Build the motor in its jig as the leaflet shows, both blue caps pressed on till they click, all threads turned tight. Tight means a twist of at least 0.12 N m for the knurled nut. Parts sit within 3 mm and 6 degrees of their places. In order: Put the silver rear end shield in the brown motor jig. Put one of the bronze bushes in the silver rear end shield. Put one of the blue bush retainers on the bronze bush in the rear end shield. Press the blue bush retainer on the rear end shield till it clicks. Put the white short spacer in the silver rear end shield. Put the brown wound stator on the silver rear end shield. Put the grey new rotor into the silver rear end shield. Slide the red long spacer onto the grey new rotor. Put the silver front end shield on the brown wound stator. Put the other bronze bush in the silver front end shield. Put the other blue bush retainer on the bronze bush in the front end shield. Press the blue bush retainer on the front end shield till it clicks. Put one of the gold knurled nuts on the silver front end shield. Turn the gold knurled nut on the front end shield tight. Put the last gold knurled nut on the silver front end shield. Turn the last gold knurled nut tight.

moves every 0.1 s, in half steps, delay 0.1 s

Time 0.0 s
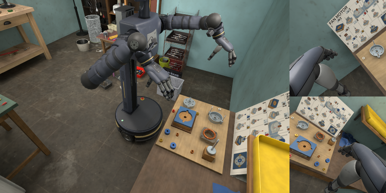C544 R519609377500600500586500448096t515488623i521606624m504606625r487607622l472604602e438613396 L609611444500600500414500551096t515512623i521394624m504394625r487393622l472396602e606588532

hold
R500494500 L500496500
R500484500e500484500 L500484500e500484500
R501468502e500470500 L500468500e500466500
R499454503e500456500 L499454503e500456500
R499446503e497444499 L499446503e499454498
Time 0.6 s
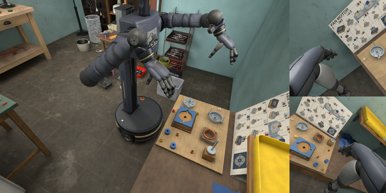C544 R519604377500600500586500448096t515488623i521606624m504606625r487607622l472604602e438608396 L609606444500600500414500551096t515512623i521394624m504394625r487393622l472396602e606584532

R500450500e497446499 L500450500e499454498
R500458500e500458500 L500460500e500458500
R500462500e502464499 L500462500e500460500
R500462500e500462500 L500462500e500462500
R500462500e500462500 L500462500e500462500
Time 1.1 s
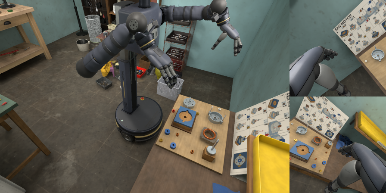C544 R519592377500600500586500448096t515488623i521606624m504606625r487607622l472604602e438595396 L609594444500600500414500551096t515512623i521394624m504394625r487393622l472396602e606572531

R500462500e502464499 L501462502e500462500
R500472500e503474501 L501470502e501468502
R500486500e503490501 L500486500e503480501
hold
hold
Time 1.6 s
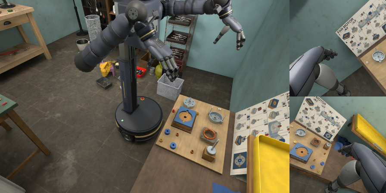C544 R519584377500600500586500448096t515488623i521606624m504606625r487607622l472604602e438587396 L609586444500600500414500551096t515512623i521394624m504394625r487393622l472396602e606563532

hold
hold
hold
B500500497
B500500492
B500500484
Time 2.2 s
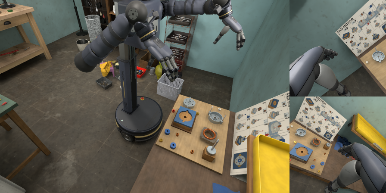C544 R519584377500600500585500448096t515488623i521606624m504606625r487607622l472604602e438588396 L609586444500600500414500552096t515512623i521394624m504394625r487393622l472396602e606563531

B500500477
B500500470
L497498499 B500500464
R498500501 B500500458
B500500453
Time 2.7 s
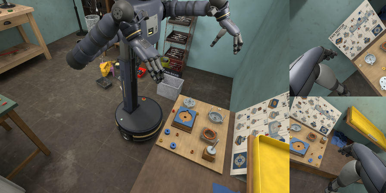C544 R507584375500600500581500441096t515488623i521606624m504606625r487607622l472604602e425588401 L602586434500600500419500558096t515512623i521394624m504394625r487393622l472396602e606563520

R498500501 L498500501 B500500447
L497500499 B500500442
B500500437
B500500433
R498498501 B500500429
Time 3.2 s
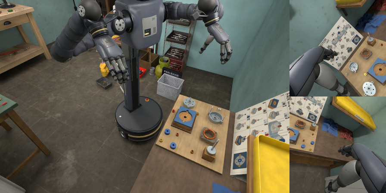C544 R472584375500600500566500425096t515488623i521606624m504606625r487607622l472604602e401588417 L578586411500600500434500575096t515512623i521394624m504394625r487393622l472396602e601563495

B500500425
B500500423
R499500503 B500500421
R499500503 B500500419
B500500418
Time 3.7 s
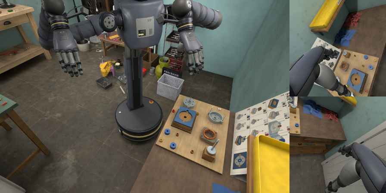C544 R433584384500600500544500410096t515488623i521606624m504606625r487607622l472604602e373588447 L545586391500600500455500590096t515512623i521394624m504394625r487393622l472396602e587563464

B500500417
B500500417
B500500418
B500500420
B500500422
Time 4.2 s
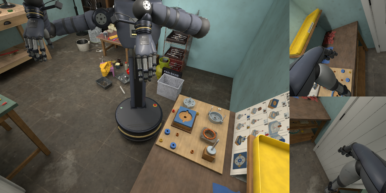C544 R387584411500600500511500401096t515488623i521606624m504606625r487607622l472604602e354588487 L494586380500600500489500599096t515512623i521394624m504394625r487393622l472396602e563563436

B500500424
B500500427
B500500431
B500500436
B500500440
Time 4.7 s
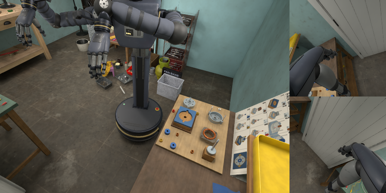C544 R359584445500600500482500402096t515488623i521606624m504606625r487607622l472604602e348588527 L452586384500600500518500598096t515512623i521394624m504394625r487393622l472396602e533563418

B500500445
B500500450
B500500456
R501500497 B500500462
L504500499 B500500468
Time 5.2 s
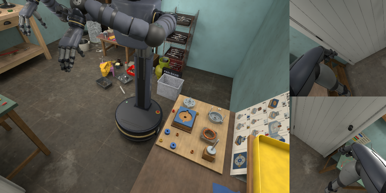C544 R345584473500600500462500408096t515488623i521606624m504606625r487607622l472604602e351588556 L424586395500600500538500593096t515512623i521394624m504394625r487393622l472396602e510563411

B500500474
B500500481
R502498499 B500500489
R503498497 L504500499 B500500496
B506500499
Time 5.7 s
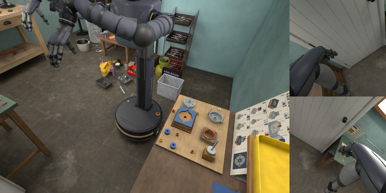C544 R340584486500600500454500411096t515488623i521606624m504606625r487607622l472604602e354588568 L412586401500600500546500589096t515512623i521394624m504394625r487393622l472396602e500563409

B516500500
L498502494 B528500501
B539500501
B549500501
B556500500
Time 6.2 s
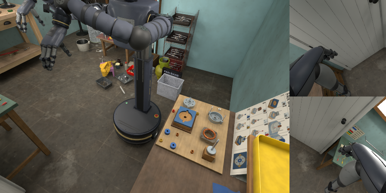C544 R336584477500600499454499411096t515488623i521606624m504606625r487607622l472604602e349588558 L408585391500600500546501589096t515512623i521394624m504394625r487393622l472396602e495563399

B560500500
B562500500
B562500501
B560500501
R500500500 B555500500
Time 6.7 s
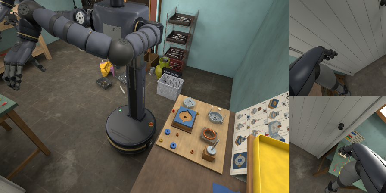C544 R322584449500600500454500411096t515488623i521606624m504606625r487607622l472604602e333587529 L394586364500600500546500589096t515512623i521394624m504394625r487393622l472396602e480563370

B547500500
B537500500
B526500500
B515500500
B505500502
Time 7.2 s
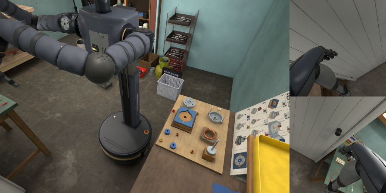C544 R309585424500600500454500411096t515488623i521606624m504606625r487607622l472604602e322587507 L381586339500600500546500589096t515512623i521394624m504394625r487393622l472396602e469563348

B499500507
B499500515
B500500524
B500500532
R502502493 L502502493 B500500540
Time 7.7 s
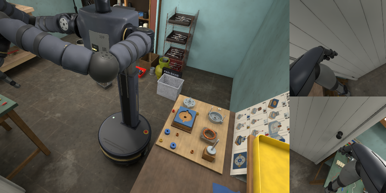C544 R311584418500600499458500409096t515488623i521606624m504606625r487607622l472604602e320588501 L386586337500600500542500591096t515512623i521394624m504394625r487393622l472396602e473563348

R503500497 B500500547
B500500553
B500500559
R502498499 L504500499 B500500564
B500500569
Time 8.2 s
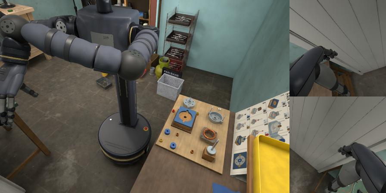C544 R322584391500600500475500403096t515488623i521606624m504606625r487607622l472604602e316587475 L412586325500600500524500597096t515512623i521394624m504394625r487393622l472396602e495563353

B500500573
B500500576
R503498501 B500500578
B500500580
B500500581
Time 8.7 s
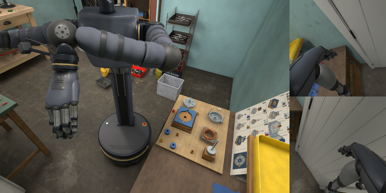C544 R349584356500600500504500400096t515488623i521606624m504606625r487607622l472604602e319587435 L453586318500600500496500600096t515512623i521394624m504394625r487393622l472396602e525563369

B500500581
B500500579
B500500577
B500500574
B500500571
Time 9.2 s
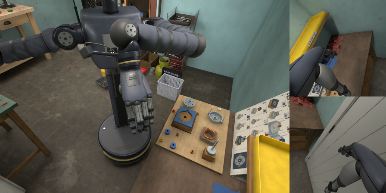C544 R383584331500600500531500405096t515488623i521606624m504606625r487607622l472604602e334587395 L494586323500600500469500595096t515512623i521394624m504394625r487393622l472396602e551563395

B500500566
B500500561
R498500501 B500500555
B500500549
B500500541
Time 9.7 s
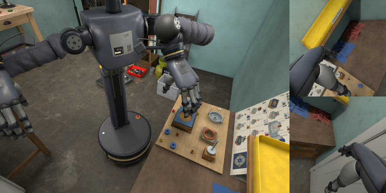C544 R423584316500600500556500417096t515488623i521606624m504606625r487607622l472604602e356587367 L532586339500600500444500583096t515512623i521394624m504394625r487393622l472396602e565563420

R498500501 L497500499 B500500534
L496500500 B500500526
B500500518
R496500501 L497500499 B500500510
hold
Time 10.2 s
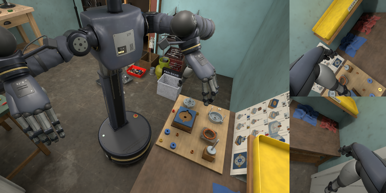C544 R441584313500600500566500425096t515488623i521606624m504606625r487607622l472604602e368587356 L546586349500600500434500575096t515512623i521394624m504394625r487393622l472396602e570563434

hold
L498498501
hold
hold
hold
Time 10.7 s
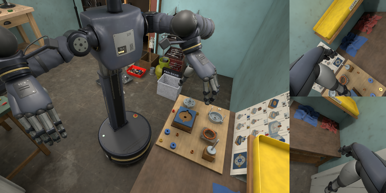C544 R441584313500600500566500425096t515488623i521606624m504606625r487607622l472604602e369588355 L546586350500600500433500575096t515512623i521394624m504394625r487393622l472396602e570563434

hold
Li501500500r500507501l500501501
Li502500500m501500500r500533498l502518507
Li502500500m502500500r502561474l505549500
Lr502554453l507562474
Lr504529453l505542454
Ll503515462
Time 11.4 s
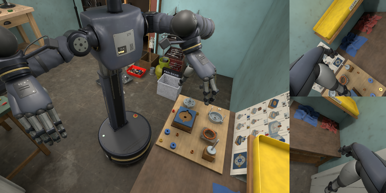C544 R441584313500600500566500425096t515488623i521606624m504606625r487607622l472604602e369588355 L546586350500600500434500575096t515512623i523394624m506394625r489454596l476447601e570563434

Lr500501491l500499482
Lr500500495l501499493
L506494504t500495501i501507501m500505500r500499496
L514484509500498500500
L527494520500494500500t500495501m500505500
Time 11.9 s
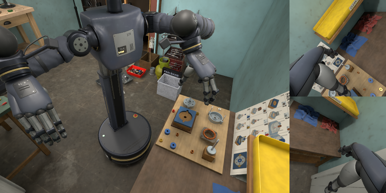C544 R441584313500600500566500425096t515488623i521606624m504606625r487607622l472604602e369588355 L547585350500600500434500575096t515511623i523397625m506395625r490460567l479461560e570563435

L545532534500490500500t500496501i500501500m500501500
L559564541500488500500t500488502i499505501m500505500r500500498l500500498
L564574544500486500500t500497500i500502500m500502500r500500499l500500499
L564572544500486500500t500492501i500504501m500505500r500500498l500500499
L562570543500488500500t500505499i500497500m501500500r500500501l500500501e535536557
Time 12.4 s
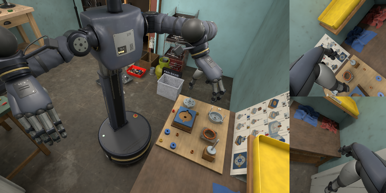C544 R441584313500600500566500425096t515488623i521606624m504606625r487607622l472604602e369588355 L559595359500600500427500568081t515500625i524405626m506402625r490460565l479461559e578570444

L560572543500488500500
L560572545500488500500i500497499m500498500
L562572544500488500500
L562572543500486500500
L560572543500486500500
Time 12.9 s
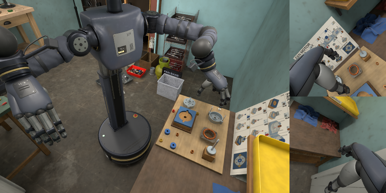C544 R441584313500600500566500425096t515488623i521606624m504606625r487607622l472604602e369588355 L577615371500600500419500559087t515504625i524402625m506402625r490460566l479461559e587581460

L560572543500488500500e512526553
L562572543500488500500
L562570543500486500500
L562572543500486500500
L562572543500488500500
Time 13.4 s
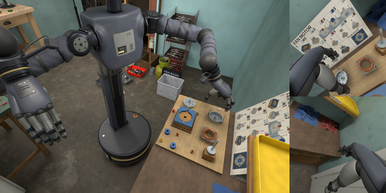C544 R441584313500600500566500425096t515488623i521606624m504606625r487607622l472604602e369588355 L594636383500600500412500548088t515504625i524401625m506402625r490460566l479461559e589590475

L562572543500488500500
L560572543500488500500e500516532
L551568536500490500500
L528560521499494498500
L509544507
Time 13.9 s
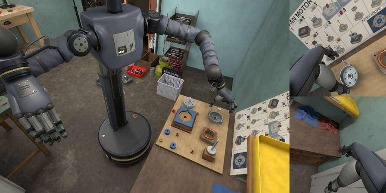C544 R441584313500600500566500425096t515488623i521606624m504606625r487607622l472604602e369588355 L610656394499600500407499538088t515504625i524401625m506402625r490460566l479461559e589596485

L500520500500498500500
hold
hold
hold
hold
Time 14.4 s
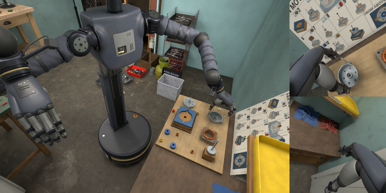C544 R441584313500600500566500425096t515488623i521606624m504606625r487607622l472604602e369588355 L611661395500600500407500536088t515504625i524401625m506402625r490460566l479461559e589599485

L501516502
L500534504
L500542504
L500540500
L500540500
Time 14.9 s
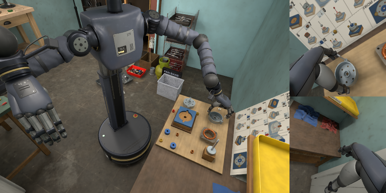C544 R441584313500600500566500425096t515488623i521606624m504606625r487607622l472604602e369588355 L611669396500600500407500536088t515504625i524401625m506402625r490460566l479461559e588601485

L498534501
L498520501
L500506500
hold
Lt500496500i500505500m500504500
Li500506500m500505500
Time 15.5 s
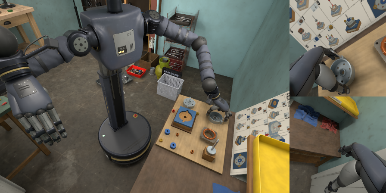C544 R441584313500600500566500425096t515488623i521606624m504606625r487607622l472604602e369588355 L611675396500600500407500536088t515504625i524401625m506402625r490460566l479461559e587604484

L500500500t500496500i500505500m500505500
Lt500496500i500506500m500505500
Lt500496500i500506500m500505500
Lt500501500i500506500m500505500
Li500501500m500505500
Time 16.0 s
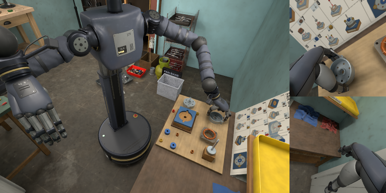C544 R441584313500600500566500425096t515488623i521606624m504606625r487607622l472604602e369588355 L611675396500600500407500536073t515499625i524411625m506409625r490460566l479461559e587605484

Lm500505500
Lm500501500
Lt500492501i500505501m500503500r500500499l500500499
Lt500483501i499509500m500507499r500500497l500500497
Lt501476500i499512500m500511499l501500497
Lm500511498r500500497
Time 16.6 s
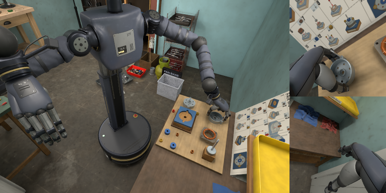C544 R441584313500600500566500425096t515488623i521606624m504606625r487607622l472604602e369588355 L611675396500600500407500536071t515499625i524413626m506413625r490460566l478461559e587605484

L500500500500502500500r500500497l501499498
L500502500i499511499l501499498
Lr500500497l500500498
Lr500500497l500500498
hold
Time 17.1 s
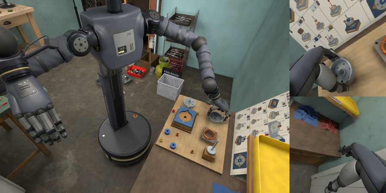C544 R441584313500600500566500425096t515488623i521606624m504606625r487607622l472604602e369588355 L611675396500600500407500537069t515498625i524414625m506414625r490460561l479460555e587604484

Lr500499498l500499498
hold
hold
Lr500499499l500499499
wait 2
L500500500r499499499
L500492500
L500480500
L500458500e510474503
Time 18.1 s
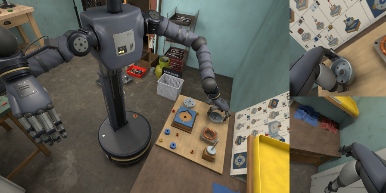C544 R441584313500600500566500425096t515488623i521606624m504606625r487607622l472604602e369588355 L611674396500600500407500537069t515498625i524414625m506414625r490458556l478458551e587604484

L496444500500502500500e511470506
L478446498500514500500
L458458497500526500500
L448474494500534500500
L447488495500536500500
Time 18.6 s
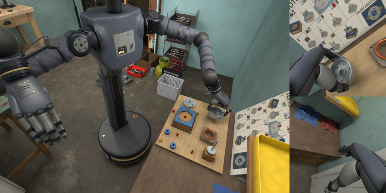C544 R441584313500600500566500425096t515488623i521606624m504606625r487607622l472604602e369587355 L606662395500600500411500546069t515498625i524414625m506414625r490458556l478458551e589599487

L446492493500536500500
L446492493500536500500
L447492495500536500500
L445492496500536500500e503488507
L444492494500536500500
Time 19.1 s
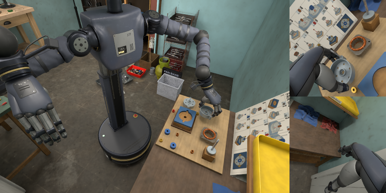C544 R441584313500600500566500425096t515488623i521606624m504606625r487607622l472604602e369587355 L591659394500600500433500574069t515498625i524414625m506414625r490458556l478458551e589597491

L446490493500534500500
L446490493501534502500
L447492495501536502500
L447492495500536500500
L447492495498536501500
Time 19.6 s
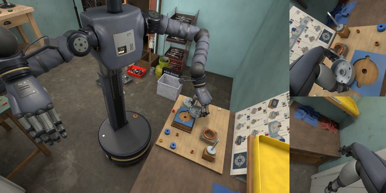C544 R441584313500600500566500425096t515488623i521606624m504606625r487607622l472604602e369588355 L576657392500600500462500592069t515498625i524414625m506414625r490458556l478458551e590595491

L448496494498534501500
L453504495500530500500
L471520496501518502500
L491532499e497508493
L501524502
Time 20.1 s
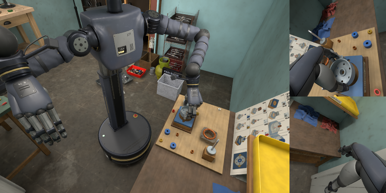C544 R441584313500600500566500425096t515488623i521606624m504606625r487607622l472604602e369588355 L563658390500600500489500599069t515498625i524414625m506414625r490458556l478458551e590596489

hold
L500500500
hold
L500500500499500498500
L496500501498500488500
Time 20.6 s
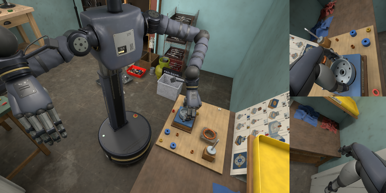C544 R441584313500600500566500425096t515488623i521606624m504606625r487607622l472604602e369588355 L563662390500600500489500599069t515498625i524414625m506414625r490458556l478458551e589596489

L494500500495500481500
L494502500494500485500
L498504501
L500506500
L500506500
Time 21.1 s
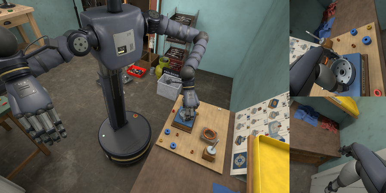C544 R441584313500600500566500425096t515488623i521606624m504606625r487607622l472604602e369588355 L563662390510599496489505599069t515498625i524414625m506414625r490458556l478458551e589599488

L498504501
L496502501
L496502501
L496500501
L500500500502500506500
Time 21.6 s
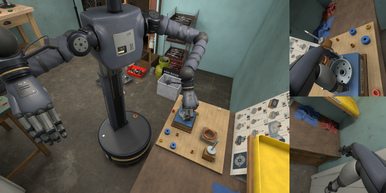C544 R441584313500600500566500425096t515488623i521606624m504606625r487607622l472604602e369588355 L562663391510599497489505599069t515498625i524414625m506414625r490458556l478458551e588599488

L502502499504500511500
L506500498507500512500
L506500498506500510500
L504500499503500507500
hold
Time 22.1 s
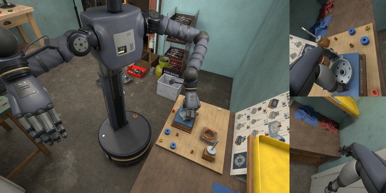C544 R441584313500600500566500425096t515488623i521606624m504606625r487607622l472604602e369588355 L563664390502600501489499599069t515498625i524414625m506414625r490458556l478458551e589598487

hold
hold
L500504500
L500508500
L498508501
L498506501t500484500i499508500m500507499r500499499
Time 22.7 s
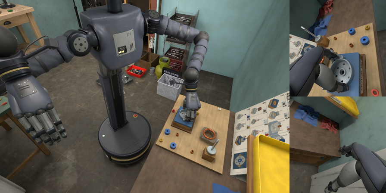C544 R441584313500600500566500425096t515488623i521606624m504606625r487607622l472604602e369588355 L563665390500600501489499599069t515498625i524414625m506414625r490458556l478458551e589598487

L501504502500502500500t500495500i500503500m500502500r500499500
L501500502t500501500i500499500m500499500r500501500
L501498502t500502500i500498500m500498500r500501500
L500490500500498500500t500503501i500497500m500497500
L499466496i500496500m500497500
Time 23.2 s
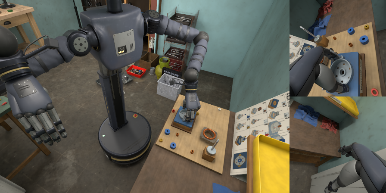C544 R441584313500600500566500425096t515488623i521606624m504606625r487607622l472604602e369588355 L563666390500600501490499599073t515501625i524413625m506413625r490459556l478458551e589598488

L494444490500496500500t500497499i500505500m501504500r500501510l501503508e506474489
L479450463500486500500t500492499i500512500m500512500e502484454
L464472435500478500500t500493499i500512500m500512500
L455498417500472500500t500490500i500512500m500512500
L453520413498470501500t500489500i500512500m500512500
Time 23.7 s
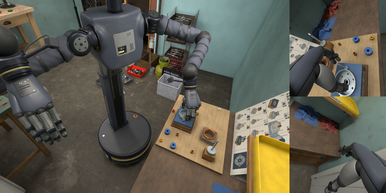C544 R441584313500600500566500425096t515488623i521606624m504606625r487607622l472604602e369588355 L559655383500600501480499598060t515496625i524421625m506421625r490460566l479461559e589596478

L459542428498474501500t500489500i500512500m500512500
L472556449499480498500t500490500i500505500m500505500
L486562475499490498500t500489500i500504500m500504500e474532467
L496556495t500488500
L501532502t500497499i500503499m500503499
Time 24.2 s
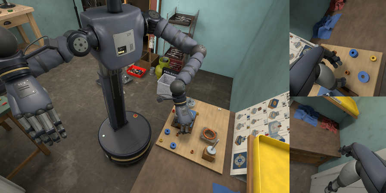C544 R441584313500600500566500425096t515488623i521606624m504606625r487607622l472604602e369587355 L549667366500600501460499592031t515480625i524434626m506434625r490460566l479461559e579607458

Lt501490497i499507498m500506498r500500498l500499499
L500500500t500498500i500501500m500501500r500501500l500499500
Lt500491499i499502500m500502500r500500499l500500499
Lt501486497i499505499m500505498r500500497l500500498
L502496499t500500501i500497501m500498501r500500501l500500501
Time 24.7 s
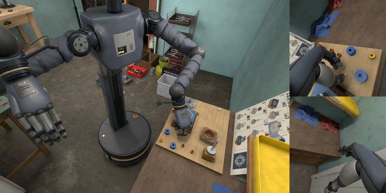C544 R441584313500600500566500425096t515488623i521606624m504606625r487607622l472604602e369587355 L549671366500600500460500592016t515470624i523439625m506438625r490460565l479461559e579609458

L505478490
L509460473t499508502i501495501r500500502
L518472441m500498500
L527498421
L521522438e474500456
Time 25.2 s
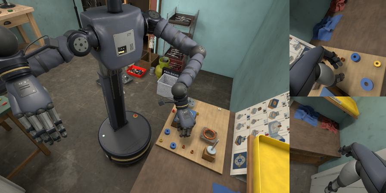C544 R441584313500600500566500425096t515488623i521606624m504606625r487607622l472604602e369587355 L551666361500600500460500592018t515469624i524436625m506437626r490460566l478461560e578606454

L510536470e481510478
L503526492e491510493
hold
hold
hold
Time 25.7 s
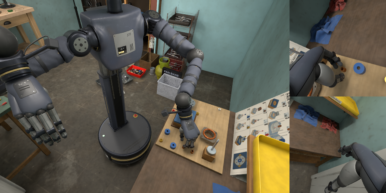C544 R441584313500600500566500425096t515488623i521606624m504606625r487607622l472604602e369588355 L555671350500600500460500592019t515470624i524436625m506436625r490460566l478461560e573607447

L502482495
L505468490
L503492490
L502526495
L501526497
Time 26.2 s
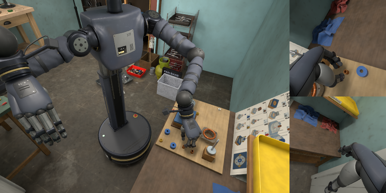C544 R441584313500600500566500425096t515488623i521606624m504606625r487607622l472604602e369587355 L555668348500600500460500592019t515470624i524436625m506436625r490460566l478461560e573606446

hold
hold
hold
hold
L498512501
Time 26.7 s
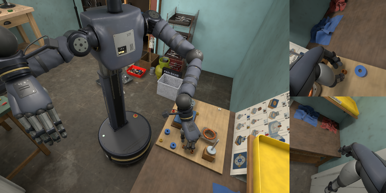C544 R441584313500600500566500425096t515488623i521606624m504606625r487607622l472604602e369587355 L555671348500600500460500592019t515470624i524436625m506436625r490460566l478461560e572607446

L498526501
L499528503
L501522502
L500514500
L500504500
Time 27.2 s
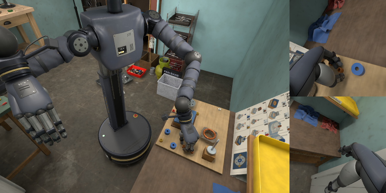C544 R441584313500600500566500425096t515488623i521606624m504606625r487607622l472604602e369587355 L555677348500600500460500592019t515470624i524436625m506436625r490460566l478461560e571610446

hold
Lt500496500i500504500m500504500
Lt500495500i500505500m500505500
Lt500495500i500505500m500505500
L500502500t500496500i500505500m500505500
Lt500501500i500505500m501500500
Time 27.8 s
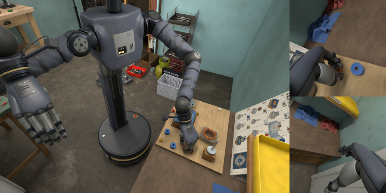C544 R441584313500600500566500425096t515488623i521606624m504606625r487607622l472604602e369587355 L555677348500600500460500592010t515466624i524441625m506440625r490460566l478461560e571610446

Li500506500m500499500
Lt500496499i499501499m500502499
Lt501491497i499502498m499505498r500499498l501500498
Lt501492498r500500497
Lt500493498i499503499r500500497l501500497
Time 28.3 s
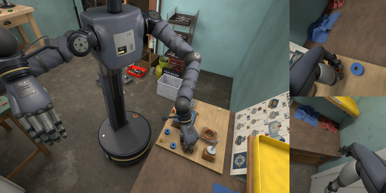C544 R441584313500600500566500425096t515488623i521606624m504606625r487607622l472604602e369587355 L555678348500600500460500592007t515465624i523445625m506441625r490460566l479461559e570610446

Lt500493498m500505498r500500497
Lr500500497l500500498
Li500502499r500500497l500500498
hold
Lt499493498r500499497l501499498
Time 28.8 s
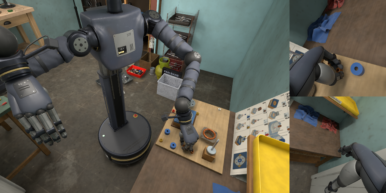C544 R441584313500600500566500425096t515488623i521606624m504606625r487607622l472604602e369587355 L555678348500600500460500592006t516465624i523446625m506441625r490460561l479461555e570610446

hold
Lr500499498l500499498
L501492502
L501482502
L500464500i500501500r499499499l500499499e511478500
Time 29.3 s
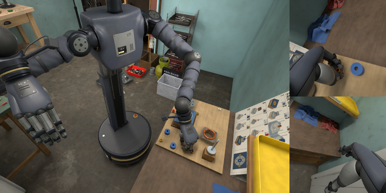C544 R441584313500600500566500425096t515488623i521606624m504606625r487607622l472604602e369587355 L555677348500600500460500592006t515465624i523446624m506441625r490459558l479459552e571610446

L500448500e515470501
L502432506e519466505
L501426514e525464514
L506430538e534464532
L512440564m500506497r500499499
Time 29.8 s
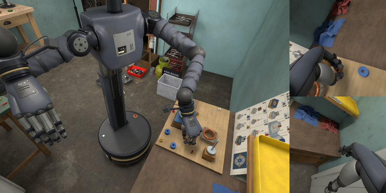C544 R441584313500600500566500425096t515488623i521606624m504606625r487607622l472604602e369588355 L555662350500600500460500592006t515464624i524446625m506441625r490458557l478458552e575602447

L516450580t500492498i499502499
L515460589t500491497m500507497l500500499
L517466592t500489497i499502499
L517468592
L517472592t500490497
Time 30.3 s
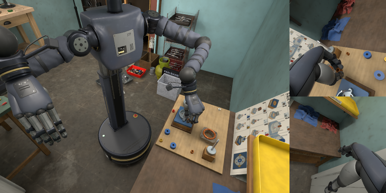C544 R441584313500600500566500425096t515488623i521606624m504606625r487607622l472604602e369588355 L559648371501600499460501592005t515464624i523446624m507441625r490457556l478458551e586596467

L515484589m499508497e519480587
L511522567e508496565
L506556538t499492498i500501500m499507497e498520539
L504576516t499493498e494530517
L501576504t499494498
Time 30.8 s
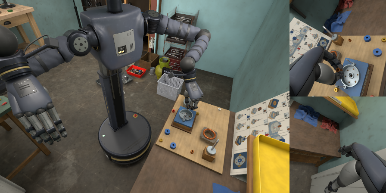C544 R441584313500600500566500425096t515488623i521606624m504606625r487607622l472604602e369588355 L562650391500600500460500592005t515464624i523446625m506441625r490457556l478458551e590595486

L500562500i500501500m500506497
L500544500t499493498
L500522500
hold
hold
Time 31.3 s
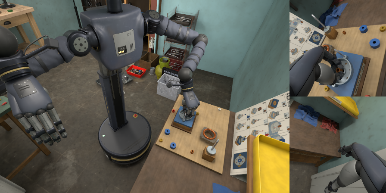C544 R441584313500600500566500425096t515488623i521606624m504606625r487607622l472604602e369588355 L563665391500600500460500592006t515465624i523446625m506441625r490457556l478458551e588602486

Lt499490497i500501499m500507497
L497500499497500499500t500485494i499504498m500510495l501500501
L497500499497500497500t500483494i499505498m500511495
L497502499
L497508499499500498500m499512495
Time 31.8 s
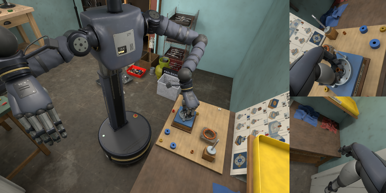C544 R441584313500600500566500425096t515488623i521606624m504606625r487607622l472604602e369588355 L562665391501600499460502592004t515463624i523447624m506441625r490457556l478458551e587602486

L500514500t500486495i499502499m499511495l500500499
L500516500
L501516502t500485494
L501518502t500482493i500503499m500512495
Lt500480492i499504499m500512495
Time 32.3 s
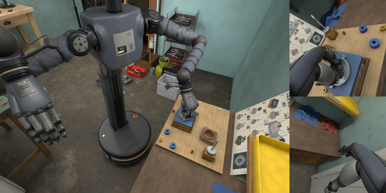C544 R441584313500600500566500425096t515488623i521606624m504606625r487607622l472604602e369588355 L562667391503600498460503592004t515464624i523448624m506442625r490457556l478458551e587604486

Lt500478492
Lt500478491i499503499
Lt500483494i500502499m499509496
Lt500494498i500501500m500503499
Lt500501500i500499500m500499500
L501514502t500502500i500497500m500498500
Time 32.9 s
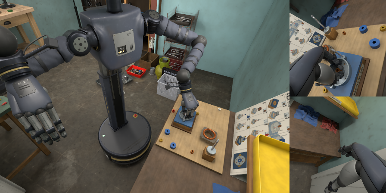C544 R441584313500600500566500425096t515488623i521606624m504606625r487607622l472604602e369588355 L562667391503600497460504592004t515465624i523449624m507442624r490457556l478458551e587604486

L501506504t500503500i500495501m500496501
L501482504i500495501m500496501
L501452502
L500428500e513462499
L496422500t500503500i501493501m500497500r500500503l500502504e511460496
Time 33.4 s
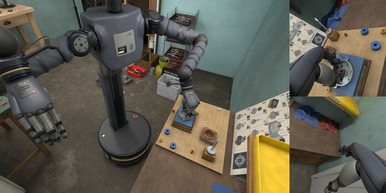C544 R441584313500600500566500425096t515488623i521606624m504606625r487607622l472604602e369588355 L562660391502600498460502592012t515468624i523444624m507438625r490457556l478458551e588602486

L485426489500504500500t500511500i501484501m500490500r500501504l500501503e509464484
L472438477501508502500m500490500r501503505l501502505
L452470459503514501500r500502505l501501503
L438502445503518501500i500497500r500501505
L430526441501520502500r500499503l500500502
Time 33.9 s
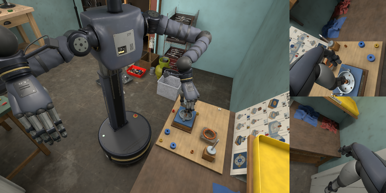C544 R441584313500600500566500425096t515488623i521606624m504606625r487607622l472604602e369587355 L554646384501600499468501595035t515478624i524428625m507428625r490460563l478461556e589594479

L431536443501520502500i500499500r500500502
L437544449501518502500r500500502l500500502e472524434
L446550455500516500500e472524444
L463564471500510500500l501500502e477532468
L482572488
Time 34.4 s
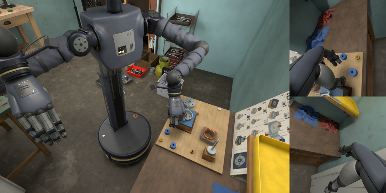C544 R441584313500600500566500425096t515488623i521606624m504606625r487607622l472604602e369587355 L537657370500600500484500599037t515479624i524427625m507427625r490460566l478461559e582601460

L497564497498502501500
L500550500
L501528502
hold
hold
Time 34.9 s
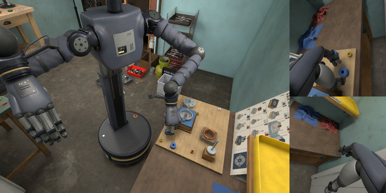C544 R441584313500600500566500425096t515488623i521606624m504606625r487607622l472604602e369588355 L536671369500600500486500599037t515479624i524427625m507427625r490460566l479461560e579609459

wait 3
L503500501
hold
hold
L500498500
hold
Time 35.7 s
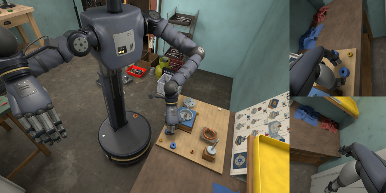C544 R441584313500600500566500425096t515488623i521606624m504606625r487607622l472604602e369588355 L536671369500600500485500599037t515479624i524427625m507427625r490460566l479461560e579609459

hold
L500512500
L500526500
L499530503
L499524503
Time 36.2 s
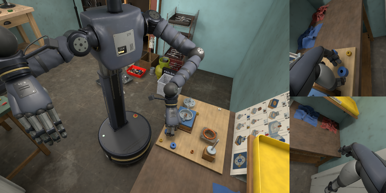C544 R441584313500600500566500425096t515488623i521606624m504606625r487607622l472604602e369588355 L536674369500600500485500599037t515479624i524427625m507427625r490460566l479461560e578610459

L500512500
L500504500
hold
Lt500496500i500503500m500503500
L500500500i500504500m500504500
Lt500496500i500504500
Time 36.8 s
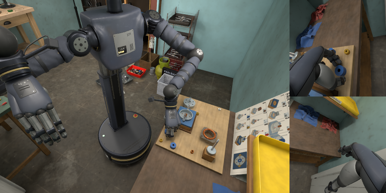C544 R441584313500600500566500425096t515488623i521606624m504606625r487607622l472604602e369588355 L536676369500600500485500599033t515477624i524429625m507429625r490460566l479461560e577612460

Lt500496500i500504500m500504500
Li500504500m500504500
Lt500497500i500504500
Lt500501500i500504500m500499500
Lt500497500i499500500m500501500
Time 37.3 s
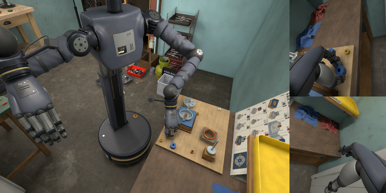C544 R441584313500600500566500425096t515488623i521606624m504606625r487607622l472604602e369588355 L536676369500600500485500599026t515474624i524434625m507433625r490460566l479461560e577612460

Lt500493498i499501499m500503499r500500498l500500499
Lt500490498i500502499r500500497l500500497
L500502500t500492498i500503499r500500497
Li500504500m499504499r500500497l501500497
Lr500500497
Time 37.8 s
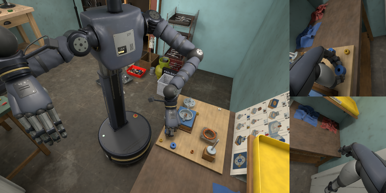C544 R441584313500600500566500425096t515488623i521606624m504606625r487607622l472604602e369588355 L536677369500600500485500599024t515473624i524434625m507433625r490460564l479461557e577612460

Li499504499r500500497l501499498
Lt501492499m500504499r500500497l500500498
Ll500500498
Lt501492498r500499497l500500498
Ll500499498
hold
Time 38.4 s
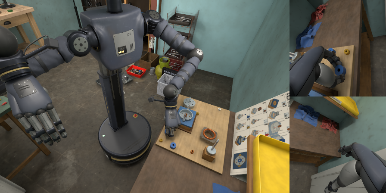C544 R441584313500600500566500425096t515488623i521606624m504606625r487607622l472604602e369588355 L536677369500600500485500599024t515473624i523434625m506433625r490460558l479460553e577612460

L500494500t500492498r499499498l500499499
L500482500
L500464500e509478496
L501446502m500505498r500498499l500499499e513468495
L501430502e516462496
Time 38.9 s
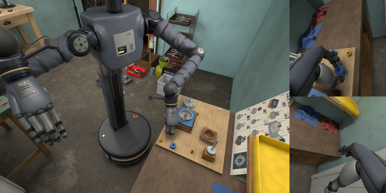C544 R441584313500600500566500425096t515488623i521606624m504606625r487607622l472604602e369588355 L536673369500600500485500599024t515473624i523434625m506433625r490459556l478459552e578610459

L503422503e516460498
L513422510e521456509
L525428520t500491498i500504499
L547444538
L565460552
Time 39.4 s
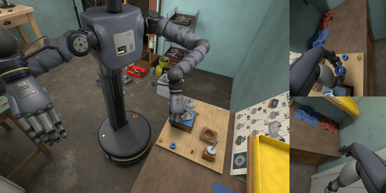C544 R441584313500600500566500425096t515488623i521606624m504606625r487607622l472604602e369588355 L540651373500600500485500599024t515473624i524434625m506434625r490457556l478458551e584599461

L574472559i499505499
L575484561
L569500557t500490498e515478582
L560518550
L538544530
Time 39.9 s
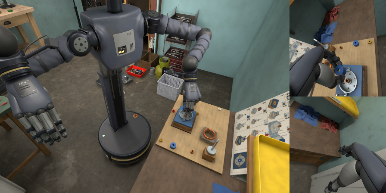C544 R441584313500600500566500425096t515488623i521606624m504606625r487607622l472604602e369588355 L560647388500600499485501599024t515473624i523435625m506434625r490457556l478458551e590592484

L515566511
L503562501
L499544498
L499522498
L498506501
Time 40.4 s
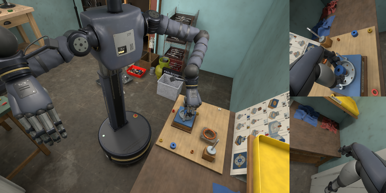C544 R441584313500600500566500425096t515488623i521606624m504606625r487607622l472604602e369588355 L563660391500600500486500599024t515473624i523435625m506434625r490457556l478458551e589597489

hold
hold
L501502502
L501504502498500501500
L501510502
L501516502
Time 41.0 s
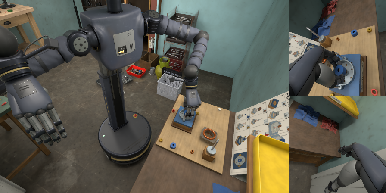C544 R441584313500600500566500425096t515488623i521606624m504606625r487607622l472604602e369588355 L563661391500600499486501599024t515473624i523435625m506434625r490457556l478458551e589598490

L500520500
L500520500t500492498i500504499m500504499
Lt500497500i500501500m500501500
L500500500t500501500i500499500m500499500
L500494500t500502500i500498500m500498500
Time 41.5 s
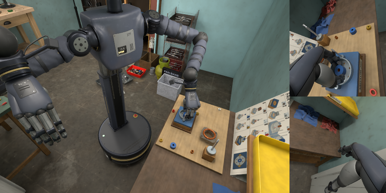C544 R441584313500600500566500425096t515488623i521606624m504606625r487607622l472604602e369588355 L563665391500600499485501599024t515473624i524435625m506433625r490457556l478458551e588600490

L500488500
L500484500
L500482500502500499500t500495500i500504500m500504500r500503510l501503509
L501488502t500488500i500510500m500511500
L501496502502500499500t501495499i500502500m500502500e502490495
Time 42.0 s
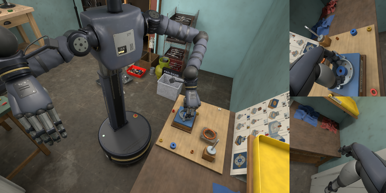C544 R441584313500600500566500425096t515488623i521606624m504606625r487607622l472604602e369588355 L563662391500600500485500599026t515474624i524433625m506432625r490458558l478459553e589598490

L501502502503498501500t500498500i500502500m500502500
L501502502503500501500t500499500i500501500m500501500r500500501
L501502502503500501500t500495499i499505499m500505499r500500499l500500499
Lt500498500i500503500m500503500r500500501l501500500
L500500500502500499500t500499500i500501500m500501500l501500500
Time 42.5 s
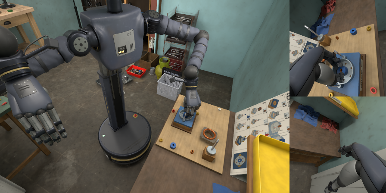C544 R441584313500600500566500425096t515488623i521606624m504606625r487607622l472604602e369588355 L563662392499600502485498599011t515466624i524440625m506440625r490460566l479461559e589597489

Lt500495499i500502499m500502499r500500499l500500499
Lt500501500i500501500m500501500r500499500l499500500
Lt500497499i500502500m500502500r500500499
Lt500501501i500500501m500501501r500500501l500500501
Lt500498500i500500499m500501500l501500500
Lt500501501i500499500l501500500
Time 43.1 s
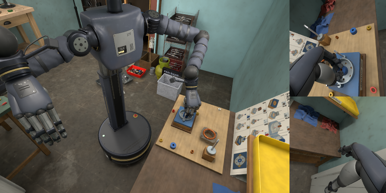C544 R441584313500600500566500425096t515488623i521606624m504606625r487607622l472604602e369588355 L563662392500600503485497599005t515463624i524443625m506443625r490460566l478461560e589597489

L498500501
hold
hold
hold
L500508500
L502516499
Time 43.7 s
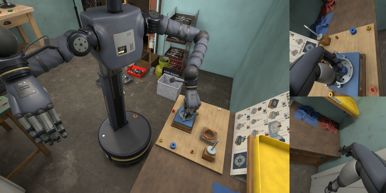C544 R441584313500600500566500425096t515488623i521606624m504606625r487607622l472604602e369588355 L563662392500600503485497599006t515464625i524442625m506443625r490460566l479461559e589597489

L501524502
L501530502
L501538504m500498501
L501544504
L502548506t501497499i501497502m501496502
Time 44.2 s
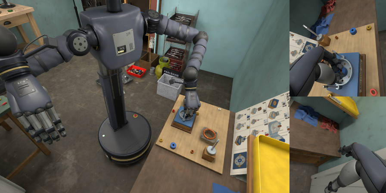C544 R441584314500600500566500425096t515488623i521606624m504606625r487607622l472604602e369588355 L563664391500600500485500599006t514466625i523446624m506445624r490460566l479461559e589599488

L503550507m501496503
L503550507510500503500t501495499i502495503m501495503
L503548507512500504500i502493503m501494503
L502548510504500500500t502493499i502491504m500493504
L501548513496500500500t502492499i502490504m500492504
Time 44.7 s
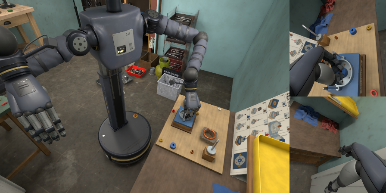C544 R440584314501600500566500425096t515488623i521606624m504606625r487607622l472604602e369588355 L563664390500600501485499599006t514468625i523448623m506446623r490460566l479461559e589599487

L501548513501500497500t502491498i502488504m500492504
L501548508512500498500t502491498i503488504m501492504
L505550507513500506500t502492498i503488504m501492504
L505550507507498512500t502491498i503487504
L504550509507498506500i503485504
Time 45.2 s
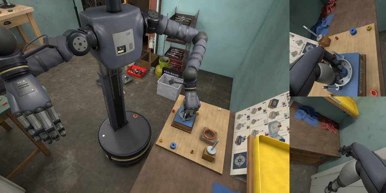C544 R440584314501600500566499425096t515488623i521606624m504606625r487607622l472604602e369588355 L563664391500600499486501599005t514467625i523448625m506445624r490460566l479461559e588599488

L501548508508500499500t503490497i503484503m501491504
L501540508t503490497i504484503m500491504
L502532506t503490497i504483503m500491504
L501522504
L501512504t502494497i503481503m500488504
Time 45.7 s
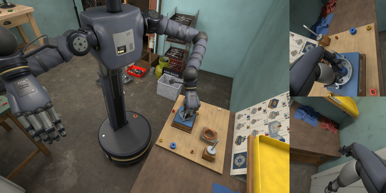C544 R441584314500600500566500425096t515488623i521606624m504606625r487607622l472604602e369588355 L563664391500600500485500599006t515464625i523444624m506442625r490460566l479461559e588599489

L503504503t502497498i503482503e502490495
L503498501t499506501i501490502
L502490499t498508502i499505499m500491503
L500486500t498507502i498512498
L500488500t499504501i498510498m500504499
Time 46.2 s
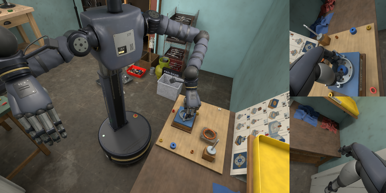C544 R441584313500600500566500425096t515488623i521606624m504606625r487607622l472604602e369587355 L563662392499600502485498599018t516464624i525431627m506431628r490460566l479461559e589597489

Li499506499m500508497
Lm500508497
hold
hold
hold
L498474501
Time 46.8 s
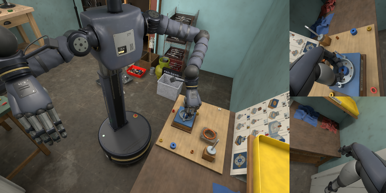C544 R441584313500600500566500425096t515488623i521606624m504606625r487607622l472604602e369587355 L563661392499600502485497599013t515467624i524439626m506439625r490460566l479461559e589596489

L501446502t500504500i500496500m500496500
L513432506499498498500
L526434511500496500500
L550458519500494500500
L575490529500492500500t500501500
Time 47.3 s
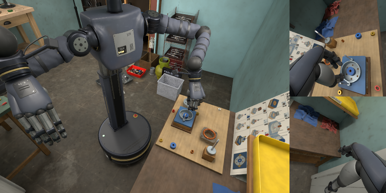C544 R441584313500600500566500425096t515488623i521606624m504606625r487607622l472604602e369587355 L566648393500600502484498599020t515470624i524435626m506435625r490460566l479461559e591590492

L586518533500490500500e497490548
L587532535498488501500e495494543
L586538533497488499500
L586538533499490498500
L583536532500490500500
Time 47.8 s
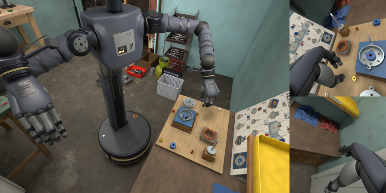C544 R441584313500600500566500425096t515488623i521606624m504606625r487607622l472604602e369588355 L588652402500600501474499597021t515471624i524435626m506435625r490460566l479461559e590588503

L583538532500490500500
L586538533499490498500
L584536534497488499500
L583536532497488499500
L578538530499490498500
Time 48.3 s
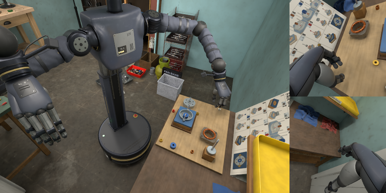C544 R441584313500600500566500425096t515488623i521606624m504606625r487607622l472604602e369588355 L612662411500600500465500594021t515471624i524435626m506435625r490460566l479461559e588590508

L550542519e502508489
L520542507500498500500
L504524500
hold
L498500501
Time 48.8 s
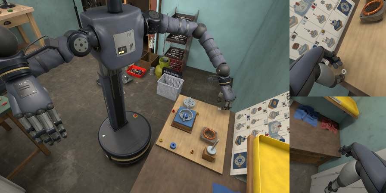C544 R441584313500600500566500425096t515488623i521606624m504606625r487607622l472604602e369587355 L624672415500600500460500592021t515471624i524435626m506435625r490460566l479461559e588593506

hold
L500502500
L500514500
L498524501
L498526501
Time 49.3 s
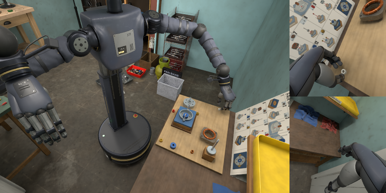C544 R441584313500600500566500425096t515488623i521606624m504606625r487607622l472604602e369587355 L623673415500600500460500592021t515471624i524435626m506435625r490460566l479461559e588593506

L499522498
L500514500
hold
hold
Lt500496500i500505500m500504500
L500502500t500495500m500505500
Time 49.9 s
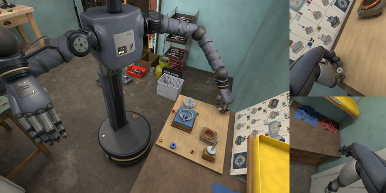C544 R441584313500600500566500425096t515488623i521606624m504606625r487607622l472604602e369587355 L623678415500600500460500592021t515471624i524435625m506435625r490460566l479461559e588595505

Li499506500m500505500
Lt500496500i499507500m500505500
Lt500496500i499507499m500505500
Lt500501500i500509499m500501500
Lt500499499i500505499m500502499
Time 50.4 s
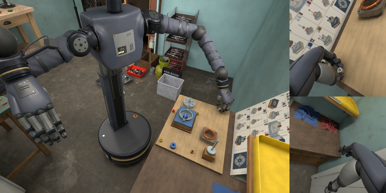C544 R441584313500600500566500425096t515488623i521606624m504606625r487607622l472604602e369588355 L623678415500600500460500592009t515466625i524442626m506442626r490460566l479461559e588595504

Lt500494498m500504498r500500499
Lt501488497i499503498m500505498r500500497l500500498
Lt501486496i498505497m500506497l501500497
Lr500500497
Lt501489497i498507498r500500497l501499497
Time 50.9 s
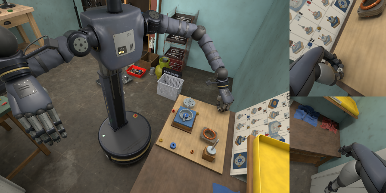C544 R441584313500600500566500425096t515488623i521606624m504606625r487607622l472604602e369588355 L623678415500600500460500592006t515465624i524444626m507443625r490460564l479461558e588595505

L500502500500502500500r500500497
Lr500500497l500500498
L500504500500498500500i499506498m499506498r500500497l500500498
L501504502500500500500
Lr500499498l500499498
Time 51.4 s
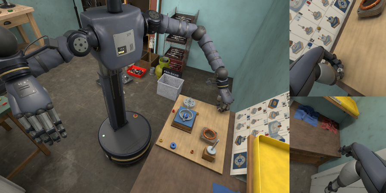C544 R441584313500600500566500425096t515488623i521606624m504606625r487607622l472604602e369587355 L623678415500600500460500592006t515465624i524444626m507443625r490460560l479460554e588596505

L500504500
L500502500500498500500
L500496500r499499498l500499499
L497484499
L487468494
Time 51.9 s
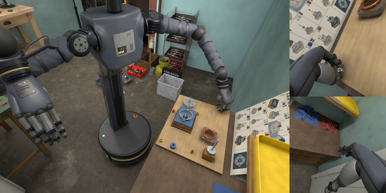C544 R441584313500600500566500425096t515488623i521606624m504606625r487607622l472604602e369588355 L623678415500600500460500592006t516465624i524444626m506443625r490459557l479459552e588595505

L470456488r500498499
L444454477
L421454468
L413454465
L412456466e504490488
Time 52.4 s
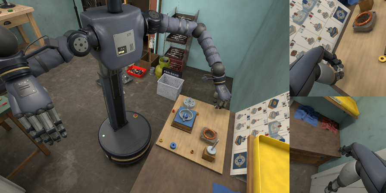C544 R441584313500600500566500425096t515488623i521606624m504606625r487607622l472604602e369587355 L611667410500600499460501592006t516465624i524444626m506443625r490457556l478459551e588592508

L411458464
L412456466
L412456466
L412456466
L411456464t500488496
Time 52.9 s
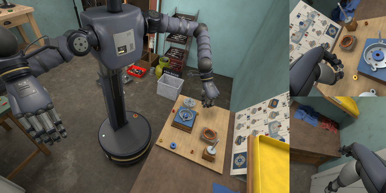C544 R441584313500600500566500425096t515488623i521606624m504606625r487607622l472604602e369588355 L587654401500600499460501592006t516465624i524444626m506443626r490457556l478459551e589592502

L413460465e505498442
L421484468
L434516474
L460550485
L487570494
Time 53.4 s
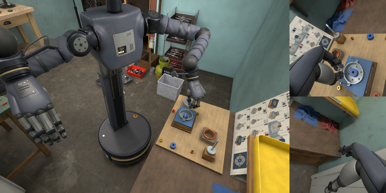C544 R441584313500600500566500425096t515488623i521606624m504606625r487607622l472604602e369588355 L564649392500600500460501592006t515464624i524444626m506443626r490457556l478459551e590594488

L500566500
L501548502
L501524502
L498508501
L500500500
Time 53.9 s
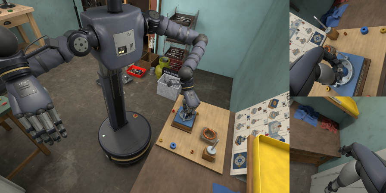C544 R441584313500600500566500425096t515488623i521606624m504606625r487607622l472604602e369588355 L563663391500600500460500592006t515464624i524444626m506443626r490457556l478459551e588602486

hold
hold
hold
L500498500499500498500
L500498500498500494500e500496496
L500502500498500494500
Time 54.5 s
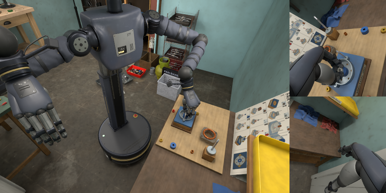C544 R441584313500600500566500425096t515488623i521606624m504606625r487607622l472604602e369588355 L563663391501600499460501592006t515464624i524444626m506443626r490457556l478459551e588602487

L500506500499500496500
L500506500501500497500
L500502500
hold
hold
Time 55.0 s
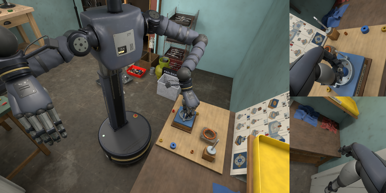C544 R441584313500600500566500425096t515488623i521606624m504606625r487607622l472604602e369588355 L563664391504600499460503592006t515464624i524444626m506443626r490457556l478459551e588602486

L501500502500502500500t500494498i499503499m500503499
Lt500501500i500501500m500501500
L500498500t500501500i500498500m500499500
L500490500t500502500i500497500m500497500
L501468497t500503500i500496500m500496500
L505448496500504500500t500499500i500501500m500500499
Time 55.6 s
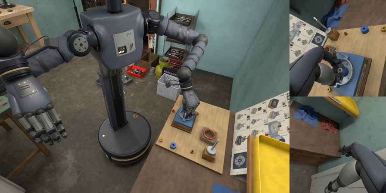C544 R441584313500600500566500425096t515488623i521606624m504606625r487607622l472604602e369588355 L563663391504600499461503592010t515467624i524442626m506441626r490457556l478459551e588601486

L516450485500514500500t500507500i500491500m500493500r500501502l500501502
L528464472501526502500t500515500i500483500m500485500r500504503l500501504
L535484467501532502500t500523500i499476499m500477500r500501505l500501503
L536502465501534502500t500526500i499475500m500475500r500501503l501501505
L534512465501534502500t500527499i500475499m500474499r500499505e503482480
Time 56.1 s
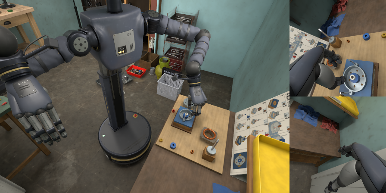C544 R441584313500600500566500425096t515488623i521606624m504606625r487607622l472604602e369588355 L568653386503600499477502597042t515482625i524425626m506425626r490460559l478460554e590594486

L534512465500534500500t500517499l501501504
L534512465500534500500i500491499r500499503l500500502
L536512467501534502500t500502500r500500502
L536514467501534502500
L534514465500534500500r500501501
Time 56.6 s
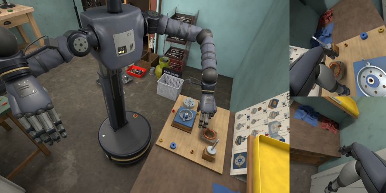C544 R441584313500600500566500425096t515488623i521606624m504606625r487607622l472604602e369588355 L578656376501600499510501600093t515507624i524399625m506399625r490459565l478461559e590591478

L534514465502534499500r500501501
L534512465502534499500
L534514465500534500500
L533518468500532500500
L520528479500520500500
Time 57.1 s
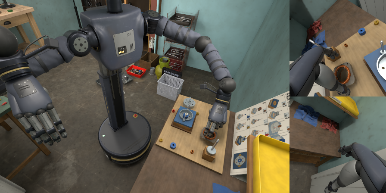C544 R441584313500600500566500425096t515488623i521606624m504606625r487607622l472604602e369588355 L588660366500600500541500591093t515508624i524399625m506399625r490460566l478461559e585597463

L510536492500510500500
L506524500
L503508501
hold
L500500500
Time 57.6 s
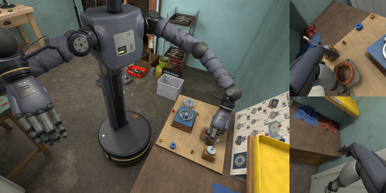C544 R441584313500600500566500425096t515488623i521606624m504606625r487607622l472604602e369588355 L590666363500600500550500587093t515508624i524399625m506399625r490460566l478461559e580601455

L500504500
L501518502
L501532502e493510492
L500538500e489512489
L500536500t500496500i500506500m500505500
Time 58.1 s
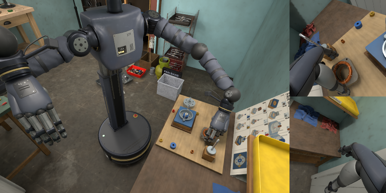C544 R441584313500600500566500425096t515488623i521606624m504606625r487607622l472604602e369588355 L590670364500600500550500587093t515508624i524399625m506399625r490460566l478461559e579602455

L500522500t500495500m500506500
L500506500500502500500t500495500i500506500m500506500
Lt500495500i500506500m500506500
L500500500500498500500t500495500i500506500m500506500
L500500500500500500500t499500500i500506500m500505500
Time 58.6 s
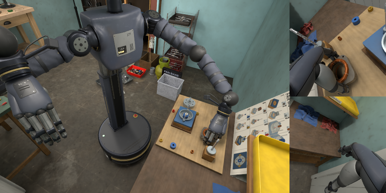C544 R441584313500600500566500425096t515488623i521606624m504606625r487607622l472604602e369588355 L590675364500600500551500586080t515502624i524407625m506406625r490460566l478461559e577605453

Lt500501500i500501500m500505500
Lt500492500i500504500m500503500
L501500502500498500500t501476500i499510500m500508499r500500498l501500498
Lt502463497i499517500m500514498r500500497
L500500500500502500500t502460496i499519500m500517498r500500497l501500497
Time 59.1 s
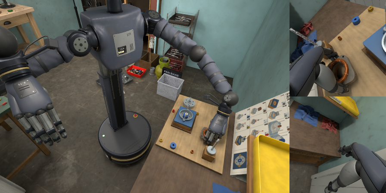C544 R441584313500600500566500425096t515488623i521606624m504606625r487607622l472604602e369588355 L591675364500600500550500587074t515500624i524411625m506411625r490460566l479461559e578605453

L500500500500502500500t503460495i499521499m500519497r500500497
L500500500500498500500r500500497l500500498
Lr500500497l500500498
L500500500500502500500r500500497l500499498
hold
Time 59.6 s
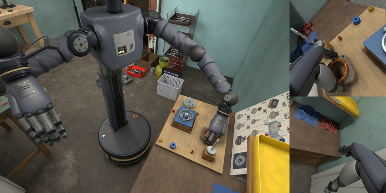C544 R441584313500600500566500425096t515488623i521606624m504606625r487607622l472604602e369588355 L591675364500600500550500587072t515498625i524411625m507411625r490460561l479460555e578605453

L500498500500498500500r500499497l500499498
L498492501
L498482501
L498462501r499499499l500499498
L495444504499496498500
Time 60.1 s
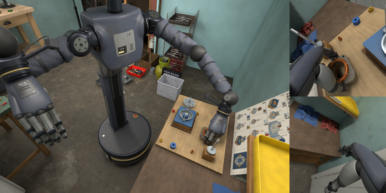C544 R442584313500600500566500425096t515488623i521606624m504606625r487607622l472604602e369588355 L590674364500600500550500587072t515498625i524411625m507411625r490459557l479459552e578604454

L483438517499484498500
L471444531500472500500r500498499e540458570
L463450538498466501500e538454569
L461456539499466503500e528456562
L459458537499466503500
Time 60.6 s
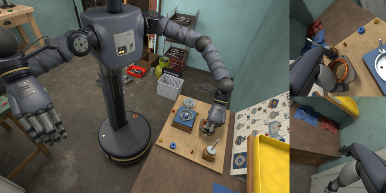C544 R441584313500600500566500425096t515488623i521606624m504606625r487607622l472604602e369588355 L585660369501600500533500594072t515498625i524411625m507411625r490457556l478458551e587595468

L458456536501466502500
L458458536501466502500
L461458537501466502500
L461458539501466502500
L463458538500466500500
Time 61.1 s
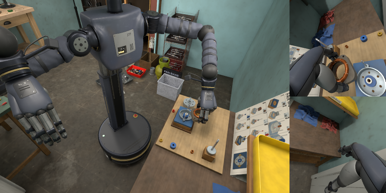C544 R441584313500600500566500425096t515488623i521606624m504606625r487607622l472604602e369588355 L574650380500600500501500600072t515498625i524411625m507411625r490457556l478458550e591586481

L462458536500466500500
L464462533501466502500
L468488528501472502500
L478516521500480500500
L490530513502490499500
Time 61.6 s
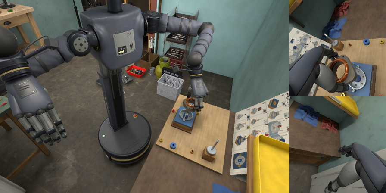C544 R441584313500600500566500425096t515488623i521606624m504606625r487607622l472604602e369588355 L565641389500600499471501596072t515498625i524411625m507411625r490457556l478458550e591584486

L497532503e498512494
L498520501e499506496
Le501496497
hold
hold
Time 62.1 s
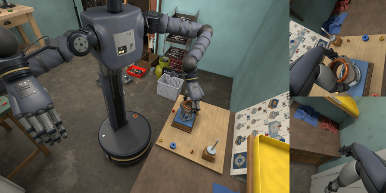C544 R442584313500600500566500425096t515488623i521606624m504606625r487607622l472604602e369588355 L564648391500600500466500594072t515498625i524411625m507411625r490457556l478458550e591587486

hold
hold
L500502500501500502500
L500508500500500504500
L498510501
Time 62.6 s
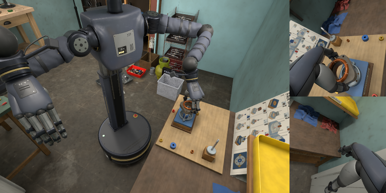C544 R441584313500600500566500425096t515488623i521606624m504606625r487607622l472604602e369587355 L563648390500600500467500594072t515498625i524411625m507411625r490457556l478458550e591587486

L501514502
L498526501t504461495m499519497
L498536501
L500536500
L500530500
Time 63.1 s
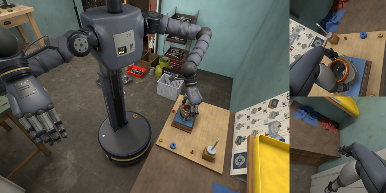C544 R441584313500600500566500425096t515488623i521606624m504606625r487607622l472604602e369588355 L563657390498600500467500594072t517498625i524411625m506412625r490457556l478458550e591591486

L498524501
L499518503
hold
Lt501460494
L500498500
hold
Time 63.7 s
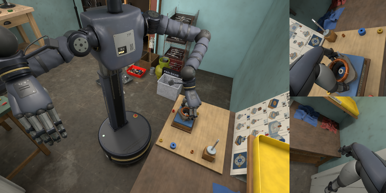C544 R441584313500600500566500425096t515488623i521606624m504606625r487607622l472604602e369587355 L563662390498600500467500594072t517498625i524411625m506412625r490457556l478458550e590595485

L500502500t500470498i499516499m500514498
Lt500490501i500505500m500505500
L499500503500502500500t500501500i500499500m500499500
L499498503t500502500i500498500m500498500
L500490500501500502500t500502500i500497500m500497500
L500464500t500503500i500496500m500496500
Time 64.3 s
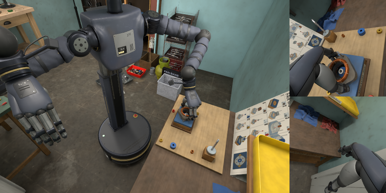C544 R441584313500600500566500425096t515488623i521606624m504606625r487607622l472604602e369588355 L563662390498600500467500595077t516501624i524409625m506409625r490457556l478458550e590595486

L500438500500498500500t500504500i500494500m500493500r500502504l500501504e507464502
L501430502t499502500m500495500r500501503l500501503
L498438501t499500500r500502507l501502505
L500464500r500501504l500501502
L502488499r500500504l500500502
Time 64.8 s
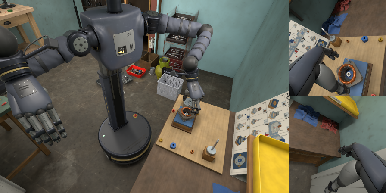C544 R441584313500600500566500425096t515488623i521606624m504606625r487607622l472604602e369588355 L563647390498600499467500594086t516504624i524403625m506403625r490459561l478460555e591587486

Lr500500502l500500502
L500500500r500500502
hold
Li498498500m500506499r500500501l501500501
Lt500503500i496496500m499527492
Lt499506499i493494499m499547471
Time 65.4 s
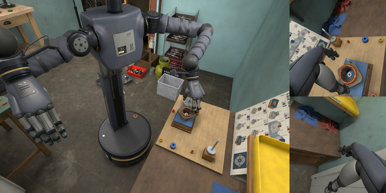C544 R441584313500600500566500425096t515488623i521606624m504606625r487607622l472604602e369588355 L563646390498600500466500594086t515504624i524402625m506404625r490459565l478460558e591586486

Lt500507499i493494499m500543456r500501501l500500501
Lt500505499m502523464
Ll500500501
Lm500502493
Lm500500495
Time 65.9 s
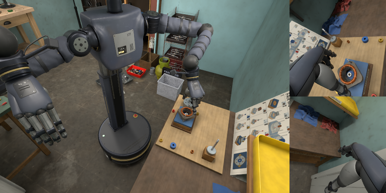C544 R441584313500600500566500425096t515488623i521606624m504606625r487607622l472604602e369588355 L563646390498600500466500594071t515512623i515396624m506456579r490460566l479460559e591586486

L502496499t500496501i500504501
L503476492t500489501i500512501m500500498
L509456479499496503500t500488501i500512501
L521462449497490508500t500487500i500508499
L532478421494486511500t500488500i500509499e495492444
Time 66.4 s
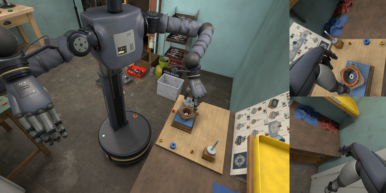C544 R441584313500600500566500425096t515488623i521606624m504606625r487607622l472604602e369588355 L564641388497600499465500594055t515502624i515408626m506456574r490460566l479460559e591584485

L537486408494484511500t500488500i500510500
L538486406492484512500t500488500i500512500
L537486408492482512500t500489500i500512500
L538486410492482512500t500491500i500512500
L538486410492482512500t500491500i500512500
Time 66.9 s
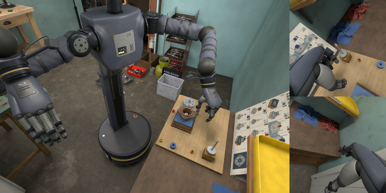C544 R441584313500600500566500425096t515488623i521606624m504606625r487607622l472604602e369587355 L574636364486599492452500587029t515484624i515424625m506457574r490460566l479460559e589584468

L537490408492484512500t500491500i500505500e471500425
L533504414493484509500t500491500i500506500
L530524428492486507500t501494499i501509498m500500499r500500499
L519554456496490506500t500498500i500503500m500500501r500499500
L509572484t500492498i500507498m500500499r500500499
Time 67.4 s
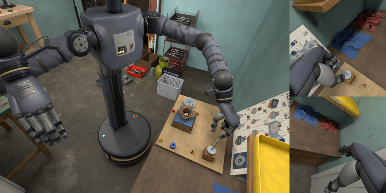C544 R441584313500600500566500425096t515488623i521606624m504606625r487607622l472604602e369588355 L582635342478596484440500580011t515472625i516435626m506457574r490460566l479460559e580587449

L504570499t501482494i502516494m500500497r500500497l500500498
L501556502497500499500t499501500i499498500m500500501r500500501l500501501
L501532502i499492502m500500502r500500501
Lt499508503i498490503
Lt500503501i499496501
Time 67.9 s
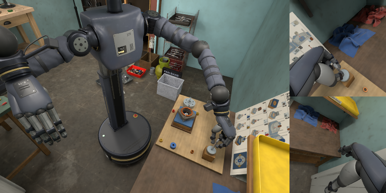C544 R441584313500600500566500425096t515488623i521606624m504606625r487607622l472604602e369588355 L584652338477596482438500578004t515467623i516440624m506457574r490460566l478461560e577595446

hold
Li500501500
hold
L500502500
L500508500
L500514500
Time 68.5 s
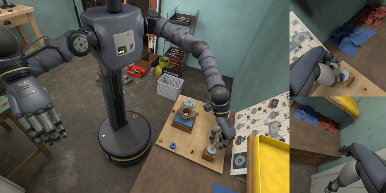C544 R441584313500600500566500425096t515488623i521606624m504606625r487607622l472604602e369588355 L584652338477596482438500578008t515470624i515437626m506457575r490460566l478461560e577595446

L501514502e499500498
L501510502
hold
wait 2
Lt500495500i501506500
L500500500500502500500
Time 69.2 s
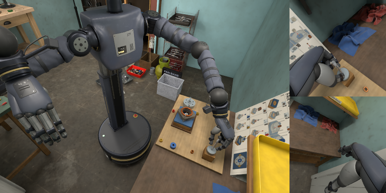C544 R441584313500600500566500425096t515488623i521606624m504606625r487607622l472604602e369588355 L584655338477596482438500578008t515470624i515437626m506457575r490460566l478461560e577596446

Li501507500
L500500500500498500500t500496500i501507500
L500500500500500500500t500496500i501507499
Lt500496500i500502499
L498500501500500500500t501496499i501507498m500500499l501499499
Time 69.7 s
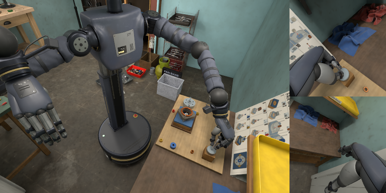C544 R441584313500600500566500425096t515488623i521606624m504606625r487607622l472604602e369588355 L584655338477596482438500579000t515464625i516444627m506457575r490460566l478461560e577596446

L498500501500498500500t501492497i502511496m500500497r500500498l501499498
Lt501491496i502514495r500500497l501500497
Lm500500497r500500497l501500497
Lt501490496i502511496m500500497r500500497
Lm500500497r500500497l500500498
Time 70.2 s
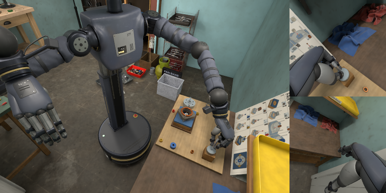C544 R441584313500600500566500425096t515488623i521606624m504606625r487607622l472604602e369588355 L584655338477596482438500578000t515464624i516446626m506457572r490460564l479461557e576596446

Lt501492498i501508498r500500498
Lt500498499i500503499m500500501r500500501l501500500
L500500500500502500500t500501500i499500499m500500502l500500501
Lt500503500i500499499
Lt500503500i500497499l500500501
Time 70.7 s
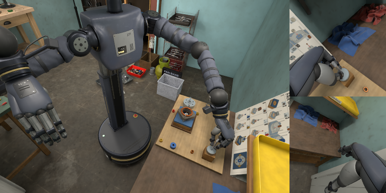C544 R441584313500600500566500425096t515488623i521606624m504606625r487607622l472604602e369588355 L584655337477596482438500579000t515465624i516445626m506457570r490460562l479461556e576596446

Lt500504500i499496500
Lt500504500i499491500m500500502r500500502l500500502
Lt500502500i499494500
L501498502500498500500m500500502r500500502l500500502
Lm500500502r500500502
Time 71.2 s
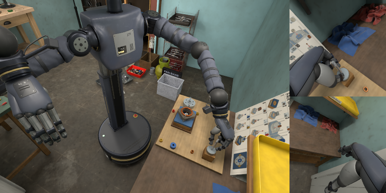C544 R441584313500600500566500425096t515488623i521606624m504606625r487607622l472604602e369588355 L584655338477596482438500579008t515470624i515437625m506456573r490460564l479461558e576596446

L500500500l500500501
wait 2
Lt500497500i500504500
L500500500500502500500t500496500
Li500505500
Lt500497500i500505500
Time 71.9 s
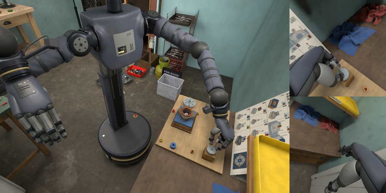C544 R441584313500600500566500425096t515488623i521606624m504606625r487607622l472604602e369588355 L584655338477596482438500578006t515468624i515438625m506456574r490460566l479461559e576596446

L498498501t500497500i500505500
Lt500497500i501505500
Lt500497501i500501500
L500500500500498500500t500500501i500503499
Lt501497499i501507498m500500499
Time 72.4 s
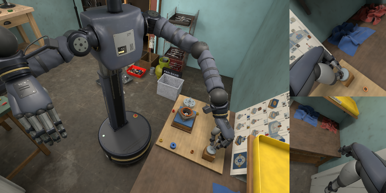C544 R441584313500600500566500425096t515488623i521606624m504606625r487607622l472604602e369588355 L584655338477596482438500579000t515464624i516443626m506456574r490460566l479461559e576596446

Lt501492496i502511496m500500497r500500497l500500498
Lt501490496i502511496l501500497
Li502511496m500500497r500500497
L501498502t501490497m500500497r500500497l501499497
L501490502m500500497
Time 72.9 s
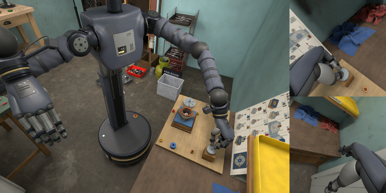C544 R441584313500600500566500425096t515488623i521606624m504606625r487607622l472604602e369588355 L584655337477596482438500578000t515464624i516446625m506456571r491460563l479461557e576596445

L501480502m500500497r500500497l500500498
L500468500m500500497r500500497l500500498
L498460501
L499448503t502489497i501510497m500500497r499499498l500499498
L501438502
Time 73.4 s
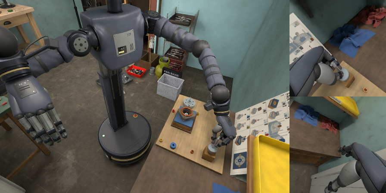C544 R441584313500600500566500425096t515488623i521606624m504606625r487607622l472604602e369588355 L584649338477596482438500578000t514464624i517446625m507456567r491460559l479460553e578594446

L499426503e511460506
L495420510m500499498r500499499l500499499e514456509
L489422528e521462526
L483436550e528468545
L475462574r500498499
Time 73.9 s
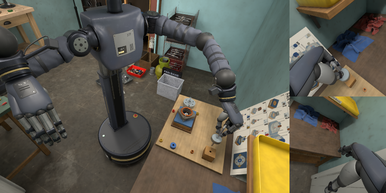C544 R441584313500600500566500425096t515488623i521606624m504606625r487607622l472604602e369588355 L583632339477596482438500578000t514463624i516446626m507455564r490459557l478459552e582584450

L467486592
L464502600
L464508600
L463510598e518500585
L462510596e513500583
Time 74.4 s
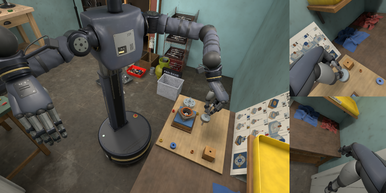C544 R441584313500600500566500425096t515488623i521606624m504606625r487607622l472604602e369588355 L574626365478596481437501578000t514463624i516446626m507455563r490457556l478458551e590583472

L466510588e507502574
L470508578e504500565
L476508565
L482510552
L488516530
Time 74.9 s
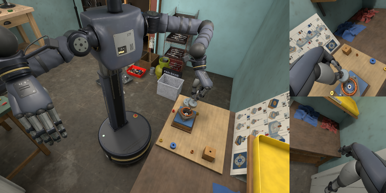C544 R441584313500600500566500425096t515488623i521606624m504606625r487607622l472604602e369588355 L566628386478596481437501578000t514463624i516446626m507455563r490457556l478458551e592583491

L494522513
L499522503
L500518500
L500516500t504490496
L500514500
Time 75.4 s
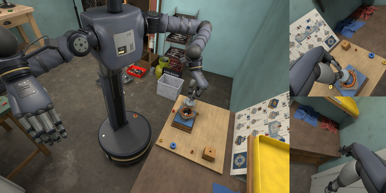C544 R441584313500600500566500425096t515488623i521606624m504606625r487607622l472604602e369588355 L564633391477596482438500578000t514463624i516446626m507455563r490457556l478458551e591585495

L500514500
L500514500
L500508500t501490497
hold
hold
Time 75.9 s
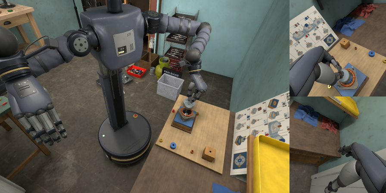C544 R441584313500600500566500425096t515488623i521606624m504606625r487607622l472604602e369588355 L564638391477596482438500578000t516463624i516446626m507455563r490457556l478458551e591587495

L499498498494500496500
L499496498489500494500
L499496498490500497500
L500498500
hold
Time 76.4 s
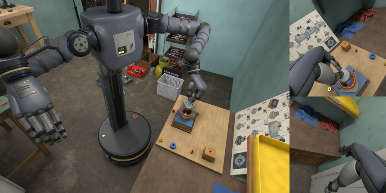C544 R441584313500600500566500425096t515488623i521606624m504606625r487607622l472604602e369588355 L564637391480595477438506578000t516464624i516446626m507455563r490457556l478458551e591588496

hold
L498500501499500498500
L496500501497500497500
L496502501
L499506503499500498500
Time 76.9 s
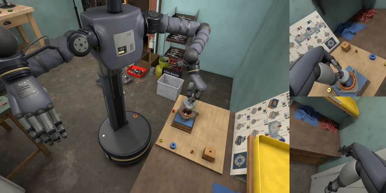C544 R441584313500600500566500425096t515488623i521606624m504606625r487607622l472604602e369588355 L564638391481595475438508578000t516464624i516446626m507455563r490457556l478458551e591589496

L499508503
L498508501
hold
hold
hold
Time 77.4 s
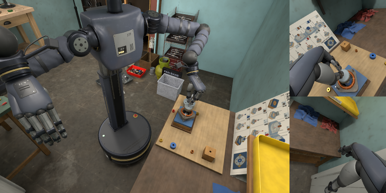C544 R441584313500600500566500425096t515488623i521606624m504606625r487607622l472604602e369588355 L564640391481595475438508578000t516464624i516446626m507455563r490457556l478458551e590590497

L500500500
L500502500497500499500
L498506501
L498508501e500500500
L500508500e499500498
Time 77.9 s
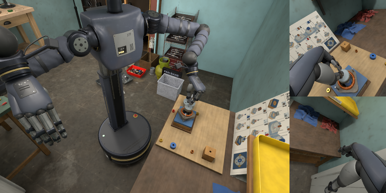C544 R441584313500600500566500425096t515488623i521606624m504606625r487607622l472604602e369588355 L564640391482595474438510578000t516464624i516446626m507455563r490457556l478458551e590591497

L500508500e499502498
hold
hold
hold
hold
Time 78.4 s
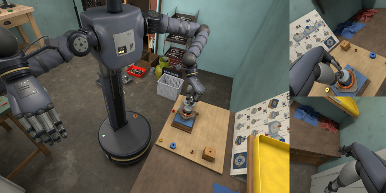C544 R441584313500600500566500425096t515488623i521606624m504606625r487607622l472604602e369588355 L563642391482595474438510578000t516464624i516446626m507455563r490457556l478458551e590591496

L501500502
L499504503
L499508503
L499510503
L500512500
L500514500
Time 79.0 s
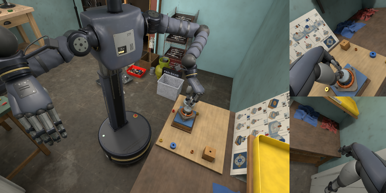C544 R441584313500600500566500425096t515488623i521606624m504606625r487607622l472604602e369588355 L563644391482595474438510578000t516464624i516446626m507455563r490457556l478458551e590592497

L500518500
L501520502
L499518503
L498514501
L500506500
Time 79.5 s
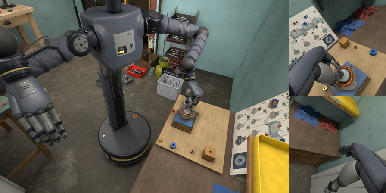C544 R441584313500600500566500425096t515488623i521606624m504606625r487607622l472604602e369588355 L563649391482595474438510578000t516464624i516446626m507455563r490457556l478458551e589595497

hold
hold
hold
L500500500t500495498i501505498
L500500500500502500500t501500500i500501500
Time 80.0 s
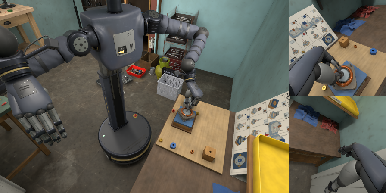C544 R441584313500600500566500425096t515488623i521606624m504606625r487607622l472604602e369588355 L563651391482595474438510578000t516464624i516446626m507455563r490457556l478458551e589595497

L500496500t500501500i500498500
L501490502500498500500t500503500i500497500
L499466503t500504500i500496500
L499440503500498500500t500505500i499492500m500500502r500501502l500501501e506466500
L494428507501492502500t500503500i499494499m500503504r500503503l500500503
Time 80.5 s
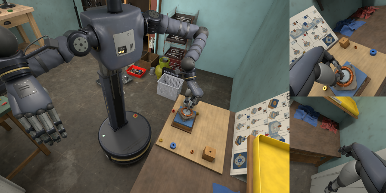C544 R441584313500600500566500425096t515488623i521606624m504606625r487607622l472604602e369588355 L563647391482595474438510578003t515467624i516443626m507455563r490457556l478458551e590594497

L491434510501486502500t500501500m500500505r500502506l500501503
L492460507501490502500m500500503r500501504l501503504e499508498
Lm500498505l501502504e493540503
L500500500500500500500i500501500r500500502l501501503e489552504
Lr500500502e486554503
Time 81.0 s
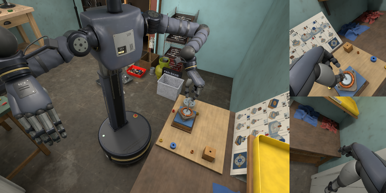C544 R441584313500600500566500425096t515488623i521606624m504606625r487607622l472604602e369588355 L562634393483595473432509573009t515470624i515436625m507456569r490460562l479461556e590593497

Lm499500502r500500502l500500502e484556502
Lr500500502e481556501
Lr500500502e478558498
Lm500501501r500500502l500500501e475560497
Le470562494
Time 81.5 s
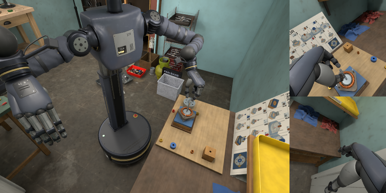C544 R441584313500600500566500425096t515488623i521606624m504606625r487607622l472604602e369588355 L562634392483595472432509573008t515470624i515437625m506455572r490460565l479461559e585608497

Lm500501501e467562491
Lm500500501e463562488
Lm500500501e457564484
Le454564481
Le450562476
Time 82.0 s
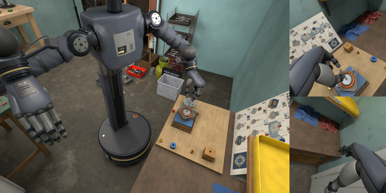C544 R441584313500600500566500425096t515488623i521606624m504606625r487607622l472604602e369588355 L562634392483595472432509573008t515470624i515437625m506456574r490460566l479461560e575625495

L497500503500496500500t500504500i500495500e448556475
L490496513499482503500e460538481
L482494520500470504500e473524487
L479500523500466504500e477520490
L480508525499464503500e476522492
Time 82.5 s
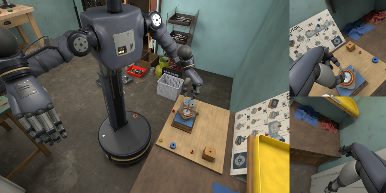C544 R441584313500600500566500425096t515488623i521606624m504606625r487607622l472604602e369588355 L560633395484594470424508564014t515473624i516433625m506456574r490460566l479461560e564638489

L480514525498464505500
L479516523498466505500
L479518523500466504500
L479520523500464504500
L481522522500464504500
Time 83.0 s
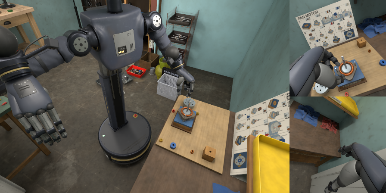C544 R441584313500600500566500425096t515488623i521606624m504606625r487607622l472604602e369588355 L555637401492593464406505534014t515473624i516433625m506456574r490460566l479461560e555644488

L484524519500466504500
L485528517499466503500e418540489
L487530516499464503500e386548488
L486534514500464504500e398536492
L487538511501464502500e424522497
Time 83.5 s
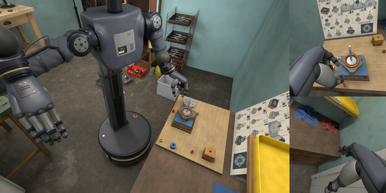C544 R441584313500600500566500425096t515488623i521606624m504606625r487607622l472604602e369588355 L551644407501592461400501501014t515473624i516433625m506456574r490460566l479461560e537653485

L490542508500464500500e442514501
L493546505500466500500e453510501
L497550503500466500500
L498552501500464500500
L497552499500464500500
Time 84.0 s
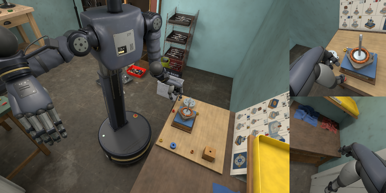C544 R441584313500600500566500425096t515488623i521606624m504606625r487607622l472604602e369588355 L549656409513592463406500467014t515473624i516433625m506456574r490460566l479461560e520657485

L497554499500468500500
L499552498500478500500
L500546500500488500500e490500508
L501526502
hold
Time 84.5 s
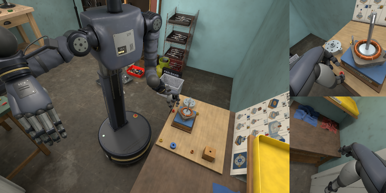C544 R441584313500600500566500425096t515488623i521606624m504606625r487607622l472604602e369588355 L549670409522592467417500445014t515473624i516433625m506456574r490460566l479461560e512658484

hold
hold
L499512498
L501524497
L502526499
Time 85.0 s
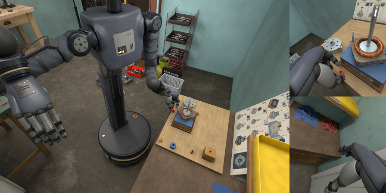C544 R441584313500600500566500425096t515488623i521606624m504606625r487607622l472604602e369588355 L549672409522592467417500445014t515473624i516433625m506456574r490460566l479461560e512658485

L501522502
L498514501
hold
L500500500
Lt500497500i500503500
Lt500496500i500504500
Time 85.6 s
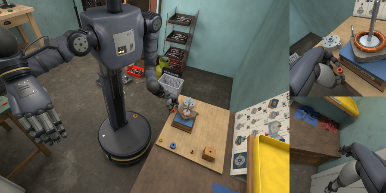C544 R441584313500600500566500425096t515488623i521606624m504606625r487607622l472604602e369588355 L549677408522592467417500445014t515473624i516433625m506456574r490460566l479461560e511658487

hold
Lt500497500i500504500
Lt500497500i500504500
Li500504500
Lt499497500i500504500
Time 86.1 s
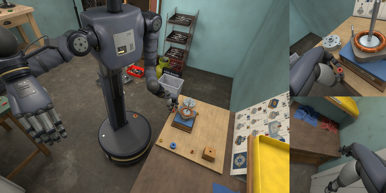C544 R441584313500600500566500425096t515488623i521606624m504606625r487607622l472604602e369588355 L549677409522592467417500445005t516468624i516439625m506456574r490460566l479461560e511658487

Lt499497500i500505500
Lt500499499i500502499
Lt501494498i501506497m500500497r500500497l500499498
Ll501500497
L500502500t501493498m500500497r500500497l501500497
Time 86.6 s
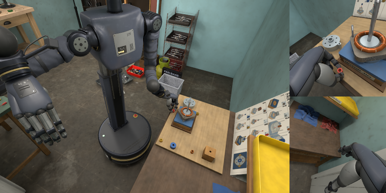C544 R441584313500600500566500425096t515488623i521606624m504606625r487607622l472604602e369588355 L549677409522592467417500445004t515467624i516442625m506456573r490460565l478461559e511658487

L500502500500502500500i501505499m500500497r500500497l501499497
Lm500500497r500500497l500500498
L500500500500498500500t501494499m500500497r500500497l500500498
L500500500500498500500i501506498m500500497r500500497l500500498
L500500500500502500500
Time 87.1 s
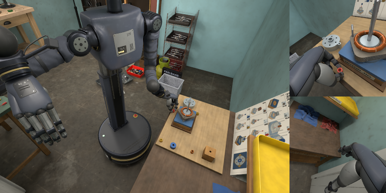C544 R441584313500600500566500425096t515488623i521606624m504606625r487607622l472604602e369588355 L549677408522592467417500445003t515467624i516441625m506456568r490460560l479461555e511658487

L500500500500502500500m500500497r499499498l500499498
L500500500500498500500
L500492500
L502480499m500500499r500498499l500499500
L502458499500502500500
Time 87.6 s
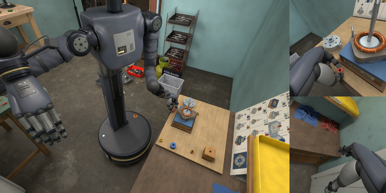C544 R441584313500600500566500425096t515488623i521606624m504606625r487607622l472604602e369588355 L549676408522592467417500445003t515467624i516441625m506456565r490459558l478459552e511658486

L501440502500506500500e518500485
L501438502500518500500e529498493
L503440501500530500500e536498503
L504448500500536500500
L504454500500536500500
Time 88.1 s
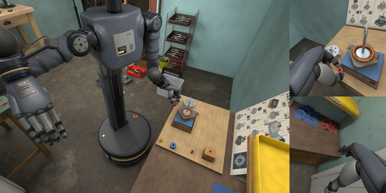C544 R441584313500600500566500425096t515488623i521606624m504606625r487607622l472604602e369588355 L549660408516592464409500459003t515467624i516441625m506456565r490457557l478459552e517658484

L504456500500536500500
L504456499500536500500
L506458498500536500500
L507458497500538500500e543490505
L509458495500538500500e545488500
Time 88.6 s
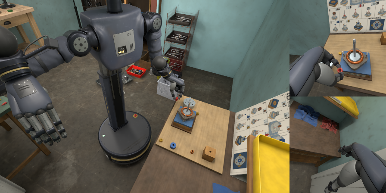C544 R441584313500600500566500425096t515488623i521606624m504606625r487607622l472604602e369588355 L550648408503592461400500494003t515467624i516441625m506456565r490457557l478459552e526657487

L512458491500536500500e543488494
L516460485500536500500e541486489
L518462480498536501500e541486484
L521464477498536501500e542484481
L525464471500536500500t502493498i500505499e543480477
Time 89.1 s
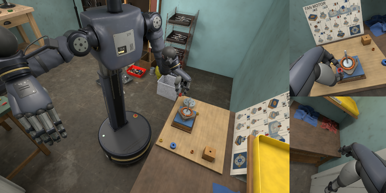C544 R441584313500600500566500425096t515488623i521606624m504606625r487607622l472604602e369588355 L553637404489592462404500529003t515467624i516441625m506456565r490457557l478459552e538653484

L526464468500536500500
L528466468500536500500
L528466468500536500500
L526468468498536501500
L525486471498532501500
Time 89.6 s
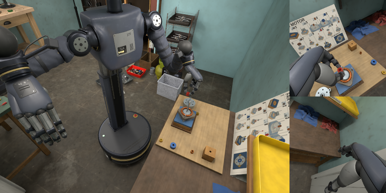C544 R441584313500600500566500425096t515488623i521606624m504606625r487607622l472604602e369588355 L560627395477592469420500560003t516466624i516440626m506456565r490457557l478459552e550646477

L521506477500526500500t501495499i501507498
L512526487500516500500
L503536497
L498526501
hold
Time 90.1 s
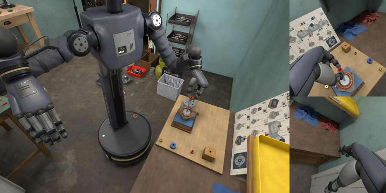C544 R441584313500600500566500425096t515488623i521606624m504606625r487607622l472604602e369588355 L564631391471592473431500573003t516467624i516441625m506456564r490457557l478459552e553645478

L500500500
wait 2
L501500502
L503502501499500498500t500494498
L503508501
L501516502
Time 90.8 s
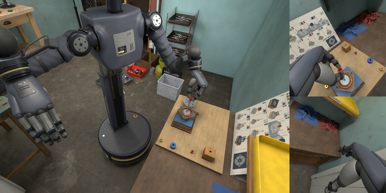C544 R441584313500600500566500425096t515488623i521606624m504606625r487607622l472604602e369588355 L564632391472592473431501572003t516466624i516441625m506456564r490457557l478459552e552645479

L500526500
L500532500
L500542500
L500548500
L500550500
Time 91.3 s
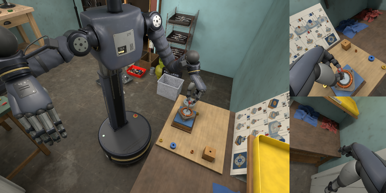C544 R441584313500600500566500425096t515488623i521606624m504606625r487607622l472604602e369588355 L564640391472592473431501572003t516466624i516441625m506456564r490457557l478459552e549648483

L500550500
L500546500
L501538502
L501530502
L500522500
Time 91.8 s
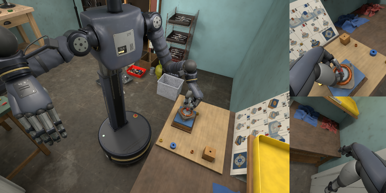C544 R441584313500600500566500425096t515488623i521606624m504606625r487607622l472604602e369588355 L564653391472592473431501572003t516466624i516441625m506456564r490457557l478459552e544650489

L500512500
hold
hold
Lt500497499i501503499
L500500500500502500500t500501500i500501500
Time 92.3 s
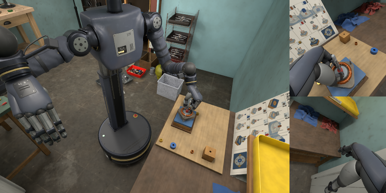C544 R441584313500600500566500425096t515488623i521606624m504606625r487607622l472604602e369588355 L564656391472592473431501572003t516466624i516441625m506456564r490457557l478459552e543651491

L500498500t500501500i500498500
L500490500500500500500t500502500i499497500
L500466500500498500500t500503500i499496500
L500440500t500504500i499496500
L500426500i500496500m500501504r500500503l500500502
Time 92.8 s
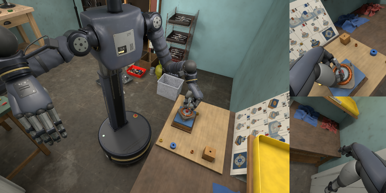C544 R441584313500600500566500425096t515488623i521606624m504606625r487607622l472604602e369588355 L564651391473592473431501572008t516470624i515437626m506456564r490457557l478459552e544650489

L500420500m500501505r500500504l501502505
L502418506502502499500m500500503r500500504
L503426514504504494500m500500502r500502505l500500503
L510460531509510486500m500500502l500500502
L516500547514516480500r500502503
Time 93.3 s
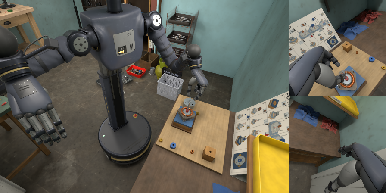C544 R441584313500600500566500425096t515488623i521606624m504606625r487607622l472604602e369588355 L565630393475594475433502574012t516472624i515434626m506457569r490459563l478460557e554645479

L520532557515518479500m500500502r500500502
L521554559517518476500m500500502l500500501
L520564557517518476500m500500502r500500501
L519564555517518476500m500500502l500501501
L519564555517516476500m500500502
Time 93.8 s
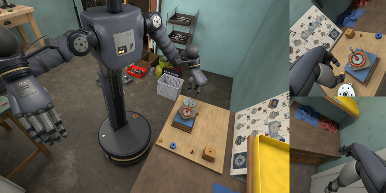C544 R441584313500600500566500425096t515488623i521606624m504606625r487607622l472604602e369588355 L571643410494600493447503585012t516472624i515434626m507457572r490460566l478460559e557642496

L517566556517516476500m500499502
L516568552515516477500l501500500
L515570544512514482500
L508564525507508491500
L503552507
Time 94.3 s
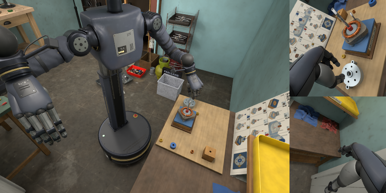C544 R441584313500600500566500425096t515488623i521606624m504606625r487607622l472604602e369588355 L576661423514599506460500592012t516472624i515434626m507456574r490460566l479461560e555639518

L500530500
hold
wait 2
Lt499502501i500498501
Lt499510502i500488502m499499511
Lt499523502i501476501m498489532
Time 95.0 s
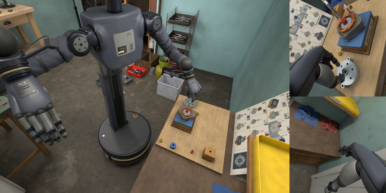C544 R441584313500600500566500425096t515488623i521606624m504606625r487607622l472604602e369588355 L576667424514599506460500592013t515473624i515433626m507456574r490460566l479461560e552639520

Lt500532499i504470499m498462546
Lt501529497i508474497m498443537
Li507485497m502455517
Lt500508498m502473502
Lm502489499
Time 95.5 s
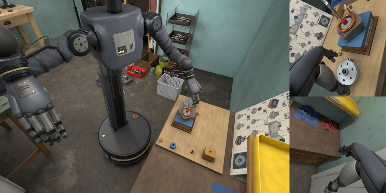C544 R441584313500600500566500425096t515488623i521606624m504606625r487607622l472604602e369588355 L576666424514599506460500592094t515509624i522396625m504405626r490460566l479461560e552639520

hold
hold
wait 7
L500504500t500493501i500505501m500505500
L502508499
L500510500i500506500m500505500
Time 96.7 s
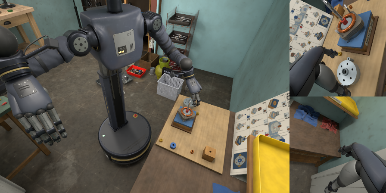C544 R441584313500600500566500425096t515488623i521606624m504606625r487607622l472604602e369588355 L576667424514599506460500592096t515510623i524396625m506395625r490460566l479461560e552639520

L500512500t500496501i500501500m500502500
L500518500t500499500i500501500m500503500
L500524500
L500528500t500501500
L500524500
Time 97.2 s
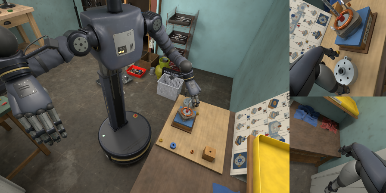C544 R441584313500600500566500425096t515488623i521606624m504606625r487607622l472604602e369588355 L576671424514599506460500592088t515504624i523401625m506401625r490460566l479461560e550640521

L498514501
hold
L500500500
Lt500495500i500504500m500505500
Li500505500
Lt500495500i500504500m500505500
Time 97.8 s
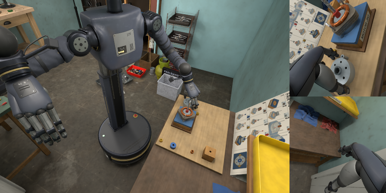C544 R441584313500600500566500425096t515488623i521606624m504606625r487607622l472604602e369588355 L576675424514599506460500592088t515505624i523402625m506402625r490460566l479461560e549641521

Lt500495500i500504500m500505500
Lt500495500i500505500m500505500
Lt500501500m500505500
Lt500502500i500504500m500501500
Lt500495500i500501500m500501500
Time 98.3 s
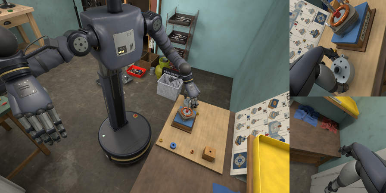C544 R441584313500600500566500425096t515488623i521606624m504606625r487607622l472604602e369588355 L576675424514599506460500592073t515498624i523410625m506410625r490460566l479461560e549641521

Lt500485500i500505500m500505499r500500498l500500498
Lt501477499i500509500m500510499r500500497
Lt501477499i499511500m500511499r500500497l501500497
L500502500t501477499i499513500m500513499r500500497
L500502500500502500500r500500497l501499497
Lr500500497
L501502502500500500500r500500497l500500498
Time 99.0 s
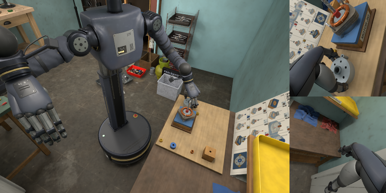C544 R441584313500600500566500425096t515488623i521606624m504606625r487607622l472604602e369588355 L576675423514599506460500592069t515496624i524412625m506411625r490460562l479461556e549640521

Lr500500497l500500498
L500502500
hold
Lt501476499r500499498l500499498
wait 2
Lr499498499l500499499
L500500500
L500492500
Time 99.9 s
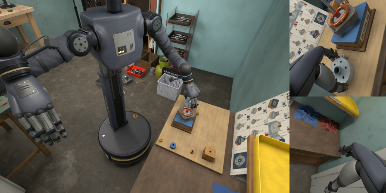C544 R441584313500600500566500425096t515488623i521606624m504606625r487607622l472604602e369588355 L576675424514599506460500592069t515496624i524412626m506412625r490458556l478459551e549640521

L500480500
L500458500
L500438500t502476498r500499500
L500422500
L500414500
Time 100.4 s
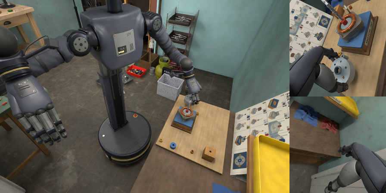C544 R441584313500600500566500425096t515488623i521606624m504606625r487607622l472604602e369588355 L576664424514599506460500592069t515496625i524412626m506412625r490457556l478458551e552639520

L501414497
L499416492
L492416479
L484420463500502500500
L477432440500506500500
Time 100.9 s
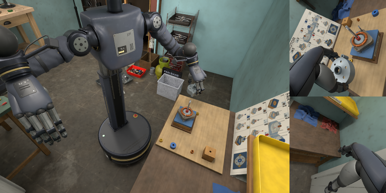C544 R441584313500600500566500425096t515488623i521606624m504606625r487607622l472604602e369588355 L575643422514599506460500592069t515496624i524412626m506412625r490457556l478458551e562635510

L470442424500506500500
L467450414500506500500
L465458411500508500500
L465470415500508500500
L469486426500506500500
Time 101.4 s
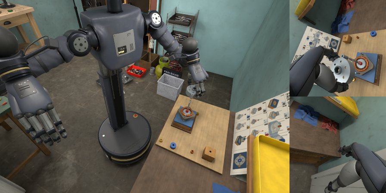C544 R441584313500600500566500425096t515488623i521606624m504606625r487607622l472604602e369588355 L566626398515599505467500594069t515496624i524412626m506412625r490457556l478458551e569632479

L481516458
L495540487
L501548502
L501540504
L501522502
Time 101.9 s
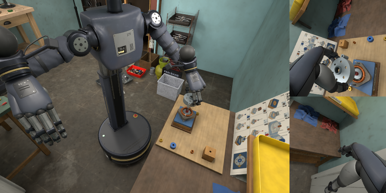C544 R441584313500600500566500425096t515488623i521606624m504606625r487607622l472604602e369588355 L563634390515599505469500595069t515496624i524412626m506412625r490457556l478458551e566633472

hold
hold
L500500500
hold
L501506502
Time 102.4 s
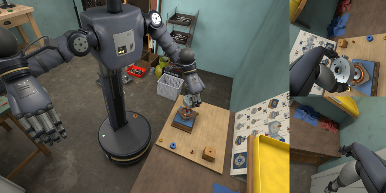C544 R441584313500600500566500425096t515488623i521606624m504606625r487607622l472604602e369588355 L563636390515599505469500595069t515496624i524412626m506412625r490457556l478458551e565634474

L498512501
L498520501
L501524502
L501530502
L500534500
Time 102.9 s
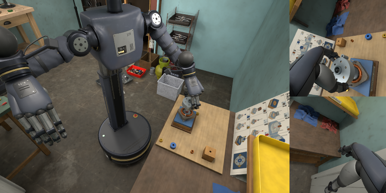C544 R441584313500600500566500425096t515488623i521606624m504606625r487607622l472604602e369588355 L563641391515599505469500595069t515496624i524412626m506412625r490457556l478458551e564636476

L500528500
L500522500
L500518500
L498520501
L498528501
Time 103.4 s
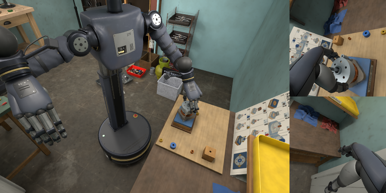C544 R441584313500600500566500425096t515488623i521606624m504606625r487607622l472604602e369588355 L563648390515599505469500595069t515496624i524412626m506412625r490457556l478458551e562638480

L501532502
L500528500
L500522500
L500512500
hold
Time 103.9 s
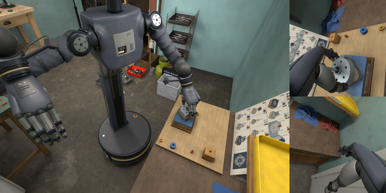C544 R441584313500600500566500425096t515488623i521606624m504606625r487607622l472604602e369588355 L563655391515599505469500595069t515496624i524412625m506412625r490457556l478458551e560640483

hold
L500500500500502500500t501488500i499506500m500506500
Lt500501500i500501500m500501500
L501498502t500501500i500498500m500499500
L501490502t500502500i500497500m500497500
L500464500t500503500i500496500m500496500
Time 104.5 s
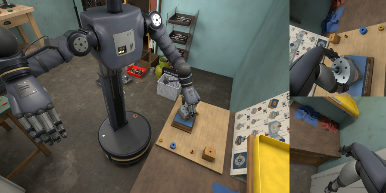C544 R441584313500600500566500425096t515488623i521606624m504606625r487607622l472604602e369588355 L563655391515599505469500595072t516498624i524411625m506411625r490457556l478458551e560640483

L500436500t500504500i500495500m500495500r500501502l500501501
L500420500r500500504l501502505
L500416500t500501500r500502506l500501504
L500414500r500501503l501502504
L500414500r500503504l500501504
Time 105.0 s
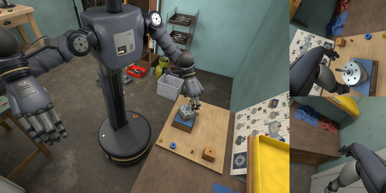C544 R441584313500600500566500425096t515488623i521606624m504606625r487607622l472604602e369588355 L563640391515599505469500595082t515502624i524405626m506405625r490458559l479460554e564636476

L500414500r500502503l501501504e528454451
L499416496501498502500t500495500i500504500m500504500r500500504l500500503e545432461
L501420487501494502500t500487500i500511500m500512500e550418463
L502426473499488503500t500487500i500511500m500512500e540418459
L503454447497478503500t500488500i500511500m500512500e523430455
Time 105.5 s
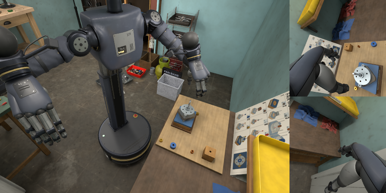C544 R441584313500600500566500425096t515488623i521606624m504606625r487607622l472604602e369588355 L563615389514599505467500595072t515497624i524410626m506410625r490460566l478461559e574620463

L503484426496470506500t500489500i500512500m500512500e510440453
L504510417494466507500t500490500i500512500m500512500e500454455
L506524416493466505500t500491500i500513500m500512500e486474452
L505530419493466505500t500491500i500508500m500505500e470492445
L503532419494466507500t500491500i500506500m500505500e465494443
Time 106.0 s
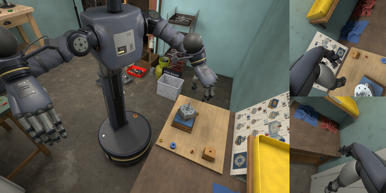C544 R441584313500600500566500425096t515488623i521606624m504606625r487607622l472604602e369588355 L564610372509600505445501584038t515481624i524427626m506428625r490459566l478461559e576605450

L502534418494466507500t500499499i500503499m500503499e471480447
L504540417493466505500t500493498i499507498m500508498r500500498l501499499e474468450
L505552425493470505500t500499500i500502500m500501500r500501500l501500500e470482456
L504566438495474504500t500491498i499503499m500503499r500500499l500500499e462506463
L501578459496482501500t501485496i499506498m500505498r500500497l500500497
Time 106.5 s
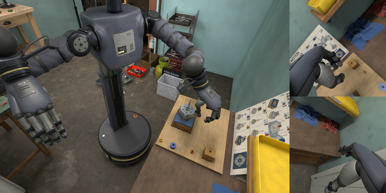C544 R441584313500600500566500425096t515488623i521606624m504606625r487607622l472604602e369588355 L565622348501600502420500560017t516470623i523438624m506438624r490460565l479461559e567600435

L500584478496490501500t500501500i500499500m500500501r500500501l500500501
L499588492t500499500i500501500m500502500r499500500l501500500
L499588498t499509503i501495502m500496502r500500502l500500502
L500586500r500500501l500500501
L500586500e489532511
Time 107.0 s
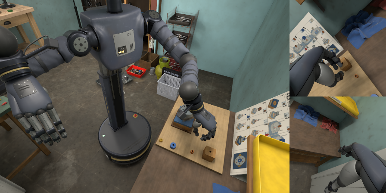C544 R441584313500600500566500425096t515488623i521606624m504606625r487607622l472604602e369588355 L565644342500600500415500552011t516466623i523440624m506439624r490460565l479461559e561609433

L498586501e488528507
L500582500
L498572501
L501558502
L501532502
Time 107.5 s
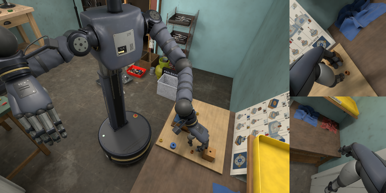C544 R441584313500600500566500425096t515488623i521606624m504606625r487607622l472604602e369588355 L565667342500600500415500552019t515470624i524437625m506436626r490460566l479461560e556617435

hold
L500500500
hold
hold
L500510500
L500524500
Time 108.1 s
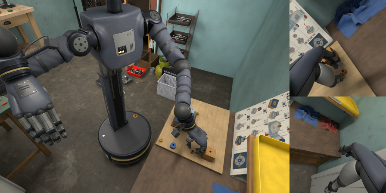C544 R441584313500600500566500425096t515488623i521606624m504606625r487607622l472604602e369588355 L565671342500600500415500552019t515470624i524437625m506436626r490460566l479461560e555618436

L500528500
L500522500
L501514502
hold
hold
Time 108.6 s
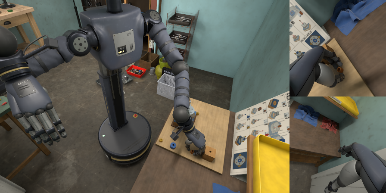C544 R441584313500600500566500425096t515488623i521606624m504606625r487607622l472604602e369588355 L564677342500600500415500552018t515470624i524437625m506437625r490460566l479461560e553620435

Lt500496500i500504500m500504500
Lt500495500i500505500m500505500
L502502499t500495500i500505500m500505500
Lt500496500i500505500m500505500
Lt500501500i500506500m500505500
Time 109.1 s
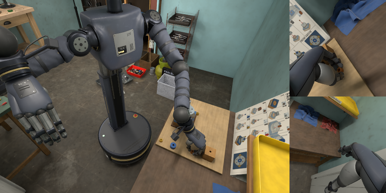C544 R441584313500600500566500425096t515488623i521606624m504606625r487607622l472604602e369588355 L565677342500600500415500552009t515466624i524441626m506442626r490460566l479461560e553620435

Lt500499499i500501499m500501499
Lt500493498i499501499m500501499r500500499l500500499
Lt501487496i499502498m500502498r500500497l501500497
Lt501487496i499505498m500505497
Lt501490497r500500497l501499497
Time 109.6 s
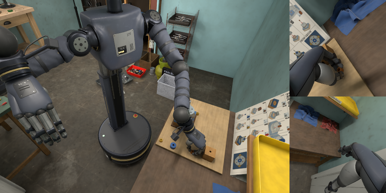C544 R441584313500600500566500425096t515488623i521606624m504606625r487607622l472604602e369588355 L565677341500600500415500552006t515464624i524443625m506443625r490460564l479461558e553620435

L501500502500502500500r500500497l501499497
hold
L500500500500498500500t500490497m500505498r500500497l500500498
L500500500500498500500
Lr500499497l500500498
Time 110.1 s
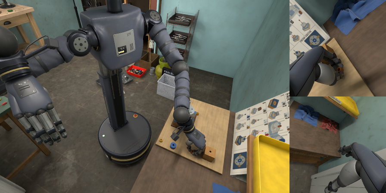C544 R441584313500600500566500425096t515488623i521606624m504606625r487607622l472604602e369588355 L565677342500600500415500552006t516464624i524443625m506444625r490460560l479460554e553620435

hold
L500498500
L500492500r500499499l500499499
L501482502
L501468508
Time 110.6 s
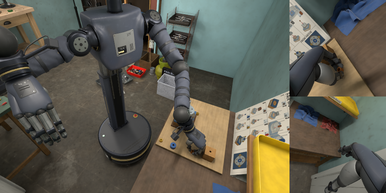C544 R441584313500600500566500425096t515488623i521606624m504606625r487607622l472604602e369588355 L565677342500600500415500552006t516464624i524443625m506443625r490459557l479460552e553620435

L499456520500504500500r499499499l500499499e531490518
L497444542500510500500
L497436565500512500500
L499434574500514500500
L497434574502516499500
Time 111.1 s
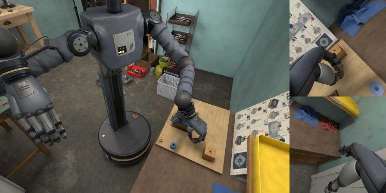C544 R441584313500600500566500425096t515488623i521606624m504606625r487607622l472604602e369588355 L564662352500600499419501558006t516464624i524443625m506443625r490458556l478458551e563619444

L497434574503516501500
L497434574501514502500e547480559
L497432574501514502500e544474558
L497432574503516501500
L498432572503516501500
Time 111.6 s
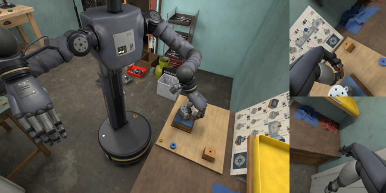C544 R441584313500600500566500425096t515488623i521606624m504606625r487607622l472604602e369588355 L564643373500600499428501569006t516464624i524443625m506443625r490458556l478458551e576615462

L498434572500514500500
L496444568500514500500
L497460559501512502500
L499492535503508501500
L500522511
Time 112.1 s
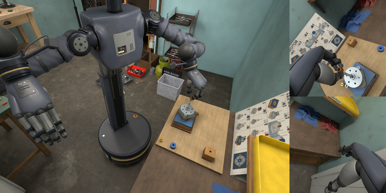C544 R441584313500600500566500425096t515488623i521606624m504606625r487607622l472604602e369588355 L563629390500600499437501577006t516464624i524443625m506443625r490458556l478458551e584609476

L502522499
hold
hold
hold
L498502501497500499500t500488496i498507498m499506497r500499500
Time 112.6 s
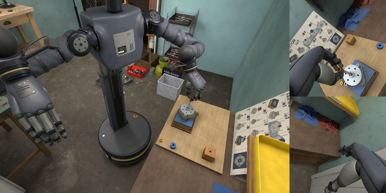C544 R441584313500600500566500425096t515488623i521606624m504606625r487607622l472604602e369588355 L563633391500600500438500578006t516464624i524443625m506443625r490458556l478458551e583610479

L498508501496500495500t501481493i498510496m499510495
L499512503t501480492i498511496
L501516502t501480492
L500528500
L500542500m500510495
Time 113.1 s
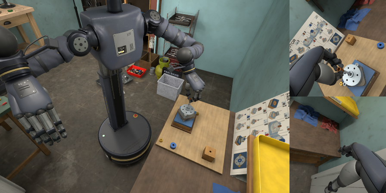C544 R441584313500600500566500425096t515488623i521606624m504606625r487607622l472604602e369588355 L563636391502600498438503578004t515463624i525444625m506444625r490457556l478458551e583612480

L500548500e495514515
L500548500e496512512
L498542501
L499536503
L500530500
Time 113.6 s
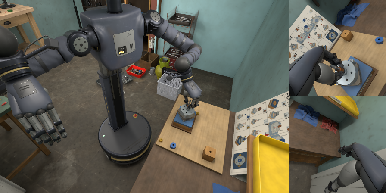C544 R441584313500600500566500425096t515488623i521606624m504606625r487607622l472604602e369588355 L563648391502600498438503578004t515463624i525444625m507444625r490457556l478458551e581616483

L500522500
hold
hold
L500516500
hold
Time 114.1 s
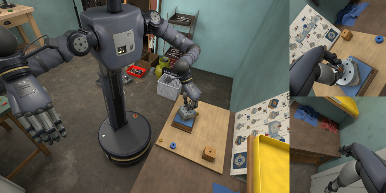C544 R441584313500600500566500425096t515488623i521606624m504606625r487607622l472604602e369588355 L563650391503600497438504578004t515463624i525445625m507444625r490457556l478458551e581617484

L499516503t502484495i498507498m499508497
Lt501495498i499502499m500503499
L501516502503502501500t500501500i500499500m500499500
L501514502t500502500i500498500m500498500
L499506503503498501500t500502500i501496501m500496501
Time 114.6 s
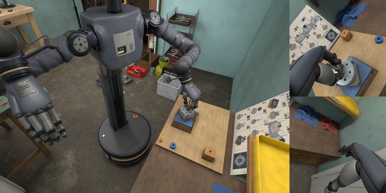C544 R441584313500600500566500425096t515488623i521606624m504606625r487607622l472604602e369588355 L563650391503600497438504579007t515466624i524445624m507444624r490457556l478458551e581617484

L498480501i501495501m500496501
L498454494503500501500t500503500i500494501m501494501
L487448471503506501500t500511500i500487500m500487500r500500503l500501501
L473464448501510502500t500511500i499488500r500500504l501502505
L464502430500512500500i499491500r500504505l500502504e485500433
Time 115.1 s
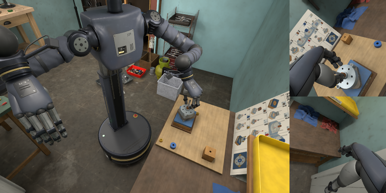C544 R441584313500600500566500425096t515488623i521606624m504606625r487607622l472604602e369588355 L561642387502600498440502580026t515473624i525433625m507432625r490457558l478459551e581615479

L461538423500514500500r500502505l501502504
L463554422501514502500r500500503l501501505
L464556424501514502500r500499503l501500504
L462556425500512500500r500500502
L461556423500512500500
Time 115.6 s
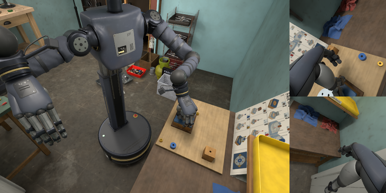C544 R441584313500600500566500425096t515488623i521606624m504606625r487607622l472604602e369588355 L551651368501600500450501586036t514479624i524428625m507427625r490459564l479461559e574618461

L461556423498514501500r500501501
L464556428498514501500e460508447
L477554453
L492548479498504501500
L499532498
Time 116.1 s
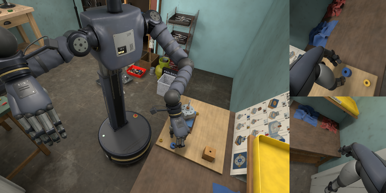C544 R441584313500600500566500425096t515488623i521606624m504606625r487607622l472604602e369588355 L542666349500600500459500591036t514479624i524428625m507427625r490460566l479461559e563622447

hold
hold
hold
L499512498
L501524497
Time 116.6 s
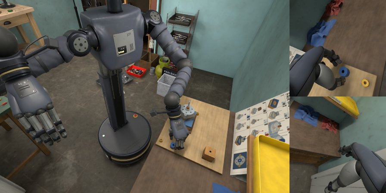C544 R441584313500600500566500425096t515488623i521606624m504606625r487607622l472604602e369588355 L542671349500600499460501592036t514479624i524428625m507427625r490460566l479461559e562623447

L500528500
L501524502
L500514500
hold
hold
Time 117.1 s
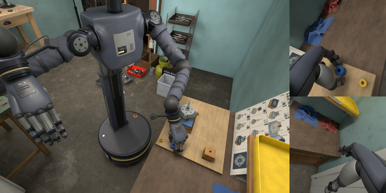C544 R441584313500600500566500425096t515488623i521606624m504606625r487607622l472604602e369588355 L542676348500600499460500592036t514479624i524428625m507427625r490460566l479461559e560626448

Lt501497500i500504500m499504500
Lt501496500m499505500
Li500504500m500505500
Lt500497500i500504500m500505500
Lt500497500i500504500m500505500
Lt500502500i500505500m500501500
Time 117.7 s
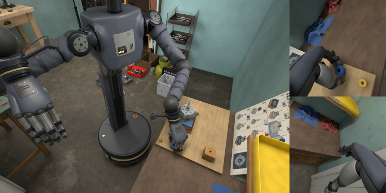C544 R441584313500600500566500425096t515488623i521606624m504606625r487607622l472604602e369588355 L542676348500600499460500592027t515475624i524432625m506433625r490460566l479461559e560626447

Li500505500m500499499
Li500505500
Lt500495500i500500499m500503500
Lt501491499i499500499m500505499r500500498l500500498
Lt501492499m500504499r500500497
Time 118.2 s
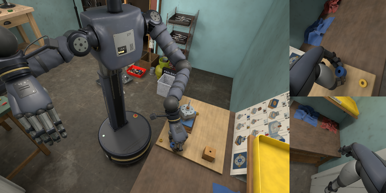C544 R441584313500600500566500425096t515488623i521606624m504606625r487607622l472604602e369588355 L542676348500600499460501592027t515477624i524437625m506434625r490460566l479461559e560625447

L500502500i499502500r500500497l501500497
L500502500500502500500t500493499i500504500m500504499r500500497
L500502500500500500500t500492498i500504499r500500497l501499498
Lr500500497l500500498
Lr500500497l500500498
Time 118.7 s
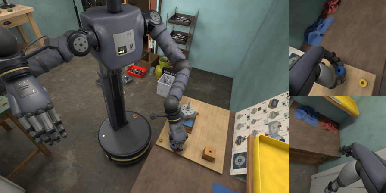C544 R441584313500600500566500425096t515488623i521606624m504606625r487607622l472604602e369588355 L542676348500600499460501592024t515475624i524437626m506435625r490460561l479461556e560625447

L501500502500502500500r500499497l500500498
Ll500499498
L500500500500498500500
L500494500r500499499l500499499
L500482500
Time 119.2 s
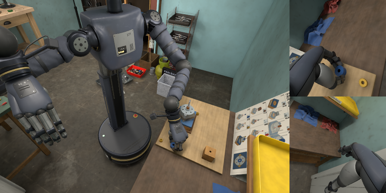C544 R441584313500600500566500425096t515488623i521606624m504606625r487607622l472604602e369588355 L542677348500600499461501592024t515475624i524436625m506435625r490459558l479460553e560626448

L500464500
L501448504m500505498r499499499l500499499e518478495
L509436518e529472508
L518428536
L527430554
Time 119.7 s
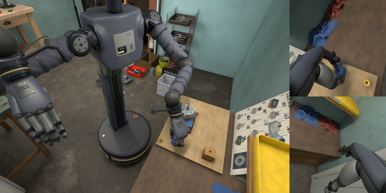C544 R441584313500600500566500425096t515488623i521606624m504606625r487607622l472604602e369588355 L542667349500600499460501592024t515475624i524436625m506435625r490458557l478459552e564621448

L532434567t501491498i499504499m500505498r500499500
L536436572t501490498i499505499m500506498
L536438570t501489498
L534438571
L534438571r500500499e540466558
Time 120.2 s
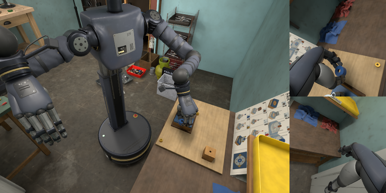C544 R441584313500600500566500425096t515488623i521606624m504606625r487607622l472604602e369588355 L550649366500600499460501591024t515475624i524437625m506435625r490457556l478458551e576616462

L536436570
L536438570
L532448567
L528462556
L517494532
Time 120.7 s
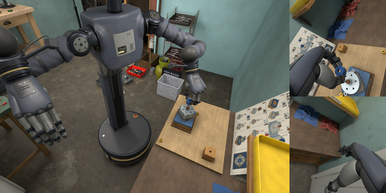C544 R441584313500600500566500425096t515488623i521606624m504606625r487607622l472604602e369588355 L560632385500600499460501592024t515475624i524437625m507435625r490457556l478458551e585607479

L506522510t500491498i499504499
L500522500t500492498i499503499m499505498
L499510498t500493499
Li500503499
Lm500504499
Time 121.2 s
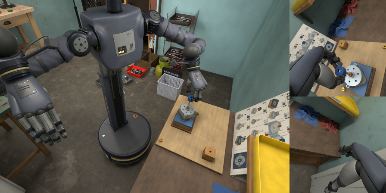C544 R441584313500600500566500425096t515488623i521606624m504606625r487607622l472604602e369588355 L563632391500600499460501592024t515475624i523436625m506436625r490457556l478458551e586607484

hold
L501500497
L501500497501500502500
L501504497
L501512497
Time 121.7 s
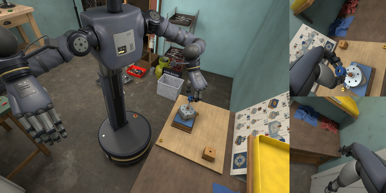C544 R441584313500600500566500425096t515488623i521606624m504606625r487607622l472604602e369588355 L563632391499600500460500592024t515475624i524437625m506435625r490457556l478458551e585607484

L500520500
L501528502
L501538502
L500546500
L498548501
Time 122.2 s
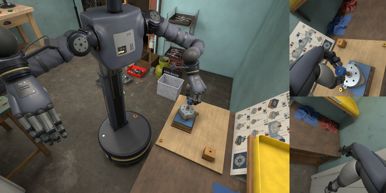C544 R441584313500600500566500425096t515488623i521606624m504606625r487607622l472604602e369588355 L563637390499600500460500592024t515475624i524437625m506435625r490457556l478458551e584610485

L498542501
L500532500
L500522500t500494499i499502500m500503499
Lt500498500i500501500m500501500
Lt500501500i500499500m500499500
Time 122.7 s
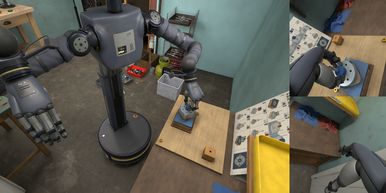C544 R441584313500600500566500425096t515488623i521606624m504606625r487607622l472604602e369588355 L563649390499600500460500592024t515475624i524436625m506435625r490457556l478458551e582614488

L500494500t500502500i500498500m500498500
L500490500t500502500i500498500m500498500e506488498
L500484500
L501482502t500493500i500505500m501505500r500503510l501503509
L501488502t500486500
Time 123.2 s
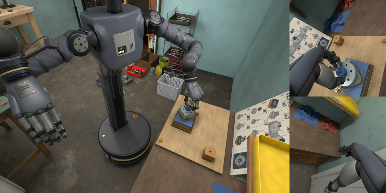C544 R441584313500600500566500425096t515488623i521606624m504606625r487607622l472604602e369588355 L563647390499600500460500592029t515478625i524434626m506433626r490457556l478458551e583613487

L499496503502500499500i500506500m500506500r500501508
L499500503t500494500i500505500m500506500
L499500503503500501500t500497499i500503499m500503499
L500502504t501493498i499505499m500504499r500500499l500499498
Lt500499500i500501500m500501500r500500501l500499500
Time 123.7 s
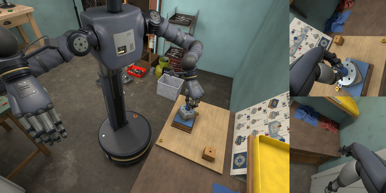C544 R441584313500600500566500425096t515488623i521606624m504606625r487607622l472604602e369588355 L563646391499600501460499592008t515465625i524442625m507442625r490460566l479461560e583612487

L501500502502500499500r500500501
L501500502i500499500l501500501
Li500499500
hold
hold
L500510500
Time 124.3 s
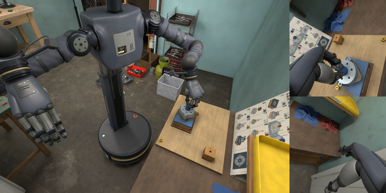C544 R441584313500600500566500425096t515488623i521606624m504606625r487607622l472604602e369588355 L563646391499600502460498592005t515463625i524443625m506443625r490460567l479461560e584612487

L500518500
L501526502
L501534504
L501540504
L500546504m500498501
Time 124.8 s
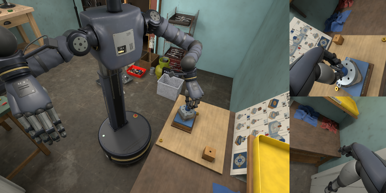C544 R441584313500600500566500425096t515488623i521606624m504606625r487607622l472604602e369588355 L563647391500600500460500592005t515464625i524444625m506444624r490460567l479461560e583613487

L500550504i500497502
L502552506t501498499
L502552506511500506500t501497499i501496502m500496502
L502550506513500506500t502496499i501494502m500496502
L501550508505500502500i502493503m500495503
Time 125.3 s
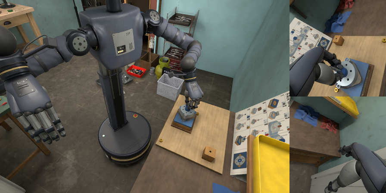C544 R440584314501600500566499425096t515488623i521606624m504606625r487607622l472604602e369588355 L563648390500600500460500592006t514467625i523446624m506445624r490460567l479461560e583613487

L500550511499500498500t502494499i502492503m501494503
L500550511505500496500t503494499i502491504m501494504
L500550506513500499500t503494499i502491503m501494503
L504550505512500508500t503494499m500494503
L505550507508500514500i502490503
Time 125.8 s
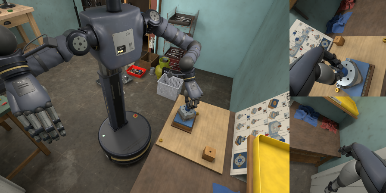C544 R440584314501600500566499425096t515488623i521606624m504606625r487607622l472604602e369588355 L563648391503600498460503592006t514466625i523446625m506444625r490460567l479461560e582614488

L503550507507500508500t503493498i503490503
L502548506509500501500i503489503
L502542506511500500500t503493498i503489503m500493504
L502532506
L501524504t503493498i503489503
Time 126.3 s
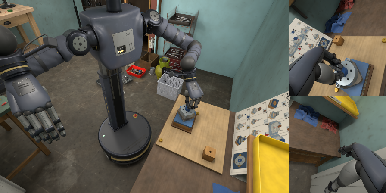C544 R440584314501600500566499425096t515488623i521606624m504606625r487607622l472604602e369588355 L563648391500600498460502592006t515465625i523445625m506443625r490460567l479461560e583614488

L501514504t502497499i503485503m501490504
L501506504t502498498i502484502m501490503
L503498501t499504500i502486502m500490503
L501492497t498506501i501492501m500492502
L501486497i499507499
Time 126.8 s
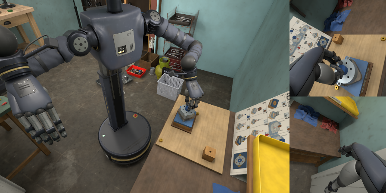C544 R441584313500600500566500425096t515488623i521606624m504606625r487607622l472604602e369588355 L563647392499600502460498592014t517462623i526430627m507436627r490460567l479461560e583613488

Li498510498m500503498
Lm500507497
Li499504499
L500500500m500504499
L500496500
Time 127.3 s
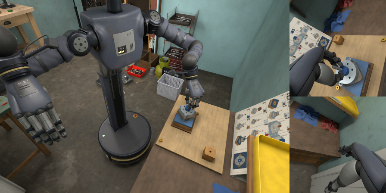C544 R441584313500600500566500425096t515488623i521606624m504606625r487607622l472604602e369588355 L563645392499600502460497592014t515467624i524438625m507438626r490460567l479461560e583612487

L500472500
L500446500
L501430504500498500500
L509428507500494500500t500505500i500495500m500495500e515464488
L525452514500482500500
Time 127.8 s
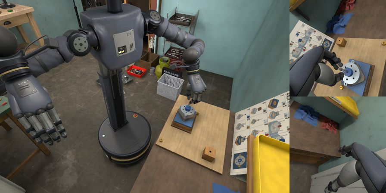C544 R441584313500600500566500425096t515488623i521606624m504606625r487607622l472604602e369588355 L563635392499600502460498591013t515467624i524439625m506439625r490460567l479461560e585608485

L541482523499472498500
L549516528499468498500i500499500m500499500
L550540530498468501500
L552552529499466498500
L549558528499466498500
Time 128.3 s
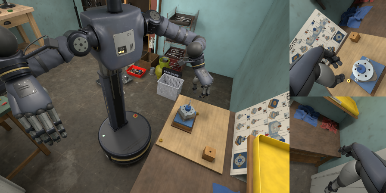C544 R441584313500600500566500425096t515488623i521606624m504606625r487607622l472604602e369588355 L574632398499600501439499579022t515472624i524435625m507434625r490460567l479461560e586606490

L544568524499470498500
L538574522499476498500
L525578516500484500500
L514580509500490500500e489520515
L505580502
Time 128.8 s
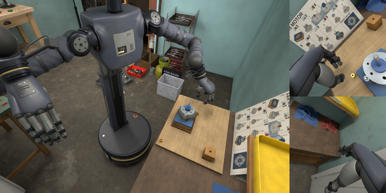C544 R441584313500600500566500425096t515488623i521606624m504606625r487607622l472604602e369588355 L585649404500600500421500562022t515472624i524435625m507434625r490460567l479461560e583612498

L502576499
L498568501
L498554501
L500528500
L500508500
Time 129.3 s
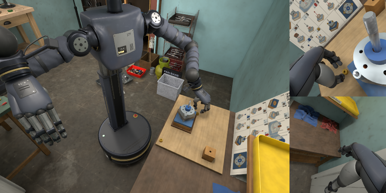C544 R441584313500600500566500425096t515488623i521606624m504606625r487607622l472604602e369588355 L586671404500600500419499559022t515472624i524435625m507434625r490460567l479461560e580618499

hold
hold
L500510500
L500522500
L498526501
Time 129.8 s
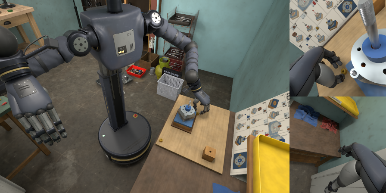C544 R441584313500600500566500425096t515488623i521606624m504606625r487607622l472604602e369588355 L586673404500600500420500559022t515472624i524435625m507434625r490460567l479461560e579619499

L500522500
L500514500
hold
hold
Lt500496500i500504500m500504500
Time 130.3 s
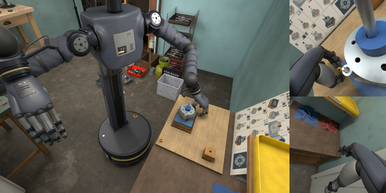C544 R441584313500600500566500425096t515488623i521606624m504606625r487607622l472604602e369588355 L585678404500600500420500559022t515472624i524435625m507434625r490460567l479461560e578621499

Lt500495500i500505500m500505500
Li500505500m500505500
Lt500496500i500505500m500505500
Lt500499500i500505500m500503500
Lt500501500i500505500m500500499
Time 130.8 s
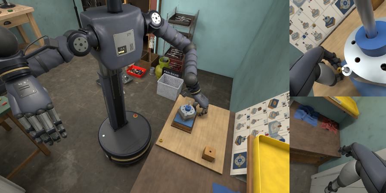C544 R441584313500600500566500425096t515488623i521606624m504606625r487607622l472604602e369588355 L585677404500600500420500559012t515467624i524441626m507440626r490460567l479461560e578621499

Lt500499500i500502500m500502499
Lt500493498i499501499m500504499r500500499l500500499
L500502500t501488497i499503498m499506498r500500497l500500497
Lt501490497m499505498
Lr500500497l501500497
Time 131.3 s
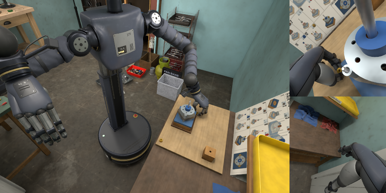C544 R441584313500600500566500425096t515488623i521606624m504606625r487607622l472604602e369588355 L585678404500600500420500559010t515467624i524443625m506441625r490460565l479460558e578621499

Lr500500497
L501502502500502500500r500500497l501500498
Lr500500497l500500498
L500502500500498500500t501491497m500505498r500500497l500500498
L500502500500500500500l500500498
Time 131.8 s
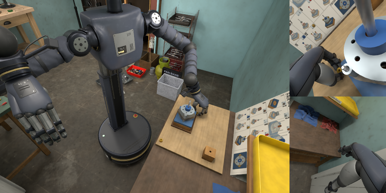C544 R441584313500600500566500425096t515488623i521606624m504606625r487607622l472604602e369588355 L585678404500600500420500560009t515467624i524443625m506441625r490460560l479460554e578621499

Lt500490497i499504499r500499497l500499498
Lt500489497m500506498l500499498
L500500500500498500500i499505499
L500492500r500499499l500499499
L500480500t501489497
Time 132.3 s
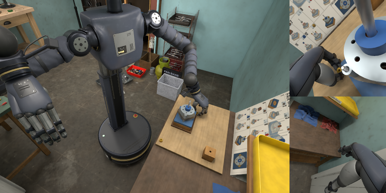C544 R441584313500600500566500425096t515488623i521606624m504606625r487607622l472604602e369588355 L585677404500600500420500559009t515466624i524443625m506441626r490459557l478459552e578621499

L502456499m500507497r499499499e513478501
L500436500
L497422499500494500500
L491418499500486500500r500499499
L484430498500476500500
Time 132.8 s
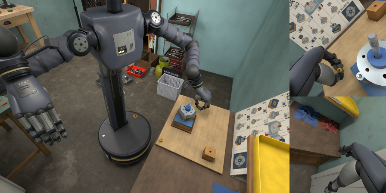C544 R441584313500600500566500425096t515488623i521606624m504606625r487607622l472604602e369588355 L585664404500600500418500558009t515466624i524444626m507441626r490458556l478458551e581616499

L481448495500468500500
L478464493500464500500
L476474494500462500500e494512446
L476480494500462500500e492512445
L479484495502464499500e488514447
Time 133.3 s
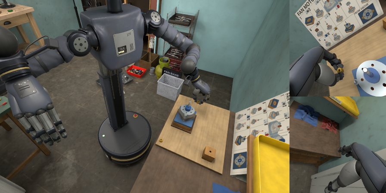C544 R441584313500600500566500425096t515488623i521606624m504606625r487607622l472604602e369588355 L579650403500600499404501527009t515466624i524444626m507441626r490457556l478458551e580617487

L478486493501466502500e501488448
L476486492501466502500e533426446
L477486496500464500500e542386443
L482486498500462500500e530390443
L480486497501462502500e514406443
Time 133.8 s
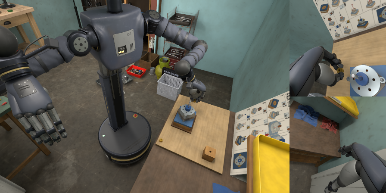C544 R441584313500600500566500425096t515488623i521606624m504606625r487607622l472604602e369588355 L573646402501600499400501493009t515466624i524444626m507441626r490457556l478458551e585605473

L477484496501462502500e504418445
L479488495501464502500e495436448
L481496495501468502500e492452458
L488514496500478500500e494472472
L496530500e493488481
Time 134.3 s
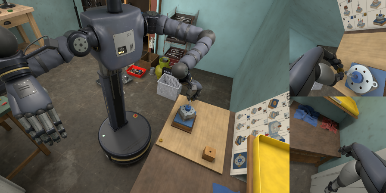C544 R441584313500600500566500425096t515488623i521606624m504606625r487607622l472604602e369588355 L567644400500600499408500462009t515466624i524444626m507441626r490457556l478458551e585585458

L500526500e497494493
L501510502
hold
Lm499508496r500499500
hold
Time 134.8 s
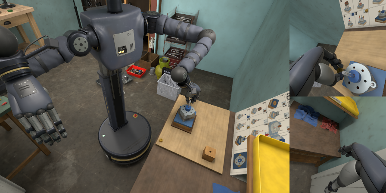C544 R441584313500600500566500425096t515488623i521606624m504606625r487607622l472604602e369588355 L567648400500600499408500460009t515466624i524444626m507441626r490457556l478458551e585583456

L502500499504500499500
L502500499505500496500e494488485
L500502500504500494500e493484483
L500506500e496488489
L500512500e497490493
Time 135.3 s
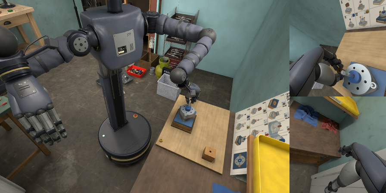C544 R441584313500600500566500425096t515488623i521606624m504606625r487607622l472604602e369588355 L567649400503600502408504460009t515467624i524444625m506442625r490457556l478458551e584581454

L501514502e498490494
L501510502
hold
hold
hold
L500502500498546505500
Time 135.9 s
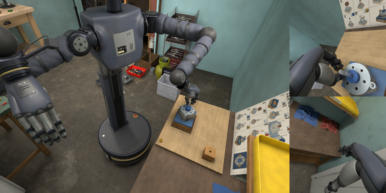C544 R441584313500600500566500425096t515488623i521606624m504606625r487607622l472604602e369588355 L567651400504600502409504460009t515467624i524444626m506442625r490457556l478458551e583580453

L498502501497592508500t501488497i499505498e528470562
L499502503498606505500
L499502503499608503500e528468588
L499502503501608502500
L499502503500608500500e518476600
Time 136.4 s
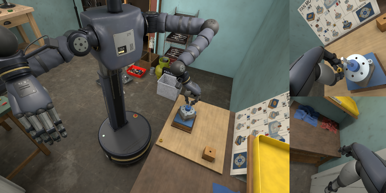C544 R441584313500600500566500425096t515488623i521606624m504606625r487607622l472604602e369588355 L567651400500600500405500532008t516466624i524443625m506442625r490457556l478458551e589573468

L499502503500610500500t500490497
L501502502500602500500t500492498i499504499m500505498
L501502502498562501500t500498499i500501499m500502499e500486545
L501502502498512501500t500501500i500499500m500499500
L500502500498454501500t500502500i500498500m500498500
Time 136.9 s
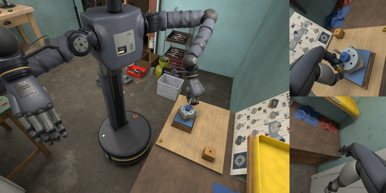C544 R441584313500600500566500425096t515488623i521606624m504606625r487607622l472604602e369588355 L567651401500600500464500593009t516467624i524443626m506442625r490457556l478458551e592567489

L500502500499410503500t500503500i500497500m500497500e498526439
L500500500499392503500t500503500m500497500
L499498498498388501500t500502500i500498500e487520400
L499500498497386499500
L499500498499386498500i499498500r500502503l500501501e475534407
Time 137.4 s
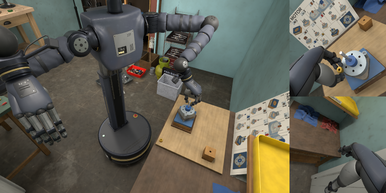C544 R441584313500600500566500425096t515488623i521606624m504606625r487607622l472604602e369588355 L567651401498600498409499542017t516470624i524439625m506438625r490457556l478458551e590573473

L498500501500386500500t499500500l501502505
L497498499500396500500t499495500i500504500m500503500r500502510l501502508e472526434
L497500499500436500500i500505500m500504500r500501508
Lt500497500i500502500m500502500
L501500502500500500500t500497499i499501499m500501499r500500501
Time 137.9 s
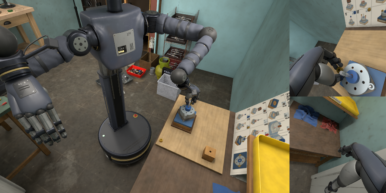C544 R441584313500600500566500425096t515488623i521606624m504606625r487607622l472604602e369588355 L567651400501600497412500453012t515467624i524441626m506439625r490460565l479461558e584580454

L501500502500512500500t501493497i499502498m500503498r500500497l500500498e504488505
L501500502500550500500t501492497i499503498
L500498500500590500500t500491498i499504499m500504499r500500497l501500497e521470550
L501498502500608500500t500492498r500500497
L501498504498612501500l501499498e525464587
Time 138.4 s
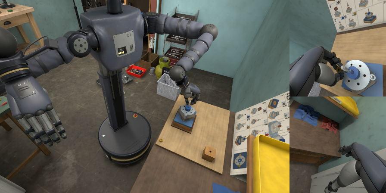C544 R441584313500600500566500425096t515488623i521606624m504606625r487607622l472604602e369587355 L567651400500600497401500487010t516465624i523441625m506440625r490460563l479461557e586576460

L501500502498612501500m500504498r500500497l500500498
L502500499500612500500t499490497i500505498m500505498l500500498e516478603
L503500501500612500500t499489496i500506498r500499497l500500498e507478596
L501498502498604501500t499491497i499504499m500504499r500500498
L502498499498562501500t500497499i499501500m500501499r500500501l500500501
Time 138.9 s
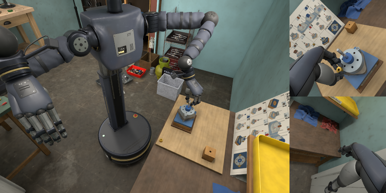C544 R441584313500600500566500425096t515488623i521606624m504606625r487607622l472604602e369588355 L567651401497600499442499581009t516465624i524442625m506440625r490460559l479460554e592568485

L502498499498512501500t501501500i499499500m500500499
L500500500498458501500t500503500i500498500m500498500e502530489
L499500498500416500500t500502500i500498500m500498500
L499500498500396500500
L499500498500388500500e491524400
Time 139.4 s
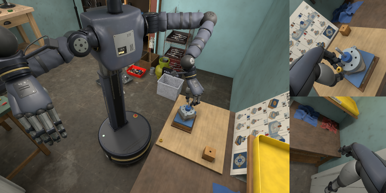C544 R441584313500600500566500425096t515488623i521606624m504606625r487607622l472604602e369588355 L567651401497600498446500584013t516467624i523439625m506438625r490460560l478460554e592572486

L499500498500386500500e481518391
L499500498502386499500t500501500i500499500r500500502l500500502e475514396
L498502501502386499500
L497500499502390499500r500500502e471524425
L498500501502426499500r500500502l500500502
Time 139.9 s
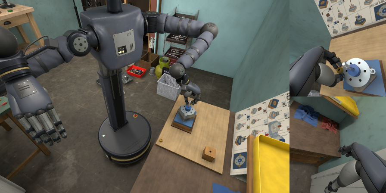C544 R441584313500600500566500425096t515488623i521606624m504606625r487607622l472604602e369588355 L567651400500600496401500483016t516468624i523438625m506437625r490460562l478460556e587578460

L500498500502472499500t499501500r500500502
Li500499500r500500502
L501500502500500500500r500500502l501500501
Lt500499500i500502500m500501500r500500502l501501502
Lt500496500i500504500m500504500
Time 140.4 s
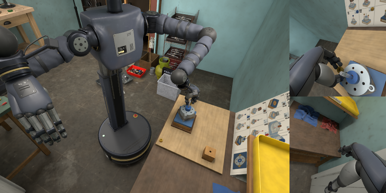C544 R441584313500600500566500425096t515488623i521606624m504606625r487607622l472604602e369588355 L567651400502600497412500452017t515469624i523437625m506437625r490460564l478460558e584580454

L500500500500502500500i500505500l500500501
Lm500504500
L501500502500506500500i500501499m500500499e500492500
L501500502500542500500t501493498i499503499m500502499r500500498l500500498e509478518
L500500500500584500500t501487496i499506498m500504498r500500497
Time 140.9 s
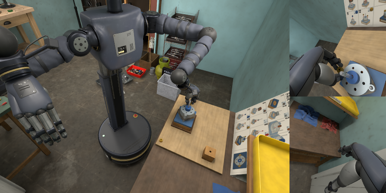C544 R441584313500600500566500425096t515488623i521606624m504606625r487607622l472604602e369588355 L567651401502600497411500454011t515467624i524441625m506441625r490460566l479461560e584580454

L501500502500606500500m500505498l501500497e528470571
L503500501500612500500t500488496i499507498m500506498r500500497e526468584
L503500501500612500500r500500497l501499497
L503500501500610500500e519472604
L503500501500612500500r499500497l500500498
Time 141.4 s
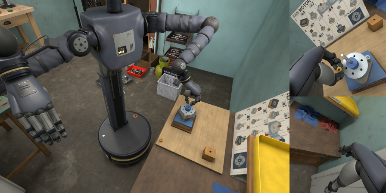C544 R441584313500600500566500425096t515488623i521606624m504606625r487607622l472604602e369588355 L567651401499600497411500546009t516465624i523442625m506441625r491460562l479461556e590572473

L501500502500608500500t500489497i499505498m500505498l500500498e504470582
L503498501498572501500t500496499i500502499m500502499r500500499l500500499
L502500499499524503500t500501500i500499500m500500499r501500502l500500501e501506523
L499500498501468502500t500502500i500499500m500498500
L500500500501422502500t500502500i500498500m500497500
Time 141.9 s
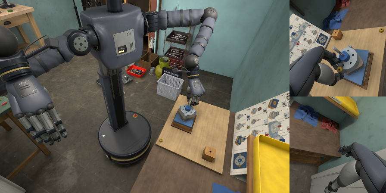C544 R441584313500600500566500425096t515488623i521606624m504606625r487607622l472604602e369588355 L567651401497600499466500594010t516465624i524441625m506441625r490460559l479460553e592567490

L500500500500398500500t500502500
L499500498499390498500t500501500e493526404
L499500498500388500500e483522391
L499502498500386500500i500499500r499500501l501500501e473518391
L497502499502386499500r499500502l500500502
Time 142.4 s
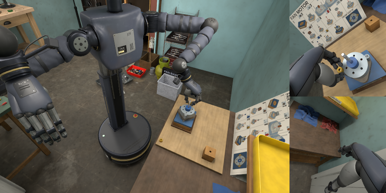C544 R441584313500600500566500425096t515488623i521606624m504606625r487607622l472604602e369588355 L568651401498600496405500530015t516468624i524439625m506438625r491460561l479460555e590575471

L499498498502388499500t499500500i500501500r499500504l500501504e468528418
L500500500502418499500t499501500i500504500m500504500r500500504l500501504e476512445
L500500500502464499500
L500500500501494502500
L498500501501504502500t501496499i499501499m500500499
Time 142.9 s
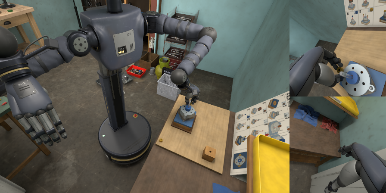C544 R441584313500600500566500425096t515488623i521606624m504606625r487607622l472604602e369588355 L567651400502600497412500452013t515469624i524441625m506440625r490460566l479461559e584580454

L500500500500532500500t501490498i499503499m500502499r500500498l500499498
L500500500500576500500t501486496i499506498m500504498r500500497l501500497e520468540
L501500502500604500500t501492498i499504499m500502499l501500497
L501500502500612500500m500503499r500500497l501500497e527464582
L501500502498612501500t501491497i499505498r500500497
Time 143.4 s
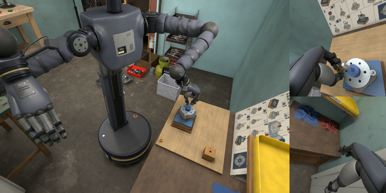C544 R441584313500600500566500425096t515488623i521606624m504606625r487607622l472604602e369588355 L567651400500600497400500500009t515465623i524442625m506441624r490460563l479461557e587575462

L501500502498612501500t500490497i499506498m500504498r500500497l500500498e519476604
L501500502500612500500t500489497r500500497l500500498
L501500502500610500500i499507498m500505498e504474587
L502498499498580501500t500495499i500503499m500503499r500500499
L502498499498534501500t500501500i500500499m500501500r500500502l500500501
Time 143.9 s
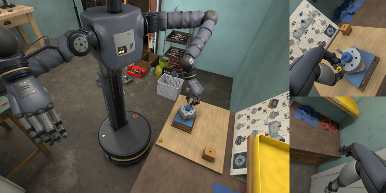C544 R441584313500600500566500425096t515488623i521606624m504606625r487607622l472604602e369588355 L567651401497600499443500582009t515465623i524441625m506440624r491460559l479461554e592567487

L500500500500480500500t500502500i500498500m500499500e503528501
L500500500500430500500t500502500m500498500r500500501
L500500500501402502500e500530434
L499500498500390500500
L499502498500386500500t501500500e484526393
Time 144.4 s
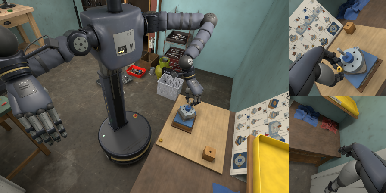C544 R441584313500600500566500425096t515488623i521606624m504606625r487607622l472604602e369588355 L567651401497600498429499570014t515467624i524439625m506438625r491460561l479461555e592572483

L497502499500386500500e477516391
L499498498502388499500
L499498498502388499500e471528421
L498500501502408499500e474516437
L498500501502454499500
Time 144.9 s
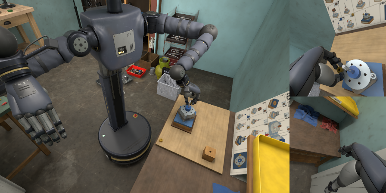C544 R441584313500600500566500425096t515488623i521606624m504606625r487607622l472604602e369588355 L567651400500600496402499481014t516468624i524439625m506438625r491460561l479461555e586579458

Li500499500r500500501l500500501
hold
Li499499500
Lt499497501i500504500m500504501r499499505l500500504
L502500499500504500500
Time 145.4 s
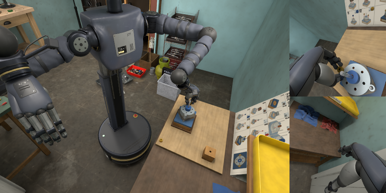C544 R441584313500600500566500425096t515488623i521606624m504606625r487607622l472604602e369588355 L567651401502600497412500452014t516468624i524438625m506438625r491460561l479461555e584580454

Lt499499500i500501500m500499500
L502500499500504500500t501494498i499502499m500500499r500500499l501500500
L502500499500524500500t501493497m500501498r500500497l501500497
L503500501500568500500t501492497i499503499e516472535
L501500502500600500500m500503499r500500497
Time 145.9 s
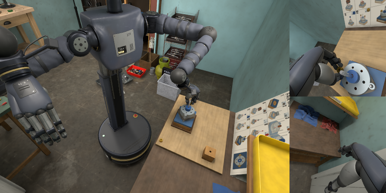C544 R441584313500600500566500425096t515488623i521606624m504606625r487607622l472604602e369588355 L567651400501600497408500461010t515465624i524440625m506440625r490460564l479461558e585579455

L501500502500610500500t501490497i499505498m500504499r500500497l501499498e526466578
L503500501500612500500t501489497m500505499l501499498
L503498501500612500500i499506498m500505498r500500497l500500498e522472605
L501500502500612500500t501487496l500500498
L500500500498612501500t500487496r500499497l500500498e505474590
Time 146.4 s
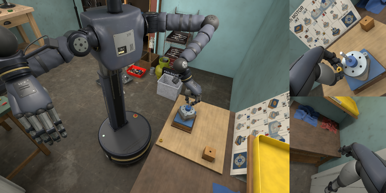C544 R441584313500600500566500425096t515488623i521606624m504606625r487607622l472604602e369588355 L568651401498600498418500558009t516465624i523441625m506441625r490460560l479460554e591570477

L500498500498588501500t500493498i500503499m500503499r500500499l500500499
L500498500498542501500t500499500i500501500m500501500r500500501l500500501
L499500498501490502500t500502500i500499500m500499500e503520507
L499500498501440502500t500503500i500498500m500498500
L500500500500406500500m500498500
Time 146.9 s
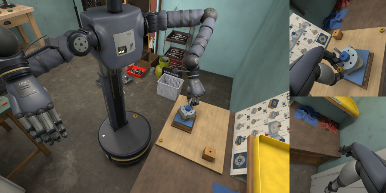C544 R441584313500600500566500425096t515488623i521606624m504606625r487607622l472604602e369588355 L568651401497600499462500592011t516466624i524440625m506440625r490460559l478460554e592568490

L500500500500392500500e493528410
L499500498500386500500i499499500
L499500498502386499500t500501500i499500500r500500501l501500501e478516388
L497500499502386499500m500499500r500500502l500500502e473512397
L497498499501384497500i501500500r500500503
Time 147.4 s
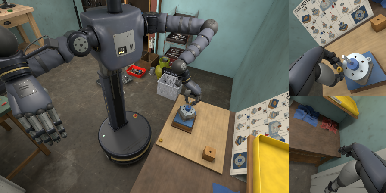C544 R441584313500600500566500425096t515488623i521606624m504606625r487607622l472604602e369588355 L568651401498600496402499520015t516468624i523438625m506438625r490460560l479460554e589576468

L498500501501400497500t499496500i501504500m500504500r500500505l500501505
L498500501502444499500t500496499i500501499m500502499l501501504
Lt499500500i500501500m500501500r500500503
L501500502500500500500t500499500i500501500m500501500
L501500502500518500500t500494498i499504499m500503499r500500499l500500499e501486504
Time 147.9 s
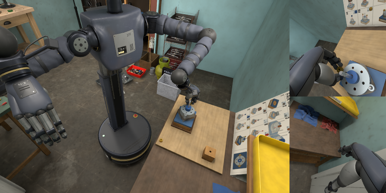C544 R441584313500600500566500425096t515488623i521606624m504606625r487607622l472604602e369588355 L567651400501600497411500454012t515466624i524439625m506439625r490460565l479461559e584582455

L500500500500558500500t501490497i499505498m500505498r500500497l500500497
L501500502500596500500t500493498i499504499m500503499l501500497
Re499500498 L501498502500610500500t500493498m500503499r500500497e528466577
L501498502498612501500t500491498i499504499m500504499r500500497l501499497
L501498502498612501500t500489497i499505498m500505498e521470603
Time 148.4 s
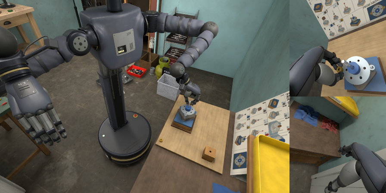C544 R441584313500600500566500425096t515488623i521606624m504606625r487607622l472604602e370588355 L567651401499600497401500514010t515465624i523441625m506441625r490460563l479461557e589575466

Re495492504 L501500502500612500500t501488496i499506498r500500497l500500498
L500500500500612500500r500500497l500500498
L500498500498596501500t500492498i500504499m500504499r500500499
L502498499498552501500t500499500i500501500m500501500r500500501l500500501
L499500498498502501500t500501500i500499500m500499500
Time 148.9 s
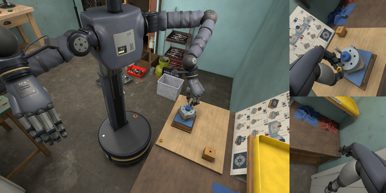C544 R441584313500600500566500425096t515488623i521606624m504606625r487607622l472604602e369587355 L567651401497600499454499589009t516464624i523441625m506440625r491460559l479460553e592568490

L499500498500448500500t500502500i499498500m500497500
L500500500500412500500t500502500r500500501
L500500500500394500500
L499500498500386500500i500499500e488532397
L499500498502386499500e481518389
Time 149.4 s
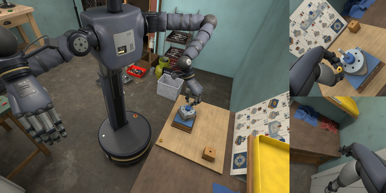C544 R441584313500600500566500425096t515488623i521606624m504606625r487607622l472604602e369587355 L568651401497600497422500562015t515468624i523438625m507437625r491460561l479461554e592574481

L497500499502386499500i501500500r500500501l501500501e471520393
L497500499502386499500t500501500r500500502l500500502
L497500499502394499500e472524429
L498500501502434499500r500500502l500500502
L500498500501476497500i500499500r499500502l500500502
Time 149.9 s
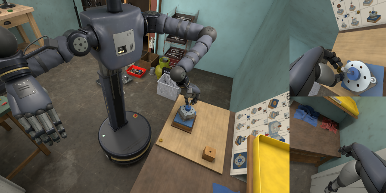C544 R441584313500600500566500425096t515488623i521606624m504606625r487607622l472604602e369587355 L567651401501600496407499462016t515469624i524438625m507437625r491460562l479461556e585581457

Lt500501500
Lm500499500r500500502l500500502
Lt500496500i500504500m500504500r500500502
L500500500500502500500m500505500
Lt500495500i500504500
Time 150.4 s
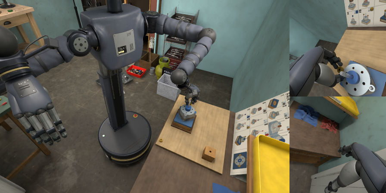C544 R441584313500600500566500425096t515488623i521606624m504606625r487607622l472604602e369587355 L567651401502600497412500453016t515469624i524438625m507438625r490460565l478461559e584582455

L500500500500504500500t500496499i499502499m500501499
L500500500500512500500t501492497i499503498m500502498r500500498l501500498
L502500499500548500500t501488496i499505498m499504497r500500497e511478522
L503500501500590500500r500500497l501500497
L501498502498608501500i499506498m500505498r500500497e527462575
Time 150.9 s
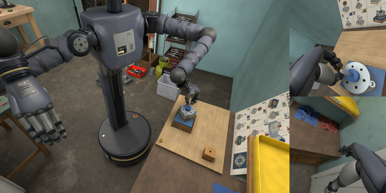C544 R441584313500600500566500425096t515488623i521606624m504606625r487607622l472604602e369587355 L567651400502600497408500462010t516465624i524440625m506441625r490460565l479461558e585579457

L501498502500612500500t501489496r500500497l501500498
L503500501500612500500m500505498r500500497l500500498e521472597
L502500499500612500500t500489496r500500497l500500498
L500498500500612500500t500488496l500500498e507476596
L500498500498604501500t500491497i499504499m500504499
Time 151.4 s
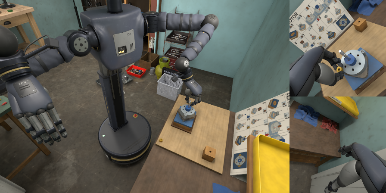C544 R441584313500600500566500425096t515488623i521606624m504606625r487607622l472604602e369587355 L567651401498600498427500568008t516465624i524441624m506441624r490460560l479461554e591571481

L500498500498562501500t500497500i500501500m500502500r500500501l500500501
L500498500498512501500t500501500i500499500m500499500e500504511
L499500498501458502500t500502500i500498500m500498500
L497500499501416502500m500498499
L497500499500396500500
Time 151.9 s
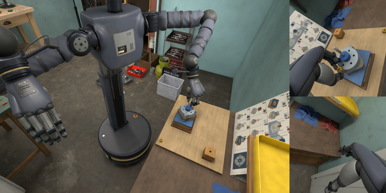C544 R441584313500600500566500425096t515488623i521606624m504606625r487607622l472604602e369587355 L568651401497600499454500589012t515466624i524439625m506440625r490461560l479461555e592570490

L499500498500390500500e491528400
L500500500502386499500i500501500m500501500e481520391
L500500500502386499500e474518394
L499500498502386499500
L497500499502388499500t500502500i500501500m501500501r500499506l500500505e469526420
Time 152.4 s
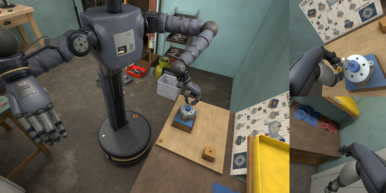C544 R441584313500600500566500425096t515488623i521606624m504606625r487607622l472604602e369587355 L567651401499600496400499507013t515467624i524439625m506439624r490461560l479461555e588577465

L498500501502426499500i500503500m501503501
L500498500502474499500t500499500i499500500m500499500
Lt501493498i499502499m500502498r500500499l501500500
L498500501500504500500t501487497i499504499m499504498r500500497l501500497
L498500501500540500500i499505498e509482518
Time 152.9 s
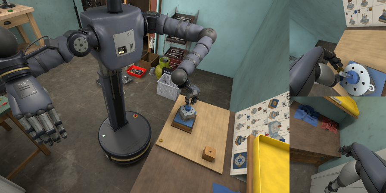C544 R441584313500600500566500425096t515488623i521606624m504606625r487607622l472604602e369587355 L567651400501600497411500454012t515467624i524440625m506439624r490460566l479461559e584581455

L501500502500586500500t500494499i499504499m500502500r500500497
L503500503500608500500i499505499m500503499r500500497l500500498e528466573
L501500504500610500500t500493498l500500498e526462582
L501500502500610500500t500491497i499505498r500500497l500499498
L500500500498612501500t500490497i499506498m500503499l501499498e517476605
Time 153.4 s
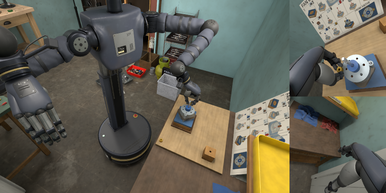C544 R441584313500600500566500425096t515488623i521606624m504606625r487607622l472604602e369587355 L567651401499600497404500527009t516465624i523440625m506441624r491460561l479460555e589574469

L501500502498612501500t500489496m500504498r499499497l500499498
L501500502498610501500t500491497i499505498e501474579
L502500499498572501500t500497499i500502499m500502499r500500499
L499500498498522501500t500501500i500500499m500499500r501501502l500500501e501504519
L499500498500468500500t500502500i500499500m500498500
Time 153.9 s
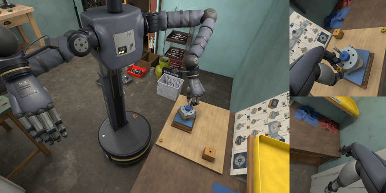C544 R441584313500600500566500425096t515488623i521606624m504606625r487607622l472604602e369587355 L568651401497600499466500594009t516464623i524440625m506440624r490459558l478459553e592567490

L500500500500424500500t500502500i500498500r500500501
L499500498500398500500
L499500498500390500500e492528402
L499500498500388500500e481524391
L499500498502386499500l501501501e474516390
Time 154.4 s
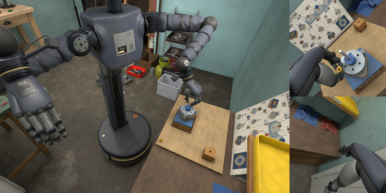C544 R441584313500600500566500425096t515488623i521606624m504606625r487607622l472604602e369587355 L567651401498600496414500552014t515467624i524438625m506438624r491460559l478459554e591575478

L497500499502386499500t500501500r500500502l500500501
L498500501502386499500l500500501e468530418
L498500501502416499500l500500501e476514443
L500500500502464499500
L501500502
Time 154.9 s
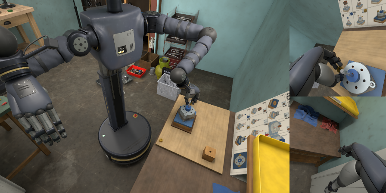C544 R441584313500600500566500425096t515488623i521606624m504606625r487607622l472604602e369587355 L567651400502600496410500457015t515468624i524438625m506438624r491460561l478460555e584581455

hold
L500500500500500500500t500502501i500499501m501499501r500500502l500501502
Lt500497501i500503501m501503501r499500505l500501504
L502500499500502500500i500504501
Lt500499500i500502500m500501500
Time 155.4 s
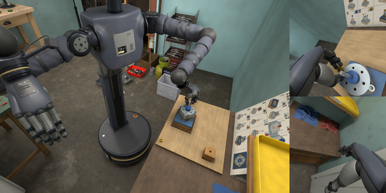C544 R441584313500600500566500425096t515488623i521606624m504606625r487607622l472604602e369587355 L567651400502600497412500453016t515469624i524438626m506438625r490460563l478461557e584581454

L500498500500504500500t500495498i499503498m499502499r500499500
L500500500500532500500t501489497i499505498m499504498r500500497l501500498
L501500502500576500500t501488496i499506498m500505498e518472540
L501498502498604501500t501492498i500504499m500503499r500500497l501499497
L503498501498610501500t500491497i499505498m500504498r500500497e526466582
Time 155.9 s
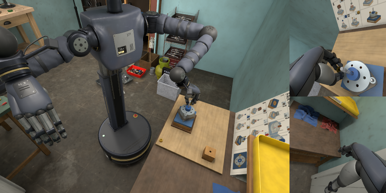C544 R441584313500600500566500425096t515488623i521606624m504606625r487607622l472604602e369587355 L567651400501600497402500481009t516465624i524441625m506441625r490460564l479461558e586578459

L503498501500612500500t500490497m500505498l501500498
L501498502500612500500t500488496i499506498m500505498r500500497l500500498e518470602
L500500500500612500500t500487496l500500498
L500500500500612500500t500488496
L502498499498580501500t500494498i499502499m500503499
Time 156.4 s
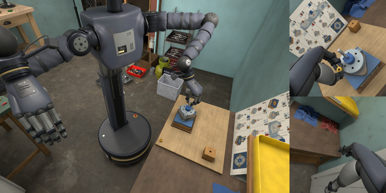C544 R441584313500600500566500425096t515488623i521606624m504606625r487607622l472604602e369588355 L567651401497600498436499577008t516465624i524442625m506441625r490460560l479460554e592570484

L502498499498532501500t500501500i499500500m500501500r500500501l500500501
L500498500500478500500t500502500i500498500m500498500e502518499
L498500501501430502500t500503500i500498500m500497500
L498500501499402503500i500498500
L499500498500392500500e494526408
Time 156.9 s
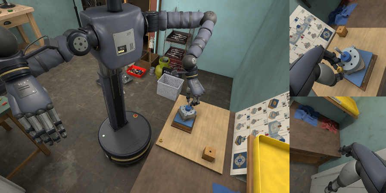C544 R441584313500600500566500425096t515488623i521606624m504606625r487607622l472604602e369588355 L568651401497600499453500588012t516467624i524439625m506439625r490460560l478460555e592572488

L499500498502388499500
L499500498502386499500r500500501l501500501e477516391
L497500499502386499500t500501500i500499500m500499500r500500502l501501502e472516399
L499498498502388499500t499501500l501501503
L498500501502410499500t499496500i500505500m500504500r500500505l500501504e473516435
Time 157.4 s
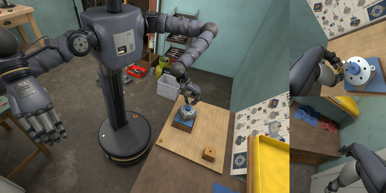C544 R441584313500600500566500425096t515488623i521606624m504606625r487607622l472604602e369587355 L568651400499600495400499493016t516469624i524438625m506438625r490460561l479460556e587578463

L498502501502456499500i500505500
hold
Li500501499m500500499
L500500500500524500500t501494498i499503499m500502499r500499498l500499498
L500500500500568500500t501491497i499504498m500503498r500500497l501500497
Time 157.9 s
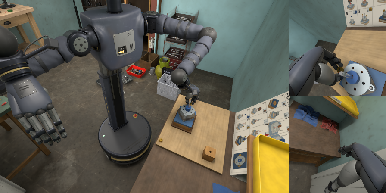C544 R441584313500600500566500425096t515488623i521606624m504606625r487607622l472604602e369587355 L567651400502600496411500454011t515466624i524440626m506440625r490460566l479461560e584580455

L501500502500600500500r500500497l501499497e524462562
L501500504500612500500t501491497i499505498m500505498r500500497l501499497
L503498501500612500500t501490497i499506499r500500497
L503498501500612500500t500489496i499507498m500506498r500500497l500500498e518476602
L500498500498612501500t500488496r500500497l500500498e511474599
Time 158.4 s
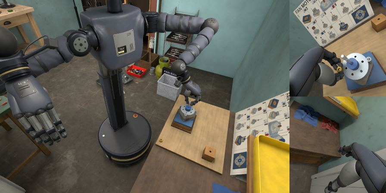C544 R441584313500600500566500425096t515488623i521606624m504606625r487607622l472604602e369587355 L567651401499600497404500529009t516465624i524441625m506441624r490460562l479460556e590573472

L500500500498612501500l500500498
L500498500498590501500t500493498i499503499m500503499r500500499l500500499
L502498499498542501500t500499500i499500500m500501500r500500501l500500501
L502498499500490500500t500502500i500499500m500499500e501514504
L500500500500440500500t500503500i500497500m500497500e501534476
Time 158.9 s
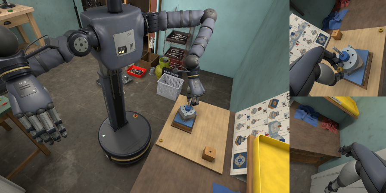C544 R441584313500600500566500425096t515488623i521606624m504606625r487607622l472604602e369587355 L567651401497600499468500595009t516465624i524441625m506441625r490460559l479460553e592568491

L500500500500406500500i500498500r500500501
L500500500500392500500e496528412
L499498498500388500500t501500500i500499500
L497502497500386500500t500499500e479518390
L497502499502386499500l500500501e473516397
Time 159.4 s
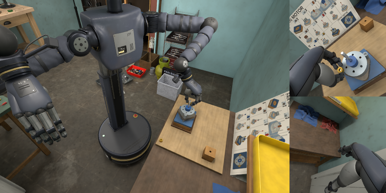C544 R441584313500600500566500425096t515488623i521606624m504606625r487607622l472604602e369587355 L568651401498600496408500540015t516468624i524438625m506438625r490460561l479460554e591576474

L499498498502386499500t499500500r500500502
L498500501502400499500t501500500l500500501e471522432
L498502501503444501500t501500500l500500501
L500500500t500501500m500499500r500500502l501501502
Ll501501503
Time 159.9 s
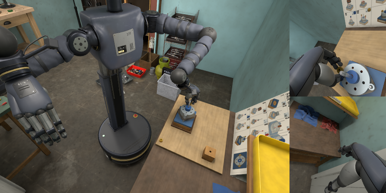C544 R441584313500600500566500425096t515488623i521606624m504606625r487607622l472604602e369588355 L567651400502600496410500456015t516468624i524437625m506438625r491460562l478460555e584581455

Lr500500502
Lt499496500i500505500m500504500r500500502l500500502
hold
L500500500500502500500t500496500m500504500
Lt501497499i499501499m500500499
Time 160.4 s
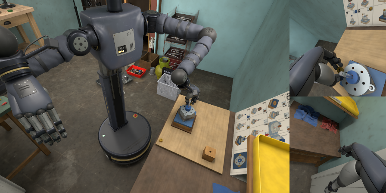C544 R441584313500600500566500425096t515488623i521606624m504606625r487607622l472604602e369588355 L567651400501600497411499454012t515467624i524440626m506440625r491460566l479461559e584581455

L501500502500516500500t501492497i499503498m500503498r499499498l500500498
L501500502500558500500t501487495i498506497m500505497r500500497e513478527
L501500502500596500500t501488496i499506498r500500497l501500497
L501498504498610501500r500500497e525464576
L501498502498612501500r500500497l501499498
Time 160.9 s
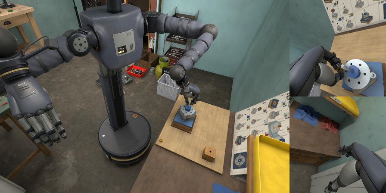C544 R441584313500600500566500425096t515488623i521606624m504606625r487607622l472604602e369588355 L567651400500600497400500493009t516465623i523441625m506441624r490460563l479461557e587577461

L503498501500612500500r500500497l500500498e519474600
L503498501500612500500i499506498r500500497l500500498e514472602
L500498500498612501500
L500498500498596501500t500493498i499504499m500503499e500476566
L502498499496552501500t500498500i500501500m500501500r500500501l500500501
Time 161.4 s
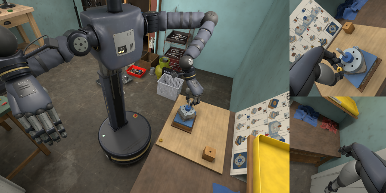C544 R441584313500600500566500425096t515488623i521606624m504606625r487607622l472604602e369587355 L567651401497600499438499578009t516465623i524441625m506441624r490460559l479460554e592569487

L500498500498502501500t500501500i500499500m500499500e501514514
L500498500500450500500t500502500i500498500m500498500e503534486
L500500500500412500500
L499500498500394500500e496524413
L499500498500388500500
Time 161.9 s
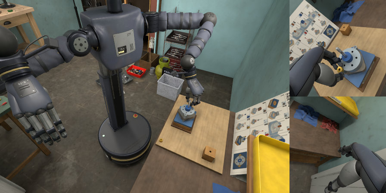C544 R441584313500600500566500425096t515488623i521606624m504606625r487607622l472604602e369587355 L567651401497600498436500577013t516467624i524439625m506439624r491460560l479460555e592573486

L499500498502386499500e481518389
L497502499502386499500e475516396
L499498498502386499500
L500500500502394499500t499501500i500504500m500503501r500500506l500501505e472522429
L498502501502436499500t500498500i499501500m500501500
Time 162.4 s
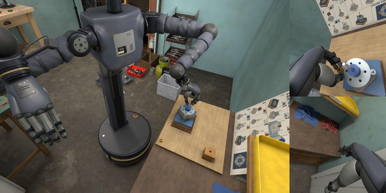C544 R441584313500600500566500425096t515488623i521606624m504606625r487607622l472604602e369587355 L567651400500600495402499481014t516468624i524439625m506439624r491460560l479460555e587579460

Lt500492498i499504499m500503499r499499502l500500502
Lt501486496i499505498m500505497r500500497l501499497
L501498502500510500500t501490497m500504498r500500497l501499497
L503498501500550500500t501490497i499505498m500504498r500500497l501499498e512478525
L503498501500592500500r500500497l500500498
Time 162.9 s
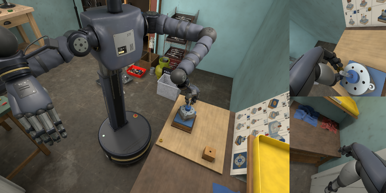C544 R441584313500600500566500425096t515488623i521606624m504606625r487607622l472604602e369587355 L567651400501600496410500457009t516465623i524441625m506441624r490460562l479460556e584580455

L501498502500608500500t500489496i499506498m500505498l500500498e526466572
L501498502500610500500r500500497l500500498
L501498502500612500500l500499498e521472599
L501498502498612501500t500489497r500499498l500499498
L501498502498612501500e507470596
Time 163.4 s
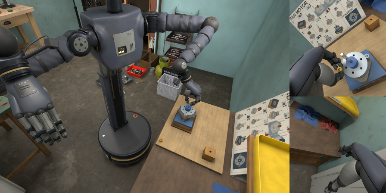C544 R441584313500600500566500425096t515488623i521606624m504606625r487607622l472604602e369588355 L567651401498600498414500551009t516465623i524441625m507441624r490460558l479460553e591572475

L500498500498604501500t500492498i499504499m500504499
L500498500498564501500t500498499i500502499m500501499
L500498500498512501500t500501500i500499500m500499500r500501501l500500501e500512517
L499500498500458500500t500502500i500499500m500499500
L498500501501416502500m500499500
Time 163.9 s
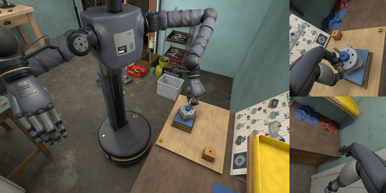C544 R441584313500600500566500425096t515488623i521606624m504606625r487607622l472604602e369588355 L568651401497600499466500594011t516466624i524440625m507440625r491460558l478459552e592568491

L500500500500396500500
L499500498500390500500e489526399
L499500498502386499500e483516389
L499500498502386499500e473518391
L497500499502386499500
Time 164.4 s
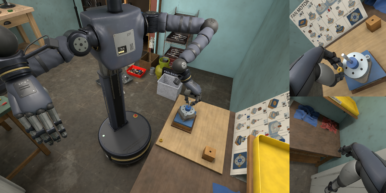C544 R441584313500600500566500425096t515488623i521606624m504606625r487607622l472604602e369588355 L567651401498600496404499528013t516467624i524439625m507439625r491460558l478459553e590576471

L500500500502390499500e470526424
L498500501502426499500e477506447
L500500500502470499500
L501500502
hold
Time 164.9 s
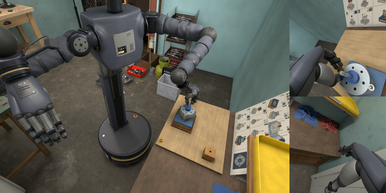C544 R441584313500600500566500425096t515488623i521606624m504606625r487607622l472604602e369588355 L567651400502600497412500453013t516467624i524439625m507439625r491460558l478459553e584580454

Lt499502500i499500500m500501500r500500506l501502506
L500500500500502500500t499499500i499501500m499500500r499500507
Lt500495499i499503500m500502500r499499504l500501504
L500502500500504500500t500494499i500503499r500499498l500499498
L500502500500506500500t500496499
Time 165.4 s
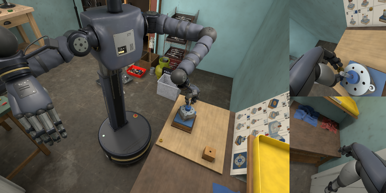C544 R441584313500600500566500425096t515488623i521606624m504606625r487607622l472604602e369588355 L567651401502600497411500454013t515467624i524439625m506439625r490460564l479461558e584580454

L503500501500540500500t500495499i499504499m500502499r500500497
L503500501500584500500t500494498r500500497l500499498e521472548
L501500502498606501500t501492498i499504499m500503499l500499498
L501500502498612501500t501491498i500504499r500499497l500499498e528464588
L501500502500612500500l500499498
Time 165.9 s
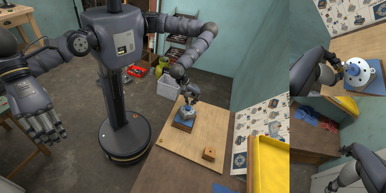C544 R441584313500600500566500425096t515488623i521606624m504606625r487607622l472604602e369588355 L567651400500600497400500496010t515466624i523441625m506441624r490460560l478459555e588575464

L503500501500612500500t500491497i499505498m499503498r500499498l500499498
L502500499500612500500t500490496i499506498m499504498r500499498e509478600
L500500500498608501500t500491497i499505498l500500499e501466575
L502498499498572501500t500496499i500502500m501501500r499500500
L502500499498524501500t500501500i500499500m501500500r500501501l500500501e500502517
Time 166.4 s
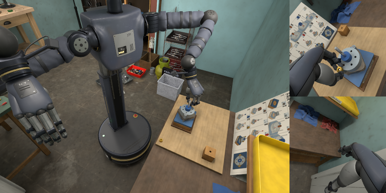C544 R441584313500600500566500425096t515488623i521606624m504606625r487607622l472604602e369588355 L567651401497600499457499590008t516464623i524441625m505441624r490458557l478458552e592567489

L499500498500468500500t500502500i500498500m501498500e504532499
L497500499501422502500t500502500i500497500m500497500
L500500500500398500500i500498500
L499500498500390500500e491524405
L499500498500386500500
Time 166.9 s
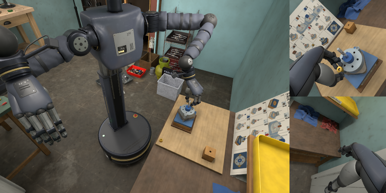C544 R441584313500600500566500425096t515488623i521606624m504606625r487607622l472604602e369588355 L567651401497600498427499569014t516467624i524438625m506438624r490459558l478458553e592574483

L499500498502384499500t500501500r500500502l500500501e474518390
L497500499502386499500
L499500498502386499500t499502501i500501500m500499501r500500505l501502505e471522419
L498500501502416499500i500505500m500503501r500501507l501503506
hold
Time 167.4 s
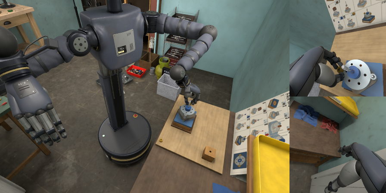C544 R441584313500600500566500425096t515488623i521606624m504606625r487607622l472604602e369588355 L567652401500600496405499469016t516469624i524438625m506437625r490459560l478459555e586580458

L501498502502494499500t500499500i499501500m500502500e497494493
L501500502502502499500t500494499i499501499m500501499
L500500500500532500500t501489497i499503498m500503498r500499498l500499498
L500500500500576500500t501486496i499506498m500505498r500500497l501500497
L501498502500604500500t500493498i499504499m500502499l501499497e525464565
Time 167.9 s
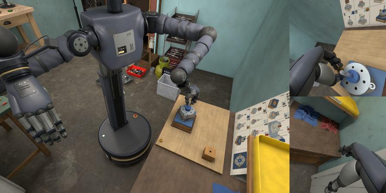C544 R441584313500600500566500425096t515488623i521606624m504606625r487607622l472604602e369588355 L567651401501600497409500458012t515467624i524440625m506440625r490460566l479461559e585579456

L501498502498612501500t500492498i499505499m500503499r500500497l501499498
L501500502498612501500t500491497i499506498m500504498r500500497l500500498e525466598
L501498502500610500500t501489497m500505498l500500498
L501500502500610500500i499507498r500500497l500500498e511476599
L500500500498612501500
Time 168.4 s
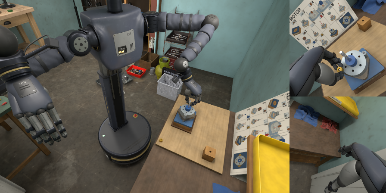C544 R441584313500600500566500425096t515488623i521606624m504606625r487607622l472604602e369588355 L567651401498600498421499562009t516465624i524441625m506441625r491460561l479460555e591571479

L500498500498582501500t500495498i499503499m500502499r500500499
L500498500498534501500t500500499i500499500m500499500r500500502l500500501
L500500500500478500500t500502500i500498500m500498500r500500502e503520501
L500500500500430500500t500502500i500498500m500498500
L500500500500402500500
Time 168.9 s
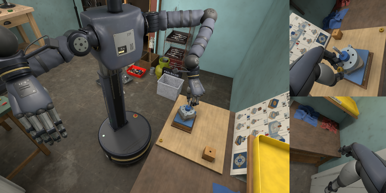C544 R441584313500600500566500425096t515488623i521606624m504606625r487607622l472604602e369588355 L567651401497600499460500592012t516466624i524440625m506439625r491460560l479460554e592569490

L499500498500390500500e494526406
L499500498500388500500
L499500498502388499500e478514393
L497500499502386499500l500500501
L499498498502386499500e469528415
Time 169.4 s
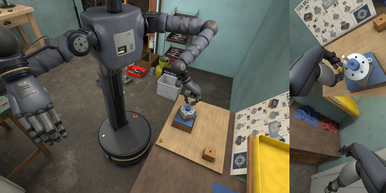C544 R441584313500600500566500425096t515488623i521606624m504606625r487607622l472604602e369588355 L567652401498600496401499516014t515468624i524438625m506438625r491460561l479460555e589576467

L500500500502408499500e473516435
L500500500502454499500r500500501
L500500500
hold
hold
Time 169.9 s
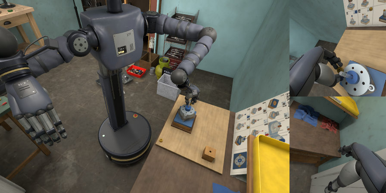C544 R441584313500600500566500425096t515488623i521606624m504606625r487607622l472604602e369588355 L567651400502600497411500454015t515468624i524438625m506438625r491460562l478460555e584580454

Lt500497501i500504500m500504501r499500504l500501504
L500500500500502500500
Lt499500500i499500500m500499500
L500500500500510500500t500495498i499502499m500500498r500499500l501500500
L500502500500550500500t501490496i499504498m500503497r500500497l501500497e511482524
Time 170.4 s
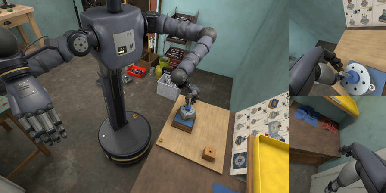C544 R441584313500600500566500425096t515488623i521606624m504606625r487607622l472604602e369588355 L567651401502600497411500455011t515467625i524440626m506441626r490460565l478461559e584580455

L501500502500592500500t501492497
L501498504498608501500t500492498i500504499m500504499r500500497e528464577
L501500502498610501500t500492498i499504499r500500497l501499498
L501500502500612500500t500490497i499505499m499505499l501499498e520472595
L501500502500612500500t500489496i499506498r500500497l500499498
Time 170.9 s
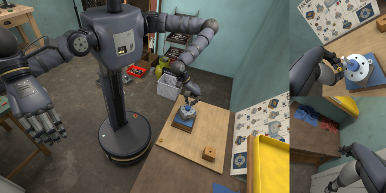C544 R441584313500600500566500425096t515488623i521606624m504606625r487607622l472604602e369588355 L567652401499600497405500532009t516465624i524441625m507440624r490460562l479460556e590573470

L500500500500612500500t500488496m500505498r500499497l500500498e509472595
L500498500498604501500t500492497i499505498m500504498r500500498
L502498499498562501500t500498499i500501499m500501499r500500501l501500500
L500498500498512501500t500501500i500499500m500499500l500500501e500512517
L500498500501458502500t500502500i500498500m500498500
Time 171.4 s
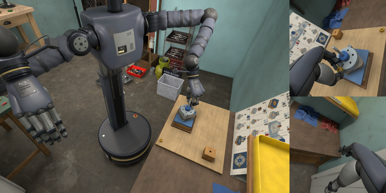C544 R442584313500600500566500425096t515488623i521606624m504606625r487607622l472604602e369588355 L567652401497600499467500594009t516465624i524441625m506441624r490460559l479460553e592566490

L500500500501416502500t500502500i500498500m500498500r500500501
L499500498500396500500e497532420
L499500498499390498500
L499500498502388499500e481520391
L499502498502386499500i500499500r500500502l501500502e473514391
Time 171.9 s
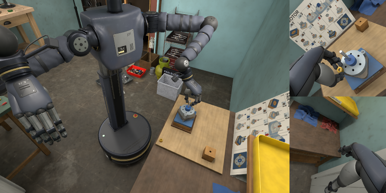C544 R441584313500600500566500425096t515488623i521606624m504606625r487607622l472604602e369588355 L567651401497600496412500548014t516468624i524438625m506438624r490460560l478460554e591575476

L499500498502386499500t499501501m500499501l501501503
L498500501502390499500t499502501i500501501m501501501r500500505l500501505e470526424
L498500501502426499500i500503501m501504501
Li500505500l500500502e493496481
Lt500494499i499502499m500502499
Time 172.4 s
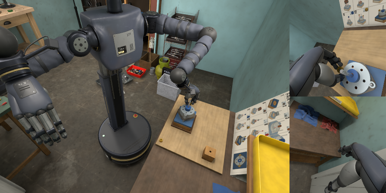C544 R441584313500600500566500425096t515488623i521606624m504606625r487607622l472604602e369588355 L567651400501600496410500456016t515470625i524439626m507439626r490460565l478461559e584581455

L498500501500506500500t501489497i499502498m499503497r500499498l501500498
L498500501500542500500t501485496i499504498m499505497r500500497l501500497
L501500502500584500500t501487496i499506498e523470547
L503500501500606500500t500493498i499505499m500504499r500500497l501500497
L503500501500612500500t500492497m500504498r500500497e528470588
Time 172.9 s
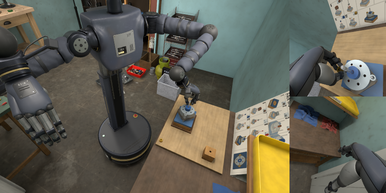C544 R441584313500600500566500425096t515488623i521606624m504606625r487607622l472604602e369587355 L567651401500600496401500485009t516464624i524440625m506441625r490460563l479461557e586577459

L501500502500612500500t500491497i499505498m500505498r500500497l500500498e522472596
L501500502500612500500t500489497i499506498r500500497l500500498e516474601
L500500500498612501500l500500498
L500500500498608501500t500491497i499505498m500504498e503472578
L500498500498572501500t500496498i500502499m500502499
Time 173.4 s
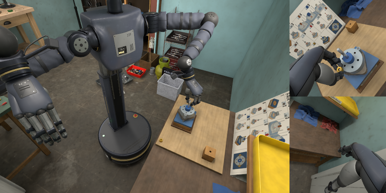C544 R441584313500600500566500425096t515488623i521606624m504606625r487607622l472604602e369588355 L567652401497600498440499580009t515465624i523441625m506441625r491460559l479461553e592569485

L500498500498524501500t500501500i500499500m500500499r500500501l500500501e499498515
L497500499501468502500t500502500i500498500m500498500e502530495
L498500501501422502500t500502500
L500500500500398500500
L499500498502390499500e492524402
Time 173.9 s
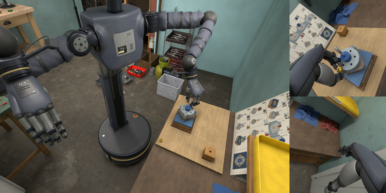C544 R441584313500600500566500425096t515488623i521606624m504606625r487607622l472604602e369588355 L567652401496600498443499582013t515467624i524438625m506438625r491460559l479461554e592571487

L497500499502386499500
L499500498501384497500e477516391
L499500498501384497500t500501500m500499500r500500502l500500502
L497496499502386499500e471522419
L498498501502416499500
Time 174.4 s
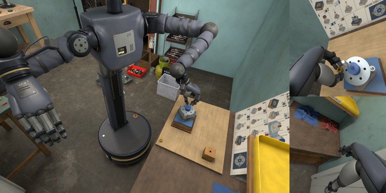C544 R441585313500600500566500425096t515488623i521606624m504606625r487607622l472604602e369588355 L567652401499600496400499501015t515468624i524438625m506438625r491460560l479461554e587578461

L498500501502462499500t500501500r500500502l500500502e487502473
Li500499500
Lr500500502l500500502
L501500502t500501501r499499503l500500503
Lt500497501i500504501m500504501
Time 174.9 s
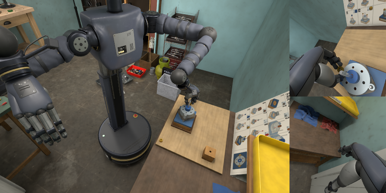C544 R441584313500600500566500425096t515488623i521606624m504606625r487607622l472604602e369588355 L567652401501600497411499454017t515469624i524437625m506437625r491460563l478461557e584580454

L502498499500502500500m500504500
L502500499t500495500i500505500m500505500r500500501
L502500499500504500500t500498499i500502499m500501499
Lt501493498i499503499m500502499r500500499l501500498
L500500500500502500500t501489496i499505498m500503498r500500497
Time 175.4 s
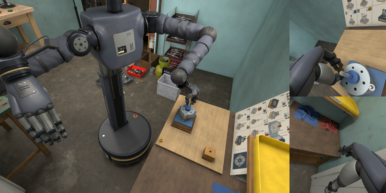C544 R441584313500600500566500425096t515488623i521606624m504606625r487607622l472604602e369588355 L567651401501600497410499455011t515467625i524440626m506441625r490460566l478461560e584579455

L500500500500532500500m500504498l501500497
L503500501500576500500i499506498m500505498r500500497
L503500501498602501500t501490497r500500497l501500497e526464567
L501498502498610501500t501489497r500500497
L501498502499612498500t501487496i499506498m500505498r500500497l500500498e524468596
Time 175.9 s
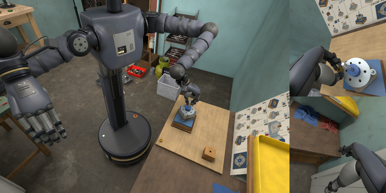C544 R441584313500600500566500425096t515488623i521606624m504606625r487607622l472604602e369588355 L567652400499600497400499503009t515465624i524441625m506442625r490460562l479461556e588575463

L500500500499612498500i499507498m500506498r500499497l500500498
L500500500500610500500l500500498e510476597
L498500501501610502500r500499498l500499498
L498498501498582501500e499474552
L497498499496536501500
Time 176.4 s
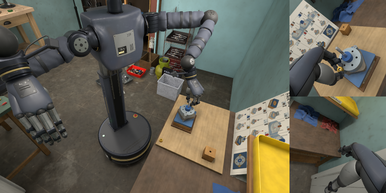C544 R441584313500600500566500425096t515488623i521606624m504606625r487607622l472604602e369588355 L568652401497600500454499589008t517465624i524441626m506442625r490459558l479460553e592568488

Lt498488496i498508497r500499499l500499499
L497498499
L497498499500500500500t497488496
Lt499494498i499504499m500502499
L497498499501498502500t501500500i501500500m500499500r500501500l500501501e501510504
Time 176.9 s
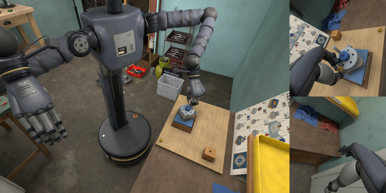C544 R441584313500600500566500425096t515488623i521606624m504606625r487607622l472604602e369588355 L568652401497600499469500595008t517465624i524441625m506443625r490458557l478459551e591566490

L497500499501472502500t500502500i500498500m500498500e503532497
L498500501500432500500t500502500i500497500m500497500
L498500501502404499500t500503500i500497500m500497500e501530437
L499500498502390499500t500502500i500498500
L499500496499404498500t498495500i500502500m501504500r500501509l501501507e489522410
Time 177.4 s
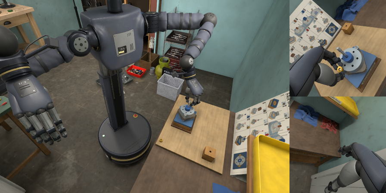C544 R441584313500600500566500425096t515488623i521606624m504606625r487607622l472604602e369588355 L567651401497600498432499573014t517468624i524437626m506439625r490459557l478460552e592572484

L500500500499448498500t498495500i499501500
L501500502t498495500m500499500
L500500504502500499500t500494498i499504499m499503498
Lt501486495i499508497m499507496r500499498l500499498
L502502499500502500500t501488496i499507498r500500497l501500497
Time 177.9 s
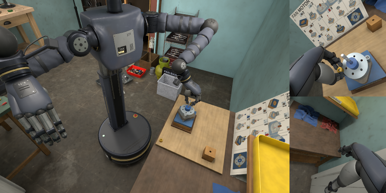C544 R441584313500600500566500425096t515488623i521606624m504606625r487607622l472604602e369588355 L567651401498600497407500538012t516466625i523439626m506439625r490460566l479461559e590575473

L502500499500514500500t500489496l501500497
L502500499500542500500t500486495i499506498m500506498r500500497l501500498
L502500499500566500500t500487495m500505498l500500498e508484559
L500500500498574501500r499500497l500500498
L500500500498576501500t498488496r499500497l500500498e502478561
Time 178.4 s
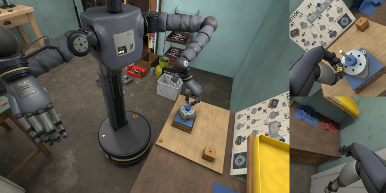C544 R441584313500600500566500425096t515488623i521606624m504606625r487607622l472604602e369588355 L567651401498600498418500557008t518464624i523440625m506442624r491460562l479460556e591574480

L499500498500576500500t496488496m500504499l500499498
L499498498500562500500i499508497m500503499r500499497l500499498
L497498499498534501500t495487495i499508497l500499498
Lt495485494i499510497m501504498
Lt495483493m501505498r500499499l500499499
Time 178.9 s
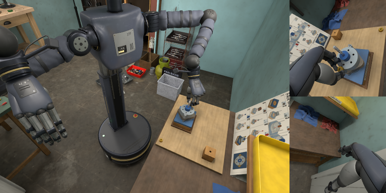C544 R441584313500600500566500425096t515488623i521606624m504606625r487607622l472604602e369588355 L568651401497600499469500595008t520464624i523439625m505444624r490459557l478459552e592569492

Lt495482493i498511497r500498499
Lt496489496i499506498m500503499r500499500
L496500500501498502500t499498500i500501500m500501500r500501500l500501500
L496500500503480501500t500501500i500499500m500499500
L496502500504440499500t500502500i500497500m500497500r500501500
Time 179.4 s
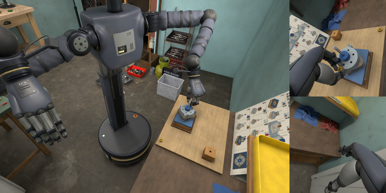C544 R441584313500600500566500425096t515488623i521606624m504606625r487607622l472604602e369588355 L568651401497600499469500595008t520465624i524439625m506443624r490458556l478459551e592569492

L496502500502420495500e500524440
L497500499500448496500
L500498500499482498500t500501500i500501500
L501500502
L501500502
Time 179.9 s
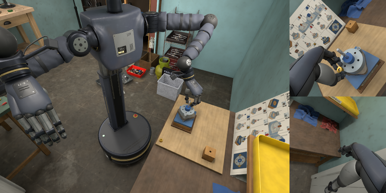C544 R441584313500600500566500425096t515488623i521606624m504606625r487607622l472604602e369588355 L567652401499600499432500573014t520467624i524437625m506440624r490459556l478459551e592573483

hold
Lt495500501i500502500m501500501r500500505l501501504
L499500498502498499500t495497501i500506500m501503501r500500510l501502508
Lt496496500
L500500500502500499500t499494500i499501500m500499500
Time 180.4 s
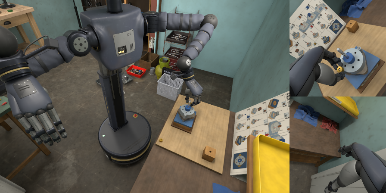C544 R441584313500600500566500425096t515488623i521606624m504606625r487607622l472604602e369588355 L567652401499600499431500573012t516467625i524439626m507440625r490460561l479461555e592573483

Lt501489497i499505498m499504498r499500500
L498500501500502500500t502478491i498511496m499510495r500500497l500499498
L500500500500504500500t503472487i497515494m499514493l501500497
Lt502477490i497513495m499512494r500500497l501499497
L500500500500504500500i497513495m499513494r500500497l501499498
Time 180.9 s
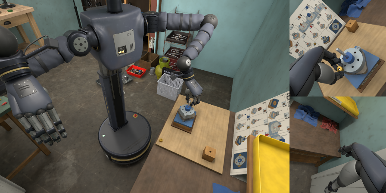C544 R441584313500600500566500425096t515488623i521606624m504606625r487607622l472604602e369588355 L567652401500600500432500573007t516463624i524441626m506441625r490459564l478461558e592572482

L500500500500518500500r500500497l501499498
L503498501500538500500t502477490m500511495r500500497l500500498
L503498501500548500500e500484534
L500498500498550501500t501476490i497514495r500499497l500500498
L500498500498536501500t499477491l500499498
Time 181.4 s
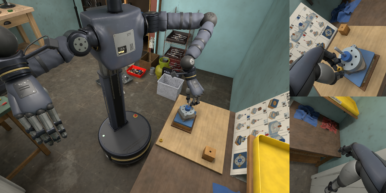C544 R441584313500600500566500425096t515488623i521606624m504606625r487607622l472604602e369588355 L568652401500600501452499588006t518463624i524441626m505444624r490460560l479460554e592571488

Lt498474489i497516494r500499498
Lt497471487i497519493m500511495r499499498l500499499
Lt497469485i497520492m500512494l500499499
Lt497468484r500499499
Li498521491m501512493r500499499
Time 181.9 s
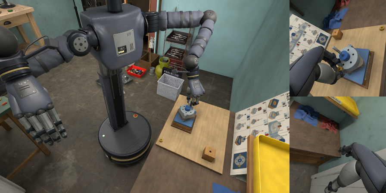C544 R441584313500600500566500425096t515488623i521606624m504606625r487607622l472604602e369588355 L568652401500600500467500594006t520463624i523440626m505445624r490458557l478459552e592570491

Lt497479491i499514495m501508496
L497500499t499495498i499503499m500502499r499500500
L496500500501486502500t499501500i498498500m499499500r500501500
L496500500503442501500t500502500i499497500m499497500e499514460
L498500501502418499500t500503500i499496500m499497500
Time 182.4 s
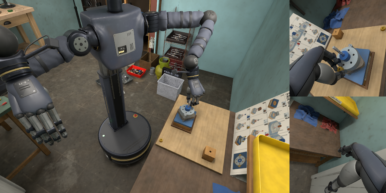C544 R441584313500600500566500425096t515488623i521606624m504606625r487607622l472604602e369588355 L568652401499600500462500593008t519465624i523439626m505444625r490458556l478458551e592570490

L498500501499448498500t500504500i499496500m500496500r500500501l500501501
L500500500t498503500i500497500m501496500r500502503l500502504
L501500502500496500500t497502500i501500499m502496500r500501506l500501503
Lt497501500i501502500r500501504l501501505
Li501502500r500500503
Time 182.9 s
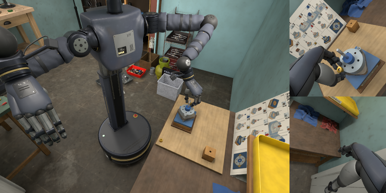C544 R441584313500600500566500425096t515488623i521606624m504606625r487607622l472604602e369588355 L567652401499600500430500572018t518469625i523435626m505438625r490460559l478460554e592573482

Lt498495500i501505500m501504500r500500505l501501505
L500500500500502500500i500507500
L501500502500504500500t499495500i500506500m500504501l500500502
L501500502i499503499m500501500
L501500502500502500500t501484494i498509496m499507496r500500499l500500498
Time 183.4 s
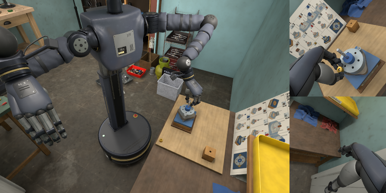C544 R441584313500600500566500425096t515488623i521606624m504606625r487607622l472604602e369588355 L567652401499600500431500572011t515466625i524440626m507440626r490460566l479461560e592573483

L501502502500504500500t503471487i497516493m499513493r500500497
Lt505464481i496520491m499516491l501500497
L501498502500502500500m499515492r500500497
L500498500500508500500t504470486i497518493m499514494r500500497l501499497
L502500499500528500500t503475489i498516494m499512495r500500497e501486519
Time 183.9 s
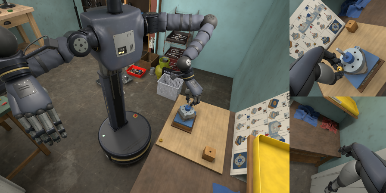C544 R441584313500600500566500425096t515488623i521606624m504606625r487607622l472604602e369588355 L567652401499600500433500574007t515463624i523441626m506441624r490460563l479461557e592573483

L503500501500544500500t503473488i497516494m500512494r500500497l500500498
L502500499500550500500t502474489i496514495m500511495r500499497l500500498
L500498500501544502500t501473487i497516493l500500498
L500498500501526502500t499474488i497516493m500509495r500499498l500499498
Lt498471486i496518492m500510494r500499498
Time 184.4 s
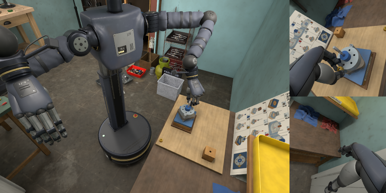C544 R441584313500600500566500425096t515488623i521606624m504606625r487607622l472604602e369588355 L568652401500600500460500592006t518463624i524440626m505443624r490459559l479460553e592570490

Lt498468484i496520492m500512494l500499499
Lt498466482i496522491m500513493r499499499l500499499
Lr499499499
hold
L497500499t496471486i499521491m501511494r500499499
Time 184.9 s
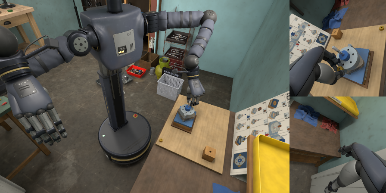C544 R441584313500600500566500425096t515488623i521606624m504606625r487607622l472604602e369588355 L568652401499600500467499594006t519463624i521439626m505444624r490458556l478459551e592569491

Lt495477490i501518493m501508496
Lt494475489
Lt495472486i498519492m500510494
Lt495468484i496519492m500511494
Lt496466482i495520491m500513493
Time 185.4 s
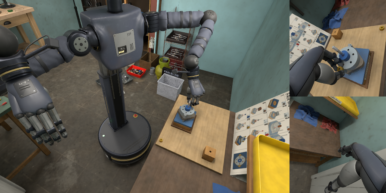C544 R442584313500600500566500425096t515488623i521606624m504606625r487607622l472604602e369588355 L568652401499600500467500594006t518463624i525441626m505444624r490457556l478459551e592570491

Lt498470485i495517493m500512494
L499500498500502500500t498486495i497506498m501506497
L499500498t501501501i500497501m501500500
L499496498t500502500i500496500m501499500
L499494498t500503500i500496500m500497500
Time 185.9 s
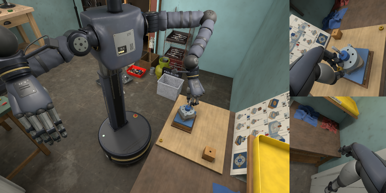C544 R441584313500600500566500425096t515488623i521606624m504606625r487607622l472604602e369588355 L568652401500600500467500594007t518464625i527441626m505442625r490457556l478459551e592570491

L499474498t500504500i500496500m500496500
L498446501t499505500i499496500m500495500r500501502l500501502e495466510
L498428501t498504500i498498500m501497500r500502506l501503503e495454515
L497420499t498502500r500501505l501502505e493456516
L488426485t498502500i499499500m501498501r500501503e492458495
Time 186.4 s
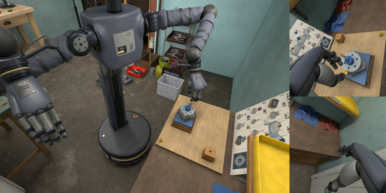C544 R441584313500600500566500425096t515488623i521606624m504606625r487607622l472604602e369588355 L567639401499600500467500595019t517470624i525436625m505437625r490459560l479461554e591563493

L471444469i499499500r500500502l500500502
L454478449r500500502l500500502
L443520436r500500502
L440546433r500500502l501500502e491518394
L442554434r500500502e481524391
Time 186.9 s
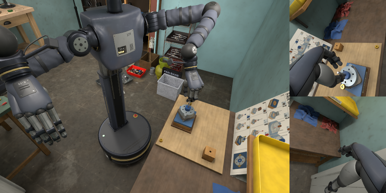C544 R441584313500600500566500425096t515488623i521606624m504606625r487607622l472604602e369588355 L556633389499600501467499595021t516472624i524435625m506435626r490459563l478461558e589557480

L442554434r500500502l500500502
L441554437
L439554438r500501501
L440554435499500498500e459540411
L440552435e451538414
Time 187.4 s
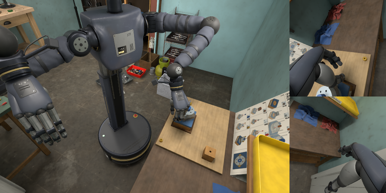C544 R441584313500600500566500425096t515488623i521606624m504606625r487607622l472604602e369588355 L540648370499600501467499595021t516472624i524435625m506435626r490460566l478461560e583567452

L441552437e451546424
L452560448e456550442
L467570465e462554457
L483568483e476548477
L496558495e490550495
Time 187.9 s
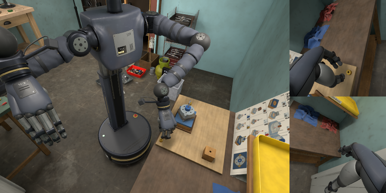C544 R441584313500600500566500425096t515488623i521606624m504606625r487607622l472604602e369588355 L527665356500600501467499595021t516472624i524435625m506435626r490460566l478461560e570580433

L503538501e497540503
L501514502e502516506
Le501504502
hold
hold
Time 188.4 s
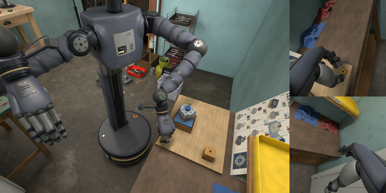C544 R441584313500600500566500425096t515488623i521606624m504606625r487607622l472604602e369588355 L527672356500600501467499595021t516472624i524435625m506435626r490460566l478461560e568587433

hold
L503500501
hold
L503500501
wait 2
L498512501
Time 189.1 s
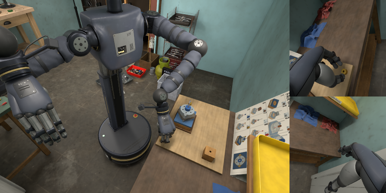C544 R441584313500600500566500425096t515488623i521606624m504606625r487607622l472604602e369588355 L527672356500600501467500595021t516472624i524435625m506435626r490460566l478461560e569587433

L496524501
L496526501
L500520500
L500512500
hold
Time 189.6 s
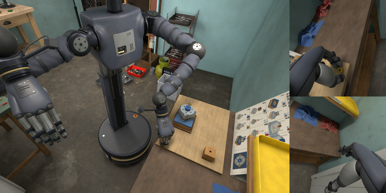C544 R441584313500600500566500425096t515488623i521606624m504606625r487607622l472604602e369588355 L527677357500600501467499595021t516472624i524435625m506435626r490460566l478461560e567591433

hold
Lt499496500i500504500m500505500
Lt499495500i500505500
L500502500t500495500i500505500m500506500
Lt500495500i500505500m500506500
Lt500500499i500505500m500501500
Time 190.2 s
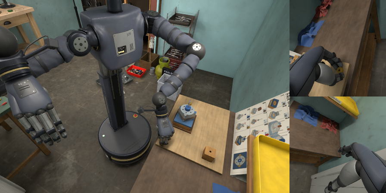C544 R441584313500600500566500425096t515488623i521606624m504606625r487607622l472604602e369588355 L527678356500600501467500595012t515467625i524440626m506440626r490460566l478461560e567592433

L501500502i500506500
Lt501494498i499502499m500504498
Lt501488497i499502498m500506497r500500498l501499498
Lt501490498i499501498m500504498r500500497
L500500500500502500500i499503498m500504498r500500497l501500497
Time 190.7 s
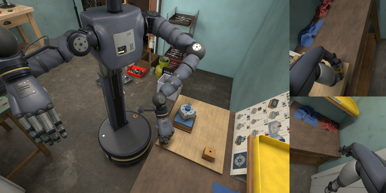C544 R441584313500600500566500425096t515488623i521606624m504606625r487607622l472604602e369588355 L527678357500600501467500595009t515466624i524442625m506442625r490460565l479461559e567592433

Li499504499m500505498r500500497l500500497
Lr500500497
Lt501491498r500500497l500500498
Lr500500497l501499498
Li499505498l501499498
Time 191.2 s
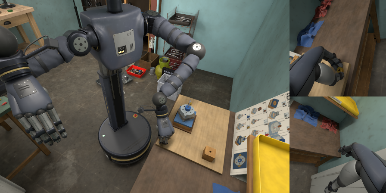C544 R441584313500600500566500425096t515488623i521606624m504606625r487607622l472604602e369588355 L527678357500600501468500595009t515466624i524442625m506442625r490460560l479460555e567592433

Lr500499498l500499498
Lm500506498r500499498l500500498
L500492500500498500500t501490497i499504499l500499498
L501482502r500499499
L510466509l500499499e513470506
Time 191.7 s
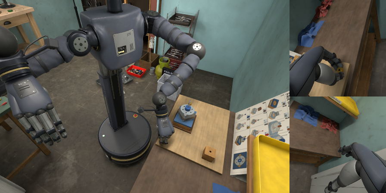C544 R441584313500600500566500425096t515488623i521606624m504606625r487607622l472604602e369588355 L527677357500600501467499595009t515466624i524442625m506442626r490459557l479459552e567591433

L522452517
L543442533i499505498r499499499
L559438548
L566436554t501489497r499499499e552444568
L566436554i499505498m499507496e545440573
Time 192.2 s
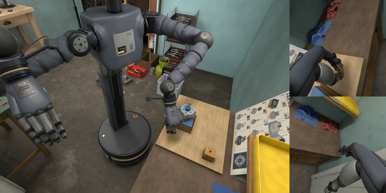C544 R441584313500600500566500425096t515488623i521606624m504606625r487607622l472604602e369588355 L537662365500600500467500595009t515466624i524442625m506442626r490458556l478458551e577581441

L566436554m499507497e541444578
L565438552r500499500e533448579
L563444551t501488496e526452578
L555458547
L534490527
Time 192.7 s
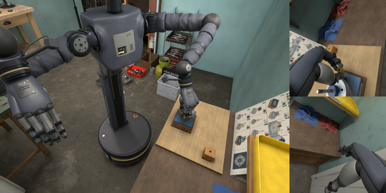C544 R441584313500600500566500425096t515488623i521606624m504606625r487607622l472604602e369588355 L555646379500600500467500595008t515465624i524442625m505442626r490457556l478458551e587566463

L512524508
L501526497
hold
hold
hold
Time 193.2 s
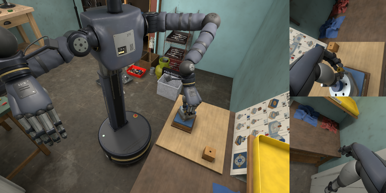C544 R441584313500600500566500425096t515488623i521606624m504606625r487607622l472604602e369588355 L558648381500600501467499595008t515465624i524442625m505442626r490457556l478458551e589567468

hold
hold
L500500500502500495500
L500502500503500490500
L500506500503500492500
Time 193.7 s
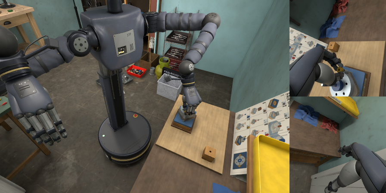C544 R441584313500600500566500425096t515488623i521606624m504606625r487607622l472604602e369588355 L558648382503600502467499595008t515465624i524442625m505442626r490457556l478458551e588567467

L501510502502500495500
L501512502
L500514500
Lt500489497
L500504500
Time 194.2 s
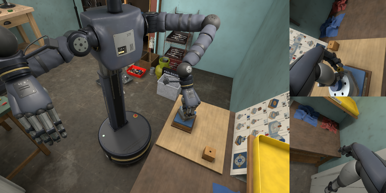C544 R441584313500600500566500425096t515488623i521606624m504606625r487607622l472604602e369588355 L558651382506600503467500595008t515465624i524442625m505442626r490457556l478458551e588568465

hold
hold
L501502502498524507500
L501500502499544513500t500493498i499504499m500505498e509482533
L503498501497530510500t500497499i500501500m500502499
L498500501499506498500t500501500i500499500m500499500e499490498
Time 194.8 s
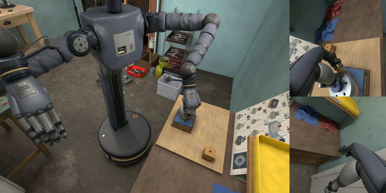C544 R441584313500600500566500425096t515488623i521606624m504606625r487607622l472604602e369588355 L558651382502600501483499599008t515465624i524442625m505442626r490457556l478458551e589567469

L492502501509486469500t500502500i500498500m500498500e482484447
L488504496515472438500t500503500i500497500m500497500e457484390
L491500493514446447500t500503500i500498500m500497500e447498379
L497496493506416476500e448514398
L502498495502400493500m500498500r500501502l500501501e453530417
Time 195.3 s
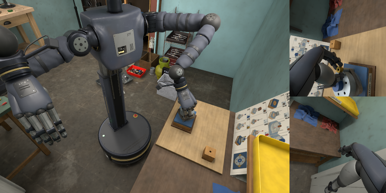C544 R441584313500600500566500425096t515488623i521606624m504606625r487607622l472604602e369588355 L558651381529595513464499593015t515468624i524438625m505438626r490457556l478458551e582564451

L505498496501394497500t500501500r500502503l500502504
L505500496500394500500m501499499r500503504l501503504e455534438
L505500496500394500500m501500499r500501506l501501505e452522443
L505498496501396497500r500500504
L504498499502398499500t500498500i499502500m500501500r500500505l500500504
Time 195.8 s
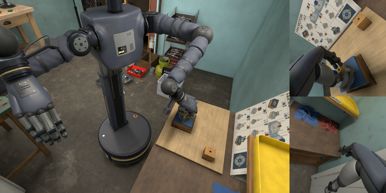C544 R441584313500600500566500425096t515488623i521606624m504606625r487607622l472604602e369588355 L558651381507594533402499521018t515470624i524437626m506436625r490460561l479461555e569572433

L505500502500430500500t500495500i499505500m500504500
L503500503500474500500
Lt500498500i500502500m500502500
L498500501500504500500t500496498i500503498m500501499
L496500501500536500500t501490497i499505498m500503498r500500497l501499498e508480505
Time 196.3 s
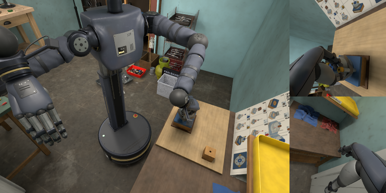C544 R442584313500600500566500425096t515488623i521606624m504606625r487607622l472604602e369588355 L558651381489594533405500470012t515467625i524440626m506439625r490460566l478461559e565578428

L494500502500580500500t501487495i498507497m500505497
L494498502500604500500t501492497i499506498m500503498r500500497l501499497
L495498504500610500500i499506498m500503499r500500497e535454540
L495498504500610500500t500491497i499507498l500500498
L495498504501608502500t500489497m500504499r500500497l500500498
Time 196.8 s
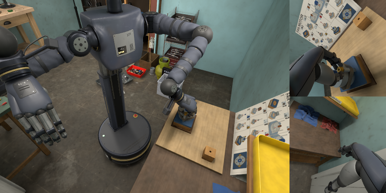C544 R441584313500600500566500425096t515488623i521606624m504606625r487607622l472604602e369588355 L558651381514594532409500541010t516465623i524440625m506440624r490460562l479460556e571570435

L496498506499608503500l500500498e549468577
L497498508499606503500e545466583
L498498505498574501500t500495498i499503499m500502499
Lt500501500i500499500m500499500r500500501l500500501
L499500498501470502500t500502500i500499500m500498500
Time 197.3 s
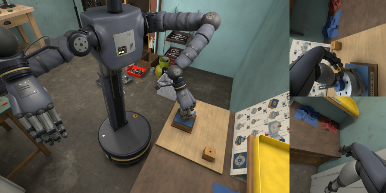C544 R442584313500600500566500425096t515488623i521606624m504606625r487607622l472604602e369588355 L558651382534594507479500598010t516465624i524440625m506440625r490460559l478460554e582562453

L500500494501420502500t500502500i500499500e466516434
L503500492500396500500
L504500494501390497500
L505500496501388497500e452540433
L506500498502388499500
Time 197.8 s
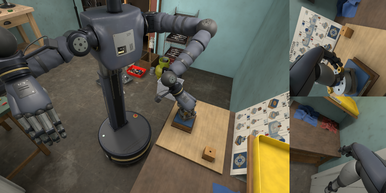C544 R441584313500600500566500425096t515488623i521606624m504606625r487607622l472604602e369588355 L558651381521594527422500563014t515468624i524439626m506438625r490460560l478460555e575568439

L506500498500390500500e460544453
L506502500499392498500t500500501i500502500m500501501r500500505l501501505
L504500500502424499500t499497501i500504500m500504501r500500506
Lt499500500i500501500m500501500
L501500502t500495498i499503498m500502498r500499500l501500500
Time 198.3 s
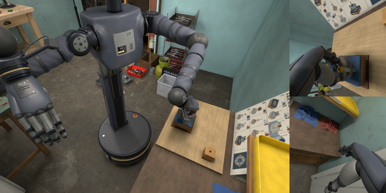C544 R441584313500600500566500425096t515488623i521606624m504606625r487607622l472604602e370588355 L558651381490594533404500472013t515467625i524439626m506439626r490460565l479461559e565578428

L499500503499506498500t501492497i499505498m500503497r500500497l500500497
L496500501500536500500l501500497e508478505
L496500500500580500500r500500497
L494498502500604500500i498506498r500500497l501500497
L493498503500608500500t500492497m500503499e538458543
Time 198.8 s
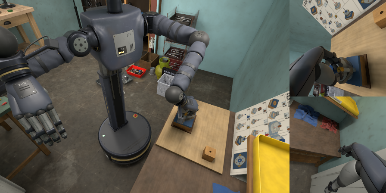C544 R441584313500600500566500425096t515488623i521606624m504606625r487607622l472604602e369588355 L558651381500594535400500500010t515465624i524440625m506440624r490460563l479461557e567575430

L495500504499608503500t500490497i499506498m500504499r500500497e538454549
L496500506499608503500t500489497i499507498m499505499r500500497l500500498
L496498506501608502500l500500498
L497500508501608502500t500490497e544472581
L498500505498576501500t500496499i499503499m501502499
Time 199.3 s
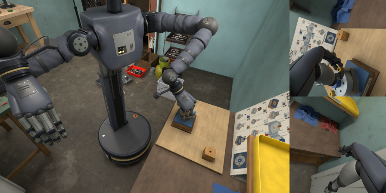C544 R441584313500600500566500425096t515488623i521606624m504606625r487607622l472604602e369588355 L558651381530594518450499587009t515465624i524441625m506441625r491460559l479461553e579564446

Lt500501500i500499500m501499500r500500501l500500501
L501500497501470502500t500502500i500498500m501498500
L502500493501418502500t500502500e466518434
L503500492500394500500
L503500492501390497500e451534423
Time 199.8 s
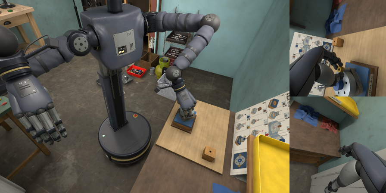C544 R441584313500600500566500425096t515488623i521606624m504606625r487607622l472604602e369588355 L558651382531594513464499593013t515467624i524438626m507439625r491460559l479461553e579564447

L505500496501388497500
L506500498499388498500e454540443
L506500498500390500500
L506498498502392499500
L504500500502424499500
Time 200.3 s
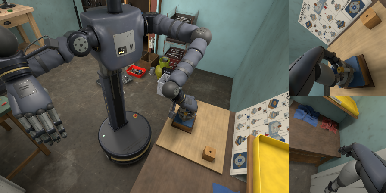C544 R441584313500600500566500425096t515488623i521606624m504606625r487607622l472604602e369588355 L558651381501594534400500504014t515468624i524438625m507438625r491460559l479461554e568574431

L501502502500470500500
L501500502500494500500
hold
Li500502500m500501500r500500505l500500504
Lt500499500i500501500r499500507l500500506
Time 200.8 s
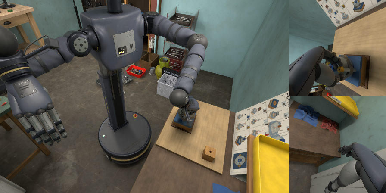C544 R441584313500600500566500425096t515488623i521606624m504606625r487607622l472604602e369588355 L558651381489594533405500469014t515468624i524438625m507438625r491460559l479461554e565579428

L499500498500502500500t500495499i499503499m499503499r499499504l500500504
L500498500500504500500i499503499r500499498l500499499
L500498500499506498500t501495499i499504499r500500497
L498500501500536500500t501494499m500503499r500500497e506478504
L496500500500578500500t501492498i499505499r500500497l501499498
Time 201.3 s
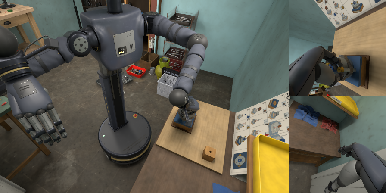C544 R441584313500600500566500425096t515488623i521606624m504606625r487607622l472604602e369588355 L558651381491594534404500472011t515466624i524439625m506440625r490460563l478460557e565579428

L494498502498602501500l501499498
L495498504498608501500t500491497i499505498m500503498r500499497l501499498
L495500504501608502500t500490497m500504498r500499497l500500498e542460552
L495500504501608502500t500489496i499506498m500505498l500500498
L498500505500608500500r500499498l500500498e545462573
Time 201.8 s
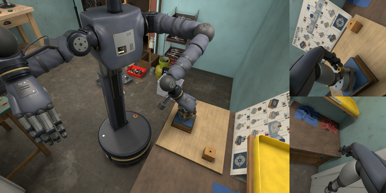C544 R441584313500600500566500425096t515488623i521606624m504606625r487607622l472604602e369588355 L558651381520594528419500559009t516465624i523440625m506441624r490459559l479459554e574568438

L498498507498608501500m500504499
L498498505499576503500t500495498i500502499m500501499
Lt500501500i500499500m500500499r500501501l500500501
L500500496500470500500t500502501i500499500m500499500e488502475
L502500493500418500500t500502501i500499500m500498500
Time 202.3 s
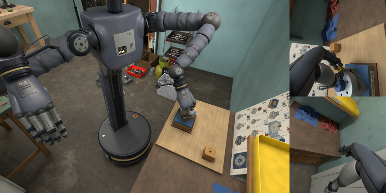C544 R442584313500600500566500425096t515488623i521606624m504606625r487607622l472604602e369588355 L558651382534594507482499598011t516465623i524439625m506440624r490458557l478459552e583562454

L503500490500394500500t500501500e453526417
L503500492502390499500m500499500e451530423
L505500496501388497500
L506500500501388497500e454542443
L506500500500388500500
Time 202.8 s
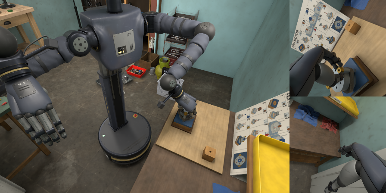C544 R441584313500600500566500425096t515488623i521606624m504606625r487607622l472604602e369588355 L558651381515594531411500545015t515468624i524438625m506438625r490459558l478459553e572570436

L506500498500392500500
L504500500502424499500
L503500501502470499500t500501500r500500501l500500501
L501500502
Li500499500r500500502l501502503
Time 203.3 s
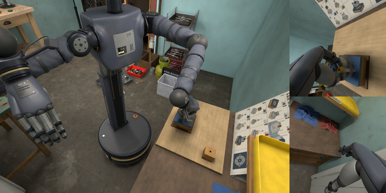C544 R441584313500600500566500425096t515488623i521606624m504606625r487607622l472604602e369588355 L558651381489594533405500470015t516468624i524438625m506438625r490459558l478459553e565579428

Lt500501500m500499500l501501503
L500500500500500500500r500500502l501501503
Lt500496501i500505500m500504501r500500506l500501504
L502500499m500504501
L502502499500502500500m500504500
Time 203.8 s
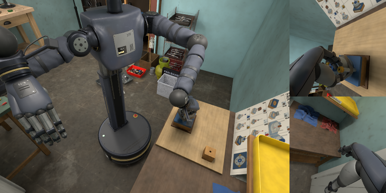C544 R441584313500600500566500425096t515488623i521606624m504606625r487607622l472604602e369588355 L558651381489594533405500470015t515468624i524438625m506438625r491460562l479461557e565579428

L499502498t500497498i499501499m500500499
L497500499500516500500t501492497i499502499m500501498r499500498l501499498e503490503
L496500500500558500500t501491497i499503499m500502498r500500497
L496500500500594500500t501491497i499505498m500504498r500500497l501500497e528456528
L494498502498606501500t501490497m500505498r500500497l501500497
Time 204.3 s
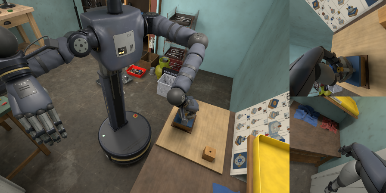C544 R441584313500600500566500425096t515488623i521606624m504606625r487607622l472604602e369588355 L558651380497594535400500490010t515465624i523440625m506440625r490459564l479461558e566577429

L495500504498608501500t501489496i499505498r500500497
L495500504501610502500r500500497l500500498e544460558
L498498505501608502500t501488496i499506498m500506498r500500497l500500498
L498498505499608503500l500500498e546464579
L498498505498594501500t500492498i500504499m500503499
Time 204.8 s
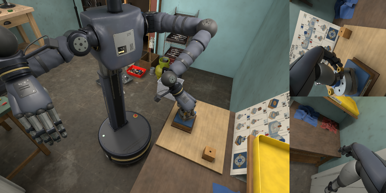C544 R441584313500600500566500425096t515488623i521606624m504606625r487607622l472604602e370588355 L558651381528594521441499581009t516465624i523441625m506441624r490460560l479461554e578566444

L499498503498552501500t500498500i500501500m500500499r500500501l500500501
L499500498500500500500t500501500i500499500m500498500
L502500493500444500500t500502500i499498500m500498500e478510455
L503500492500404500500
L503500492500390500500e452534420
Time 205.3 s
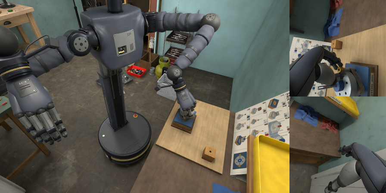C544 R441584313500600500566500425096t515488623i521606624m504606625r487607622l472604602e369588355 L558651381532594513463500593013t516467624i524439625m506439625r491460560l479460554e581563449

L502500495500388500500t500499499
L505500496502388499500e452538437
L506500498502388499500
L506500498501390497500t500499500
L504502500501404497500t500502500i501504500m501504500r500500506l500500505
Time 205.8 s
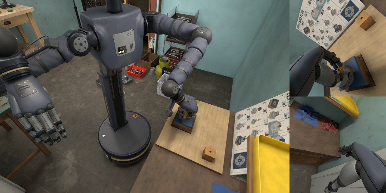C544 R441584313500600500566500425096t515488623i521606624m504606625r487607622l472604602e369588355 L558651380508594534403499525015t515468624i523438625m506439625r491460560l479460554e569574432

L503500501500448500500t500498500i500502500m500502500
Lt500492498i500503499m500504498r499499502l500500502
L499500503500502500500t501487497i499504498m500506497r499500497l501500497
L498500501500518500500t500492498i500503499m500504498l501499497e503490501
L496500500500558500500i499504499r500500497l501499498
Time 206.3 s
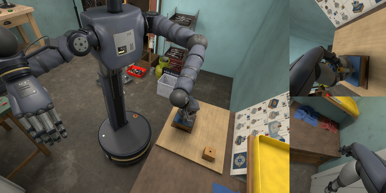C544 R441584313500600500566500425096t515488623i521606624m504606625r487607622l472604602e369588355 L558651380490594533404500470010t516465623i523440625m506440625r490459563l479461557e565580428

L494500502500594500500m500505499r500500497l500500498e527460526
L494500502500608500500t500492497i499505498m500505498l500500498
L495500504500608500500t500491497m500506498r500499497l500500498e540456547
L496500506501608502500t501489496r500499497l500499498
L496500506501608502500l500499498e546462568
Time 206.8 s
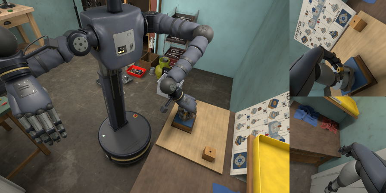C544 R441584313500600500566500425096t515488623i521606624m504606625r487607622l472604602e370588355 L558651381514594532409500541010t516465623i523441625m506440625r490460559l479460554e572570436

L498500507499608503500t500489497r500499498
L498498507499594503500t500493498i500503499m500503498r500499499e541474578
L499498503498552501500t500498500i500501500m500501500r500500501l500500501
L501500497500500500500t500501500i500499500m500499500
L502500493500444500500t500502500
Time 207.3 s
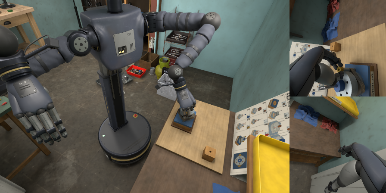C544 R442584313500600500566500425096t515488623i521606624m504606625r487607622l472604602e369588355 L558651381534594507481500598010t516465623i524440625m506440625r490458557l478459552e583562453

L503500492500404500500e460524425
L503502492500390500500
L504500494500388500500e450536427
L505500496501388497500t500498499
L506500498501388497500
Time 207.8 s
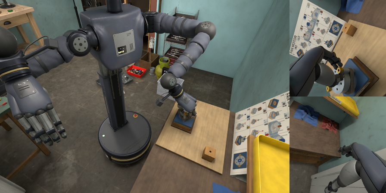C544 R441584313500600500566500425096t515488623i521606624m504606625r487607622l472604602e369588355 L558651381518594529416499554014t516468624i524439625m506439625r490459558l478459553e573569437

L506500500500388500500e463542461
L506500500500404500500e465522466
L502498499502448499500
L501500502502484499500
Lt500499500
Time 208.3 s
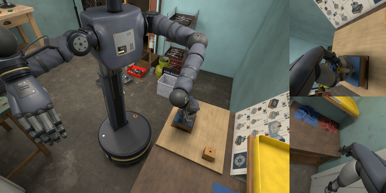C544 R441584313500600500566500425096t515488623i521606624m504606625r487607622l472604602e370588355 L558651380490594533405500470013t516467623i524439625m506438625r490459558l478459553e564577428

hold
Lt499503501i500498501m500501500r500501508l501502507
L500500500500502500500t499499500i499500500m500502499l501502506
L501500502500504500500t500497500i500501500m500503499r500500503l501501502
Lt500495499i500503499m500503499r500500497l501500497
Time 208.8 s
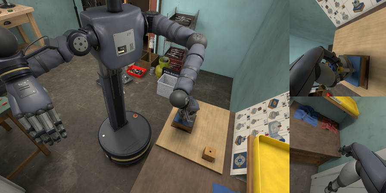C544 R441584313500600500566500425096t515488623i521606624m504606625r487607622l472604602e370588355 L558651380489594534405500469014t515468624i523438625m506439625r490460564l479461558e564578427

L498498501500516500500t500497499i500502499r500500497
L496498500498558501500t500496499r500500497l500500498
L494500500498594501500t500495499i499502500m500503499r500500497l500499498e528458528
L494498502500606500500t500494498m500504498l500499498
L495498504500608500500t500493498i500503499r500499497l500499498
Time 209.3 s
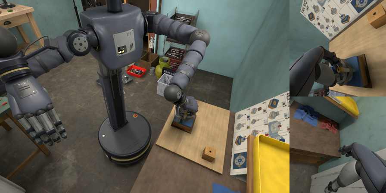C544 R441584313500600500566500425096t515488623i521606624m504606625r487607622l472604602e370588355 L558651381503594535401500510011t516466623i523440624m506440625r490460560l479460554e568573431

L495500504501608502500t500491497i500504498m500505497l500499498e544460558
L496500506501608502500t500490497
L497498508498608501500i499503499r499499499l500499499e548468580
L498498507498594501500t500493498m500504499r500499499
L499500503501552502500t500499500i500501500m500501500r500500501
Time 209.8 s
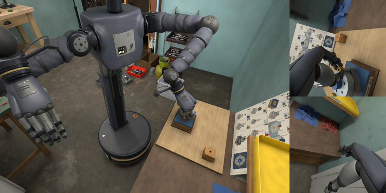C544 R441584313500600500566500425096t515488623i521606624m504606625r487607622l472604602e369588355 L558651381532594515459499591010t516465623i524440624m507441624r490459557l478459552e580563448

L499500498501500502500t500502500i500500499m500499500r500501501l500501501e500496500
L502500495500444500500i500500499m500500499e479510457
L502500493500404500500e461524427
L503500492499390498500i500501500
L504500494499390498500t500499500
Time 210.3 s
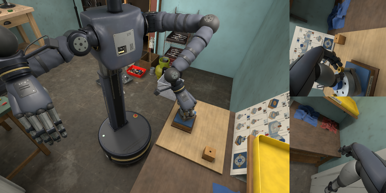C544 R441584313500600500566500425096t515488623i521606624m504606625r487607622l472604602e369588355 L558651381528594520445499583013t516468624i524439624m507440624r490459558l478459552e578564444

L505500496500390500500
L506500498502390499500
L506500500501390497500t500498499
L506500500501404497500t499502500i500496501m500503501r500500508l501501507e465528466
L503500501500448500500t499497500i500498501m499501500
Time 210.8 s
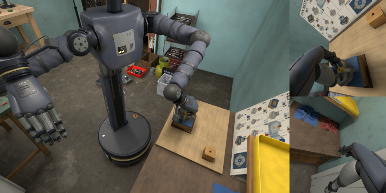C544 R441584313500600500566500425096t515488623i521606624m504606625r487607622l472604602e370588355 L558651381498594534400500493013t516468624i524440624m507439624r490459558l478459552e567577430

Lt500492498i499502500m499503499r500500503l501500503
L500500500500502500500t501487496i499505498m499505497r500500497l500500498
L500500500500518500500t501492498i499503499m500503498r500500497l501500497
L497500499500558500500t500494499m500503499r500500497l501500498
L496500500500594500500r500500497l501499498e528460528
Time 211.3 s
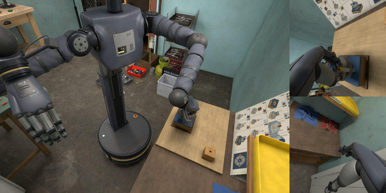C544 R441584313500600500566500425096t515488623i521606624m504606625r487607622l472604602e369588355 L558651381491594534403500475010t516465623i523439624m506441624r490460562l479461556e565578428

L494500502500608500500t500493498i500503500l500500498
L495500504500608500500t501491497m500504498r500499497l500500498e540452549
L498500505501608502500t500489496i500504499m500505498l500500498
L498500505501608502500r500499498e546462568
L498500505499608503500t500489496i499505498m500505498l500499499
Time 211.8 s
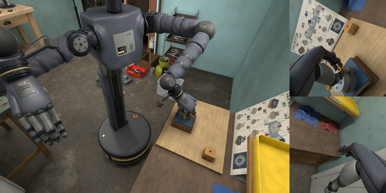C544 R441584313500600500566500425096t515488623i521606624m504606625r487607622l472604602e369588355 L558651381521594529419500559010t516465623i523440625m506441624r490459558l479460553e574567439

L500500504499594503500t500493498i499503499m500503499e540478575
L500500504498552501500t500498500i500501500m500501500l500500501
L500500500500500500500t500501500i500499500m500499500r500500501l500501501
L502502493501444502500t499502500i500499500m500499500e479510457
L503502490500404500500
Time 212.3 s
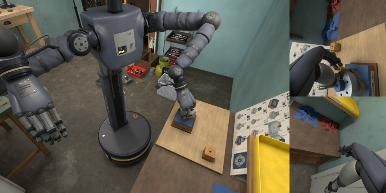C544 R442584313500600500566500425096t515488623i521606624m504606625r487607622l472604602e369588355 L558651382534594508478500597011t516465624i524439625m506440625r490459557l478460553e582562452

L503500492499390498500e452532420
L504500494499388498500
L505498496500388500500t501498500
L506500498502388499500t501497499i500501500e456544448
L506500500502390499500t502497499
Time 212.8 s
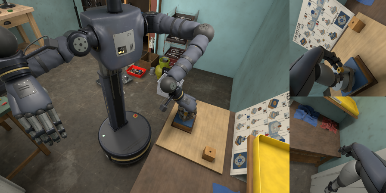C544 R441584313500600500566500425096t515488623i521606624m504606625r487607622l472604602e369588355 L558651381515594531410500545014t515468624i523438625m506440625r490459558l478460553e571571434

L506500500501404497500
L504500500502446499500m500500499
L501500502500484500500
hold
hold
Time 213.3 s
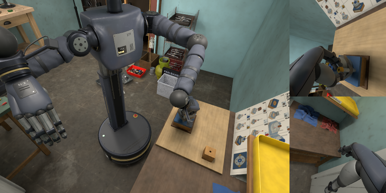C544 R441584313500600500566500425096t515488623i521606624m504606625r487607622l472604602e369588355 L558651381489594533405500469012t516466623i523439625m506439624r490459558l478460553e565579428

L500500500500502500500t499503501i500498500m501502501r500501508l501501507
hold
L500500500500504500500m500498501
L500500500500512500500t499496499i500502500m500500499r500500501l500499501
L497500499500548500500t500490497i499505499m500503498r500500497l500500498e511474506
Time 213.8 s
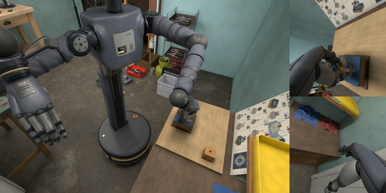C544 R441584313500600500566500425096t515488623i521606624m504606625r487607622l472604602e369588355 L558651381490594533404500471016t516469624i524437625m507440625r490460566l479461559e565579428

L494500500500588500500t501487496i499507498m500506497
L494498502500606500500t501491497m499505498r500500497l501500497
L495498504501608502500t500490497m499505498r500500497e539456545
L496498506499608503500l501499497
L498500505499608503500t499490497m500505498r499500497e545458566
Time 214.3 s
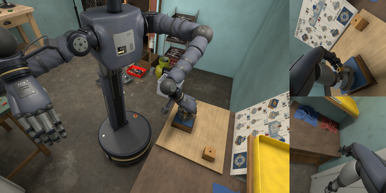C544 R441584313500600500566500425096t515488623i521606624m504606625r487607622l472604602e369588355 L558651381516594531411500546010t517465623i523441624m506440624r491460562l479461556e572570435

L498500507500608500500l500500498
L498498507500600500500t499492498m500504499r500500498
L500498504499562503500t500497500i500501500m500501500r500500501l501500500e528482556
L503498501499512503500t500501500i500499500m500499500l501500501
L502500495500452500500
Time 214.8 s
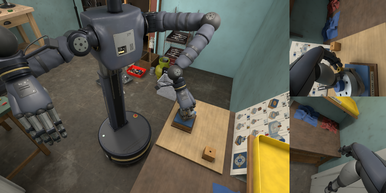C544 R442584313500600500566500425096t515488623i521606624m504606625r487607622l472604602e369588355 L558651381534594507481499598010t517465624i523440625m506439625r490460559l479460554e582562453

L503500492500408500500r500500501l500500501e464528430
L503500492500392500500
L506500493499388498500e450532425
L507500495499388498500i500501500
L505500496499388498500
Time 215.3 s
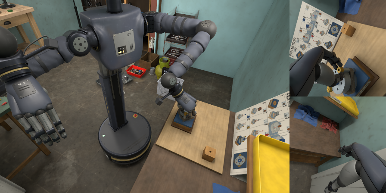C544 R441584313500600500566500425096t515488623i521606624m504606625r487607622l472604602e369588355 L558651381519594529418499557014t516468624i523439624m506439625r490460561l479460555e573568438

L506500498502388499500t501498499e462542457
L506500500502398499500t499502501i500497501m500503501r500500505l500501504
L504500500502440499500t499498500i500499500m500501500
L501500502500482500500t500493498i500502499m500503498r500499502l500500501
Lt501487496i499506498m500505497r500500497l501499498
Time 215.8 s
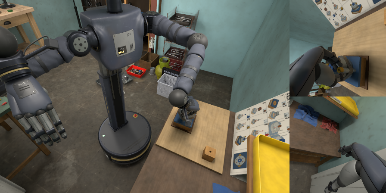C544 R441584313500600500566500425096t515488623i521606624m504606625r487607622l472604602e369588355 L558651380491594534404500473014t516468624i523438625m506439626r490460564l479461558e565578428

L500500500500510500500t500493498i500503499m500503498
L497500499500550500500m500504499r500500497l501499497
L496500500500590500500r500500497e527464526
L495500504500606500500t500493498l500500498
L495500504500608500500t500492498i499503500m500505498r500500497l500500498e539456545
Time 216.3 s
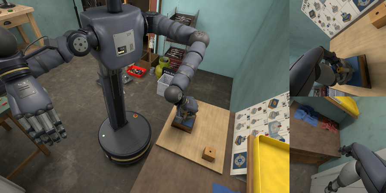C544 R441584313500600500566500425096t515488623i521606624m504606625r487607622l472604602e370588355 L558652380502594535400500506010t516465623i524440624m506440625r491460561l479460555e567575431

L496500506501608502500t499490497l500500498
L498500505501610502500i499504499r499499498l500499498e545456566
L498500507499610503500t499489496i499505498m500506497
L501500508499600503500t499491497i500504499m500505498r500499499
L501500504498560501500t500497499i500501500m500502499r501500500e527484552
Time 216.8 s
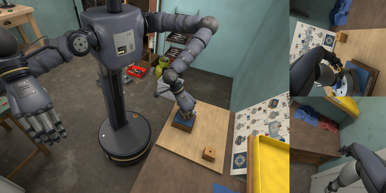C544 R441584313500600500566500425096t515488623i521606624m504606625r487607622l472604602e369588355 L558651381531594516456499590010t516465623i523441624m506440625r490459558l479459552e579564447

L503500501498512501500t500501500i500499500m500499500r501501501l500501501
L502500495500454500500t500502500i499498500m500499500r500501501
L503500492500410500500m500499500e461524427
L503500492500392500500
L503500492500388500500e453538428
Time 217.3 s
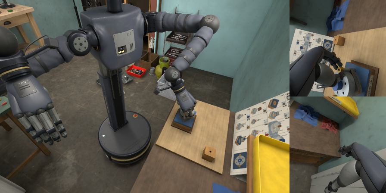C544 R441584313500600500566500425096t515488623i521606624m504606625r487607622l472604602e370588355 L558651381530594518449500586014t517467624i523438625m506439625r491460558l478460553e579564446

L505500496500388500500i500501500
L507500497501388497500e456542448
L506500498501390497500e458538454
L504500499502398499500
L504500500500436500500t500498500
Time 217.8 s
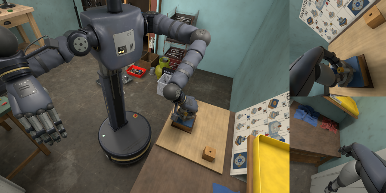C544 R441584313500600500566500425096t515488623i521606624m504606625r487607622l472604602e369588355 L558651381499594535400500497014t516468624i523439625m506438625r491460558l478460553e567575430

Lt500499500
hold
hold
L498500501t498503500i501502500m500504500r499500508l500501507
L498500501502502499500t499499500i501500500m500501500
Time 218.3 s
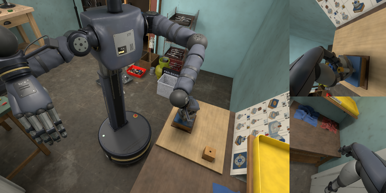C544 R441584313500600500566500425096t515488623i521606624m504606625r487607622l472604602e369588355 L558651381490594533405500469014t517467624i523439625m506438625r491460558l478460553e565579428

L500498500500504500500t499494499i500502500m500503499r500499503l501500503
L500498500500512500500t500492498i499503499m500503498r500500497l501499497
L496500501500548500500t500492498r500500497l501499497
L494500502500588500500t500492498i499504499m500504498r500500497l501500498e527464526
L494498502501606502500t500492498r500500497l500500498
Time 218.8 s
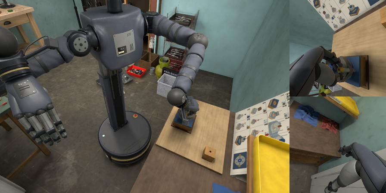C544 R441584313500600500566500425096t515488623i521606624m504606625r487607622l472604602e369588355 L558651381496594535401501487011t516466623i523440625m506440625r490460562l479460556e566577429

L495500504501608502500t500490497i500505498m500505498l500500498e539456545
L496500506498608501500t500489497i500506498m500506498r500499497l500500498
L496498506499608503500t500488496l500499498e545462566
L498500505501608502500r500499498l500499498
L498500507501602502500t500491497i499504499m499505498e541470578
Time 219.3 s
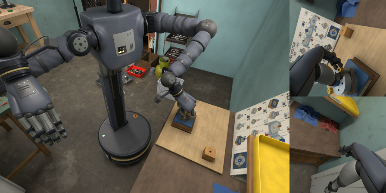C544 R441584313500600500566500425096t515488623i521606624m504606625r487607622l472604602e370588355 L558651381527594522438499578010t516465624i524441625m507440625r490459558l479460553e577566443

L498498505498562501500t500497499i500501499m500501499r500500501l500501500
L501500502498510501500t500501500i500499500m500499500l500501501
L502500495501452502500t500502500i500498500m500498500
L503500492500410500500i500499500m500499500e464524430
L502500493499392498500
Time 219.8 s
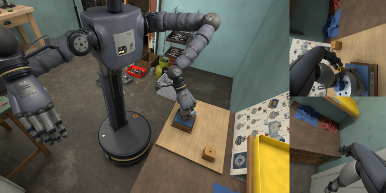C544 R442584313500600500566500425096t515488623i521606624m504606625r487607622l472604602e369588355 L558651382533594509474500597012t516466624i524439625m506439625r490459559l478460553e581563450

L503500492499388498500e449536423
L505500496500388500500
L506500498502388499500e456540448
L506500500502388499500
L506500498501398497500t499501500i499503500m500504500r500501507l501501506
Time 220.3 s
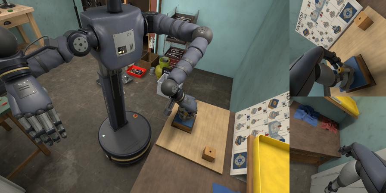C544 R441584313500600500566500425096t515488623i521606624m504606625r487607622l472604602e369588355 L558651381506594534402500518015t516468624i524438625m506438625r490459559l478460553e569573432

L504500500502440499500
L501500502500482500500i500501500m500501500
Lt500496500m500501499r500499501
L498500501500512500500t501491498i499502499m500503498r500500498l500499498
L496500500500550500500t501493498i499502499r500500497l501500497e513472512
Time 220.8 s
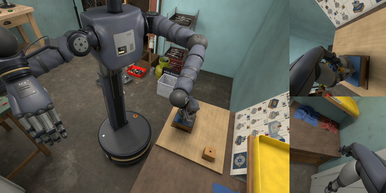C544 R441584313500600500566500425096t515488623i521606624m504606625r487607622l472604602e369588355 L558651381490594533405500470013t515468624i524440625m506440625r490460565l479461559e565579428

L496500500500588500500t500494498r500500497l501500497
L494498502500606500500t500493498i500504499m500504498r500500497l501499498
L495498504500610500500t500492498r500500497l500500498e539456545
L495500504501610502500t500490497i499504499m499505498r500500497l500500498
L496500506501608502500t500489497r500500497l500500498e548460569
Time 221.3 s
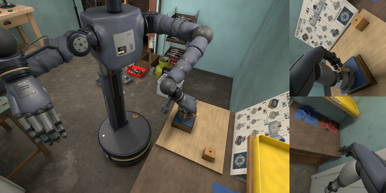C544 R441584313500600500566500425096t515488623i521606624m504606625r487607622l472604602e369588355 L558651381517594531411500546011t516466624i524441625m507440625r491460561l479460555e572570435

L498500507499608503500t500488497i499505499m500506498l500499498
L498500507499600503500t500491498i500504499m500505499e545472583
L500498504498560501500t500497499i500501499m500501499r500500501l500500501
L501500502500510500500t500501500i500499500m500499500
L502500495501454502500t500502500m500499499
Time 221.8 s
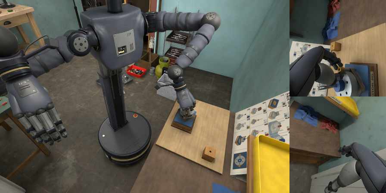C544 R442584313500600500566500425096t515488623i521606624m504606625r487607622l472604602e369588355 L558651382534594507481500598010t516465624i524440625m506440625r491460558l479460553e583562453

L503500492500410500500e465520432
L503502492499392498500
L504500494499388498500e452538426
L505500496500388500500
L507500495502388499500t500499499e456542448
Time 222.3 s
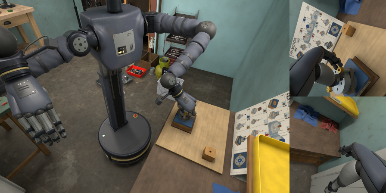C544 R441584313500600500566500425096t515488623i521606624m504606625r487607622l472604602e369588355 L558651381520594528418500558014t515468624i524439625m506439624r491460560l479460554e574569438

L506500498502388499500e458538454
L506498500501398497500
L504498500501438497500
L501500502500480500500
hold
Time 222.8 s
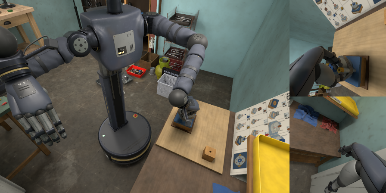C544 R441584313500600500566500425096t515488623i521606624m504606625r487607622l472604602e369588355 L558651380490594534405501470014t515468623i524439625m506439624r491460560l479460554e565579428

hold
Lt500499501m500503501r499500507l500501506
L499500498500502500500t499498501i500499500
L500500500500504500500
L500500500500512500500t500499500i500501500m500501499r500499501
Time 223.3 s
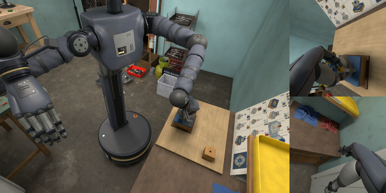C544 R441584313500600500566500425096t515488623i521606624m504606625r487607622l472604602e369588355 L558651381490594533405500470013t515467624i524439625m506440626r490460565l479461559e565579428

L498500501500548500500t501495498i500503499m500503498r500499499l501499499
L494500500500588500500t501494498i500504499m500504498r500500497l501500497e524462523
L494500502500606500500m500503499r500500497l501500497
L495500504500608500500t499494498r500500497l501500497
L496500506501608502500t499492497i499503499m500504498r500500497l501500497e543456556
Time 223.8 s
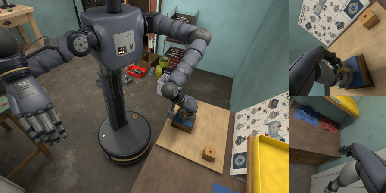C544 R441584313500600500566500425096t515488623i521606624m504606625r487607622l472604602e369588355 L558651380506594535401500517011t516466624i524440625m506440625r490460564l479461558e570573433

L498500505501608502500t499491497r500500497
L498500507499608503500t499489497i499504499m500505498r500500497l500500498e547464578
L498500507499600503500t499491498m500504499
L500500504499562503500t500497500i500501500m500501500r500500501l500500501
L503500501498512501500t500501500i500499500m500499500
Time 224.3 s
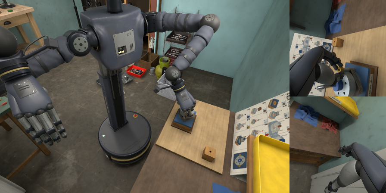C544 R441584313500600500566500425096t515488623i521606624m504606625r487607622l472604602e370588355 L558651381534594510473499596010t516465624i524440625m506441625r490460559l479461554e582563451

L502502495500454500500t500502500i500499500e484510465
L503502492500408500500
L503500492500392500500e454530421
L504500494500388500500
L505500496501388497500e451538435
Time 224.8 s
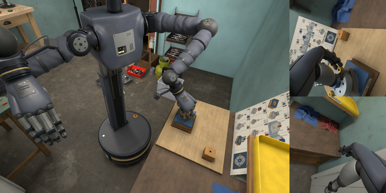C544 R441584313500600500566500425096t515488623i521606624m504606625r487607622l472604602e370588355 L558652381525594524432500574014t516468624i524439625m506439625r490460561l479461555e576567442

L506500498501388497500
L507498497499388498500
L506500500500398500500t499496500i500503500m500503500r500500505l500500504e465528464
L503500501502438499500i500501500m500502500
Lt500492498i499503499m500504498r500499501l500500501
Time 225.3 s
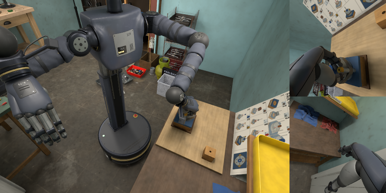C544 R441584313500600500566500425096t515488623i521606624m504606625r487607622l472604602e369588355 L558652381493594534402500478013t516468624i524439625m506440625r490460562l479461556e565577429

L500500500500502500500t502487495i499505498m500506496r500500497l501500497
L500500500500512500500m500507497r500500497
L498498501500548500500t502487496i499507498m500508497r500500497
L496498500498588501500r500500497l501499498e527462526
L494498502499606503500t500487496l500499498
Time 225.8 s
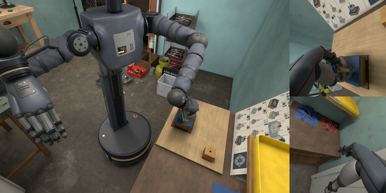C544 R441584313500600500566500425096t515488623i521606624m504606625r487607622l472604602e369588355 L558652381493594534402501478010t516466624i524440625m506441625r490460562l479461556e565576429

L495500504501610502500i499506498m499506497r500500497l500500498
L495500504500610500500l500500498e550480562
L495498504500608500500
L498498505501608502500m500505498r499499498l500499499
L498498507501600502500t500490497i499505498m500504498r500499499e545472583
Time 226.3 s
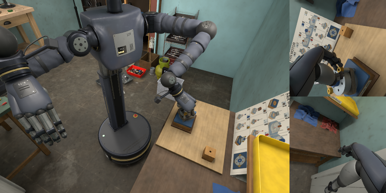C544 R441584313500600500566500425096t515488623i521606624m504606625r487607622l472604602e369588355 L558652381527594522438500578009t517465624i524441625m506442625r491460558l479460552e578568443

L500498504498562501500t500497499i500501499m500501499
L500500500498512501500t499501500i500499500m500499500r500501501l500501501
L500500496500454500500t499503500i500499500m500498500r500501501e480510460
L501500491500408500500t499503500i500499500
L503500490500392500500e454532419
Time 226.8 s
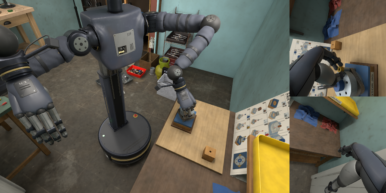C544 R442584313500600500566500425096t515488623i521606624m504606625r487607622l472604602e369588355 L558651382533594509475500597012t517466624i524439625m506441625r490460558l478460552e582565451

L504500494500388500500e449532423
L506500498501388497500t500499500
L506500500501388497500t500499500
L506502500500388500500e460540458
L506502500500398500500e462518463
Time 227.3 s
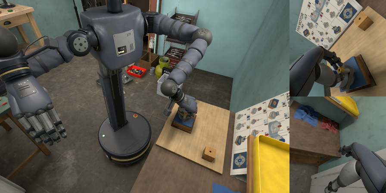C544 R441584313500600500566500425096t515488623i521606624m504606625r487607622l472604602e369588355 L558651381507594534402500518015t517469624i524438625m506440625r491460558l478461553e570576433

L502500499502438499500
L500498500
L501500502500498500500
hold
Lt498497500i499503500m501503500r500499508l501500507
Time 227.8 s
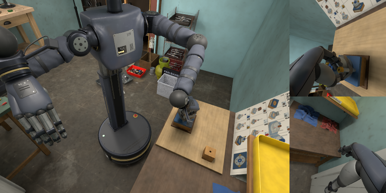C544 R441584313500600500566500425096t515488623i521606624m504606625r487607622l472604602e370588355 L558651381489594533405500469014t517468624i524438625m506439625r491460558l478461553e564579428

L500500500500502500500i499504500
L501498502t499500500i499500500m500499500l500500505
L501498502500504500500t501496499i500501500m500502499r499500501l500500501
L498500501500512500500t501490497i499503499m499504498r499500497l500500497
L496500501500548500500t501491497m500504498e512476508
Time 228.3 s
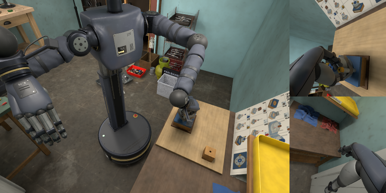C544 R441584313500600500566500425096t515488623i521606624m504606625r487607622l472604602e370588355 L558651381490594533405500470013t515468624i523439625m506440625r491459566l479461559e565579428

L496500501500588500500t500494498m500502499r500500497
L494498502500606500500t500494498m500503499r500500497l501499498
L495498504500608500500t500492498i500504499l501499498e540452547
L496500506499608503500t500490497i500505498m500504498r500500497l501499498
L496500506501608502500t499489496m500504498r500499497l500500498e548460569
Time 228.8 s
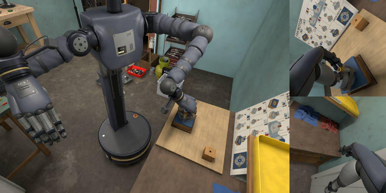C544 R441584313500600500566500425096t515488623i521606624m504606625r487607622l472604602e369588355 L558651381517594531411500547010t517466624i523440625m506442625r490460561l479460555e572569435

L498500505501608502500i499505498l500500498
L498498507499600503500t499491498e541472578
L500498504498562501500t500497500i500501500m500501500r500500501l500500501
L500500500500512500500t500501500i500499500m500499500
L502500495501452502500t500503500i500499500m500498500r500501501
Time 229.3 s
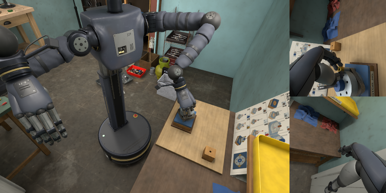C544 R442584313500600500566500425096t515488623i521606624m504606625r487607622l472604602e370588355 L558651382534594507481500598009t517465624i524439625m506441625r490459559l478460553e582561453

L503500492500408500500e464524430
L503500492499392498500
L503500492499390498500e453536428
L505500496500388500500
L506500498499388498500e456538448
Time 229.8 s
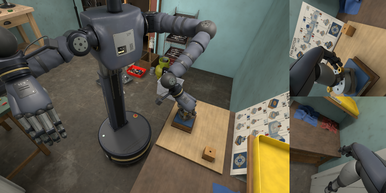C544 R441584313500600500566500425096t515488623i521606624m504606625r487607622l472604602e370588355 L558651381520594528418500558015t517468624i524438625m506439625r490460560l478460554e574568438

L506500500501390497500
L506500500502398499500t498501500i500503500m500503500r500500506l501501506
L504500500500438500500t498498500i499501500m500501500l501501505
Lt499493498i499503499m500502499r500499503l500500502
Lt501488497i499504499m500504498r500500497l500500497
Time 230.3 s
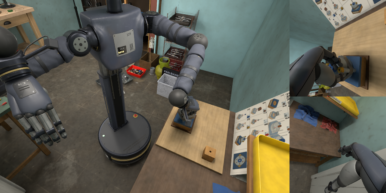C544 R441584313500600500566500425096t515488623i521606624m504606625r487607622l472604602e369588355 L558651381491594534404500473013t516468624i524439625m506440625r490460563l479461557e565579428

L498500501500512500500t500494498i500502499m500502499r500500497
L497500499500550500500t500494498i500502499r500500497l501499498e512474508
L496500501500588500500t500493498i499503499m500502499r500500497l501499498
L495500504500606500500m500503499l501499498
L495500504501610502500t500491498i499504499r500500497l500500498e540454547
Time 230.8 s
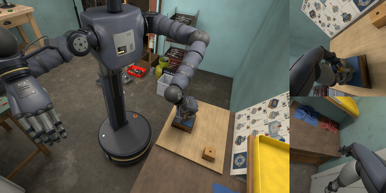C544 R441584313500600500566500425096t515488623i521606624m504606625r487607622l472604602e370588355 L558651381502594535400500506010t516466623i523440624m506441624r490460561l479460555e568574431

L496500506501608502500t500490497m500504499r500499497l500500498
L498500505500608500500i500505498l500500498
L498500507501610502500t499489496i499506498m500505498l500499498e547466578
L498500507501602502500t499492498i499505499m500504499
L500500504499562503500t500497500i499501500m500501500l500500501
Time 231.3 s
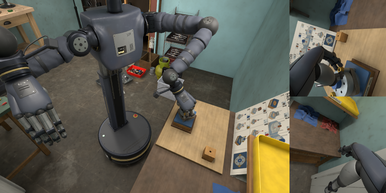C544 R441584313500600500566500425096t515488623i521606624m504606625r487607622l472604602e369588355 L558651381531594517456499590009t516465623i524441624m506442624r490459557l479459552e579564447

L501500502499512503500t500501500i500499500m500499500r500500501
L503500497500454500500t500502500i500498500m500498500e481508462
L503502492500410500500
L503500492499392498500e454530421
L504500494499388498500
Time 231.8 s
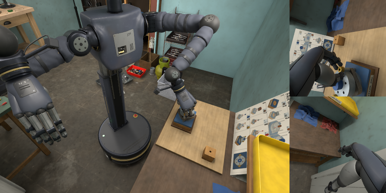C544 R441584313500600500566500425096t515488623i521606624m504606625r487607622l472604602e369588355 L558651381529594518449499586014t516467624i523438625m506440625r490459558l478459553e579565446

L506500493499388498500i500501500e451538435
L507500495500390500500e456540446
L506498498500390500500e462540457
L506500500502398499500
L504500500502438499500t501499499
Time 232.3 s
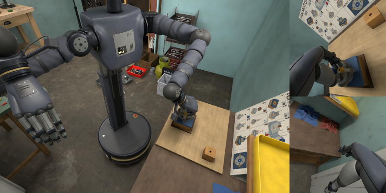C544 R441584313500600500566500425096t515488623i521606624m504606625r487607622l472604602e369588355 L558651381499594534400500497014t516468624i523439625m506439625r490459558l478459553e567575430

L503500501500478500500
hold
Lt500499500
L500500500t498499501i500503500m500503500r500501508l501502507
L499500498t499499500i500501500m500501500
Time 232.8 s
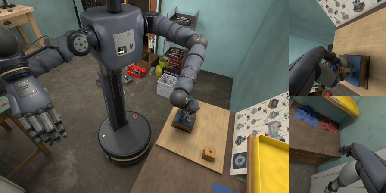C544 R441584313500600500566500425096t515488623i521606624m504606625r487607622l472604602e369588355 L558651381489594533405500469014t517468623i523439625m506439625r490459558l478459553e565579428

Lt499495499i500503499m500503499r499500504l500500503
L499500498500502500500t500494498r500500497l500500498
L497500499500510500500t500493498i499503499m500503498r500500497l501500497
L496500500500548500500r500500497l501499498
L496500500500588500500t500493498i499505499m500505498r500500497l501499498e527464526
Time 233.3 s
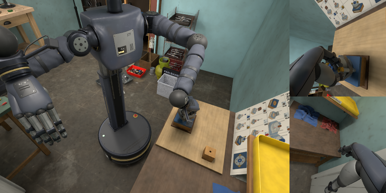C544 R441584313500600500566500425096t515488623i521606624m504606625r487607622l472604602e369588355 L558651380490594534404500472010t516466623i524440625m506441625r490460562l479461556e565579428

L494500502500606500500l500500498
L494500502500610500500t501491497m500505498r500500497l500500498e539454545
L495500504501610502500t501489497i499505498m500505498l500500498
L496500506501608502500r500499498l500499498e548460567
L496500506499608503500t501488496i499505498m500505498
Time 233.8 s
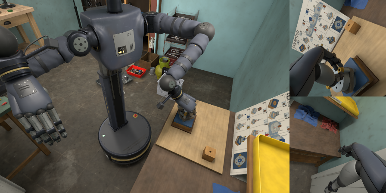C544 R441584313500600500566500425096t515488623i521606624m504606625r487607622l472604602e369588355 L558651381522593528423500563009t516466623i523441625m506442624r490460558l479460553e574568438

L498500507499600503500t500491498i500504499m500504499e544472581
L500500504501560502500t500497499i500501500m500501500
L500500500500510500500t500501500i500499500m500499500r500501501l500501501
L500502496500454500500t499503500i499499500m500498500
L502502493500410500500e465524432
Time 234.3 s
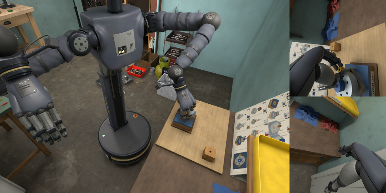C544 R441584313500600500566500425096t515488623i521606624m504606625r487607622l472604602e369588355 L558651381534594508478499598011t517466624i524440625m506441625r491460558l479460552e582562452

L503500492500392500500
L504500494499390498500e450532427
L505500496499388498500
L506498498499388498500
L506500498502390499500t500499500e461540459
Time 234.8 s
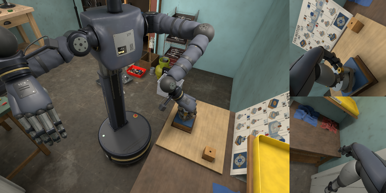C544 R441584313500600500566500425096t515488623i521606624m504606625r487607622l472604602e369588355 L558651381513594532407500537014t516469624i523439625m506439625r491460558l478460553e571571434

L506500500502398499500t499498501i501503500m500503500r499499508l500501507
L504500500500440500500t499497501i501500500
L501500502500482500500t500498500i501500500m500501500
L498500501500500500500t501496498i500502499m500502498r500500501l501499500
L498500501500512500500t501491496i499505498m500505497r500500497l501499498
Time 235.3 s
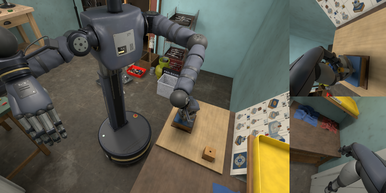C544 R441584313500600500566500425096t515488623i521606624m504606625r487607622l472604602e370588355 L558651380489594533405500469012t515467625i524440625m506440626r490460566l478461560e565579428

L497500499500550500500t501490496i499506498m500506497l501499497
L496500500500588500500t500493498i499504499m500504499r500500497e527464526
L494498502500606500500r500500497l501500498
L494498502500610500500t500492498i499504499l500500498e539452545
L495500504501610502500t500490497i499505498m500504498r500500497l500500498
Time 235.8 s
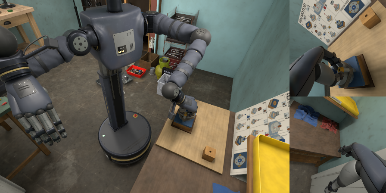C544 R441584313500600500566500425096t515488623i521606624m504606625r487607622l472604602e370588355 L558651381509594534403500525010t516466624i524441625m506441625r490460562l479460556e569573433

L496500506501608502500t500488496i499505498m500505497l500500498e548462567
L498500505499608503500m500505498r500499497l500499498
L498500507499600503500t500491498i499504499m500504499r500500498e544470581
L500498504498560501500t500497499i500501500m500501500r500500501l500500501
L500500500500512500500t500501500i500499500m500499500
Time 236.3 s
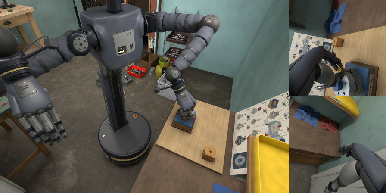C544 R441584313500600500566500425096t515488623i521606624m504606625r487607622l472604602e370588355 L558651381533594510472499596009t516465624i523441625m506442625r490459558l478459553e581563451

L500502496501454502500t499503500i500499500m500498500
L502500493500408500500e465524432
L503500492500392500500
L503500492499390498500e450534425
L505500496501388497500
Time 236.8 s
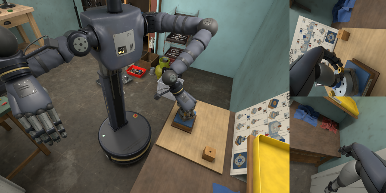C544 R441584313500600500566500425096t515488623i521606624m504606625r487607622l472604602e369588355 L558651381527594521439500579014t516468624i524439625m506439625r490460560l478460555e576567442

L506500498502388499500
L506500500500388500500e459540456
L506500500499398498500m500499500r500500501l501501501
L504500500501438497500e477514479
L501500502502478499500
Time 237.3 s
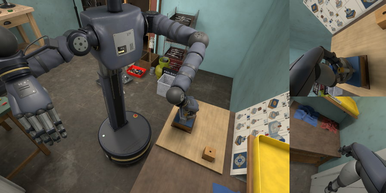C544 R441584313500600500566500425096t515488623i521606624m504606625r487607622l472604602e370588355 L558651380492594534403500477015t516468624i524439625m506439625r490460560l478460555e565578428

Li500499500
hold
Lt499498501i500504500m500504500r500500505l500500504
L500500500500502500500t499497501m500505500
L501500502500504500500t499496500i500505500m500505500
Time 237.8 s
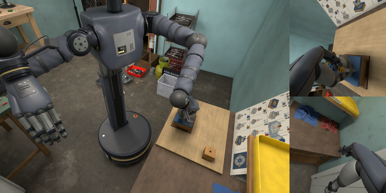C544 R441584313500600500566500425096t515488623i521606624m504606625r487607622l472604602e370588355 L558651380489594533405501468014t516468624i524439625m506439625r490460562l479461556e564578427

Lt500499499i500501499m500501499
L500502500500504500500t501493498i499503499m500503499r500500499l500500499
Lt501488496i499506498m500505497r500500497l501500497
L498500501500510500500t501489497i499505498m500504498
L496500501498548501500r500500497l501499497
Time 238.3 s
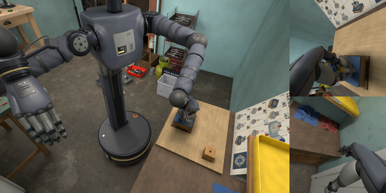C544 R441584313500600500566500425096t515488623i521606624m504606625r487607622l472604602e370588355 L558651381491594534404501471010t515466624i524441625m506441625r490460565l479461558e564578427

L496500500499588503500t500491497r500500497
L494500502501606502500l500500498e533456535
L493500505500608500500t500490497i499505499m500504498r500500497l500500498
L495500504500608500500t499491498l500500498e549482560
L495500504501608502500t498491497i499506498r500499497l500499498
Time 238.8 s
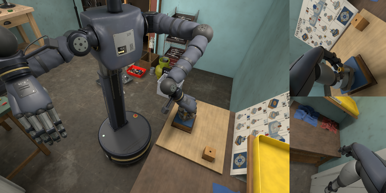C544 R441584313500600500566500425096t515488623i521606624m504606625r487607622l472604602e369588355 L558651381516594531411500546010t517466624i524441625m506441625r490460560l479460554e571569435

L498502507501608502500l500499498
L501502508501602502500t497489496i499505498e546474585
L500502506499562503500t496488496i499506498m500503499r499499499l500499499e525480553
L501502502499520503500t495488496i498507498l500499499
Li498509497r500499499
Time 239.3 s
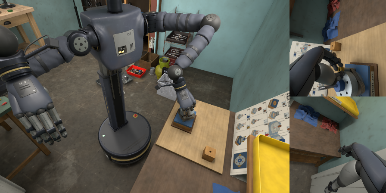C544 R441584313500600500566500425096t515488623i521606624m504606625r487607622l472604602e370588355 L558651382534594507480500598007t518464624i524441625m506443624r490459557l478459552e583564454

Lr500499499
Lt496491497i499506498
L500502500500498500500t499497499i500502500m500501500
L500502500500494500500t500501500i500499500m500499500r500501501
L501502497500474500500t500502500i500498500m500498500
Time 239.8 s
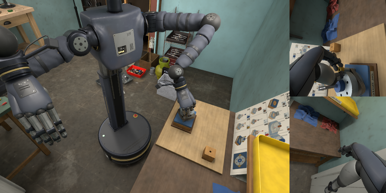C544 R441584313500600500566500425096t515488623i521606624m504606625r487607622l472604602e370588355 L558651381534594507481500598007t518464624i524441625m506443624r490458556l478458551e583564454

L503502497498454505500t500502500i500497500m500497500
L507502502486452536500
L513500506470460561500e540534585
L514500508475476546500m500499500
hold
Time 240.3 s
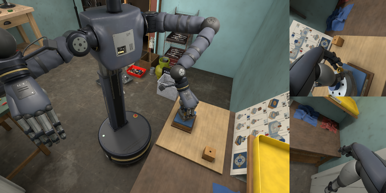C544 R441585313500600500566500425096t515488623i521606624m504606625r487607622l472604602e370588355 L558652381507600504449500586014t518468624i524437626m506439624r490459557l478458551e587570460

hold
hold
hold
Lm500501500
hold
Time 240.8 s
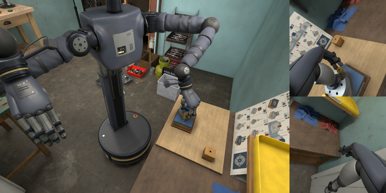C544 R441584313500600500566500425096t515488623i521606624m504606625r487607622l472604602e370588355 L558652381500600501446499584015t518468624i524437626m506439624r490459557l478458551e588571464

L501500504
hold
Lt499500500m500499500r500500501l500501501
L500500500r500500502
Lt499501500m500498500r500500503l500501501
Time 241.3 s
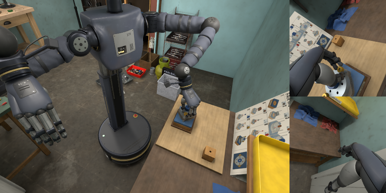C544 R441584313500600500566500425096t515488623i521606624m504606625r487607622l472604602e370588355 L559652382500600500446500584014t518468624i524437626m506440624r490459557l478458551e588571464

Lt497497500i499507499m500503501r500501508l501502508
L499500498m500503501
L499500498500502500500i500501500
Lt500501500m500504500
L500498500500502500500m501505500
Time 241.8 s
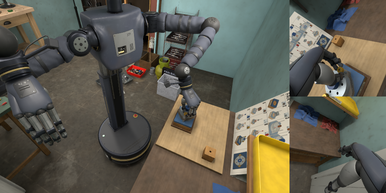C544 R441584313500600500566500425096t515488623i521606624m504606625r487607622l472604602e370588355 L559652381500600500447500585011t515467624i524440626m506441625r490460566l479461559e588571464

L500500500500504500500t501494499i499505499m500502499
Lt502481494i498511497m500507496r500500498l500500498
L498500501500502500500t502480493i498511496m499507495r500500497l501500497
L498500501500514500500t502478492i498511496m499508496r500500497
L500500500501534502500t502478491i498512495m499509495r500500497l501499497
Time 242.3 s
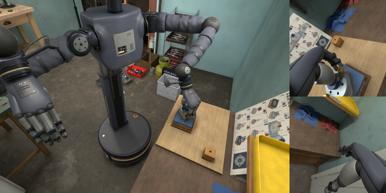C544 R441584313500600500566500425096t515488623i521606624m504606625r487607622l472604602e370588355 L559652381500600500449500586008t515465624i524441626m506443625r490460564l479461558e588571464

L502498499501548502500r500500497
L502498499500552500500r500500497l500500498e504476520
L500498500498540501500r500500497l500500498
L499498498t499480492l500500498
L499498498500504500500t498478491i497513495m500509496r500499497l500499498
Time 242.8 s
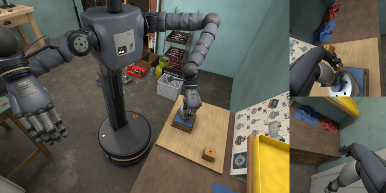C544 R441584313500600500566500425096t515488623i521606624m504606625r487607622l472604602e370588355 L559652382499600501485499599006t518464624i525441625m505444624r490460560l479460554e589567469

Lt498475489i496515494m500510495l500499498
Lt499472487i496516494m500511494
Lt499485495i498508497m500506497
L499498498500498500500t500501500i501500500m500499500r500501501l500501501
L497498499500474500500t500501500i501499500m500498500
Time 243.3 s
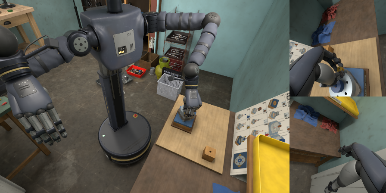C544 R441584313500600500566500425096t515488623i521606624m504606625r487607622l472604602e369588355 L559652382499600501487499599007t518464624i524441625m505445624r490459557l479459552e589567470

L498500501500432500500t500502500i501497500m500497500r500500501e494524472
L498500501500424500500t500502500i500497500m500497500
L497498499499458498500
Lm500498500
Lm500499500
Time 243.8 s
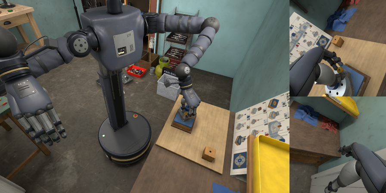C544 R441584313500600500566500425096t515488623i521606624m504606625r487607622l472604602e369588355 L558651381500600500447500585014t518468624i525437626m505440624r491460558l478460553e588571464

hold
L501502502t497496500i499506500m501503501r499500508l501501507
hold
L501502502500502500500t497496500i499507499m501504500
Lt500495498i499504498m500502498
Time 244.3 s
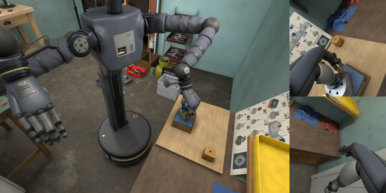C544 R441584313500600500566500425096t515488623i521606624m504606625r487607622l472604602e369588355 L558652381500600500447500585011t516467625i524441626m506441626r490460565l479461559e588571464

L501502502500502500500t502480492i498510496m500508495r500500498l500499498
L499500503500504500500t504468485i496516493m499514492r500500497l500500497
Lt505465482i496518492m499516491l501500497
L500500500500502500500t505467483i496519492r500500497l501500497
L502500499500510500500r500500497
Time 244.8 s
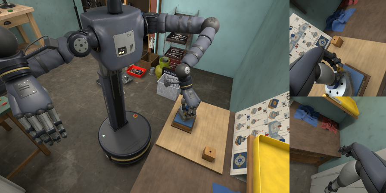C544 R441584313500600500566500425096t515488623i521606624m504606625r487607622l472604602e369588355 L558652382500600500449500586006t516463623i524442625m505442624r490460563l479461557e588571465

L502498499501528502500l500500498
L502498499501540502500i494516493r500499497l500500498
L502498499500542500500e502478516
L502498499500544500500t503469484i495519492m502514493r500499497l500499498
L500498500500544500500i496521490
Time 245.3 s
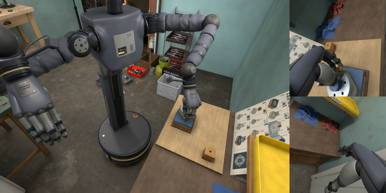C544 R442584313500600500566500425096t515488623i521606624m504606625r487607622l472604602e369588355 L559652382499600501478499598004t519462623i523440626m503445623r490459559l479461553e589569469

L499498498500536500500
L497498499t498470485i496523490m500511494r500499499l500499499
Lt492472485i503526488m500506496r500499499
L498496501500500500500
Lt490472485i501527488m501504497r500499499l500499499
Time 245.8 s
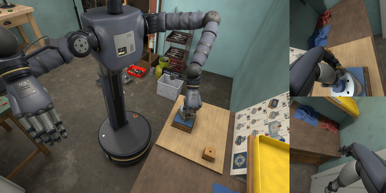C544 R441584313500600500566500425096t515488623i521606624m504606625r487607622l472604602e369588355 L559652382500600501498499600000t526460622i520439626m505451622r490458557l478459551e589565470

Lt489472485i498525489
Lt495484493i497514495m500503498
L496496500500502500500t499498500i499501500m500501500r500501500l500501501
Lt500501500i502499500m500499500
Lt500502500i500498500m500497500
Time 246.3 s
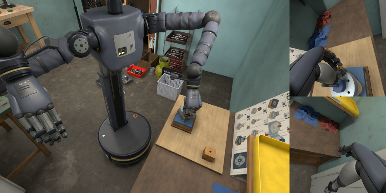C544 R442584313500600500566500425096t515488623i521606624m504606625r487607622l472604602e369588355 L559652382500600501499499600004t526462623i522438626m505449623r490458556l478459551e589565470

L496498501500498500500t499503499i500497499m500496499
L496496500500500500500i500497500
L496496500501496502500t499503500m499496500
L496496500500484500500t500501500i500501500
L496488501500480500500
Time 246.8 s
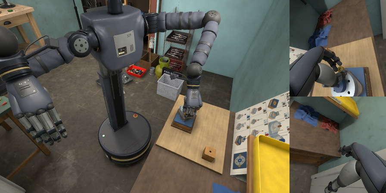C544 R442584313500600500566500425096t515488623i521606624m504606625r487607622l472604602e369588355 L559651382499600501496499600012t525466622i522434626m505445621r490458556l478459551e589564470

L498468501500488500500m500498501
L500444500
L500426500t496502501m501497502r500500503l501500502e491444510
L498418501t493503502i501500500m501495502r500501504l501501503
L493414498t492503502i501501500m501495502
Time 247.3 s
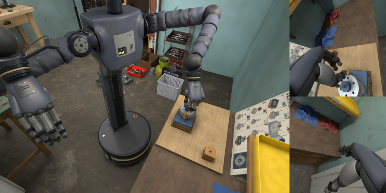C544 R441584313500600500566500425096t515488623i521606624m504606625r487607622l472604602e369588355 L559638381500600500488500599013t523467623i522435626m505441623r490459558l478459553e588559472

L480418493t494510501i501493500m501489501r500501506l501501505
L459432484t497518501i501484500m501482501
L440448474t498524500i500477500m501476501r500500504l500500504e477462462
L428462470t499526499i500475499m500474500r500500502l500500502e471464447
L426472469t499526498i500478499m500474499
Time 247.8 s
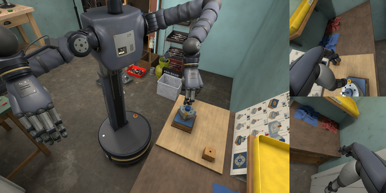C544 R441584313500600500566500425096t515488623i521606624m504606625r487607622l472604602e369588355 L548619377500600500488499599058t516489625i524416626m506417626r490460565l479461559e584546470

L432480473t500519498i500485499m500481499
L452486480m500490500
L479492491i500496499
Li500497499
L501500502
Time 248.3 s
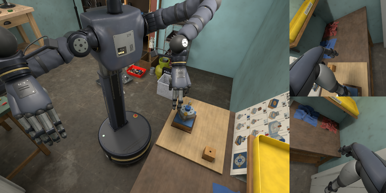C544 R441584313500600500566500425096t515488623i521606624m504606625r487607622l472604602e369588355 L535615372500600501488499599096t515512623i524396625m506394625r490460566l479461559e578542459

Li500499500
hold
hold
hold
hold
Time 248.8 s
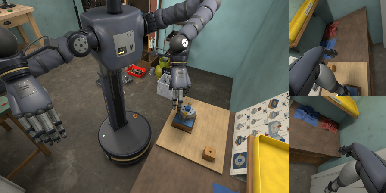C544 R441584313500600500566500425096t515488623i521606624m504606625r487607622l472604602e369588355 L535615372499600501488499599096t515512623i524394624m506394625r490460566l479461559e578542459

hold
hold
hold
hold
hold
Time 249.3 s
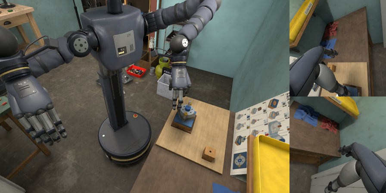C544 R441584313500600500566500425096t515488623i521606624m504606625r487607622l472604602e369588355 L535615372499600501488499599096t515512623i524394624m506394625r490460566l479461559e578542459

done
